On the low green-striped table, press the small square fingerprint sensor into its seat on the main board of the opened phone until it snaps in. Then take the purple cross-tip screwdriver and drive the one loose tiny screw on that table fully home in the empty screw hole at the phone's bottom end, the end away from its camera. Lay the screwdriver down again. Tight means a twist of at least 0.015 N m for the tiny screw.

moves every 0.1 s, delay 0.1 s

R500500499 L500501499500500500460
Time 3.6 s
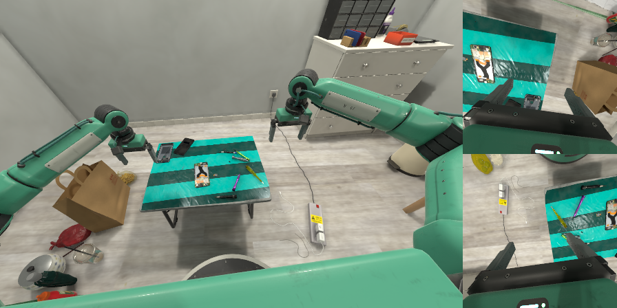C548 R556604367500600500401500488110e630560312 L406625354500600500401500488110e357587273

R499500499 L505502500500497500460
L512505502500493500460
L526511504500487500460
L539516506500480500470
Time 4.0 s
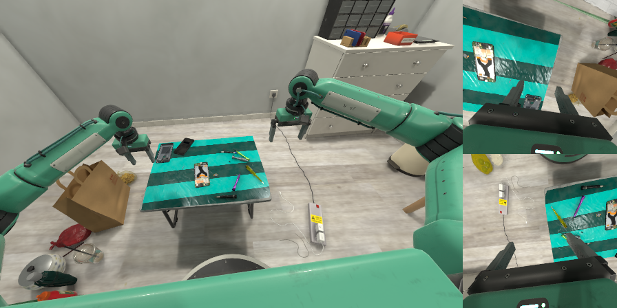C547 R556604367500600500401500488110e630561312 L412627355500600500403500477046e360590276

L551520508500474500500
L558523510500469500500
L562524510501468500500
L562523510501468500500e550522532
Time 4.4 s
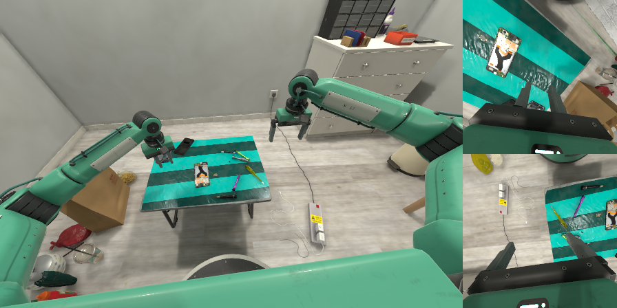C548 R556604367500600500401500488110e630560312 L436636359500600500421500439036e375599288

L562523510501468500500e553520530
L562523511501467500500e556520527
L560524510501468500500e558519523
L558525510500469500500e559517520
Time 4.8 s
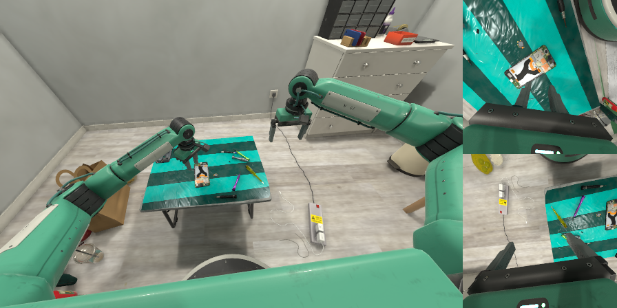C548 R556604367500600500401500488110e629560312 L462646364500600500458500409036e396608298

L550524508500473500500
L539523506501479500500
L524520503501486500500
L511515501
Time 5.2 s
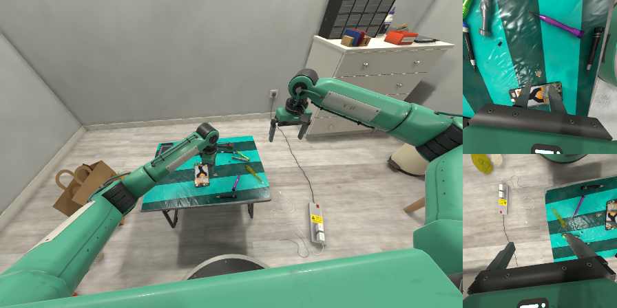C548 R556604367500600500401500488110e629560312 L480656368499600499489499401036e412613302

L503509500501498499500
hold
hold
hold
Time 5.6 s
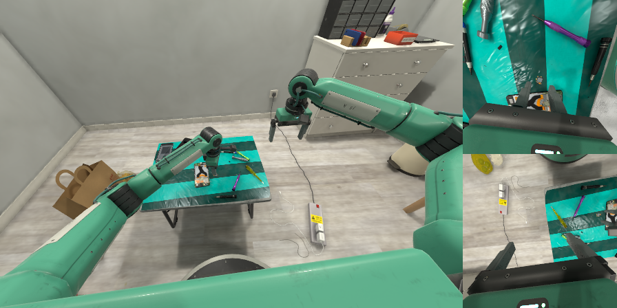C548 R556604367500600500401500488110e629560312 L481658368500600500491500400036e413614302

L500500500
L500501500500500500490
L500506499
L500512499500501500500
L500516499
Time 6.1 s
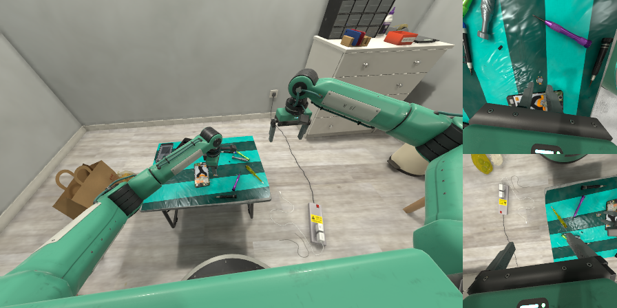C548 R556604367500600500401500488110e629560312 L481660368500600500491500400026e414615301

L500517499
L499515499
L499512499
L499509499
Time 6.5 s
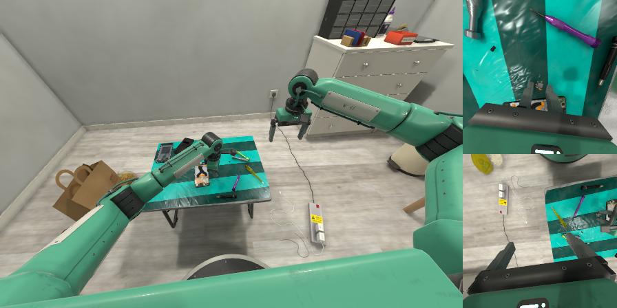C548 R556604367500600500401500488110e629560312 L481666368500600500490500401026e415617300

L500507499
hold
hold
L500502499500500500485
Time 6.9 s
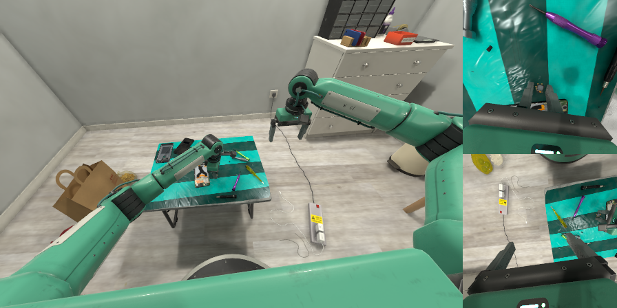C548 R556604367500600500401500488110e629560313 L481668368500600500490500401026e415618300

hold
hold
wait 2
L499502498500500500497
hold
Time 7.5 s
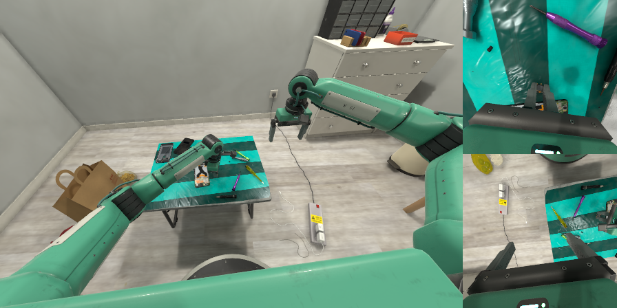C548 R556604367500600500401500488110e629560313 L481668368500600500490500401014e415618300

hold
hold
L499498499499501500500
L499492498499502500500
L498486498500508500500e501490507
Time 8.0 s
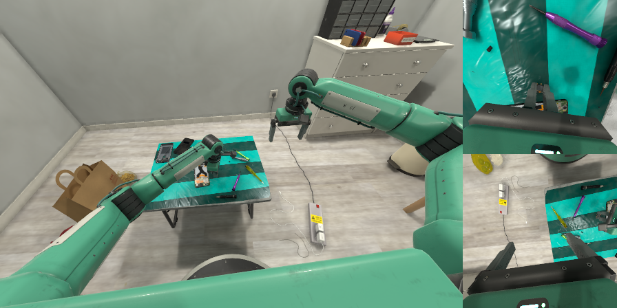C548 R556604367500600500401500488110e629560312 L481667368500600500489500401014e415617300

L496485498500516500500
L493488497500528499500
L490493496500538499500
L489496495500545500500
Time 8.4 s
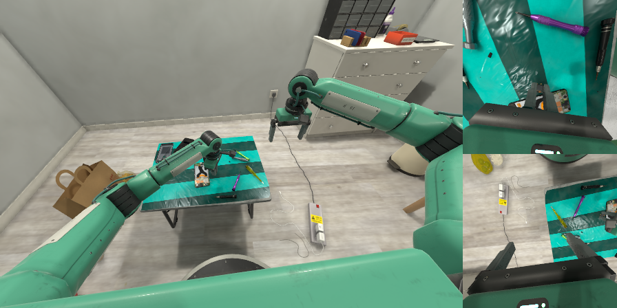C548 R556604367500600500401500488110e629560312 L479662367500600500459500409014e409613301

L489498496500548500500e491485506
L489499495499549500500e491485506
L488499495499548500500e491487504
L489500495499549499500e492489503
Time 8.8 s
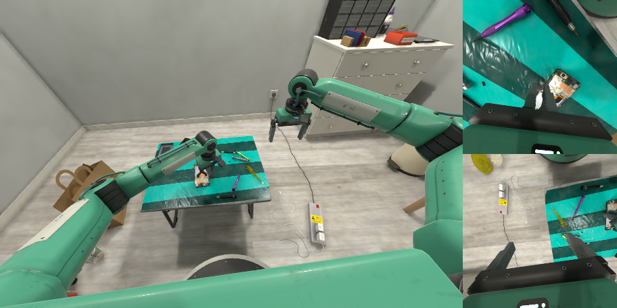C548 R556604367500600500401500488110e629560312 L474661365500600500410500457014e402607302

L488499496499549499500e493488503
L488499495500549500500e493489503
L488499495500550500500e493489503
L488500495500550500500e494489503
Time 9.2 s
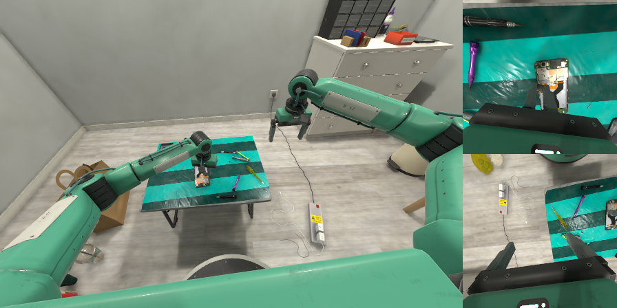C548 R556604367500600500401500488110e629561312 L470660363500600500404500528014e396602302

L488499495500548500500
L490501495499545499500
L490504496499541500500
L492506497500532500500
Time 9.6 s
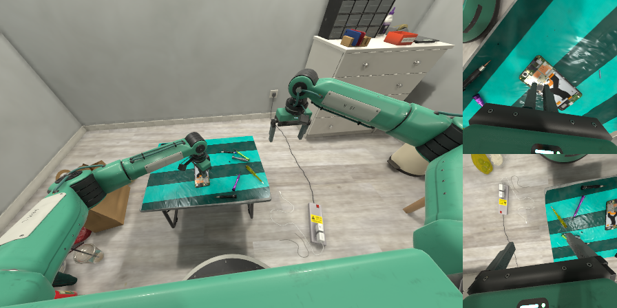C548 R556604367500600500401500488110e629560312 L465661362500600500444500583014e391598301

L495508497500521500500
L498509498500511500500
L499508499
L500505499
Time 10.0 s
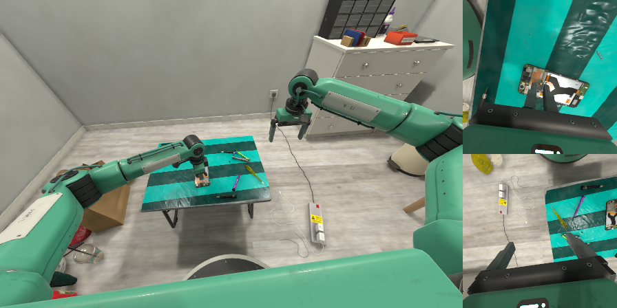C548 R556604367500600500401500488110e629560312 L463664361500600500469500595014e390598301

hold
hold
L499500499
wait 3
L499500499
hold
hold
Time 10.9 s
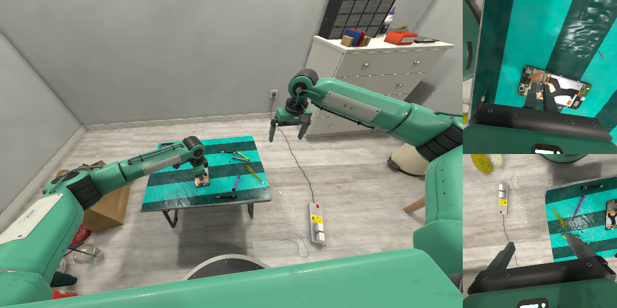C548 R556604367500600500401500488110e629560312 L463664361500600500468500595014e390598300

hold
L500502499500501500500
L500503499500502500500
L500504499500502499500
L500504499500502499500
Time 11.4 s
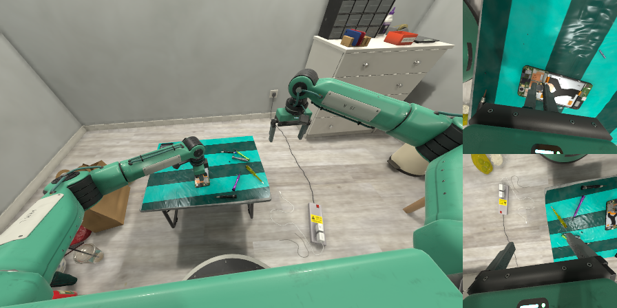C548 R556604367500600500401500488110e629560312 L463665361500600500470500596014e390599300

L500503499500501500500
L500503499
hold
hold
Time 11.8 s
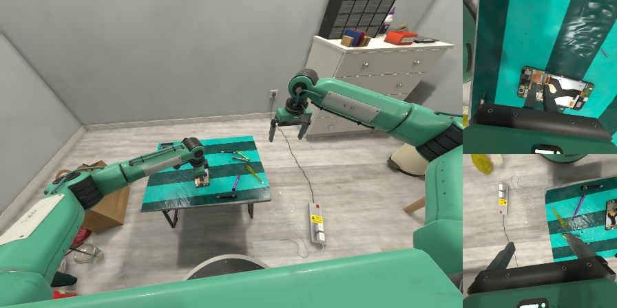C548 R556604367500600500401500488110e629560312 L463666361500600500471500596014e391599300

hold
hold
L499501499500500500508
hold
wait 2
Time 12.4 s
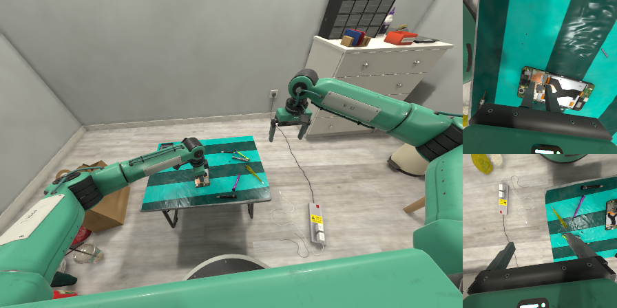C548 R556604367500600500401500488110e629560312 L463666361500600500471500596022e391599300

L500498499
L500495499
L500494500500500500478
hold
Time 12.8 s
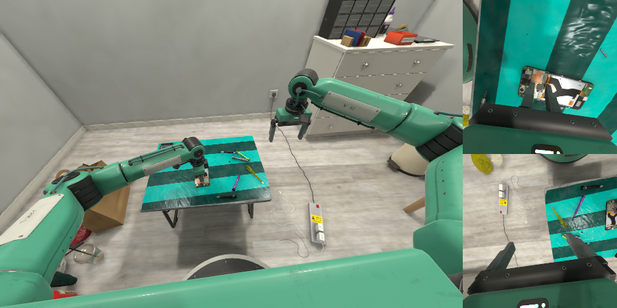C548 R556604367500600500401500488110e629560312 L463665361500600500471500596018e390598300

hold
L499501499
L499502499
L499503499
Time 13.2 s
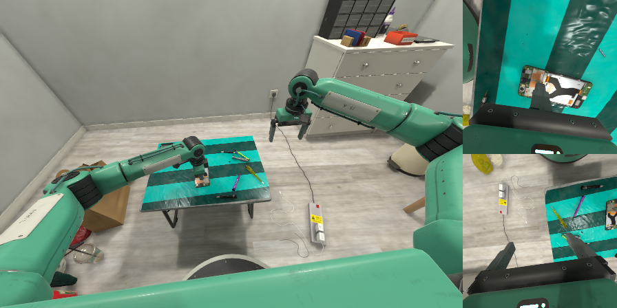C548 R556604367500600500401500488110e629560312 L463665361500600500471500596000e390598300

L500504499
L500504499
L500503499
hold
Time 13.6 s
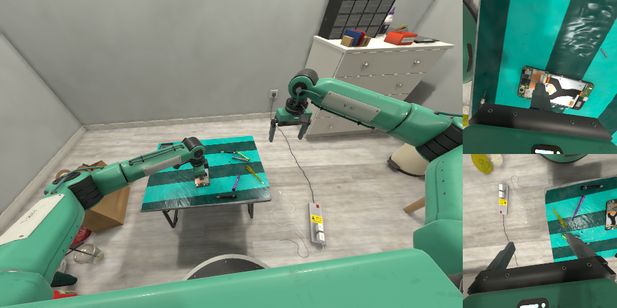C548 R556604367500600500401500488110e629560313 L463666361500600500471500596000e391599301

hold
L499504499
L499505499
L499507499
L499508499
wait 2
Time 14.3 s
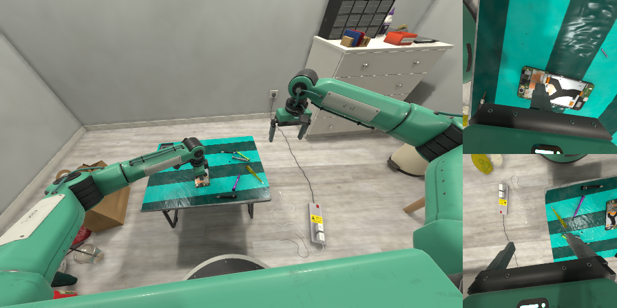C547 R556604368500600500401500488110e629561313 L463666361500600500471500596000e391599301

R494504497500507500460 L499502499
R487508494500515500460 L498497498500499500536
R477513490500526500460 L493487495501496500500e497493502
R469518487500537500460 L486477492501491500500
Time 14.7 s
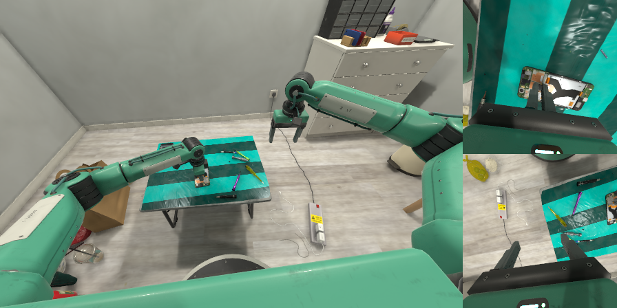C548 R551607365500600500401500510069e627562314 L462664360500600500469500595030e389598300

R462523484500545500460 L475472487500483500500
R459526483500550500478 L466473481500477500500
R457526483500552500500 L459474477500472500500
R457526483500552500500e473517516 L455474475500469500500
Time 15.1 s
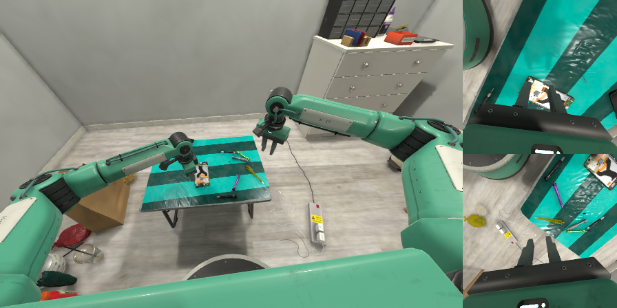C548 R534618359500600500431500572026e618568321 L449652353500600501441499581036e376593292

R457526483500552500500 L453475475500468500500
R458526482500552500500 L453475475500469500500
R458527482500552500500 L453475475499469500500
R458526483500553500500 L453474475499468500500
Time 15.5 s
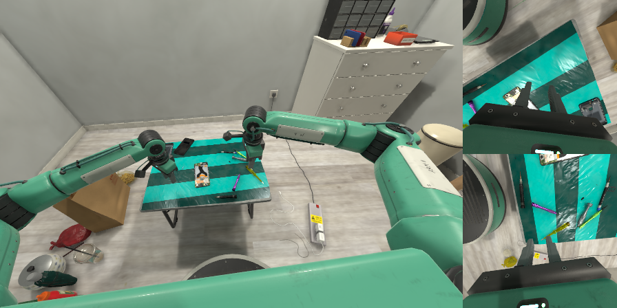C548 R516629352501600499500501600026e604576327 L429641342500600500411499545036e360589276

R458526483500553500500 L453475474500468500500e474483468
R458526483500552500500 L453475475500469500500
R457526483501552500500 L456476477500471500500
R457526483501552500500 L461479479500474500500
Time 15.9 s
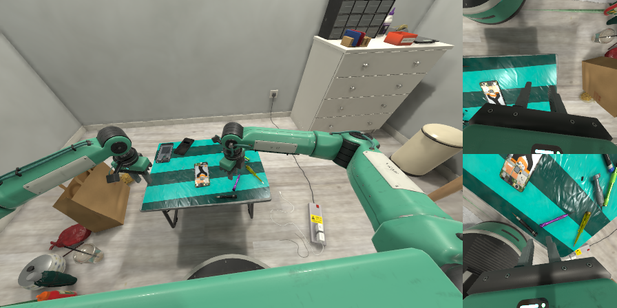C547 R498640345501600499570500572026e589587331 L410630332500600501400500501036e348580259

R458526483500552501500 L472486484500481500500
R459526484500552501500 L482491490499488500500
R460527484500550500500 L491496495499494500500
R463526485500546500500
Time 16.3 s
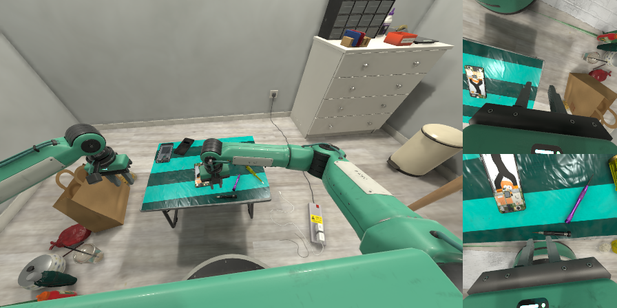C547 R481652338500600499600500504026e572599329 L402625327500600500402500480036e345577251

R471525488500536500500
R480522492500525500500
R489517495500513500500
R496511498501505500500
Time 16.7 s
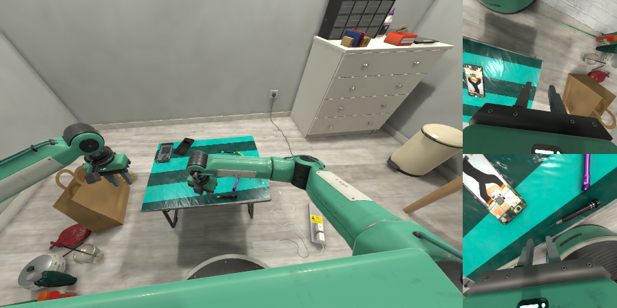C547 R472661334500600499594500465026e563608326 L402625327500600500402500480036e345577251

R499505499
hold
hold
R500505501500501500490
R500510502 L499501499
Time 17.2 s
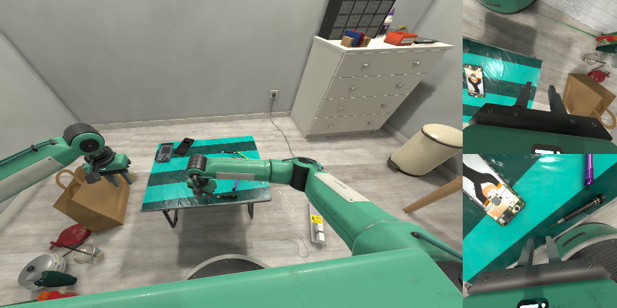C547 R472662334500600500593500464026e563608325 L402625327500600500402500480036e345577251

R499514502500502500500
R499514502500502500500
R500511501
R500507500
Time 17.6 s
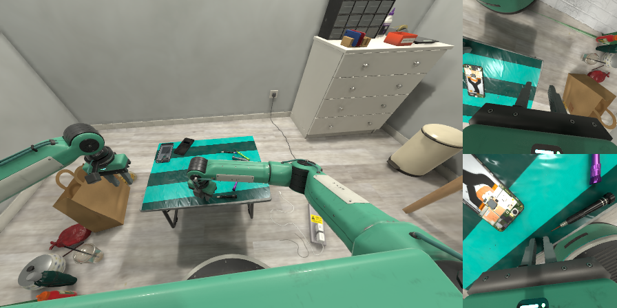C547 R472668335500600500592500462016e563611324 L402625327500600500402500480036e345577251

hold
hold
hold
R499503499500500500484
hold
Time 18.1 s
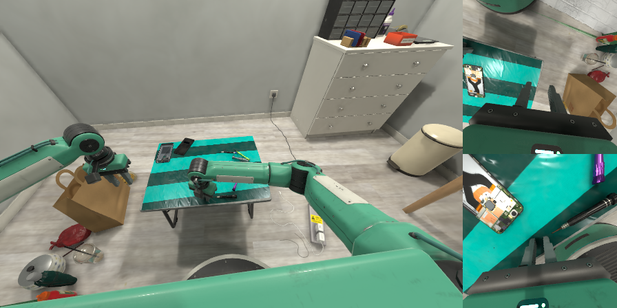C547 R472669335500600500592500462016e563611324 L402625327500600500402500480036e345577251

hold
hold
R500503499
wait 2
R500498499
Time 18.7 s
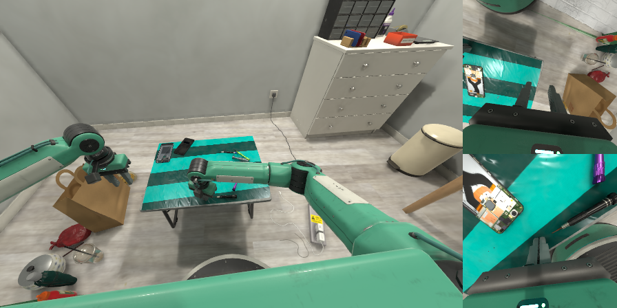C547 R471669335500600500592500462001e563611324 L402625327500600500402500480036e345577251

R500493500
R498486506502496503500
R495483513506491506500
R491483524511483510500
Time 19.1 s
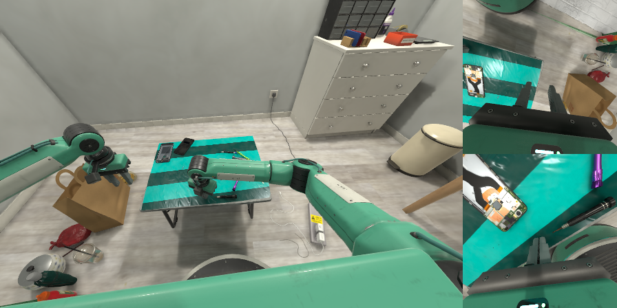C547 R471664338495600503594506468001e565608325 L402625327500600500402500480036e345577251

R488486534516476513500
R486489543522472514500e522488505
R484492547526470514500e523490503
R484494548530469513500e521495500
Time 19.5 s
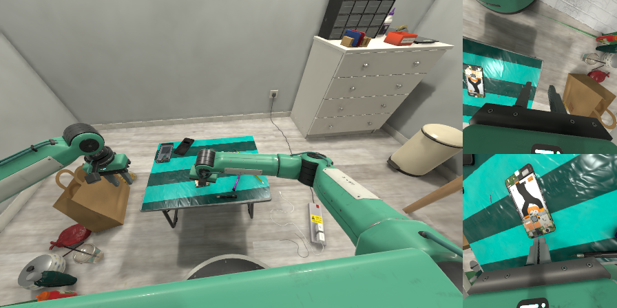C547 R465658355471592525596527511001e572602328 L402625327500600500402500480036e345577251

R484496548533470512500e517499498
R485499548535473509500
R485501547536476507500
R487504541534480506500
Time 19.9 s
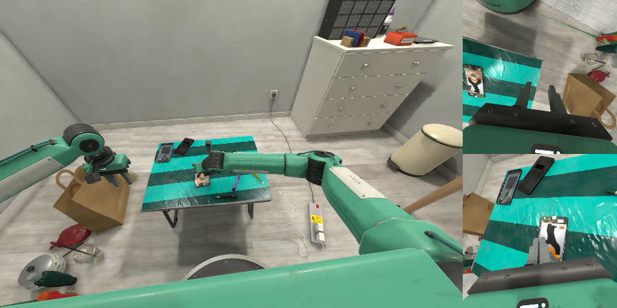C547 R458657376444568548577521560001e576603327 L402625327500600500402500480036e345577251

R489507534530484504500e497525487
R492509523521490502500e494537479
R496511513513495501500e492544473
R499511506507498501500e493534477
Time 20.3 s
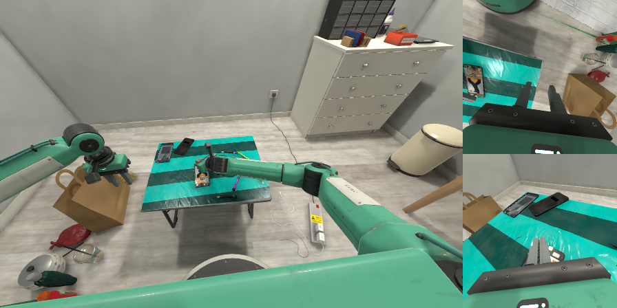C548 R455660387433549556565501576001e575616319 L402625327500600500402500480036e345577251

R500509501e495518487
R500505499e497507495
hold
hold
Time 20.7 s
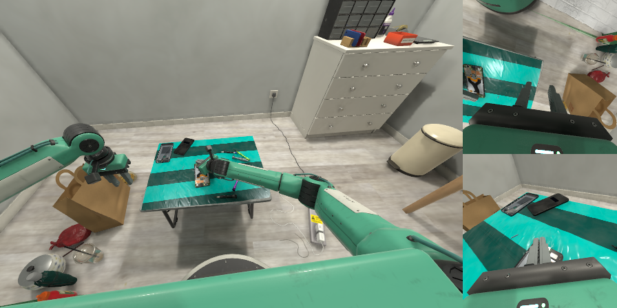C547 R455663388433547557564500577001e574621316 L402625327500600500402500480036e345577251

R499500499
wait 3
R499501498
hold
R499500499
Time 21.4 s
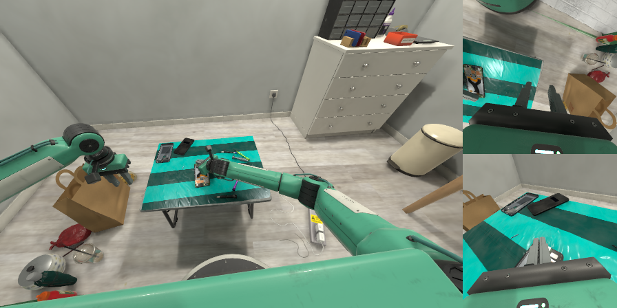C547 R455663388433547557564500577001e574622315 L402625327500600500402500480036e345577251

hold
hold
R501502500
R501504500e498504497
R501505500e497506495
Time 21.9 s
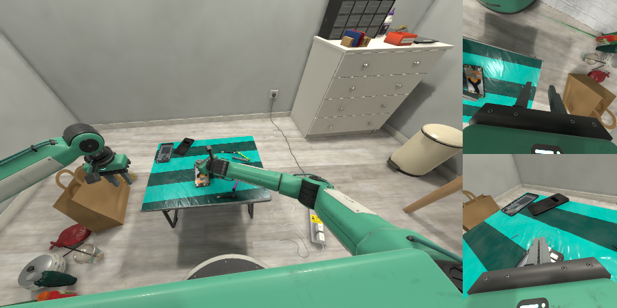C547 R455663388433547557564500577001e574622315 L402625327500600500402500480036e345577251

R500504499e497506496
hold
hold
hold
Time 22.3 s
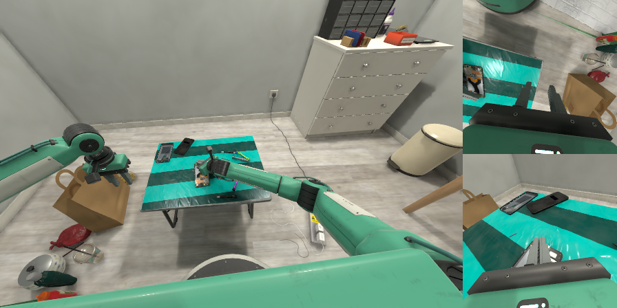C547 R455665388433547557564500577001e573624314 L402625327500600500402500480036e345577251

hold
R500501499
R500502499e497504497
R499503499e496506495
R499502499e496505495
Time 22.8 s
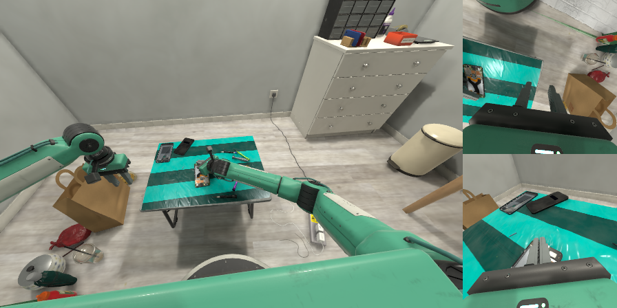C547 R455665388433547557564500577000e572626312 L402625327500600500402500480036e345577251

hold
hold
R500501499
hold
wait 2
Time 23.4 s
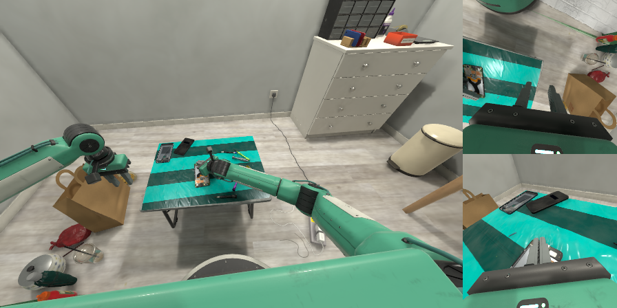C547 R455666388433547557564500577001e572627311 L402625327500600500402500480036e345577251

hold
R499501499
hold
hold
hold
R499500499500500500511
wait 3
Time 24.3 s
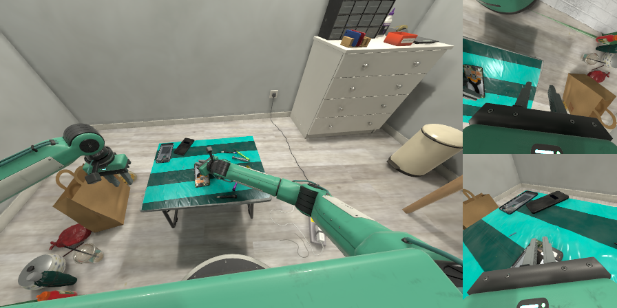C547 R455666388433547557564500577012e572627311 L402625327500600500402500480036e345577251

R500498499
R500494499
R500491499500500500521
R500490499
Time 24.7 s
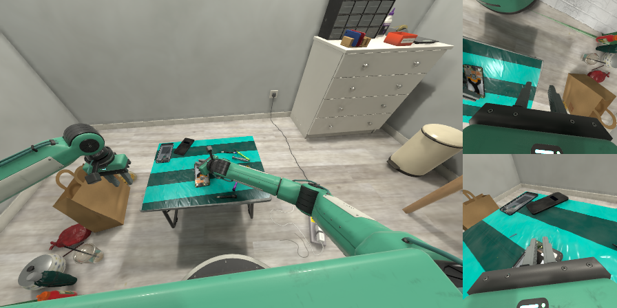C547 R455664388432547557564500577027e573626312 L402625327500600500402500480036e345577251

R500491499
R499493499
R499496499
hold
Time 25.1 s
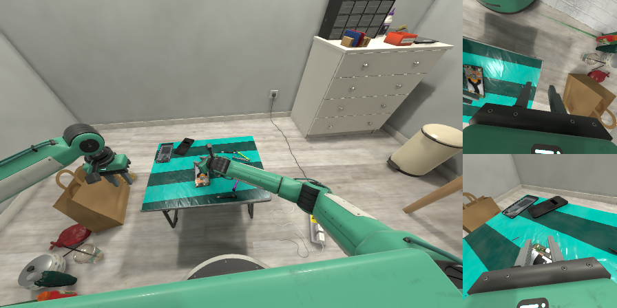C547 R455660388432547557564500577033e573625313 L402625327500600500402500480036e345577251

hold
hold
R500495498 L508501503501500497500
R501490498499501500507 L519501508502500493500
R508486497494503499500 L534502516503500487500
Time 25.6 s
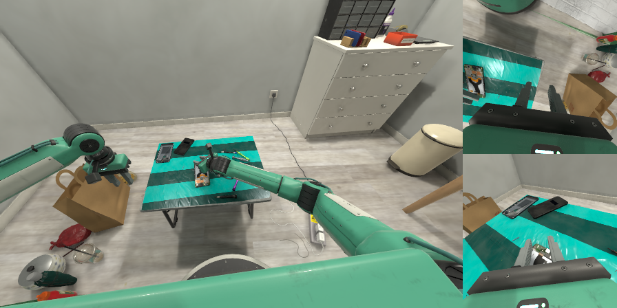C547 R455659388433547557565500576033e574625313 L404625328503600501402503480036e346578253

R517486493486505498500e515483512 L547502522503500482500
R530489489477510497500e522481512 L558501527504500478500
R541495485470516496500e523484508 L563500529505500476500e521522532
R548498482466521494500e520486505 L565500530505500475500e523524532
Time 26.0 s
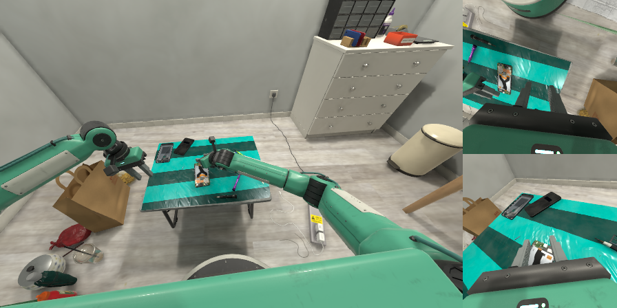C548 R465653385441563550573516566040e582618317 L425625339529595505406530481036e351585262

R553500480465524491500 L565499530506499475500
R555501479466527489500 L561499528505499477500
R555501479467529488500 L553498524505500480500
R554500479470531486500 L539499518504500485500
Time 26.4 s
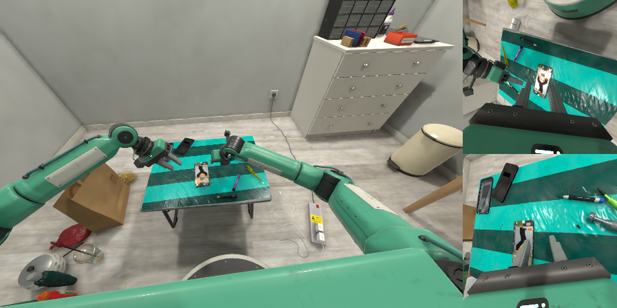C548 R487653377465589530593528523040e588614318 L452625351560580512422561484036e361596272

R553500480474530484500 L525500511503500490500
R545501483480526484500 L512500505502500494500
R535504486485521486500
R521506491491513491500
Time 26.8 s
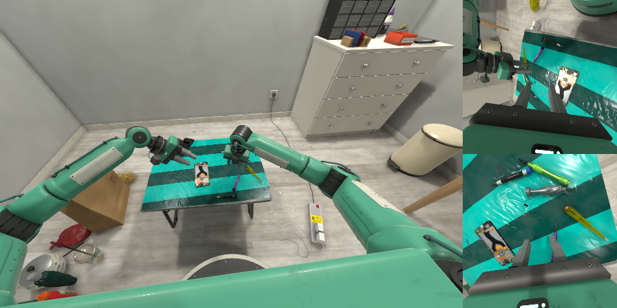C548 R508653369493600506597508477040e590611319 L461624356569571514431571486036e364600274

R510506496495507495500 L499500499
R504504498
hold
hold
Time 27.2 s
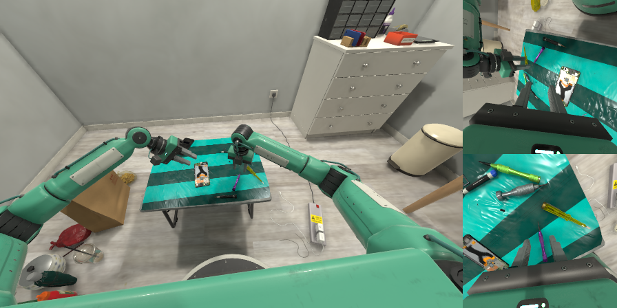C548 R512655368500600500594500467040e590611319 L461624356569571514431571486036e364600274

hold
R499506500500500500488
R499513500
R500520500
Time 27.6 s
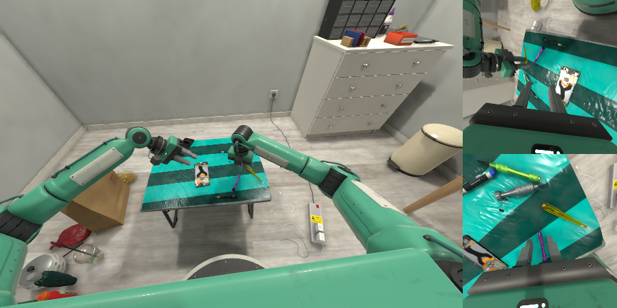C548 R512658368500600499594500467028e590612318 L461624356569571514431571486036e364600274

R500522501
R500521501
R499517500
R499512499
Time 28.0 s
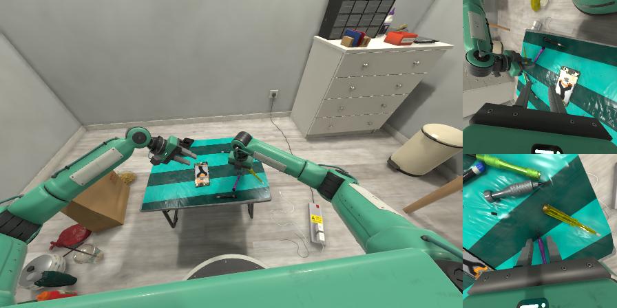C548 R512666368500600499594500467028e589615317 L461624356569571514431571486036e364600274

R499508499
hold
hold
R500500499500500500471
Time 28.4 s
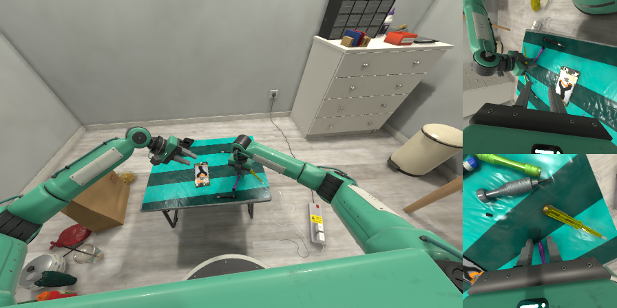C548 R512668368500600499594500467028e589615316 L461624356569571514431571486036e364600274

hold
hold
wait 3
R499495499
R499488499500501500500
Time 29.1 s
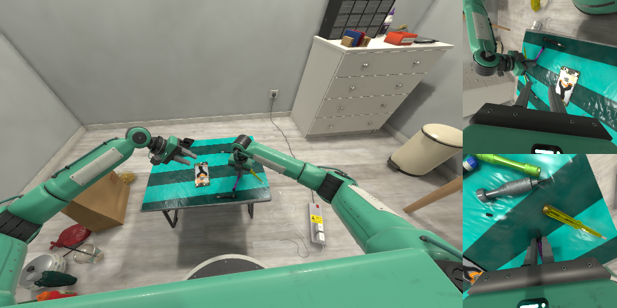C548 R512668368500600499594500467010e589615316 L461624356569571514431571486036e364600274

R499480500500503502500
R497475499499506504500
R494475497497513509500
R490478496495520515500
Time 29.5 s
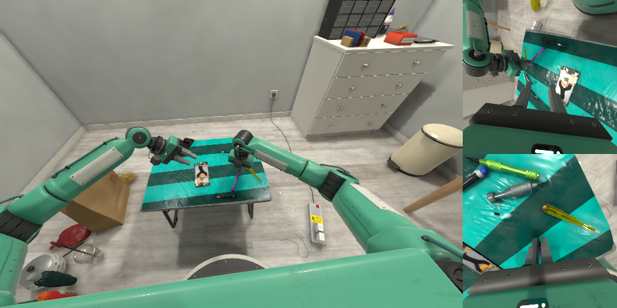C548 R511659368495600499592504461005e591614317 L461624356569571514431571486036e364600274

R488482495491527520500
R485485494487531522500 L501500500
R484486493483533523500 L509500501
R484486494481532523500 L519500503500500501500
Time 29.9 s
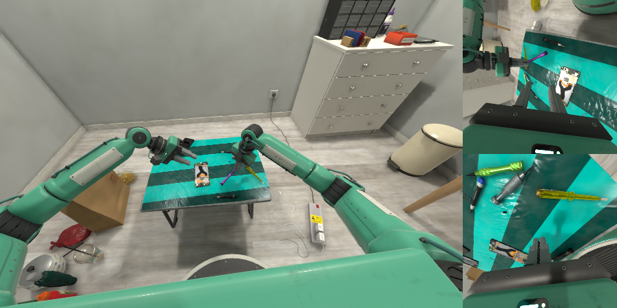C548 R506652366464593492564518426002e594621310 L462624356569571514431571486036e365600275

R486487495480528521500 L531500506499500502500
R488488495480523518500 L539499507
R491491496484516513500 L535498506500500501500e527501528
R494494497489510509500 L525499504
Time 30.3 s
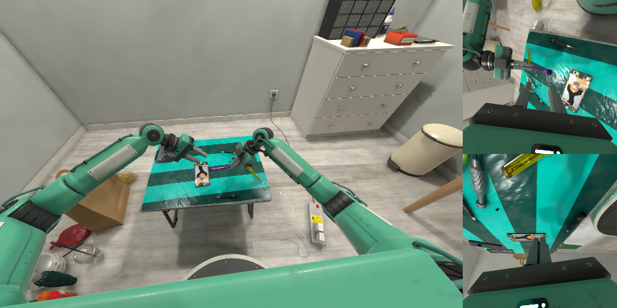C548 R500646364436575487526506404002e594629302 L475624359568572513429569486036e373601285

R496497498494505505500 L512499502
hold
hold
hold
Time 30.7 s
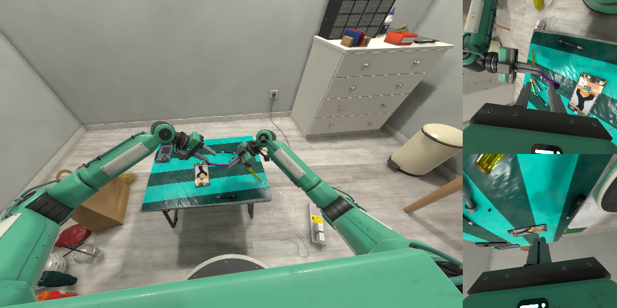C548 R499645364430570486520500402002e594630301 L480623360568572513429569486036e376601287

L495501499
L489503498
L482505497500500498500
L479507496501500495500
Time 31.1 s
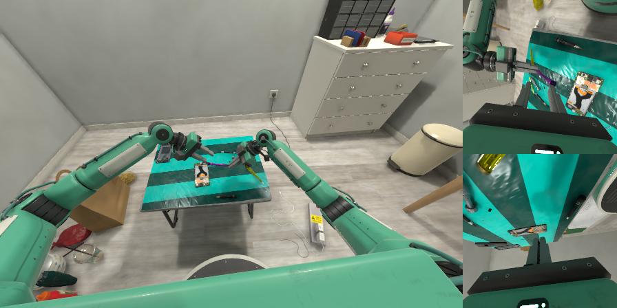C548 R499645364430570486520500402002e594630301 L476624359568572513430570486036e373602284

L481509496503500489500
L488510495504500482500
L494511496504500476500
L498510497504500475500
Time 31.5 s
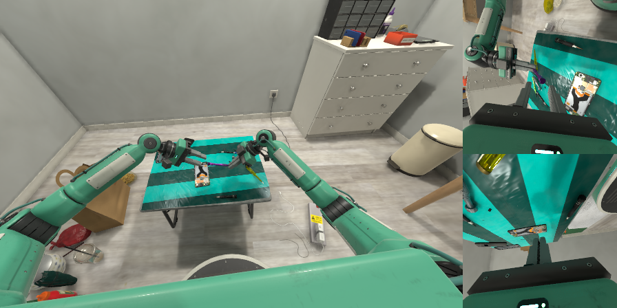C547 R499645364430570486520500402002e594630301 L471628358583553516448585490036e369611272

L499509498504499480500
L499505498503499486500
L499502498502500493500
hold
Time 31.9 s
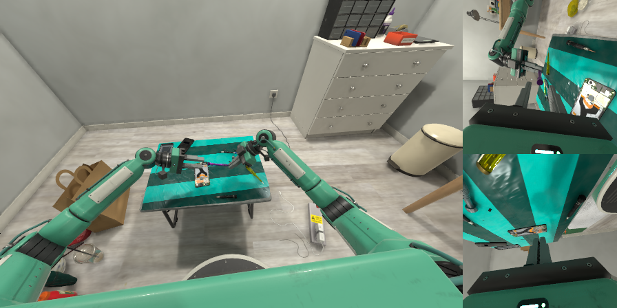C548 R499645364430570486520500402002e594630301 L470631357593533519468595493036e372620265

hold
hold
L504502500500500500494
L509504501
L516507502
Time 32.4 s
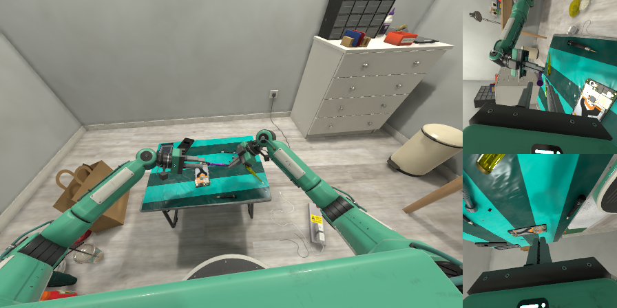C547 R499645364430570486520500402002e594630301 L472631358593532519468595494030e373621266

L521509503499501500500e516504517
L527510504
L529510505
L530511504
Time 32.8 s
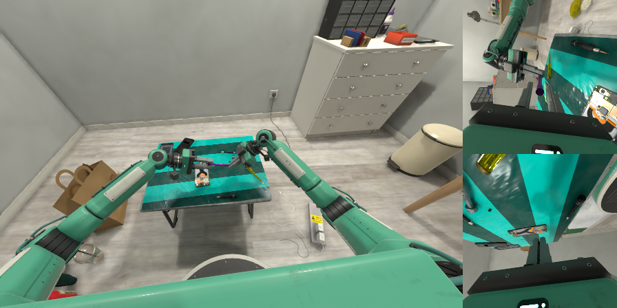C548 R499645364430570486520500402002e594630301 L483635360593533517468595493030e380623271

L528511503
L522509503
L516506502
L510504501
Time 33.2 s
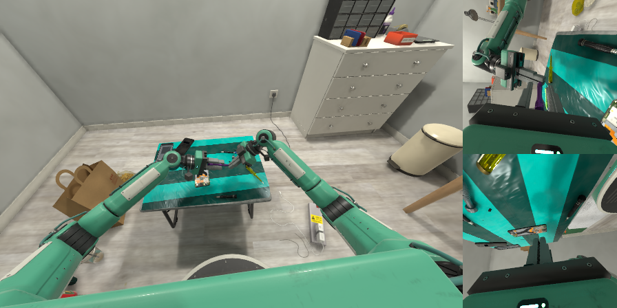C548 R499645364430570486520500402002e594630301 L493639361593533517468595493030e386626275

L505502501
L502501500
hold
L500500499501500500470
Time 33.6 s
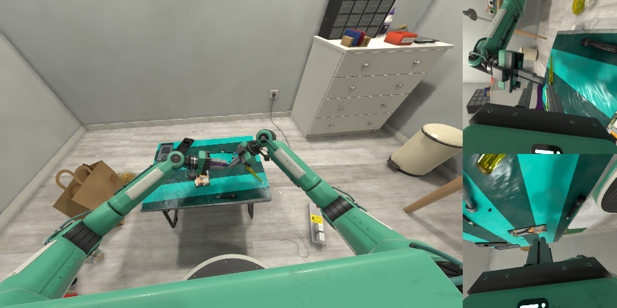C548 R499645364430570486520500402002e594630301 L495639362593533517468595493030e388626276

hold
hold
hold
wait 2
R499500499500500500528
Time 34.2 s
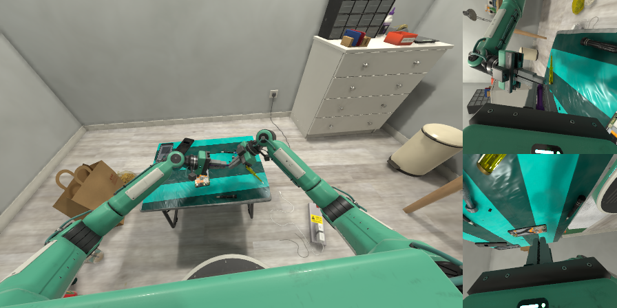C548 R499645364430570486520500402002e594630301 L495639362593533518468594494012e387626276

hold
hold
hold
hold
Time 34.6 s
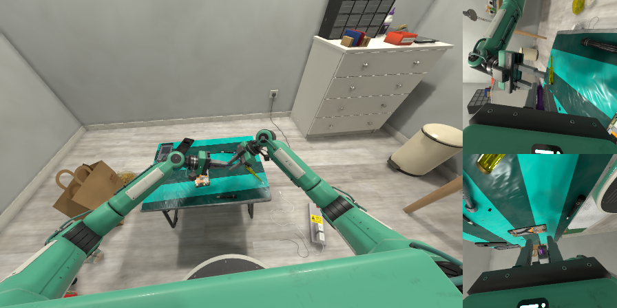C548 R499645364430570486520500402030e594630301 L495639362593533518468595494012e388626276

hold
R503497500
R506493501501500500500
R511488502502499500500
R513485502505498500500 L498501500499499501500
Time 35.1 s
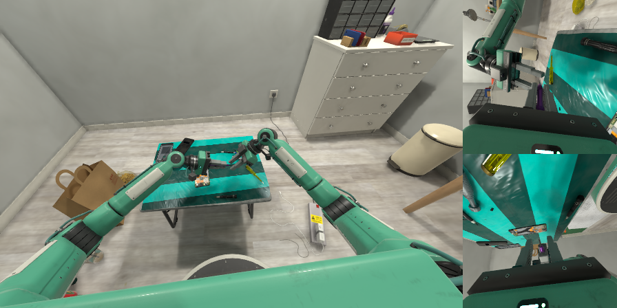C548 R502642364430570486521501402030e596629302 L495639362593533518468595494012e388626276

R510487503513493501500 L495502502494498503500
R504492503521488503500 L491503505488495506500
R496499502531483503500 L484505510478491511500
R490504502539479502500 L477506514470486516500
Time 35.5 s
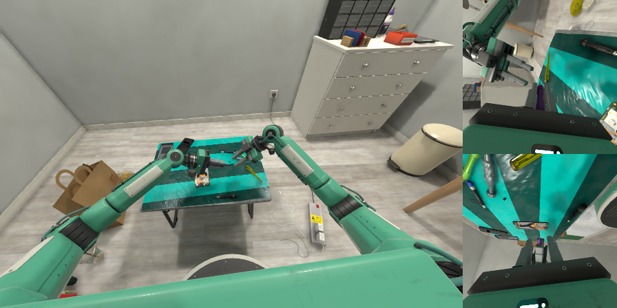C548 R504639366429571496535530411030e600628300 L491641364588544517461588474012e385621280

R487505502543477500500 L471507518465480520500
R486506502545477499500e503508489 L468507520464474523500e502456536
R486506501545477497500 L467507520466470524500e509458536
R486506501545477494500 L466506520469467524500e516463534
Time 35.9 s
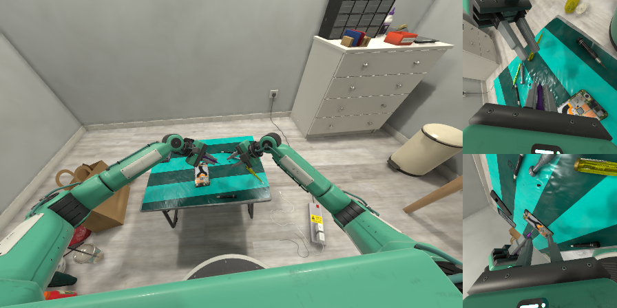C548 R498641367428567517559572463030e602630296 L478644373563576513459547422012e382603292

R486506501545478492500 L466506519472464525500
R486506501545479491500 L466505519476462526500
R486505501545480489500 L467505519481461526500
R486505501545481487500 L468505517486462525500
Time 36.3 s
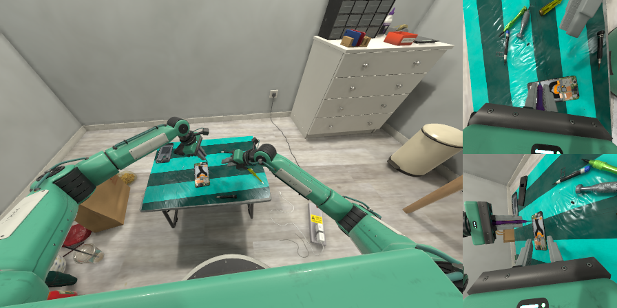C548 R493644368428559536569564533030e605631293 L464646381526597505500505400012e390590304

R485505501544483485500 L474508513491468521500
R485505502542485484500 L481511509495477516500
R483506504535488486500e496500504 L490515505498487509500e523499511
R481508508526491489500 L496516501499494504500
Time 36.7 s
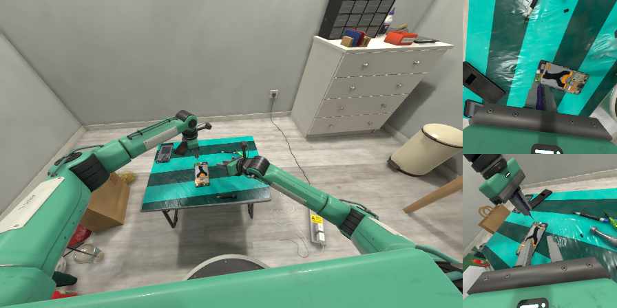C548 R486646370429547552565516574030e604632293 L455651386501600500535500406012e398586309

R479510513515495493500 L499513499
R477513515507498497500 L500509499
R477512516
R480511515
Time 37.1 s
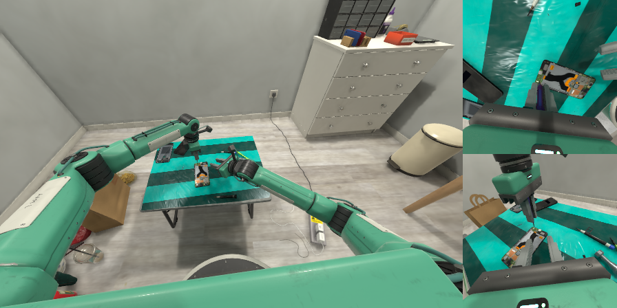C548 R477651376429544556562500579030e594634297 L455654386500600500537500407012e399588310

R485508511
R490506507
R495502503
hold
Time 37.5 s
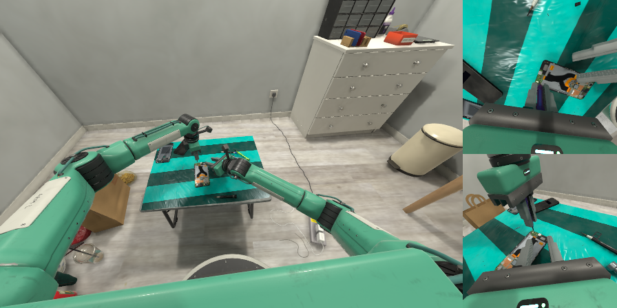C548 R472653380429544556562501578030e589634299 L455654386500600500537500407012e399588309

hold
L500502499
L501503499
L502503500
L502503500
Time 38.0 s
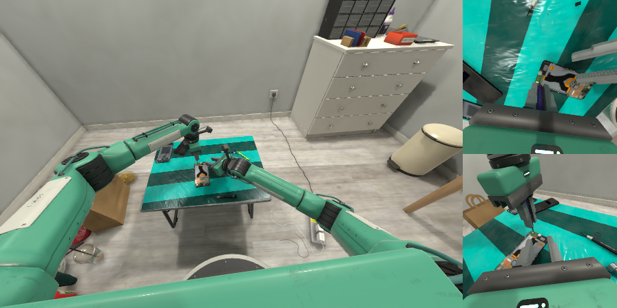C548 R472653380429544556562501578030e589634299 L456655386500600500537500407012e400588310

hold
hold
L500500499
hold
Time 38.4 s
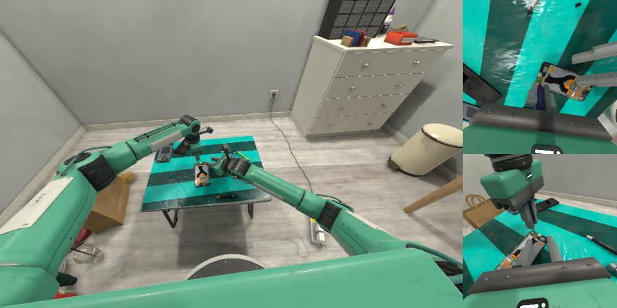C548 R472653380429544556562501578030e589634299 L456656386500600500537500407012e400588310

hold
hold
L500502499
L500504499
R499501499 L500505499
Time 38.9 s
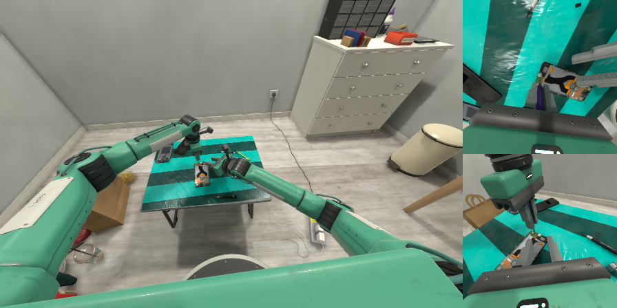C548 R472653380429544556562501578030e589634299 L456656386500600500537500407012e401588310

L499507499500500500510
L499507499500500500507
hold
hold
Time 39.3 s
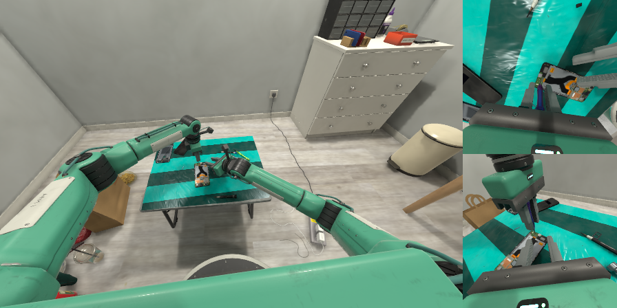C547 R472654380429544556562501578030e589634299 L456656387500600500537500407019e401589310

R499500499
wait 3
L499506497500500500481
hold
L499506498
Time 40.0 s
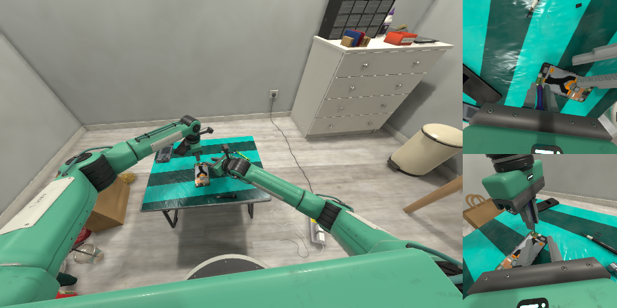C547 R472653380429544556562501578030e589634299 L456656387500600500537500407012e401589310

hold
L499506498500513500500
L499506497500537500500
L499506496500554500500e507499503
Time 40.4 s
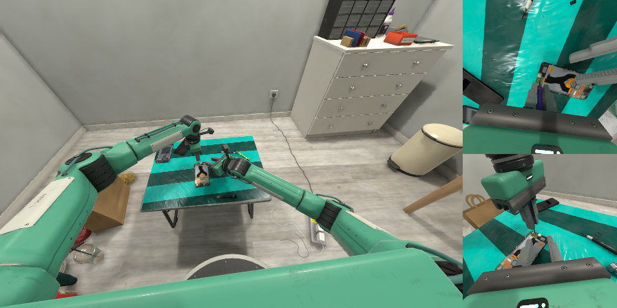C547 R472653380429544556562501578030e589634299 L457656387500600500513500401012e401589310

L499506496499559499500e508498504
L499506496499560500500e508498504
L499506496499561500500e509499504
L498506496499561500500e509499504
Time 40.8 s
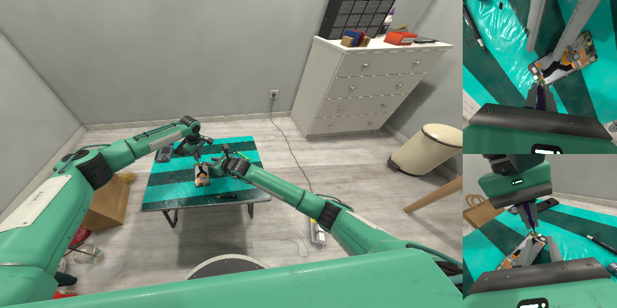C547 R472653380429544556562501578030e589634299 L457656386500600501433500426012e399586311

L498506497499561500500e509501503
L497506497499561500500e509500504
L497506498499560500500e509500504
L497506498499560500500e510500504
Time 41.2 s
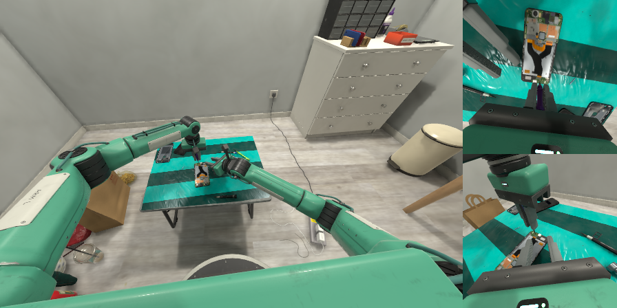C547 R472653380429544556562501578030e589634299 L456656386500600501400500505012e399583311

L498506498499561500500e510502503
L498506499499561500500e510500503
L498506499499561500500e511501504
L498506499499561500500e511501504
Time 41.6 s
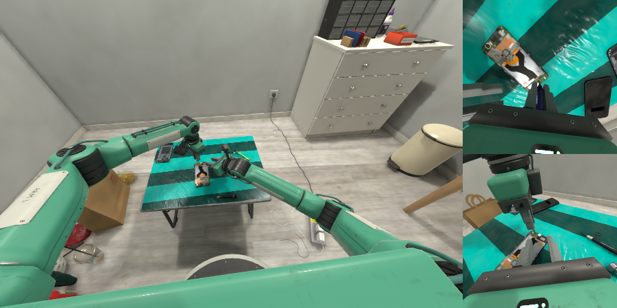C547 R472653380429544556562501578030e589634299 L455656386500600500441500581012e399582311

L499506499500560500500e511503504
L499506499500560500500e511503504
L499506499499561499500e512503504
L500506500499561499500e512502504
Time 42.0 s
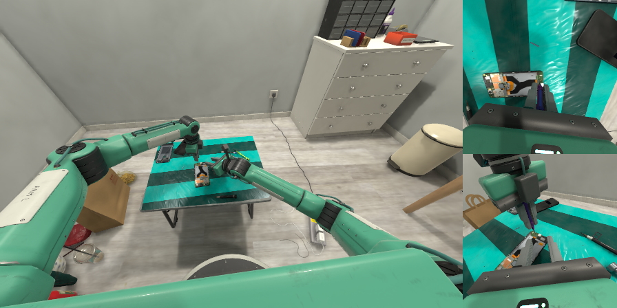C547 R472653380429544556562501578030e589634299 L455656386500600500525500597012e399580312

L500506499500560500500
L500506499500560500500
L500506499499561500500
L501506498499561500500e513503504
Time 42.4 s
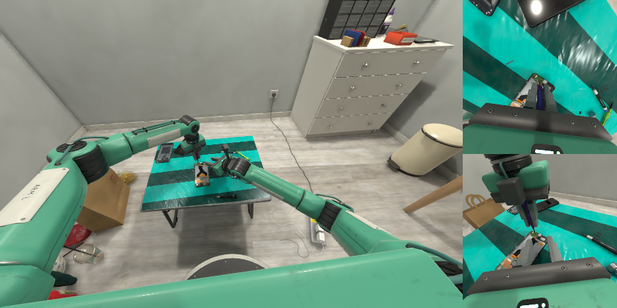C547 R472653380429544556562501578030e589634299 L456656387500600500591500542012e400580312

L501506498500561499500e511501504
L500506498500547499510
L500506498499524500507
hold
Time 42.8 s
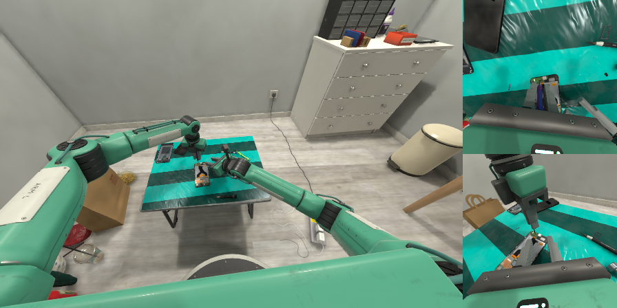C547 R472653380429544556562501578030e589634299 L456656387500600500598500479019e400578313

hold
L498505497500487500500
L498505497500463500500
L498506497500446500500e509507502
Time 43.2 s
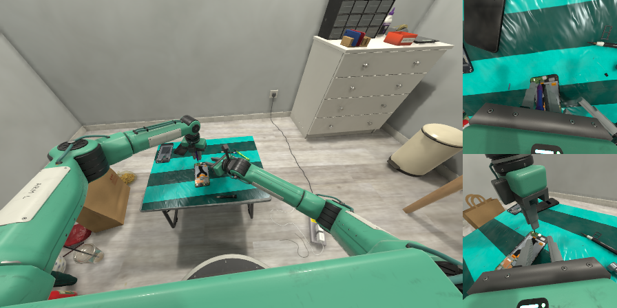C547 R472653380429544556562501578030e589634299 L456656387500600500600500502019e400579312

L498506497500441500500
L498506497500440500500
L499506497500439500500
L499506497500439500500e510508502
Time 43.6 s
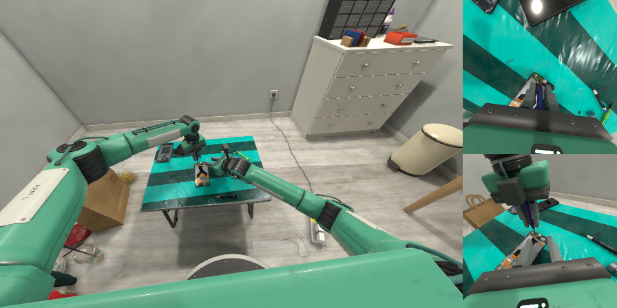C547 R472653380429544556562501578030e589634299 L456656386500600500562500578019e399580312

L499506497500439501500e510505502
L499506497500440501500e511507503
L500506498500440500500e511510502
L499506498500439500500e511510502
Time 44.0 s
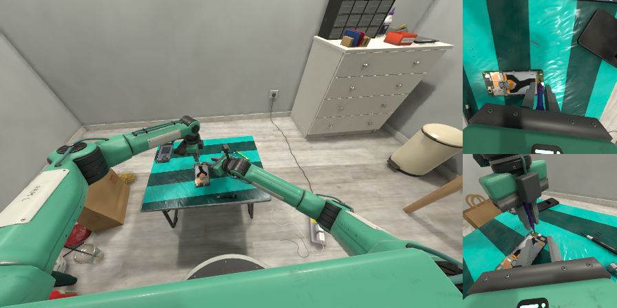C547 R472653380429544556562501578030e589634299 L456656386500600500479500598019e399581312

L499506498500439500500e511510502
L499506498500439500500e511508503
L499506498500440500500
L499506498500440500500
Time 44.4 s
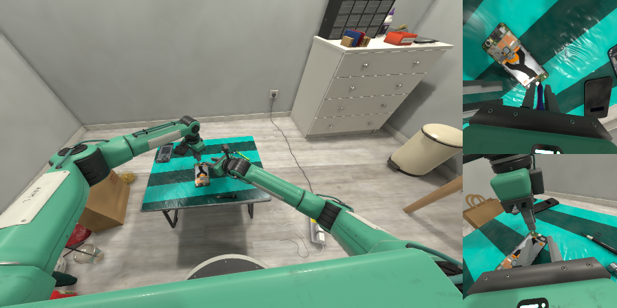C547 R472653380429544556562501578030e589634299 L456656386500600501411500546019e399582311

L499506497500439500500
L499506497500439500500e511508503
L499506498500440500500
L499506498500440500500
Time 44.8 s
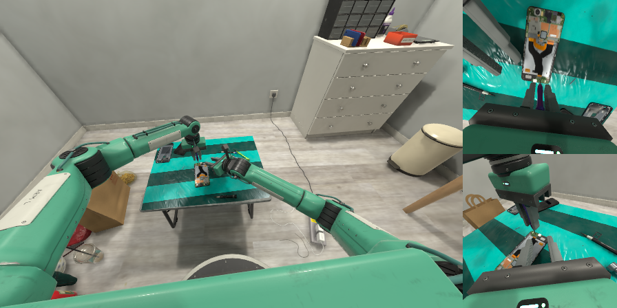C547 R472653380429544556562501578030e589634299 L456656386500600501408500460019e399584311

L498506498500439500500
L498506498500439500500e511508502
L499506498500439500500e511507502
L499506498500440500500e511509502
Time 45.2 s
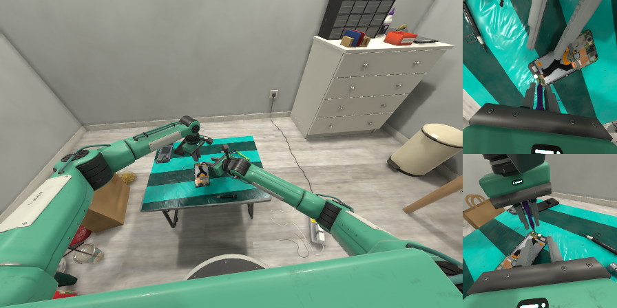C547 R472653380429544556562501578030e589634299 L456656386500600500473500404019e400587310

L499506498500440500500e511511501
L499506498500453500500e511509502
L499506498500476500500
L499506498500493500500
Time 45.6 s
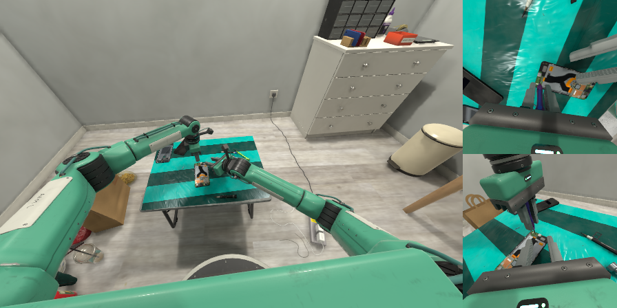C547 R472653380429544556562501578030e589634299 L456656386500600500536500407019e400588310

hold
hold
L499506498500500500481
hold
hold
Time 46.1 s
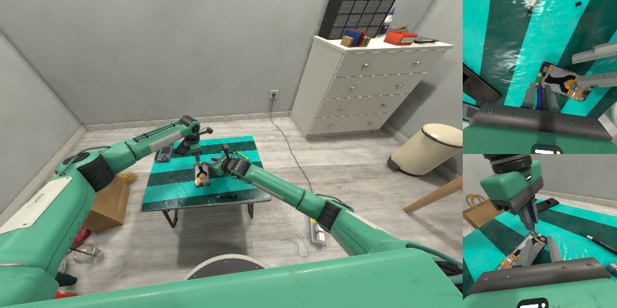C547 R472653380429544556562501578030e589634299 L456656386500600501536501407013e400588310

hold
L499506497499513500500
L499506497499536500500
L499506497499554500500
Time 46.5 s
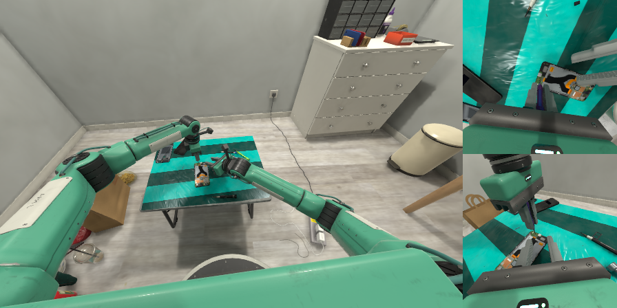C547 R472653380429544556562501578030e589634299 L456656386500600500523500403012e400588310

L499506497499560500500e510499504
L499506497499560500500e510496505
L499506497499560500500e510497505
L498506497499561500500e509499504
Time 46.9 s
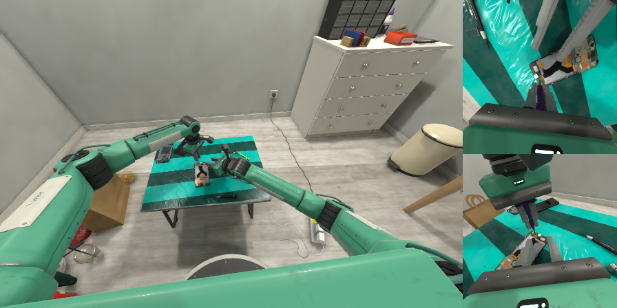C547 R472653380429544556562501578030e589634299 L456656386500600501441500419012e399585311

L498506498499561500500e510501504
L498506498499560500500e510502503
L498506498499560500500e511502504
L498506498499561500500e510501503
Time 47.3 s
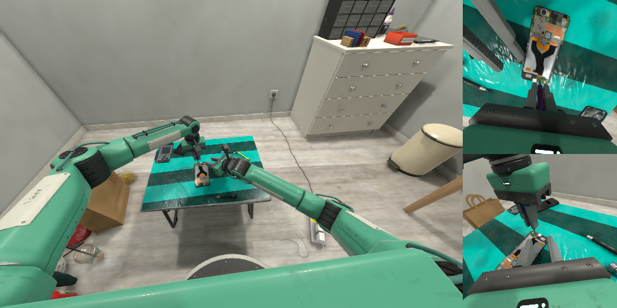C547 R472653380429544556562501578030e589634299 L456656386500600500400500494012e399584311

L498506498500561500500e510499505
L499506498500560500500
L499506498500560500500
L499506498499561500500
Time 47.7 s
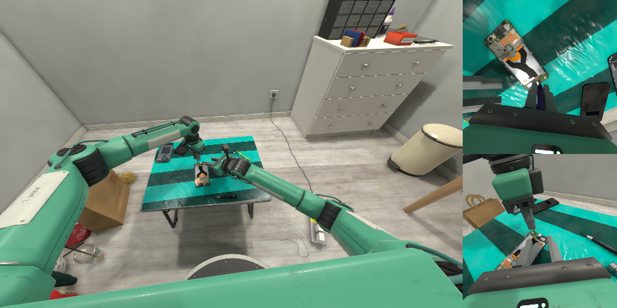C547 R472653380429544556562501578030e589634299 L456656386500600500432500573012e399582311

L498506498499561500500e511501504
L499506498500561500500e511500505
L499506498500560500500e510502503
L499505498500560500500e511503504
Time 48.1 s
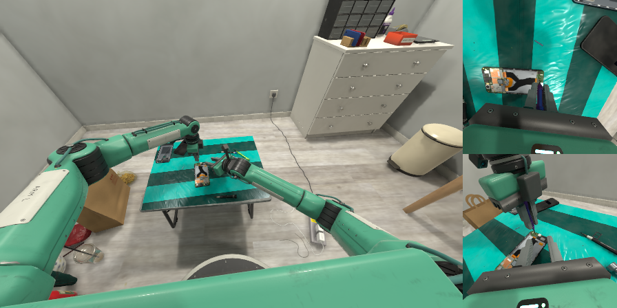C547 R472653380429544556562501578030e589634299 L456656386500600500514500599012e399580312

L499505498499561500500e511501504
L499506498499561500500e511504503
L499505498499560500500e512504504
L499505498500560500500e511503504
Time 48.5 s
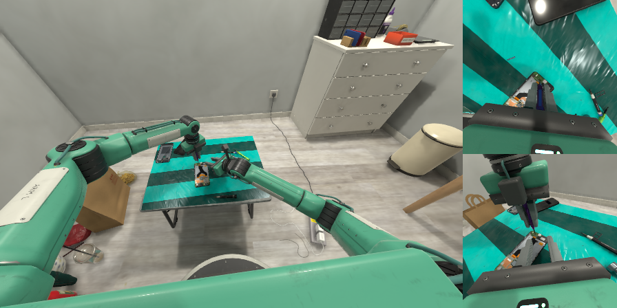C547 R472653380429544556562501578030e589634299 L456656386500600500585500552012e399579312

L499505498500561500500e511503504
L499505498499548500510e511504503
L499505498499524500507
L499505498500507500500
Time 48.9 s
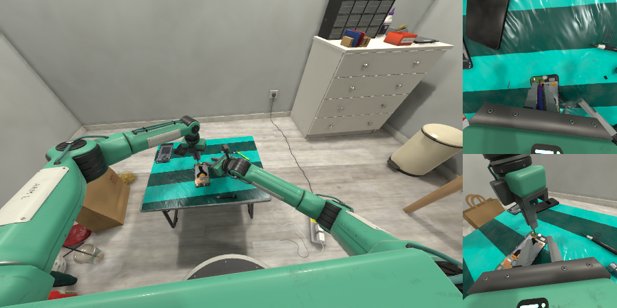C547 R472653380429544556562501578030e589634299 L456656386500600500598500481021e400578312

hold
L498505498500487500500
L498505498500463500500
L498505497500446500500e510507503
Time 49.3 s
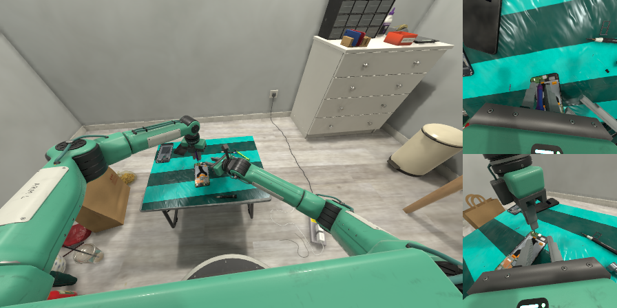C547 R472653380429544556562501578030e589634299 L456656386500600500600500492019e399579312

L499506497500441500500e511507503
L499505498500440500500e511508503
L499505498500439500500e511509503
L499506497500439500500e510509502
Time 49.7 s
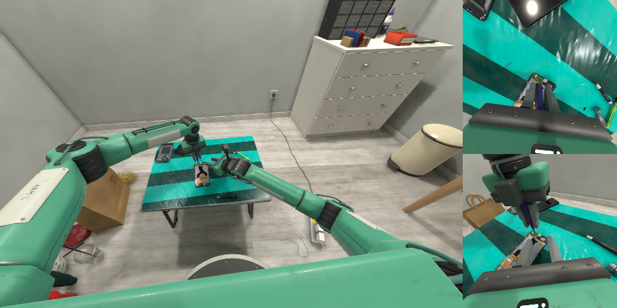C547 R472654380429544556562501578030e589634299 L456656386500600500571500571019e399580312

L499506497500440500500e511509503
L499505497500440500500e510510502
L499505498500439500500e511509503
L499506498500439500500e511510502
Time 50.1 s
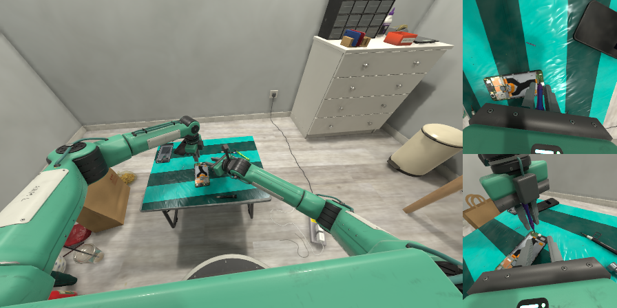C547 R472653380429544556562501578030e589634299 L456656386500600501490499600019e399581311

L499506498500439500500e512509503
L499505498500440500500e511510502
L499505498500440500500e511508503
L499506498500439500500
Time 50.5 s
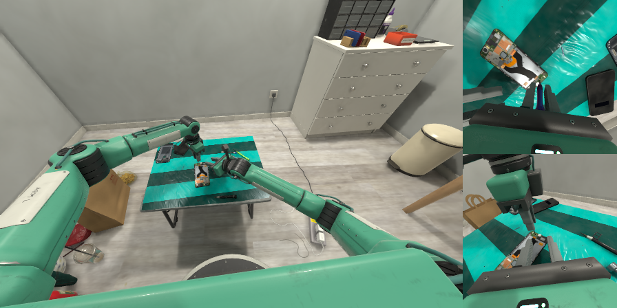C547 R472654380429544556562501578030e589634299 L456656386500600501417500556019e399582311

L499506498500439500500
L499506498500439500500e511511501
L499506498500440500500e511508502
L499506498500440500500e511508502
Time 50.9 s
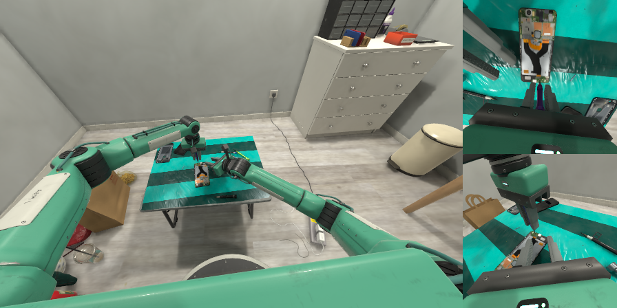C547 R472653380429544556562501578030e589634299 L456656386500600500404500471019e399584311

L499506498500440500500e511510502
L499506498500439500500e511510501
L499506498500439500500e511510501
L499506498500439500500e511510501
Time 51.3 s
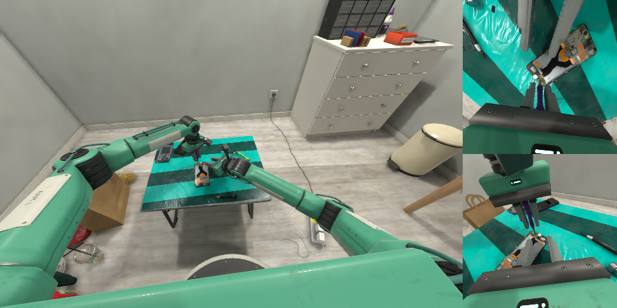C547 R472653380429544556562501578030e589634299 L456656386500600500462500408019e400586310

L499506498500439500500e511511501
L498506498500453500500e510509501
L498506497500476500500
hold
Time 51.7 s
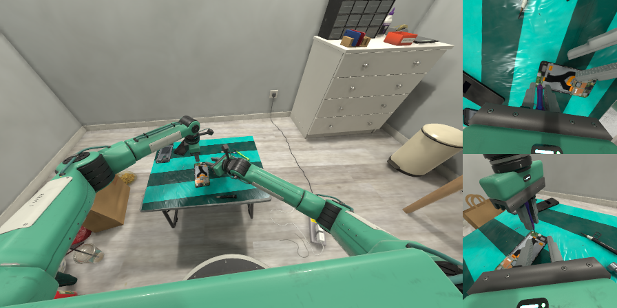C547 R472654380429544556562501578030e589634299 L456656386500600500534500406019e400588310

L499506498
hold
L499506498500500500481
hold
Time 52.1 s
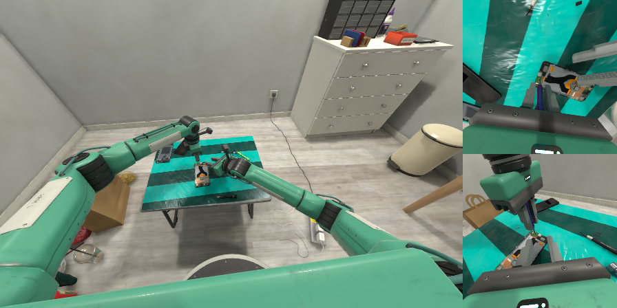C547 R472654380429544556562501578030e589634299 L456656386500600500537500407016e400588310

hold
hold
L499506498499513500500
L499506499499537500500
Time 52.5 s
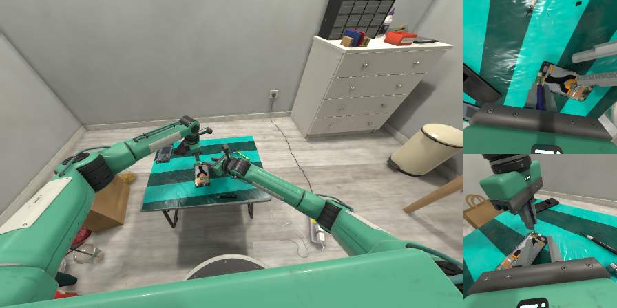C547 R472653380429544556562501578030e589634299 L456656386500600500530500405012e400588310

L499506499500554500500
L499506499500560500500e510498505
L499506499500560500500e510497505
L499506499500560500500e510498505
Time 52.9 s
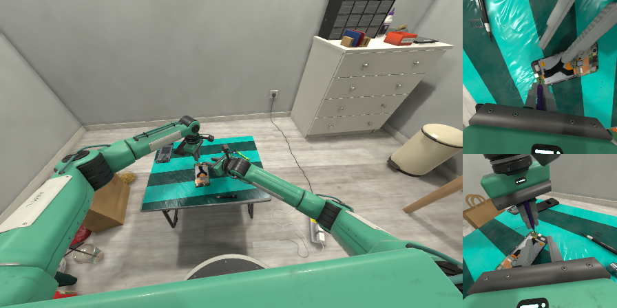C547 R472653380429544556562501578030e589634299 L456656386500600500450500413012e400586311

L499506499500561500500e510499504
L499505499500561500500e510500504
L499505499500560500500e511500505
L499505499500560500500e510501504
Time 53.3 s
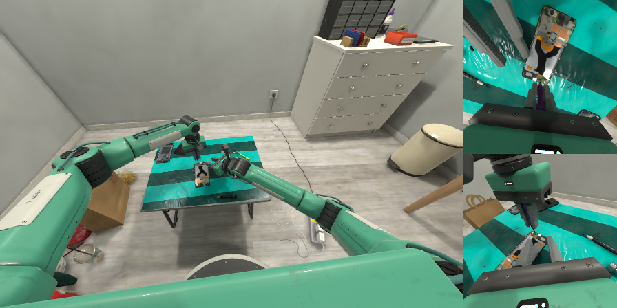C547 R472653380429544556562501578030e589634299 L456656386500600500401500483012e400584311

L499505499500561500500e510503503
L499505498500561499500e510502504
L499505498500561499500e510499505
L499505498500560500500
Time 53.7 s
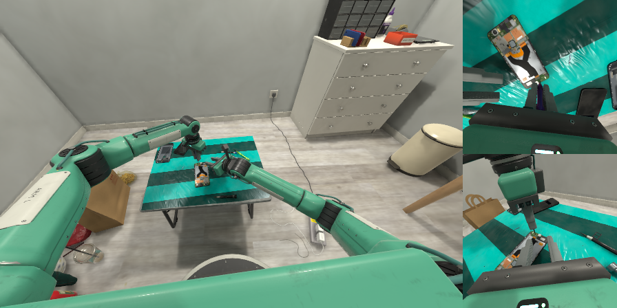C547 R472653380429544556562501578030e589634299 L456656386501600500425500566012e399582311

L499505498500560500500
L499505498500561500500
L499505498500561500500e511500505
L499505498500561500500
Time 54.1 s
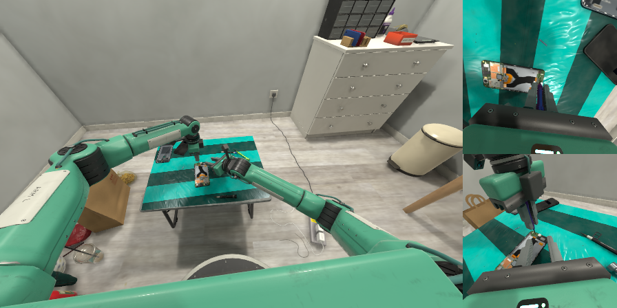C547 R472653380429544556562501578030e589634299 L456656386500600500503500600012e399581312

L499505498500560500500
L499505498500560500500
L498505498500561500500e511501505
L498505498500561500500e510501504
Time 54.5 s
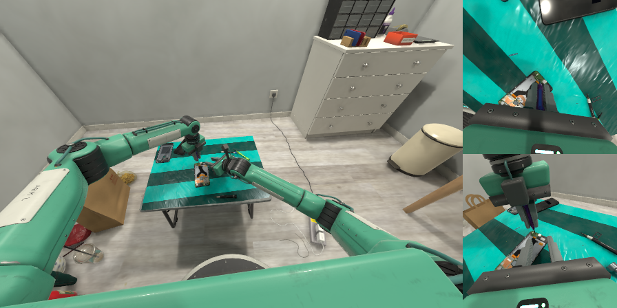C547 R472653380429544556562501578030e589634299 L456656386500600500579500561012e399579312

L498505498500560500500e511502505
L498505499499560500500e512503504
L498505499499547500510
L499505498500524500507
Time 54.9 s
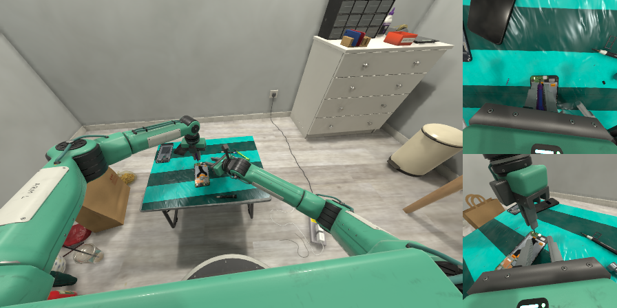C547 R472653380429544556562501578030e589634299 L456656386500600499599500485022e400578312

L499505498
L499505498500501500500
L499505498500487500500
L499505498500464500500
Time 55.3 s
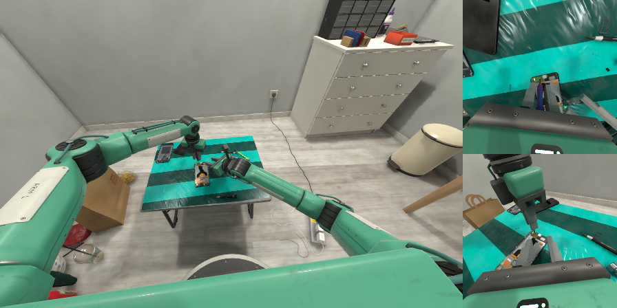C547 R472653380429544556562501578030e589634299 L456656386500600500599500486019e399578312

L499505498500447500500e511507503
L499505498500440500500e511507503
L499505498500439501500e511506503
L498505498500439501500
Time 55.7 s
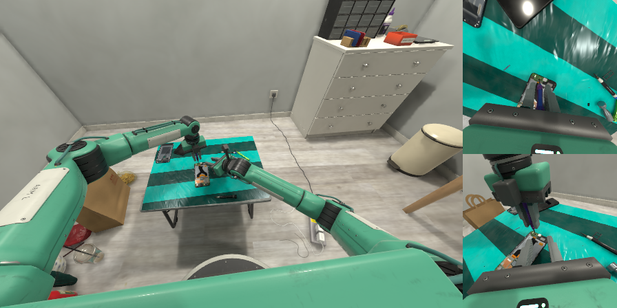C547 R472654380429544556562501578030e589634299 L456656386500600500578500563019e399579312

L499505498500440500500
L499505498500440500500
L499505498500439500500e511507503
L499505498500439500500e511506503
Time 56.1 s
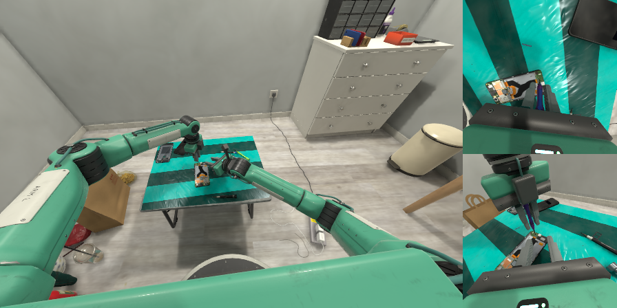C547 R472653380429544556562501578030e589634299 L456656386500600500501500600019e399581312

L499505498500440500500e510507502
L499505498500440500500e511508503
L499505498500439500500
L499505498500439500500
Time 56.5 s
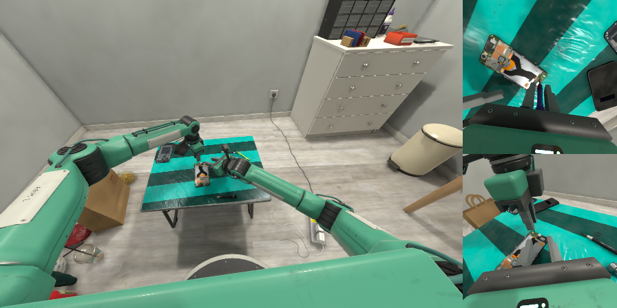C547 R472653380429544556562501578030e589634299 L456656386500600500423500564019e399582311

L499505498500439500500
L499505498500440500500e512507504
L499505498500440500500
L499505499500439500500
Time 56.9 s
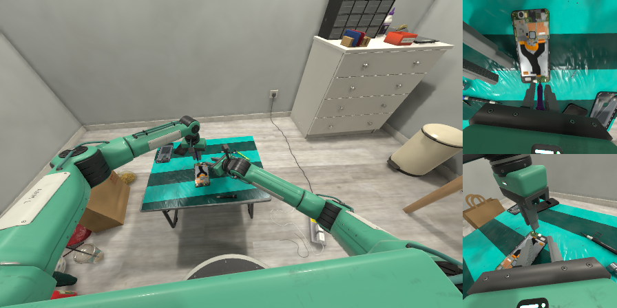C547 R472653380429544556562501578030e589634299 L456656386500600500402500482019e399584311

L499505498500439500500
L499505498500440500500e511509502
L499505498500440500500e511507503
L498505499500439500500e511508502
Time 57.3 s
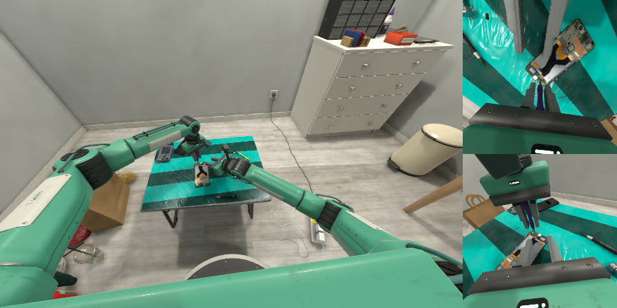C547 R472653380429544556562501578030e589634299 L456656386500600500452500412019e400586311

L499506498500439500500e512510502
L499505498500440501500e513511502
L499505498500453501500e511509501
L499506498500476500500
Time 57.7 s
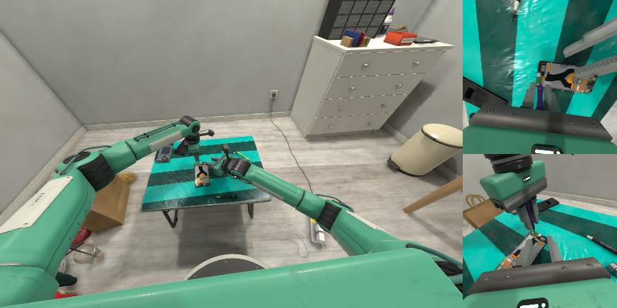C547 R472654380429544556562501578030e589634299 L456656386500600500531500405019e400588310

hold
L499505498500499500500
hold
hold
L499505498500500500481
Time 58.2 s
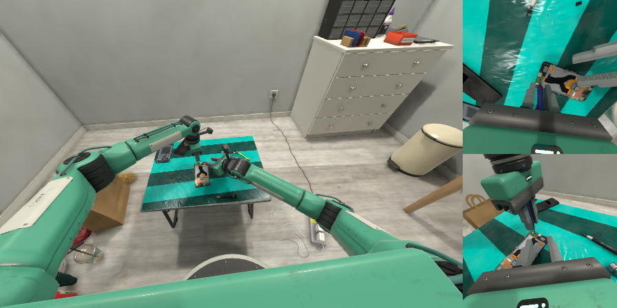C547 R472653380429544556562501578030e589634299 L456656386500600500536500407019e400588310

hold
hold
hold
L499506498500513500500
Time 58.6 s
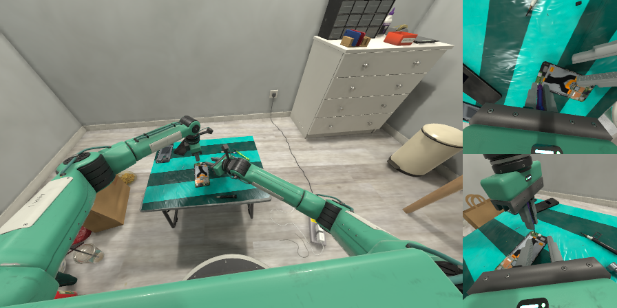C547 R472653380429544556562501578030e589634299 L456656386500600500536500407012e400588310

L499506498500536500500
L499505498499553500500e510497505
L499505498499559500500e510497505
L499505498499561500500e510499504
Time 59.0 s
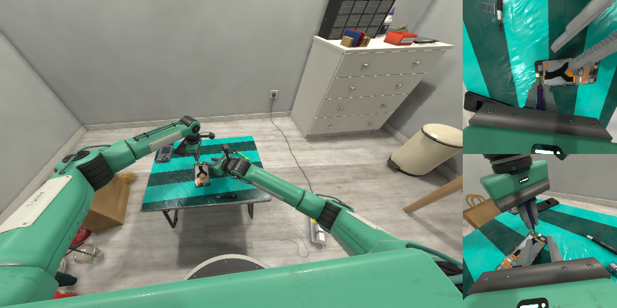C547 R472653380429544556562501578030e589634299 L456656386499600500471500404012e400586310

L499505498499561499500e510500504
L499505498499561499500e509500503
L499505498500561500500e509499504
L499505498500560500500e510501504
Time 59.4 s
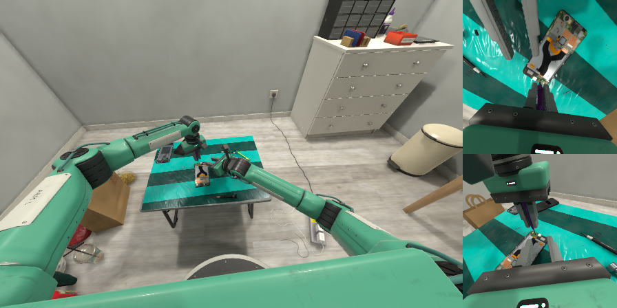C547 R472653380429544556562501578030e589634299 L456656386500600500407500462012e399584311

L498505498499560500500e510502503
L498505498499561500500e510502503
L498505498500561500500e509499504
L498505498500561500500e509499504
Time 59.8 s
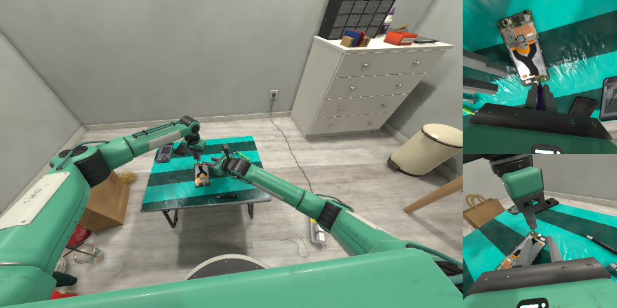C547 R472653380429544556562501578030e589634299 L456656386500600501412500548012e399582311

L498505498499560500500e511501504
L499505498499560500500e512503504
L499505498499561500500e512503504
L499505498500561500500e511501505
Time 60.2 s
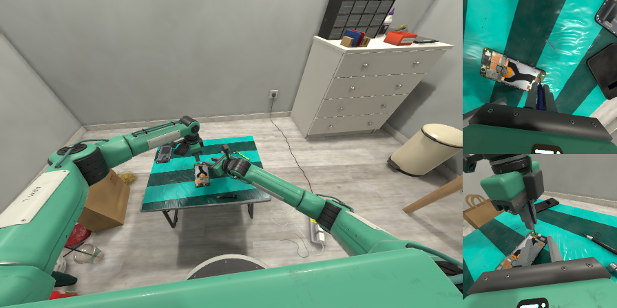C547 R472654380429544556562501578030e589634299 L456656386500600500481500598012e399581312

L498505498500560500500
L498505498500561500500
L498505499499561500500
L499505499499560501500e514501505
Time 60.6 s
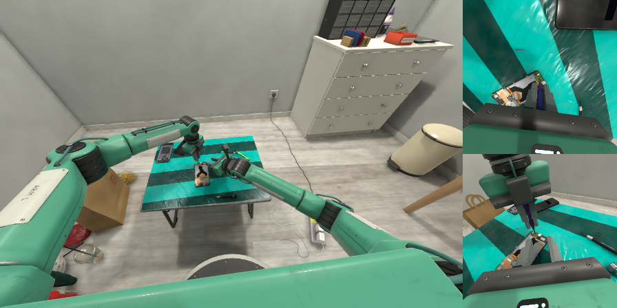C547 R472653380429544556562501578030e589634299 L456656386501600500564500577012e399580312

L499505498500560500500e512500505
L499505498500560500500e510502503
L498505498500561500500e510504503
L498505499500548500510e511504504
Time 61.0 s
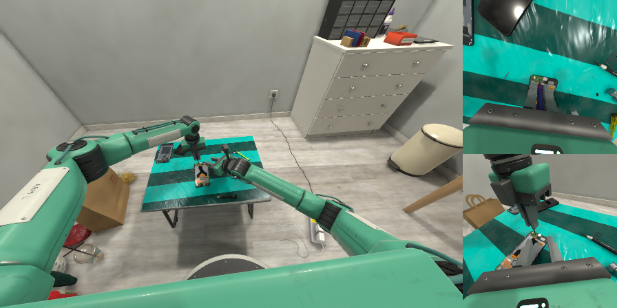C547 R472654380429544556562501578030e589634299 L456656386500600500600500500012e400579312

L498505499500524500507
L499505498
hold
L499505498500487500500
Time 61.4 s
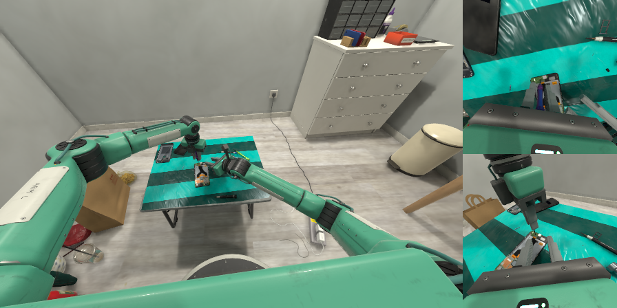C547 R472653380429544556562501578030e589634299 L456656386500600500598500479019e400578312

L499505498500464500500
L498505498500446500500
L498505498500440500500e510506503
L499505497500440500500e510505503
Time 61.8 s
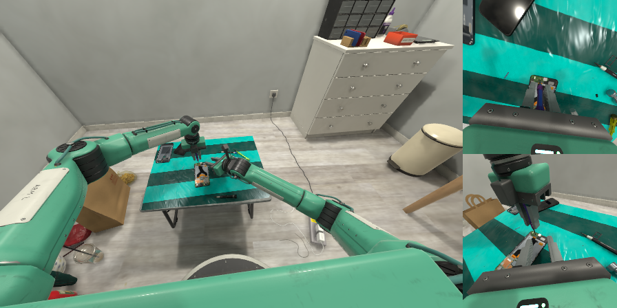C547 R472653380429544556562501578030e589634299 L456656386500600500590500544019e399579312

L499505497500440500500e511506504
L499505498500439500500
L499505498500439500500
L499505497500440500500
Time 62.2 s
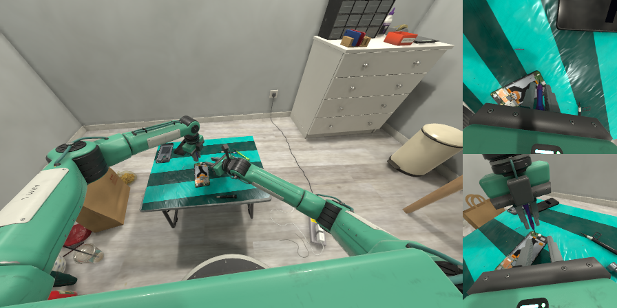C547 R472653380429544556562501578030e589634299 L456656386500600501523499597019e399580312

L499505498500439500500e511508503
L499505498500439500500e512507504
L499505498500440500500e511507503
L499505498500440500500e511510502
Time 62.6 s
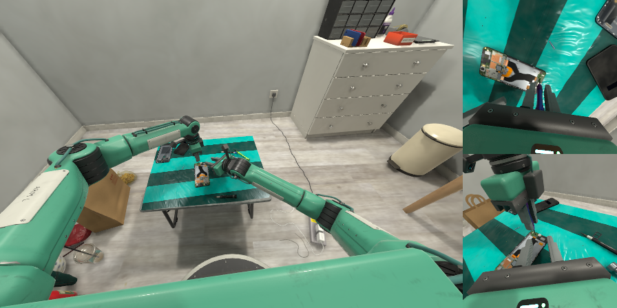C547 R472653380429544556562501578030e589634299 L456656386500600501439499579019e399581311

L499505498500440500500e511510502
L499505498500439500500e512510503
L499505498500439500500e511509502
L499505498500439500500e511509502
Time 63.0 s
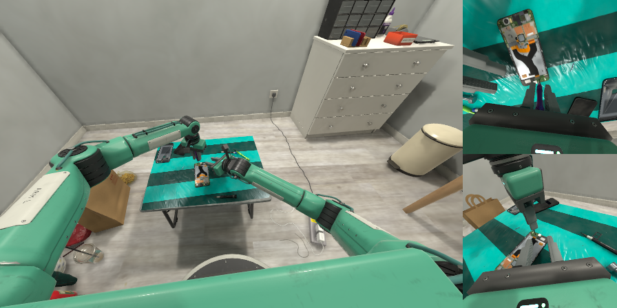C547 R472653380429544556562501578030e589634299 L456656386500600500400500504019e399583311

L499505498500439500500e511509502
L499505498500440500500e511509502
L499505499500440500500e511510501
L499505498500439500500e511510502
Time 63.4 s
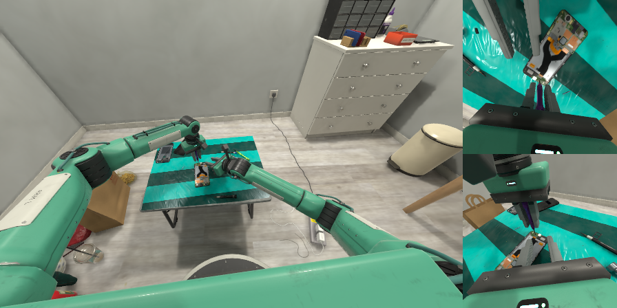C547 R472653380429544556562501578030e589634299 L456656386500600500434500425019e400585311

L499505498500439500500e511510502
L499505498500440500500e511510501
L499505498500440500500e511510501
L499505498500453500500e511508502
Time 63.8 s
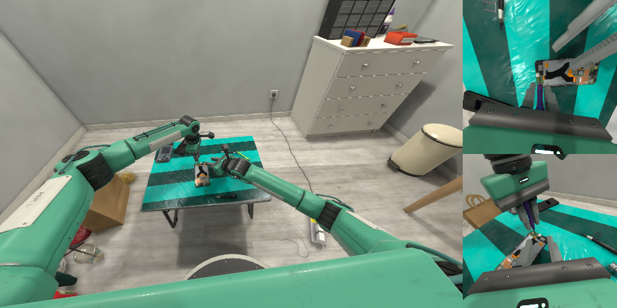C547 R472653380429544556562501578030e589634299 L456656386500600500516500401019e400587310

L499505498500476501500
hold
L499505498500499500500
hold
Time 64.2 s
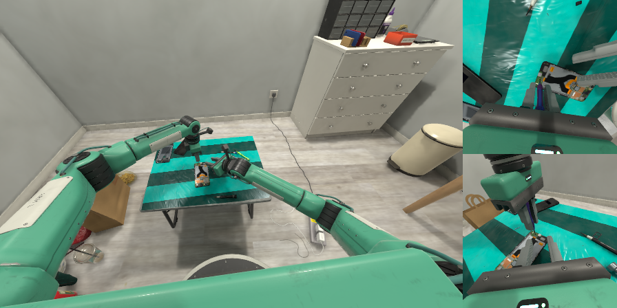C547 R472654380429544556562501578030e589634299 L456656386500600500536500407019e400588310

L498505498500500500481
hold
hold
hold
L499505498500513500500
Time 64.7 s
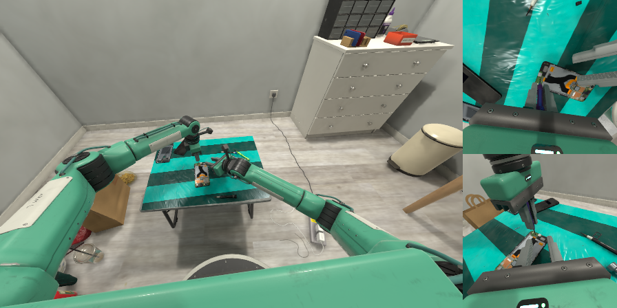C547 R472654380429544556562501578030e589634299 L456656386500600500536500407012e400588310

L499505498500536500500
L499505498499553500500
L498505498499560500500e510498505
L499505498500561500500e510497506
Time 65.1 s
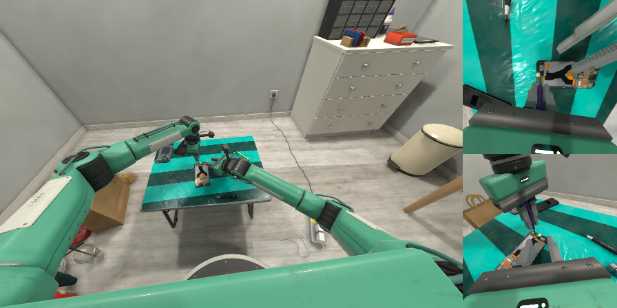C547 R472654380429544556562501578030e589634299 L456656386500600500482500402012e400587310

L499505498500561500500e510498505
L499505498499560500500e511499505
L499505499499560500500e512500505
L499505498500560500500e510501504
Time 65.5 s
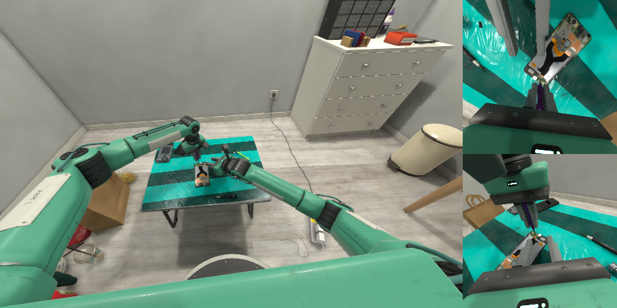C547 R472653380429544556562501578030e589634299 L456656386500600500412500452012e400584311

L499505498500561500500e510501504
L499505498500561500500e510501504
L499505498499561500500e511501504
L499505498499560500500e511501504
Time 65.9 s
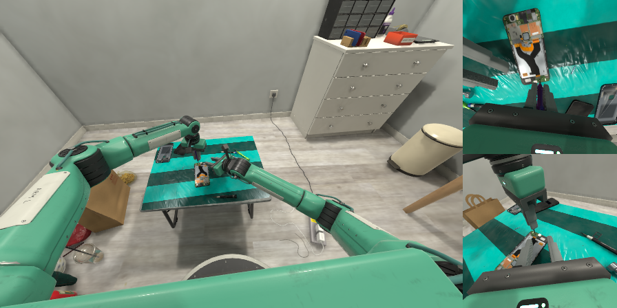C547 R472653380429544556562501578030e589634299 L456656386500600500407500538012e399582311

L499505498500560500500e511501505
L499505498500560500500e510503503
L499505498500561500500e511503504
L499505498499561500500e511503503
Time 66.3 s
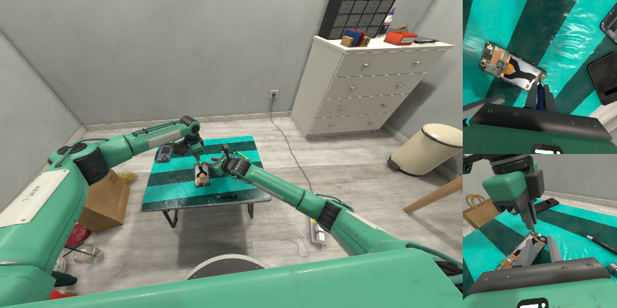C547 R472653380429544556562501578030e589634299 L456656386500600500470500595012e399581312

L498505498499561500500e511502504
L498505498500561500500e510502504
L498505498500561500500e510502504
L498505498500560500500e510502504
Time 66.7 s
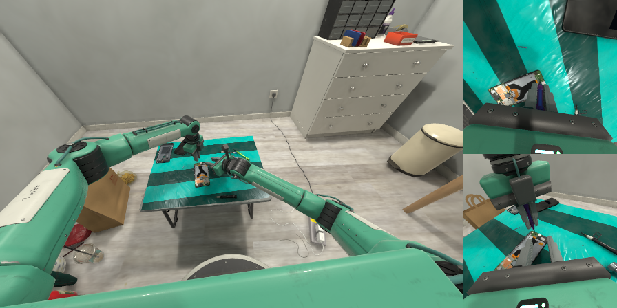C547 R472654380429544556562501578030e589634299 L456657386500600500555500583012e399579312

L498505498499560500500e511503504
L498505498499560500500e511505503
L499505498500561500500e511504504
L499505498500548500510
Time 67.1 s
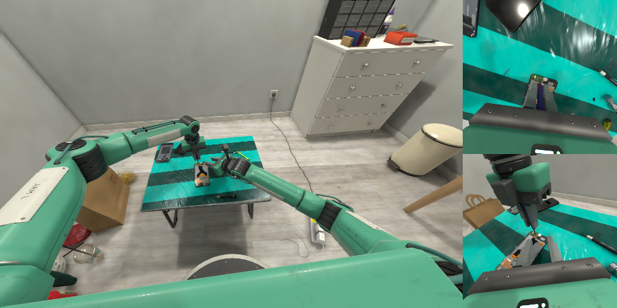C547 R472653380429544556562501578030e589634299 L456656386500600500599500511012e399578312

L498505498500524500507
hold
hold
L500505499499487500500
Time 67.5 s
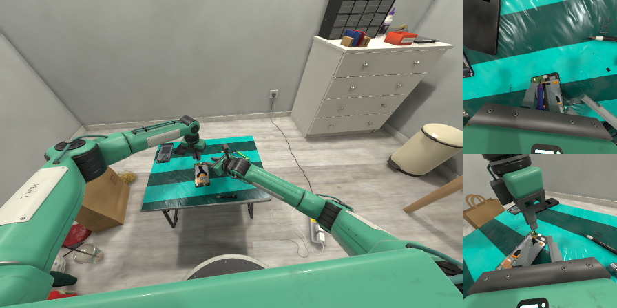C547 R472653380429544556562501578030e589634299 L456656386500600500598500478019e399578312

L500505499500463500500
L499505498500446500500e511507503
L498505497500441500500e510506503
L499505498500440500500e511508503
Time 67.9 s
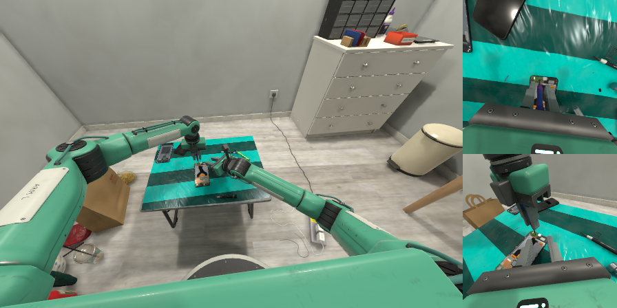C547 R472654380429544556562501578030e589634299 L456657386500600500594500534019e399579312

L499505498500439501500e511510502
L499505498500439501500e511509502
L499505498500439500500e511508503
L499505498500440500500e511507503
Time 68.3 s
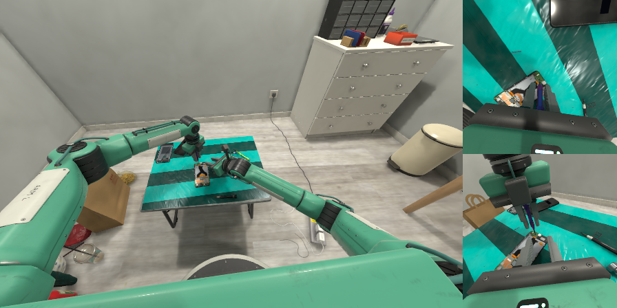C547 R472654380429544556562501578030e589634299 L456656386500600500534500594019e399580312

L499505498500440500500e510508502
L499505498500440500500e511508503
L499505498500439500500
L499505498500439500500
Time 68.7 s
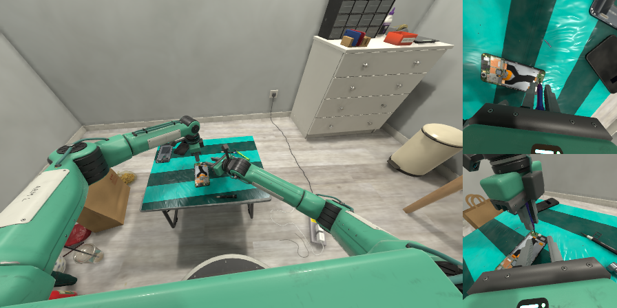C547 R472653380429544556562501578030e589634299 L456656386500600500449500586019e399581312

L499505498500440500500
L499505498500440500500e511507503
L499505498500439500500
L499505498500439500500
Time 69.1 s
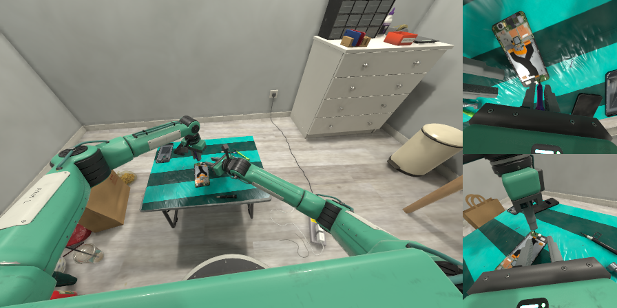C547 R472653380429544556562501578030e589634299 L456656386500600500401500515019e399583311

L499505498500439500500
L499505498500439500500e511508502
L499505498500440500500e511506503
L499505498500440500500e511508502
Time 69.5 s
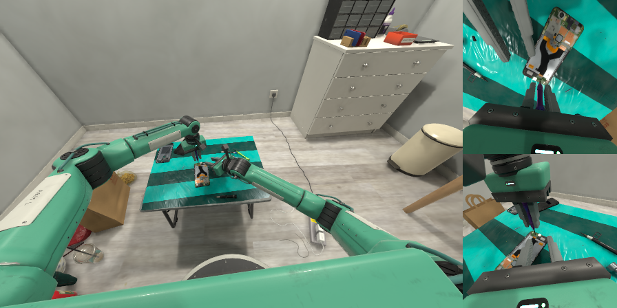C547 R472654380429544556562501578030e589634299 L456657386500600500426500432019e400585311

L499505498500440500500e511510502
L498505498500439500500e511510502
L498505498500439501500e511510501
L499505498500452500500e511509502
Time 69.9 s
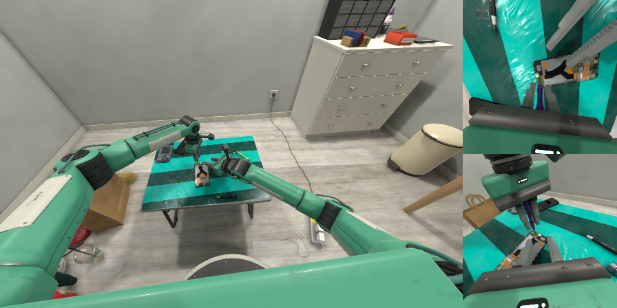C547 R472653380429544556562501578030e589634299 L456656386500600500505500400019e400587310

L499505498500476500500
hold
L499505498
hold
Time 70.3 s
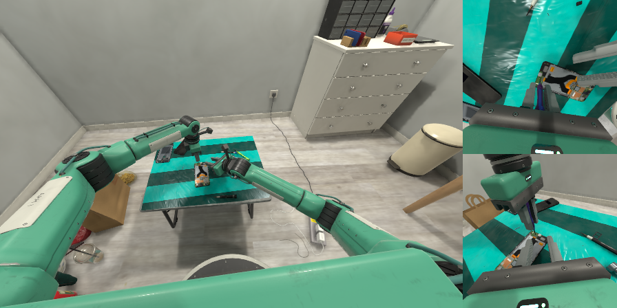C547 R472653380429544556562501578030e589634299 L456656386500600500537500407019e400588310

L499505498500500500481
hold
hold
hold
L498505498500513500500
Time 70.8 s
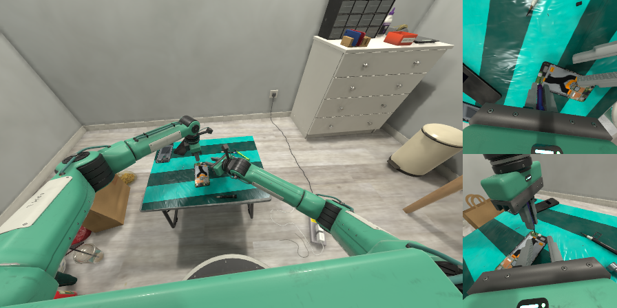C547 R472653380429544556562501578030e589634299 L456656386500600500537500407012e400588310

L498505498500537500500
L498505498499554500500e511499505
L498505498499560500500e511496506
L498505499500560500500
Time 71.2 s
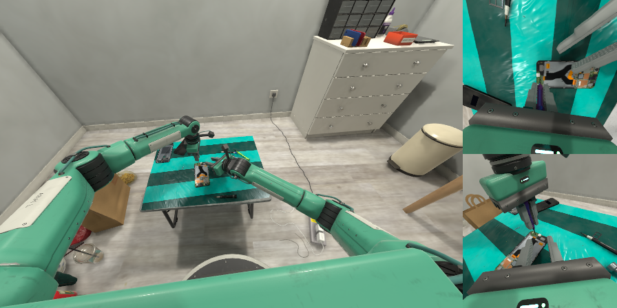C547 R472653380429544556562501578030e589634299 L456656386500600500481500402012e400586310

L499505499500560500500
L499505499500560500500
L499505498500561500500e511497506
L499505498500561500500
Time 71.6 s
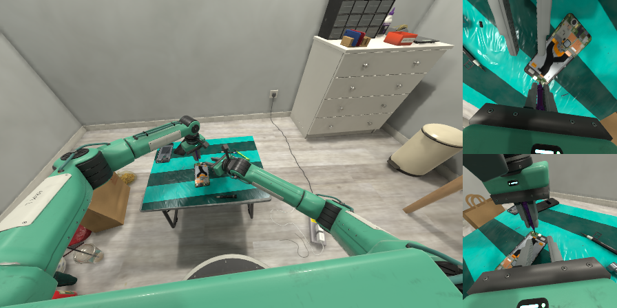C547 R472653380429544556562501578030e589634299 L456656386500600500412500452012e400584311

L499505499500560500500
L499505499500560500500
L499505498500561500500e510500504
L499505498500561500500e510499504
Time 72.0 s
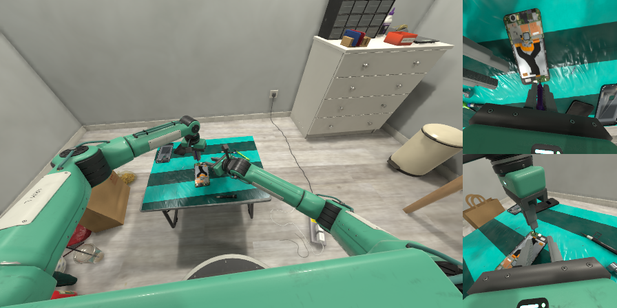C547 R472653380429544556562501578030e589634299 L456656386500600500407500538012e400582311

L499505498500560500500e510501504
L499505498500560500500e510503503
L499505498500561500500e510503503
L499505498500561500500e511500505
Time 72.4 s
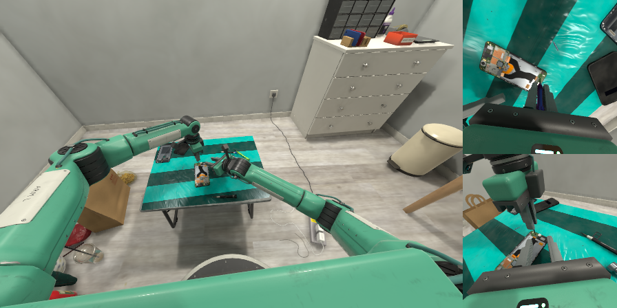C547 R472653380429544556562501578030e589634299 L456656386500600500470500595012e400581312

L499505498500561500500
L499505498499561500500
L499505498499561499500
L499505498500560499500e510503504
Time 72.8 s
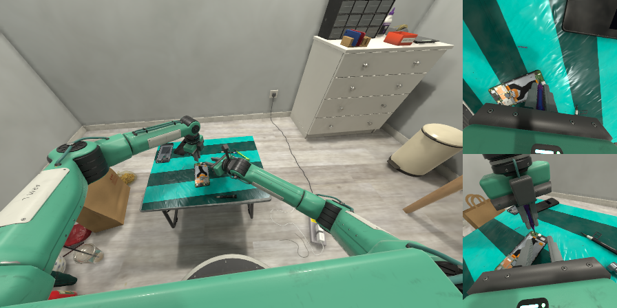C547 R472653380429544556562501578030e589634299 L456656386500600500555500583012e400580312

L499505498500560499500e510501504
L499505498500560500500e511503504
L499505498500561500500e511503504
L499505498500548500510
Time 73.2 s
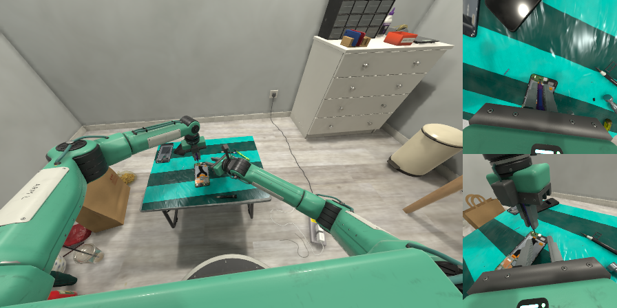C547 R472654380429544556562501578030e589634299 L456657386500600500599500511012e399578312

L499505498499524500507
hold
hold
L499504498500487500500
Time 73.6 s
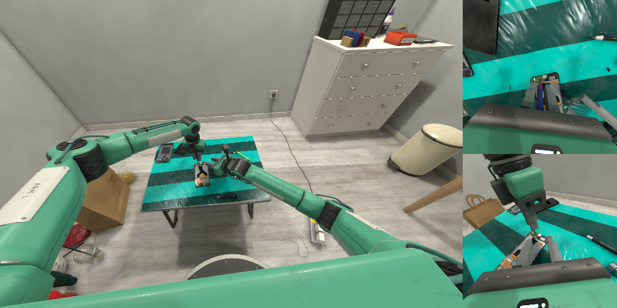C547 R472654380429544556562501578030e589634299 L456657386500600500598500478019e400578312

L499505499500463500500
L499505499501446500500e510507503
L499505498500440500500e510506503
L499504498500440500500e510508502
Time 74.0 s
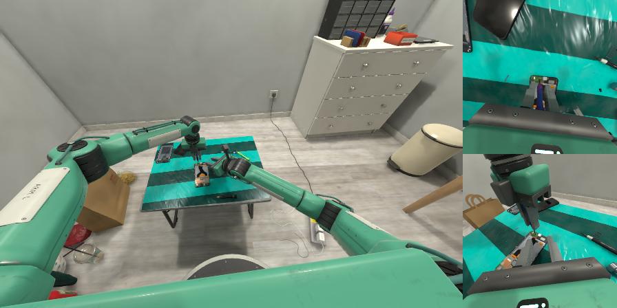C547 R472653380429544556562501578030e589634299 L456656386500600500594500534019e400579312

L499505498500439500500e511508503
L499505498500439500500
L499505498500439500500
L499505498500440500500
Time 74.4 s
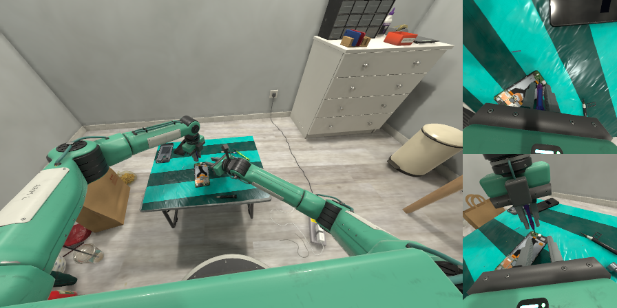C547 R472653380429544556562501578030e589634299 L456656386500600500533500594019e399580312

L499505498500440501500e512508503
L499505498500439501500e511507502
L499505498500439500500e511507503
L499505498500440499500e510508502
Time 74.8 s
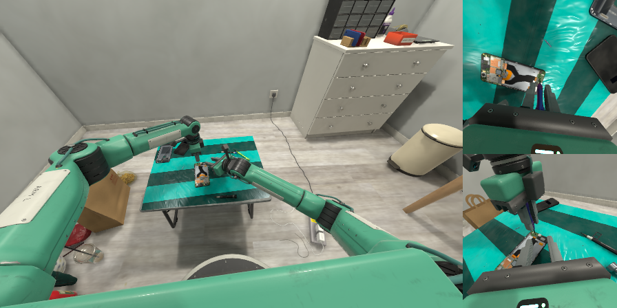C547 R472653380429544556562501578030e589634299 L456657386500600500448499586019e399581312

L499505498500440500500e511507503
L499505498500439500500
L499505498500439500500
L498505498500439500500
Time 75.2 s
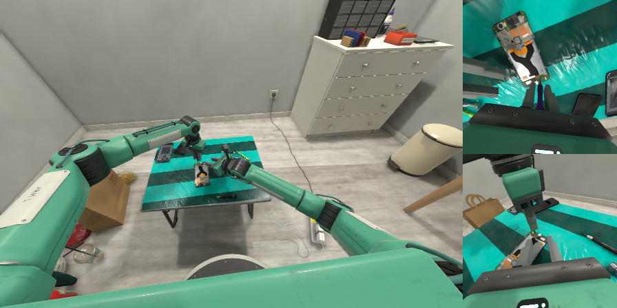C547 R472653380429544556562501578030e589634299 L456656386500600500401500514019e399583311

L499505498500440500500e511508502
L499505499500440500500e511507502
L499505499500439500500e511508502
L499505498500439500500e511510502
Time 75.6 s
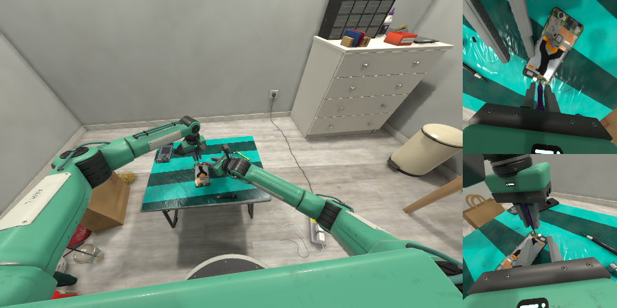C547 R472653380429544556562501578030e589634299 L456656387500600500426500433019e400585311

L499505498500440500500e511510502
L499505498500440500500e511510501
L498505498500439500500e510509501
L498505498500452500500
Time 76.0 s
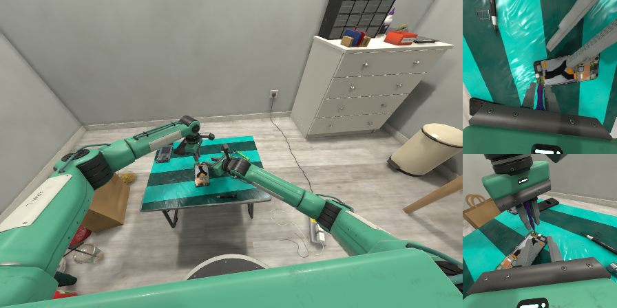C547 R472653380429544556562501578030e589634299 L456657386500600500505500400019e400587310

L499505498500476500500
hold
hold
hold
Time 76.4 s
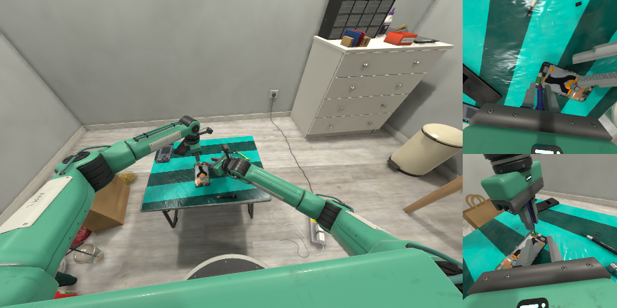C547 R472653380429544556562501578030e589634299 L456656386500600500536500407019e400587310

L499505498500500501481
hold
hold
hold
L499505498499513500500
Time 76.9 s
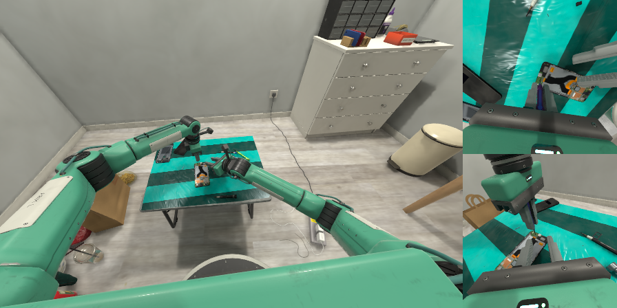C547 R472653380429544556562501578030e589634299 L456656386500600500536501407012e400587310

L499505497499536500500
L499505497500553499500e508499504
L499505497500559499500e508498504
L499505497499561500500e510499504
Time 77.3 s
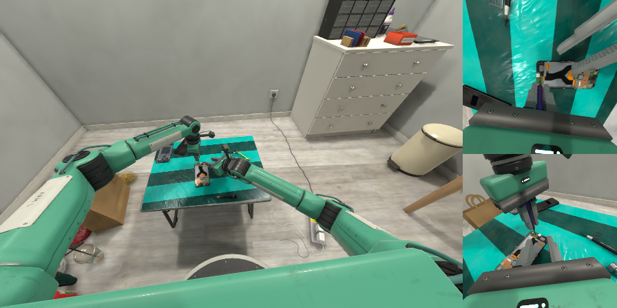C547 R472653380429544556562501578030e589634299 L456656386500600501482501402012e399586310

L499505497499561500500e511500505
L498505497499561500500e509499504
L498505498499561500500
L498505498499561500500
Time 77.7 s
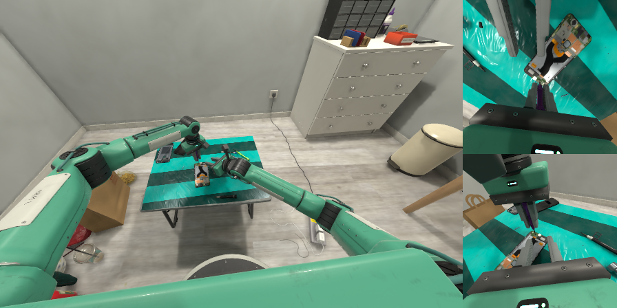C547 R472653380429544556562501578030e589634299 L456656386500600501412501452012e399584311

L498505498499560500500
L498505498500560500500e509498504
L498505498500561500500
L498505498500561500500
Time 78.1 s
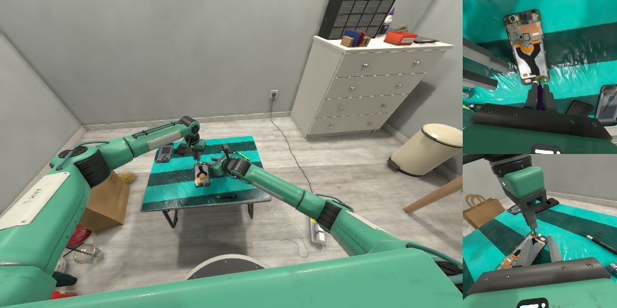C547 R472653380429544556562501578030e589634299 L456656386500600500407500538012e399582311

L498505498500560500500
L498505498500561500500e511501505
L499505498499561501500e512500504
L499505499499560501500e513501504
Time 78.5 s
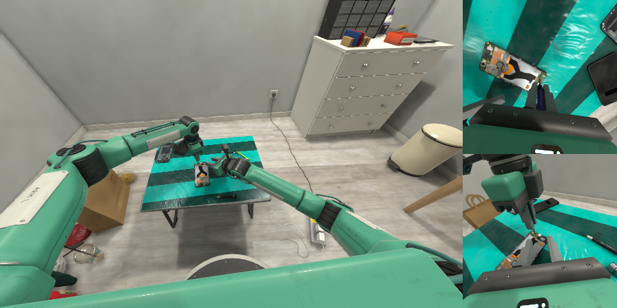C547 R472653380429544556562501578030e589634299 L456657386501600500471500596012e399581312

L499505499500560500500e512501505
L498505499500561500500e511500505
L499504498500561500500
L499504498500561500500
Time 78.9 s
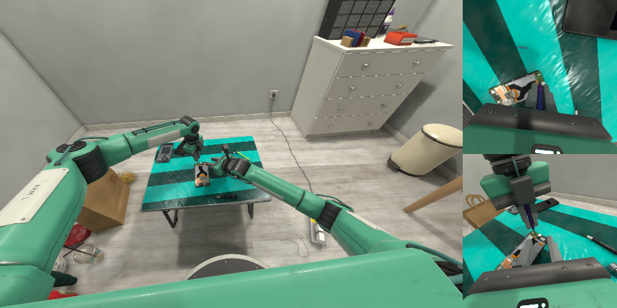C547 R472653380429544556562501578030e589634299 L456656386500600500555500583012e399579312

L499505499500560500500
L499505499499560500500e513504504
L499504498499561500500e512502504
L499504498500548500510e511502504
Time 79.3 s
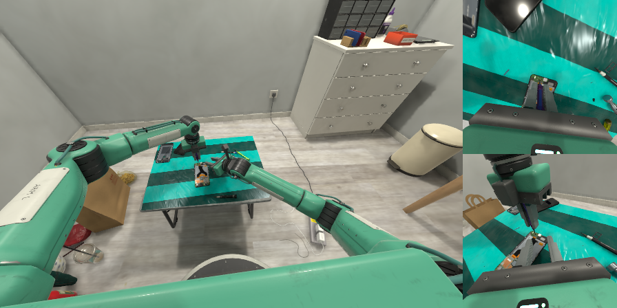C547 R472653380429544556562501578030e589634299 L456657386500600500599500510012e400579312

L499504498500524500507
hold
hold
L499504498500487500500
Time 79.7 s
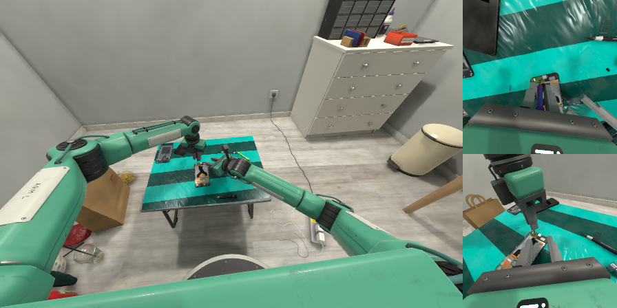C547 R472654380429544556562501578030e589634299 L456657386500600500598500478019e400578312

L498504498500463500500
L498505498500446500500e510507503
L499505498500440500500e510506503
L499504498500440501500e511506503
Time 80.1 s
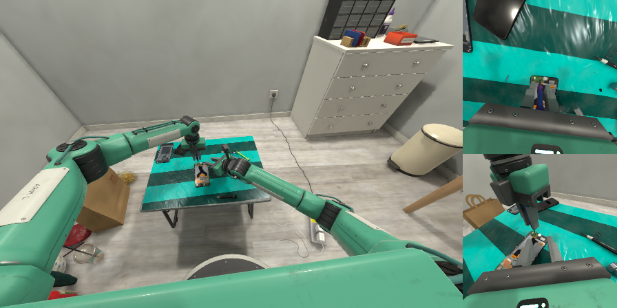C547 R472653380429544556562501578030e589634299 L456657386500600500594500534019e399579312

L499504498500440501500e510509501
L499505498500440500500e510509502
L499505498500439500500e510508502
L499505498500439500500e510508502
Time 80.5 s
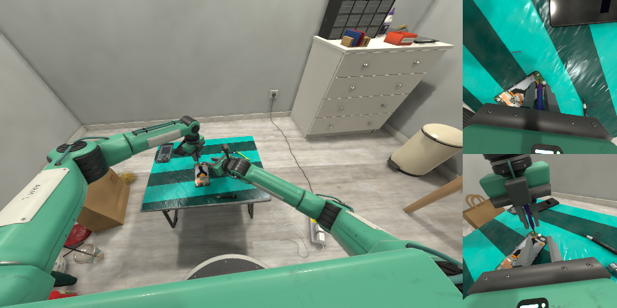C547 R472653380429544556562501578030e589634299 L456656386500600500534500594019e399580312

L499505497500439500500e510509502
L499505497500440500500e510509502
L499505498500440501500e511509502
L499505499500439500500e511509503
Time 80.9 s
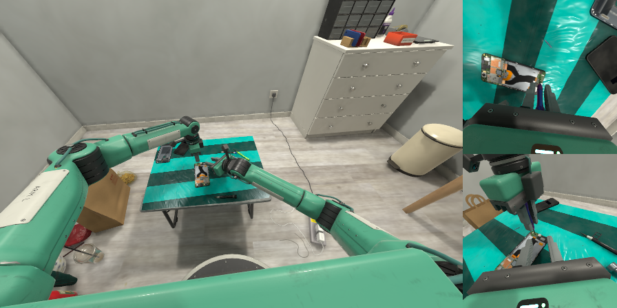C547 R472654380429544556562501578030e589634299 L456657386500600500449500586019e399581312

L500504499500439500500e511509502
L499504498500440500500e511509502
L499505498500440500500e511509502
L499505498500439500500e511510502
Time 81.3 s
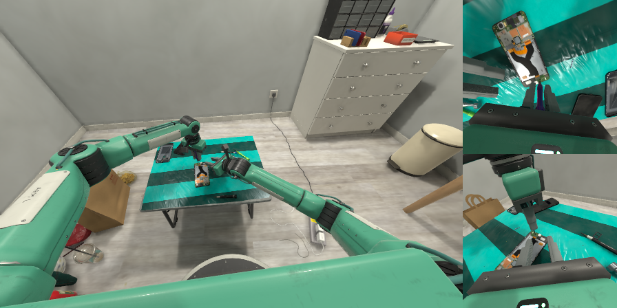C548 R472654380429544556562501578030e589634299 L456657386500600500401500515019e399583311

L499505498500439500500e511508503
L499505498500440500500
L498505498500440500500
L499505498500439500500
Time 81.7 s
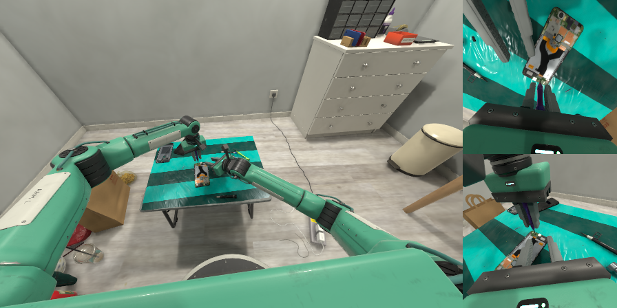C547 R472653380429544556562501578030e589634299 L456656386500600500426500433019e399585311

L499505498500439500500e511509502
L499505498500439500500e511506503
L498505498500440501500
L498505498500453501500
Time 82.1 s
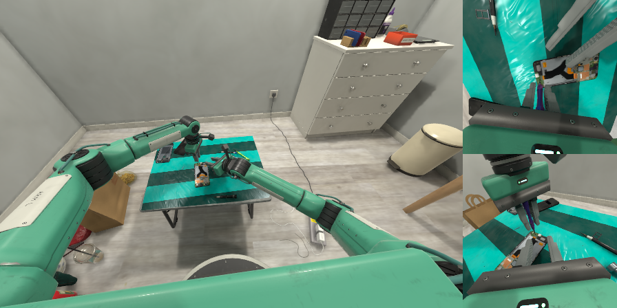C547 R472653380429544556562501578030e589634299 L456656386500600500505500400019e400586310

L499505498500476500500
hold
L499505498500499500500
hold
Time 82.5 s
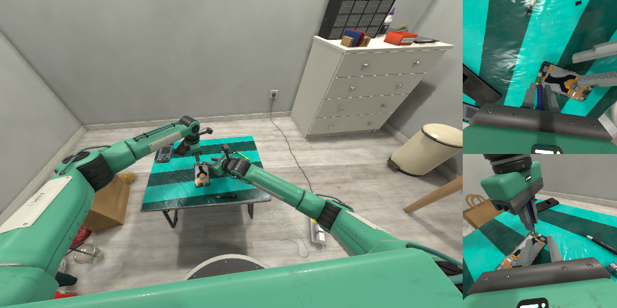C547 R472653380429544556562501578030e589634299 L456656386500600500536500407019e400587310

L499505498500500500481
hold
hold
hold
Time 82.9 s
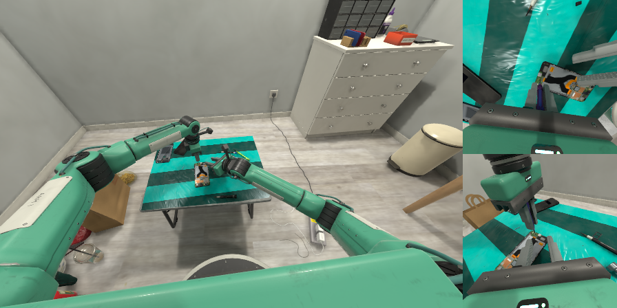C547 R472653380429544556562501578030e589634299 L456656386500600500536500407012e400587310

L498505498500513500500
L498505499500536500500
L499505499500553500500e511497506
L499505499500559500500
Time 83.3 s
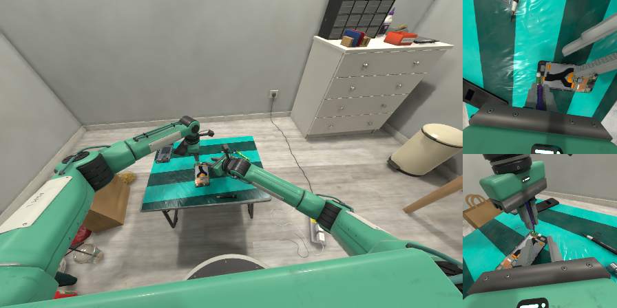C547 R472653380429544556562501578030e589634299 L456656386500600500492500400012e400586310

L499505499500561500500
L499505499500561500500
L499505499500561500500e510499504
L499505499500560500500e510497505
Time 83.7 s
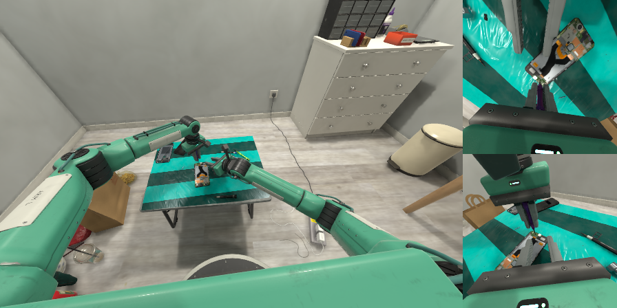C547 R472653380429544556562501578030e589634299 L456656386500600500418500443012e400584311

L498505499500560500500e510499504
L499505499500561500500e511502504
L499505499500561500500e511502504
L499505499500561500500e510500504
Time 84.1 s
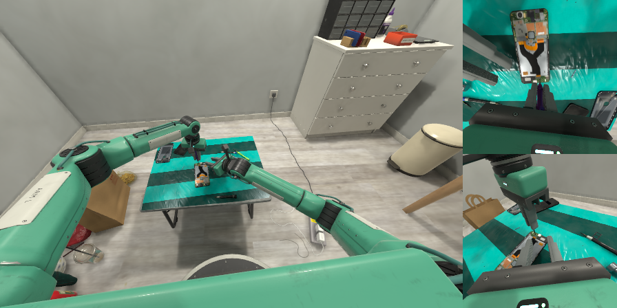C547 R472653380429544556562501578030e589634299 L456656386500600500404500527012e400582312

L499505499500560499500e510501504
L499505498500560499500e509502503
L499505498500561500500e510502503
L499505498500561500500e510503503
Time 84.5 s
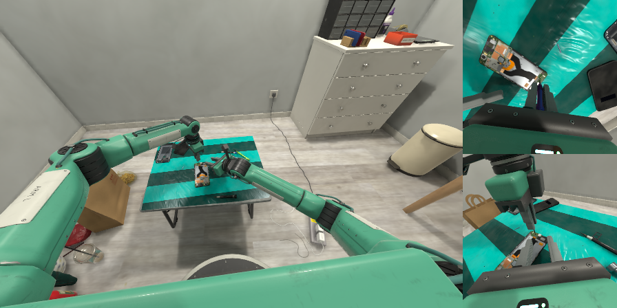C547 R472654380429544556562501578030e589634299 L456657386500600500460500592012e400581312

L499505498500560500500e510503504
L499505498499560499500e510503503
L499505498499561500500e511504503
L499505498500561500500e511502504
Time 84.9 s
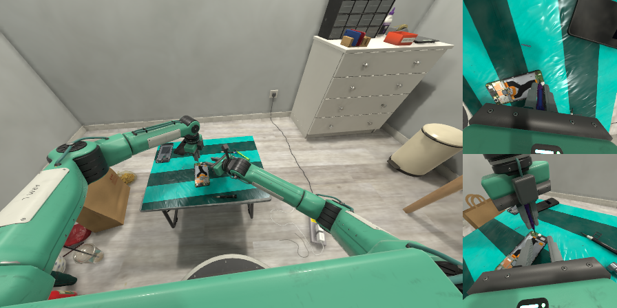C547 R472653380429544556562501578030e589634299 L456656386500600500545500589012e400580312

L499505498500561500500e510503503
L498505498499560500500e511503504
L498505498499560500500e511503504
L499504498499561500500e511503503
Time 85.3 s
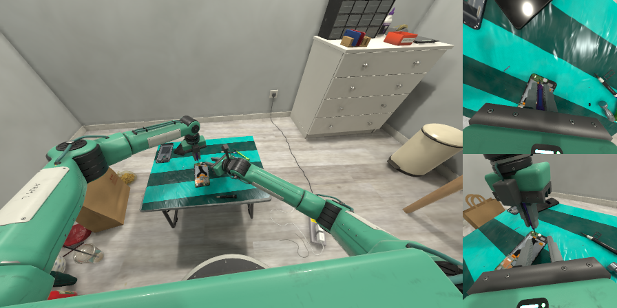C547 R472653380429544556562501578030e589634299 L456656386500600500598500522012e400578312

L499504498500548500510e511503504
L499505498500524500507e510506502
Le510508502
hold
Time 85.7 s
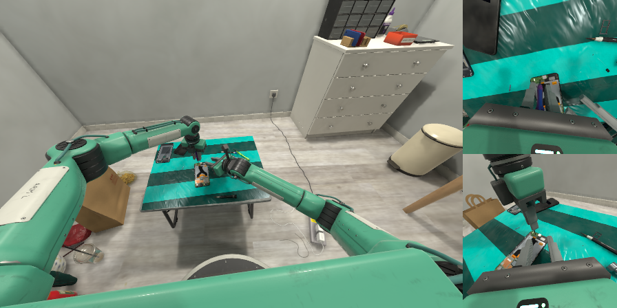C547 R472654380429544556562501578030e589634299 L456657386500600500598500478019e400578312

L498504498500487500500
L498504498500464500500
L499505498500447500500e511506503
L499505498500440500500e511504504
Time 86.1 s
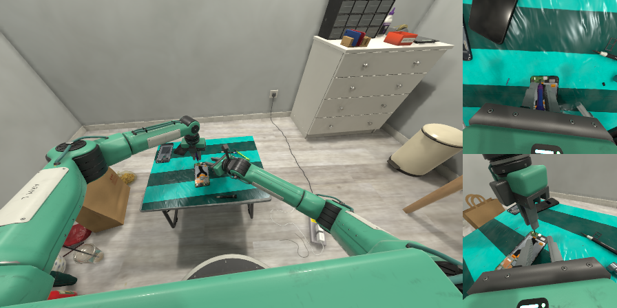C547 R472653380429544556562501578030e589634299 L456657386500600500597500523019e399579312

L499504498500439500500
L499504498500439500500
L499505498500439500500
L499505498500440500500e511506503
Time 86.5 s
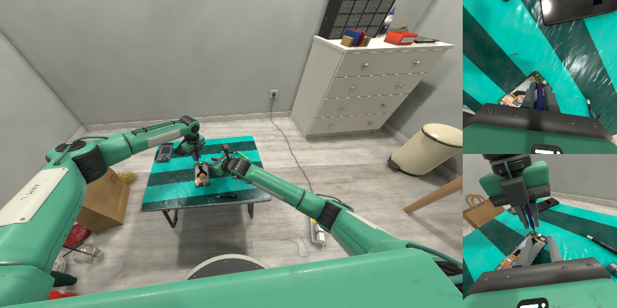C547 R472653380429544556562501578030e589634299 L456656386500600500544500590019e399580312

L499505498500440500500
L499505498500439500500
L499505498500439500500
L499505498500440500500e512508504
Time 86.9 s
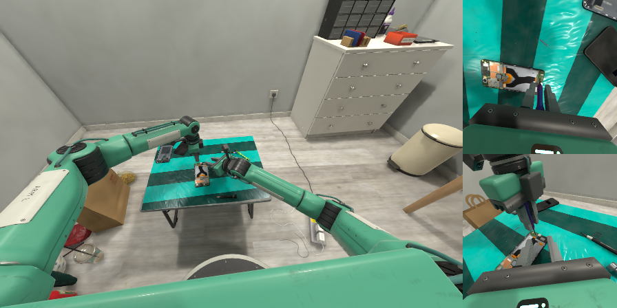C547 R472653380429544556562501578030e589634299 L456657386500600501458499591019e399581311

L500505498500440500500e511505503
L499504498500439500500
L499504498500439500500
L499505499500439500500e512508503
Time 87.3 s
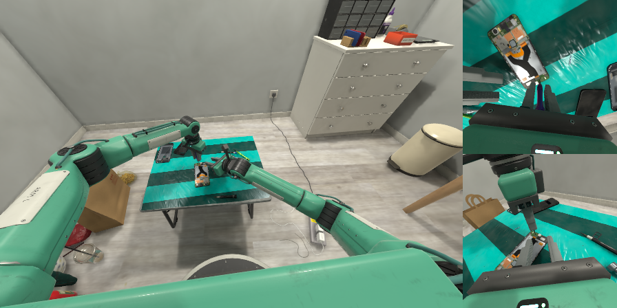C548 R472653380429544556562501578030e589634299 L456656386500600501403500525019e399582311

L499505498500440500500
L499505498500440500500
L499505498500439500500
L499505498500439500500e511508502
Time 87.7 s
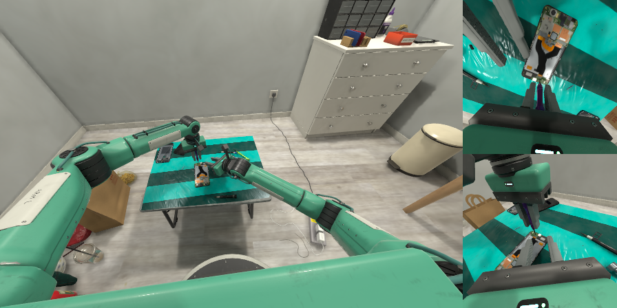C547 R472653380429544556562501578030e589634299 L456656386500600500419500441019e400585311

L499505498500440500500e510508501
L498505498500440500500e510508502
L499505498500439500500e511509502
L499505498500439500500e511509502
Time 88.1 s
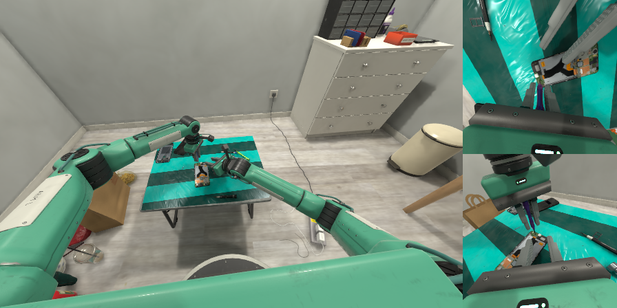C547 R472653380429544556562501578030e589634299 L456656386500600500494500400019e400586310

L499505498500453500500
L498505498500476500500
hold
L499505498
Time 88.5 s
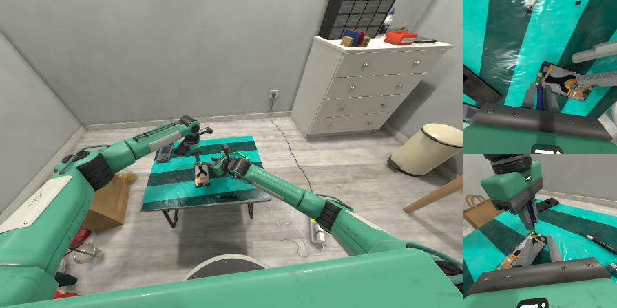C547 R472653380429544556562501578030e589634299 L456656386500600500536500407019e400587310

hold
L499505498500500500481
hold
hold
hold
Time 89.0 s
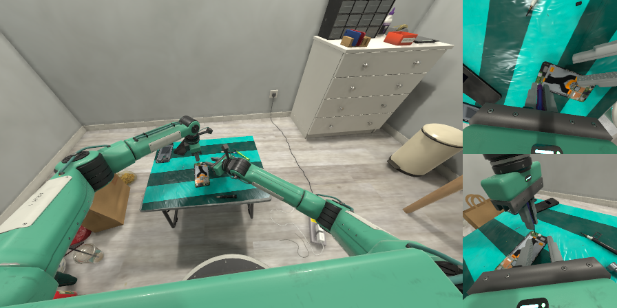C547 R472653380429544556562501578030e589634299 L456656386500600500536500407012e400587310

L499505498500513501500
L499506498500536500500
L498507498499554500500e511500504
L498508498499560500500e511499505
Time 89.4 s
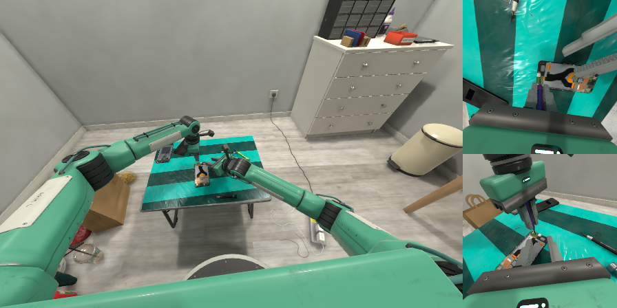C547 R472653380429544556562501578030e589634299 L456657386500600500492500400012e400586310

L499509498500560500500e511500505
L499510498500560500500e511502504
L499510498499561500500e512502504
L499510498499560500500e512503504
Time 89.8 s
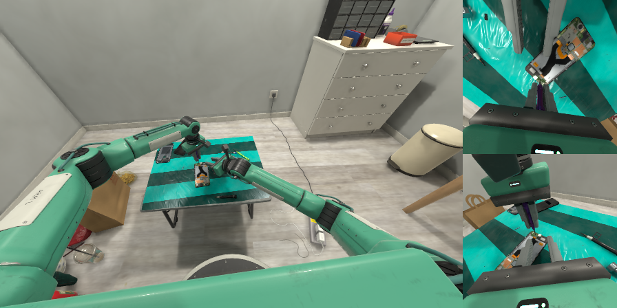C547 R472654380429544556562501578030e589634299 L456657387500600500418500443012e400584311

L499510498500560500500e511504504
L499510498500561500500e511503504
L499510498500561500500e511503504
L499510498499561500500e512504504
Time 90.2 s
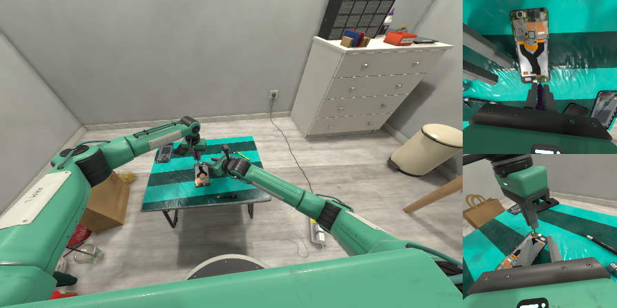C547 R472654380429544556562501578030e589634299 L456657387500600500404500527012e400582312

L499510498499560500500e511504503
L499510498500560499500e510503504
L499510497500561499500
L498510497500561500500
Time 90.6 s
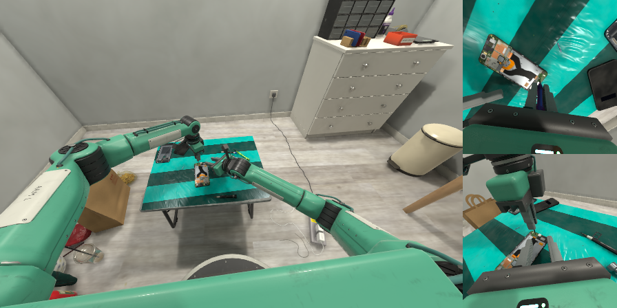C547 R472653380429544556562501578030e589634299 L456657387501600500460500592012e400581312

L498510497499561500500
L498510497499561500500e512504504
L498510497500560500500e511503504
L498510497500560500500e510503503
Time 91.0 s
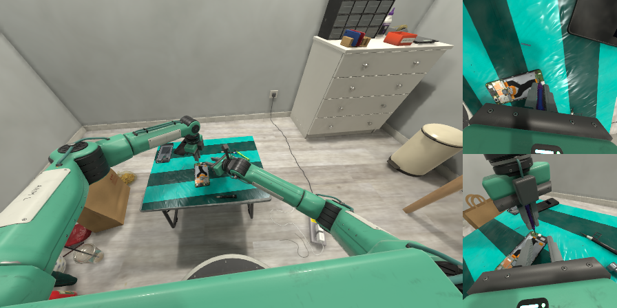C547 R472653380429544556562501578030e589634299 L456657387500600500545500589012e400580312

L498510498500561500500e511503504
L498510498500561500500
L498510498500560500500
L498510498500560500500
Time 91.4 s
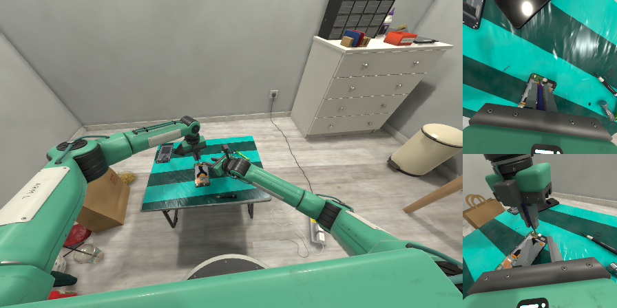C547 R472653380429544556562501578030e589634299 L456657387500600500598500521012e400579313

L498510498500547500500e511506503
L498510498500524500500e511506503
L498508498e511505504
L498505497
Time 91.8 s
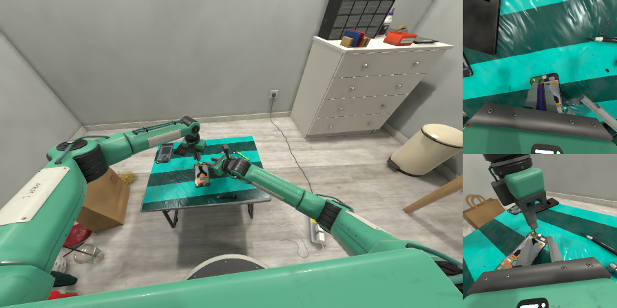C547 R472654380429544556562501578030e589634299 L456657387500600500598500479012e400578313

L498501497
L498497498
L499495498
L500493499
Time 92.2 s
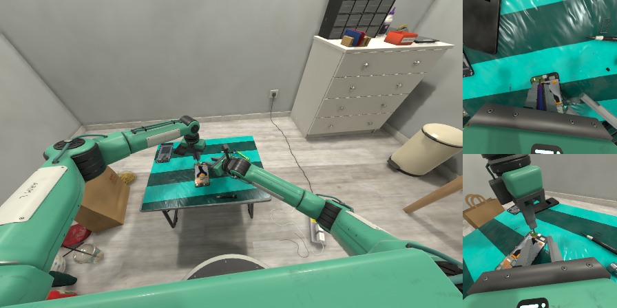C548 R472653380429544556562501578030e589634299 L456655386500600500598500479012e399577312

L499495499
hold
hold
hold
R503498496 L500495499
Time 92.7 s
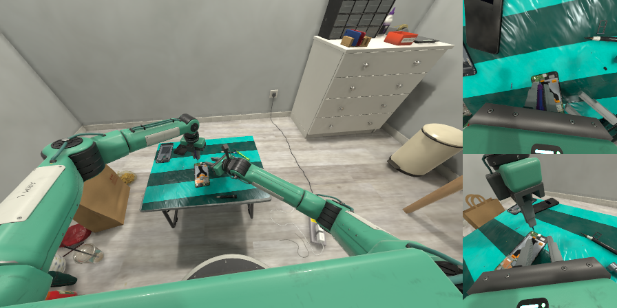C548 R472653380429544556562501578030e589634299 L456654386500600500598500479012e399576312

R508494492 L500490499
R514489487499500500500 L500481498500499500500
R518486484497501501494e523493496 L502476498500496499500
R520486483490503505500 L505477496500487497500
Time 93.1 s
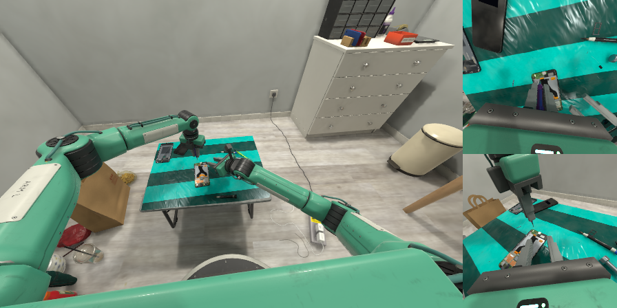C548 R478649375430544555563503578027e596633297 L456647386501600500598500481012e397573312

R520489485481506508500 L508482493500477495500
R518492490471510512500 L512489491499466493500e500503499
R515494494464513514500 L516495490498458491500e500504499
R513496495460515514500 L518499488497453489500
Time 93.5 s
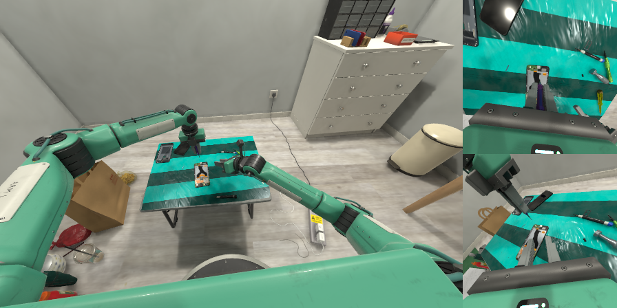C548 R486645371429553546569541560024e601632295 L461641382510599501596490528012e393572310

R513497495459516514500e500499502 L519499488495451488500
R514496495458517512500 L519499487493451488500
R514496495458518510500 L519500487491452488500
R513496495458520509500 L518500488489452488500e500512497
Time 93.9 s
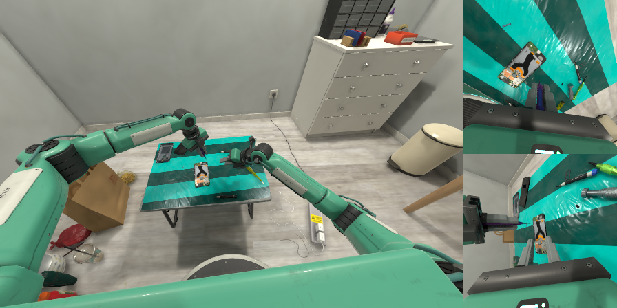C548 R492643369428563528566575504024e601632296 L469640378525597505551482584012e389577307

R513496495458521507500 L518499488487452487500e501511498
R514496495459521505500 L518498488485453487500e500512497
R514495495459521503500 L518499487484454486500e500513497
R514496495458521501500 L519499488482455486500
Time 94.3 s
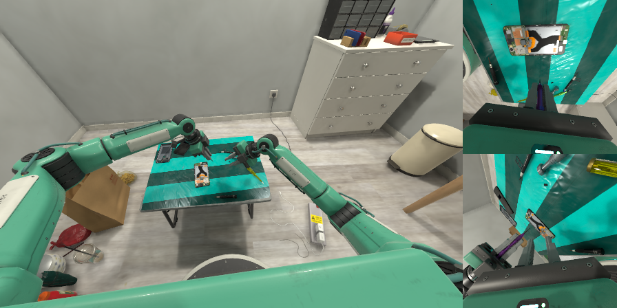C548 R499641367428569510551562440024e598631297 L478640373540591508482499598012e386580304

R514495494459522500500 L519498488480455486500
R513496495462521498500 L519499487478456485500
R512496496466518497500 L518498487477457485500e502514497
R508496497474513497500 L518498488476459485500e503512498
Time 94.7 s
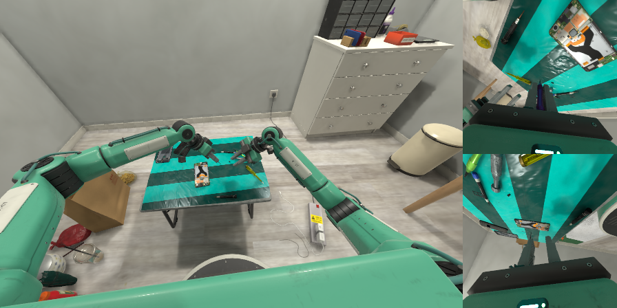C548 R504639366430571491528516405024e597629300 L486639368553584510431536563012e383586301

R505498497483509497500 L518498488475460485500e503514497
R502499498492505498500 L516499489475463485500e504515497
L514498490476468486500e505513498
L511499492482477490500
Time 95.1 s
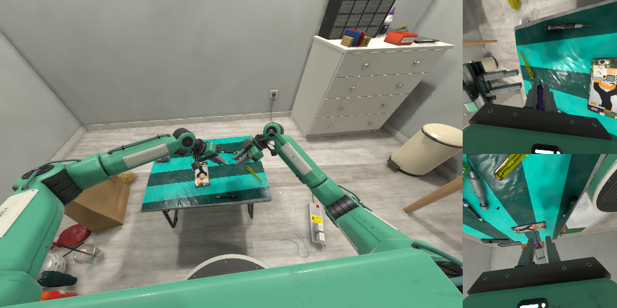C548 R506638365431571486520499402024e596629301 L493638364565575513424565503012e382590298

L507500494488485494500
L503500497494493497500
L500499499498498498500
L500500499
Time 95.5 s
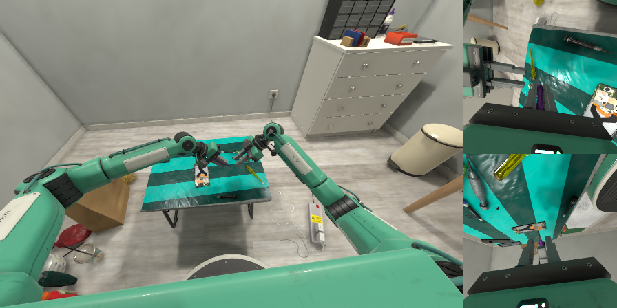C548 R506638365431571486520500402024e596629301 L495638362567573513429569485012e382592298

hold
hold
hold
R495504499 L499500499
R490508498
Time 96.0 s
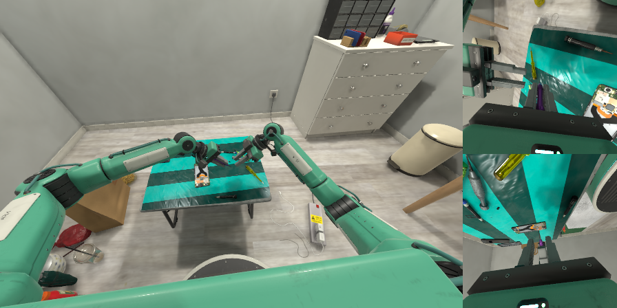C548 R505639365431571486520500402024e596629301 L495638362568573513429569485012e382592298

R486512497
R484514496
R487512497
R491507498
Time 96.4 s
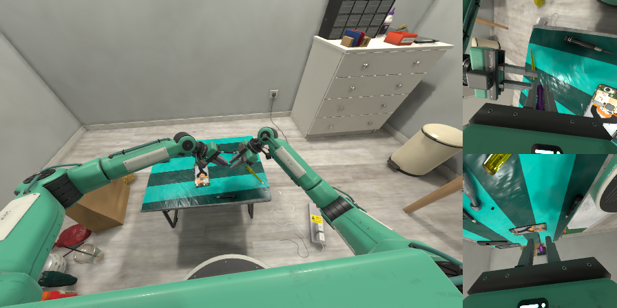C548 R500644364431571486520500402024e593631301 L495638362568573513429569485012e382592298

R496503498
hold
hold
R499500499500500500476
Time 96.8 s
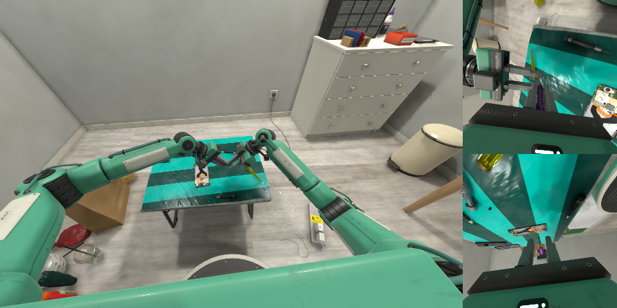C548 R499645364431571486520500402024e592631301 L495638362568573513429569485012e382592298

hold
hold
hold
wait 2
L500500499500500500520
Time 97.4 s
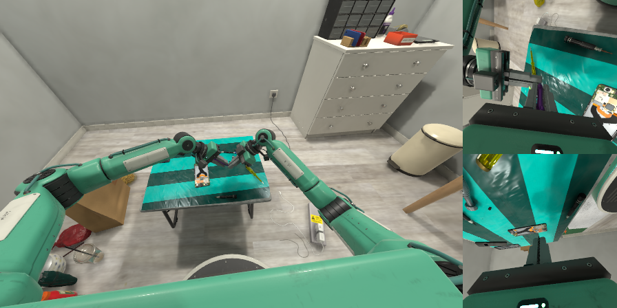C548 R498645364431571486520500402003e592631301 L495638362568573513429569485012e382592298

hold
hold
hold
hold
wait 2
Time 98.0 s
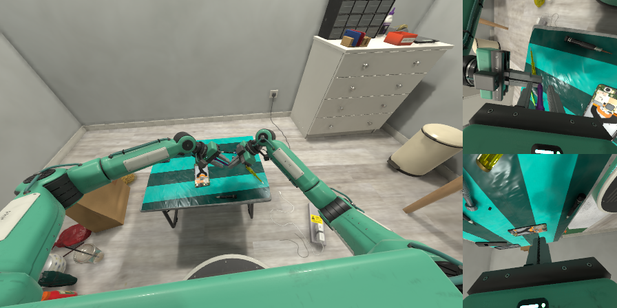C548 R499645364431571486520500402003e592631301 L495638362568573513429569485032e382592298

hold
L500501499
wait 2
L496496498
L491491497
L483482496
L477476495
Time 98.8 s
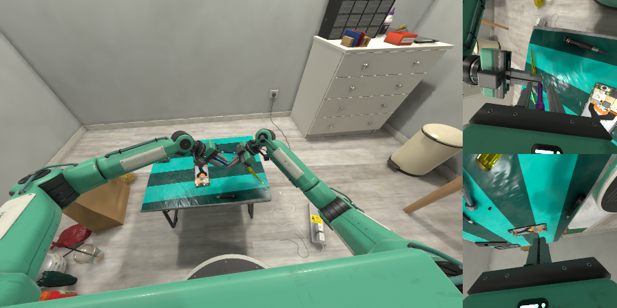C548 R498645364431571486520500402003e592631301 L491634361567573513429569485032e379590296

L473472495
R500501500501499500500 L472472494
R502503500504497498500 L469475491500500500500
R504505501507494494500 L467480489e482488487
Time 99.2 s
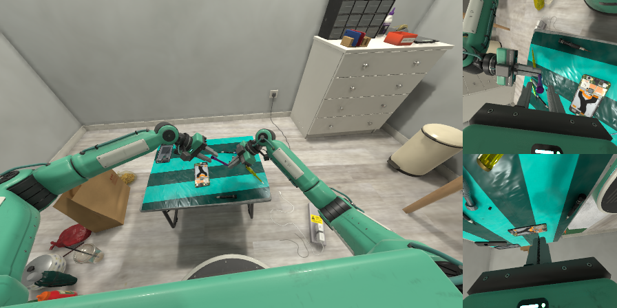C548 R499645364432572486522502402003e592631301 L480622359567573513429569485032e370585290

R507508503512488490500 L465486487
R510511505517482486500 L464491485
R512513506519478483500 L464494484
R514514507519475480500 L466495485
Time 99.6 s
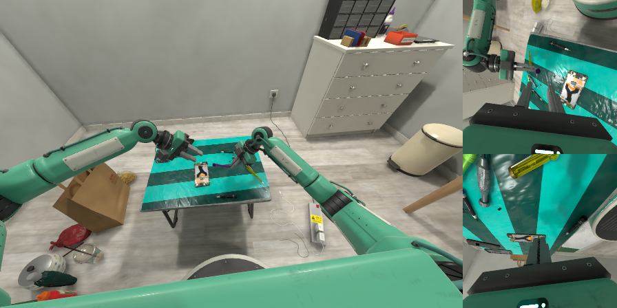C548 R503649366449586489546517413003e593625307 L465617353567573514429569485032e359581279

R515515507517472479500 L474497488
R515515507515471479500 L483498492
R514514507512472480500 L492499496
R513513507509473481500
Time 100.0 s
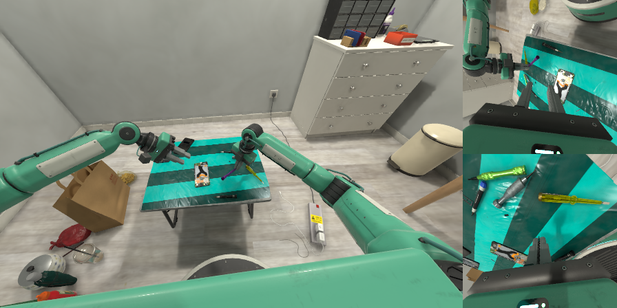C548 R510655370481598496582513444003e592616315 L457616349567573513429569485032e355580272

R511514505506478484500 L499501499
R508514503504485488500
R504516501502492494500
R501516500501497498500
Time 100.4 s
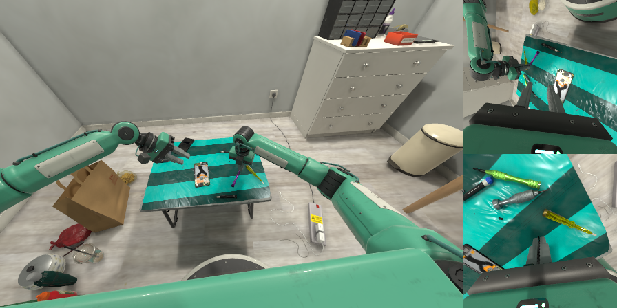C548 R513662371499600500594501466003e589613318 L457616349567573513429569485032e355580272

R499515499
R499513499
R499510499
R499507499
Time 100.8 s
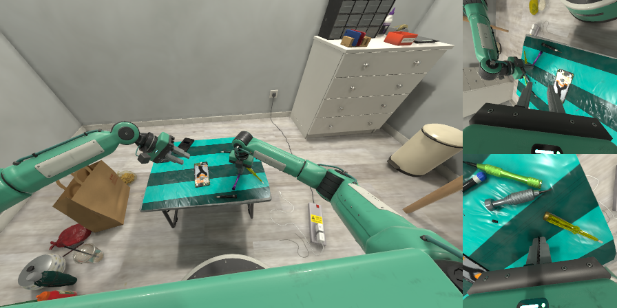C548 R513667371500600500594500467003e589615317 L457616349567573513429569485032e355580272

hold
R500501499
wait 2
R500500499500500499521
hold
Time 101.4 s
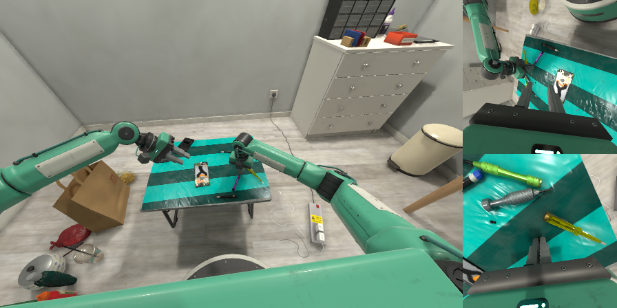C548 R513668371499600500594500467003e589615317 L457616349567573513429569485032e355580272

hold
hold
R499498499
R499494499
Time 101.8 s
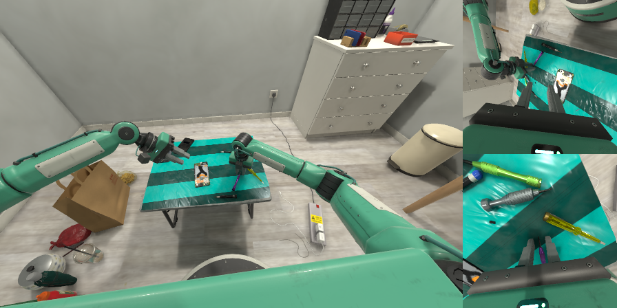C548 R513668371500600500594500467024e589615317 L457616349567573513429569485032e355580272

R499486499
R500478499
R500472497
R501467495
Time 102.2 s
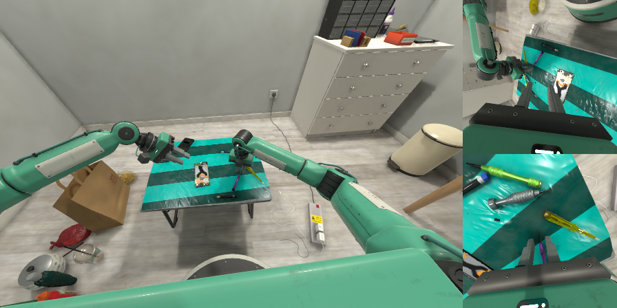C548 R513661371500600500594500467024e590612319 L457616349567573513429569485032e355580272

R501464492
R502462490
R501467490e508485506
R501477492e507484506
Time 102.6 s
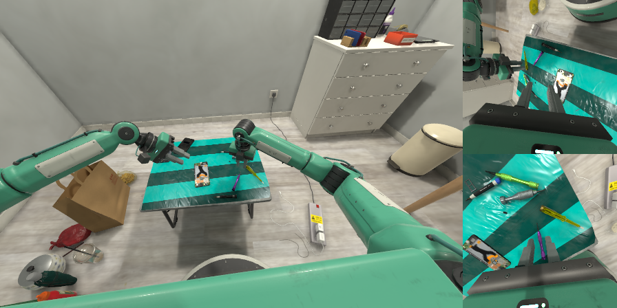C548 R514645368500600500594500467024e592606321 L457616349567573513429569485032e355580272

R501487496
R500495498
hold
hold
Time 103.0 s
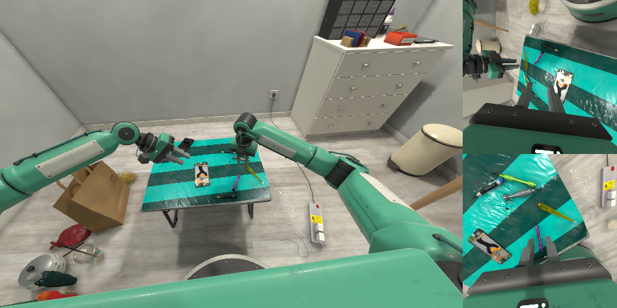C548 R514641367500600500594500467024e593604322 L457616349567573513429569485032e355580272

hold
hold
hold
hold
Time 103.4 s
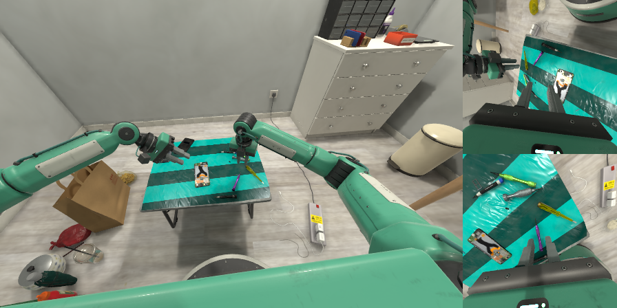C548 R514641367500600500594500467024e593604322 L457616349567573513429569485032e355580272

hold
hold
hold
hold
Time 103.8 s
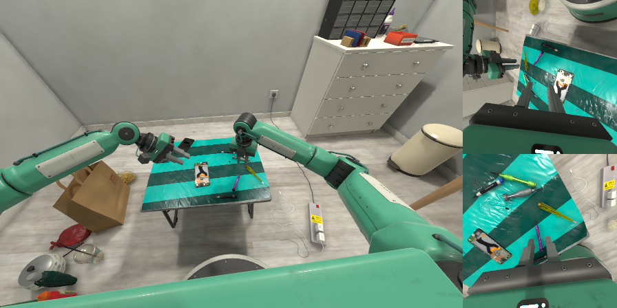C548 R514641367500600500594500467024e593604322 L457616349567573513429569485032e355580272

done
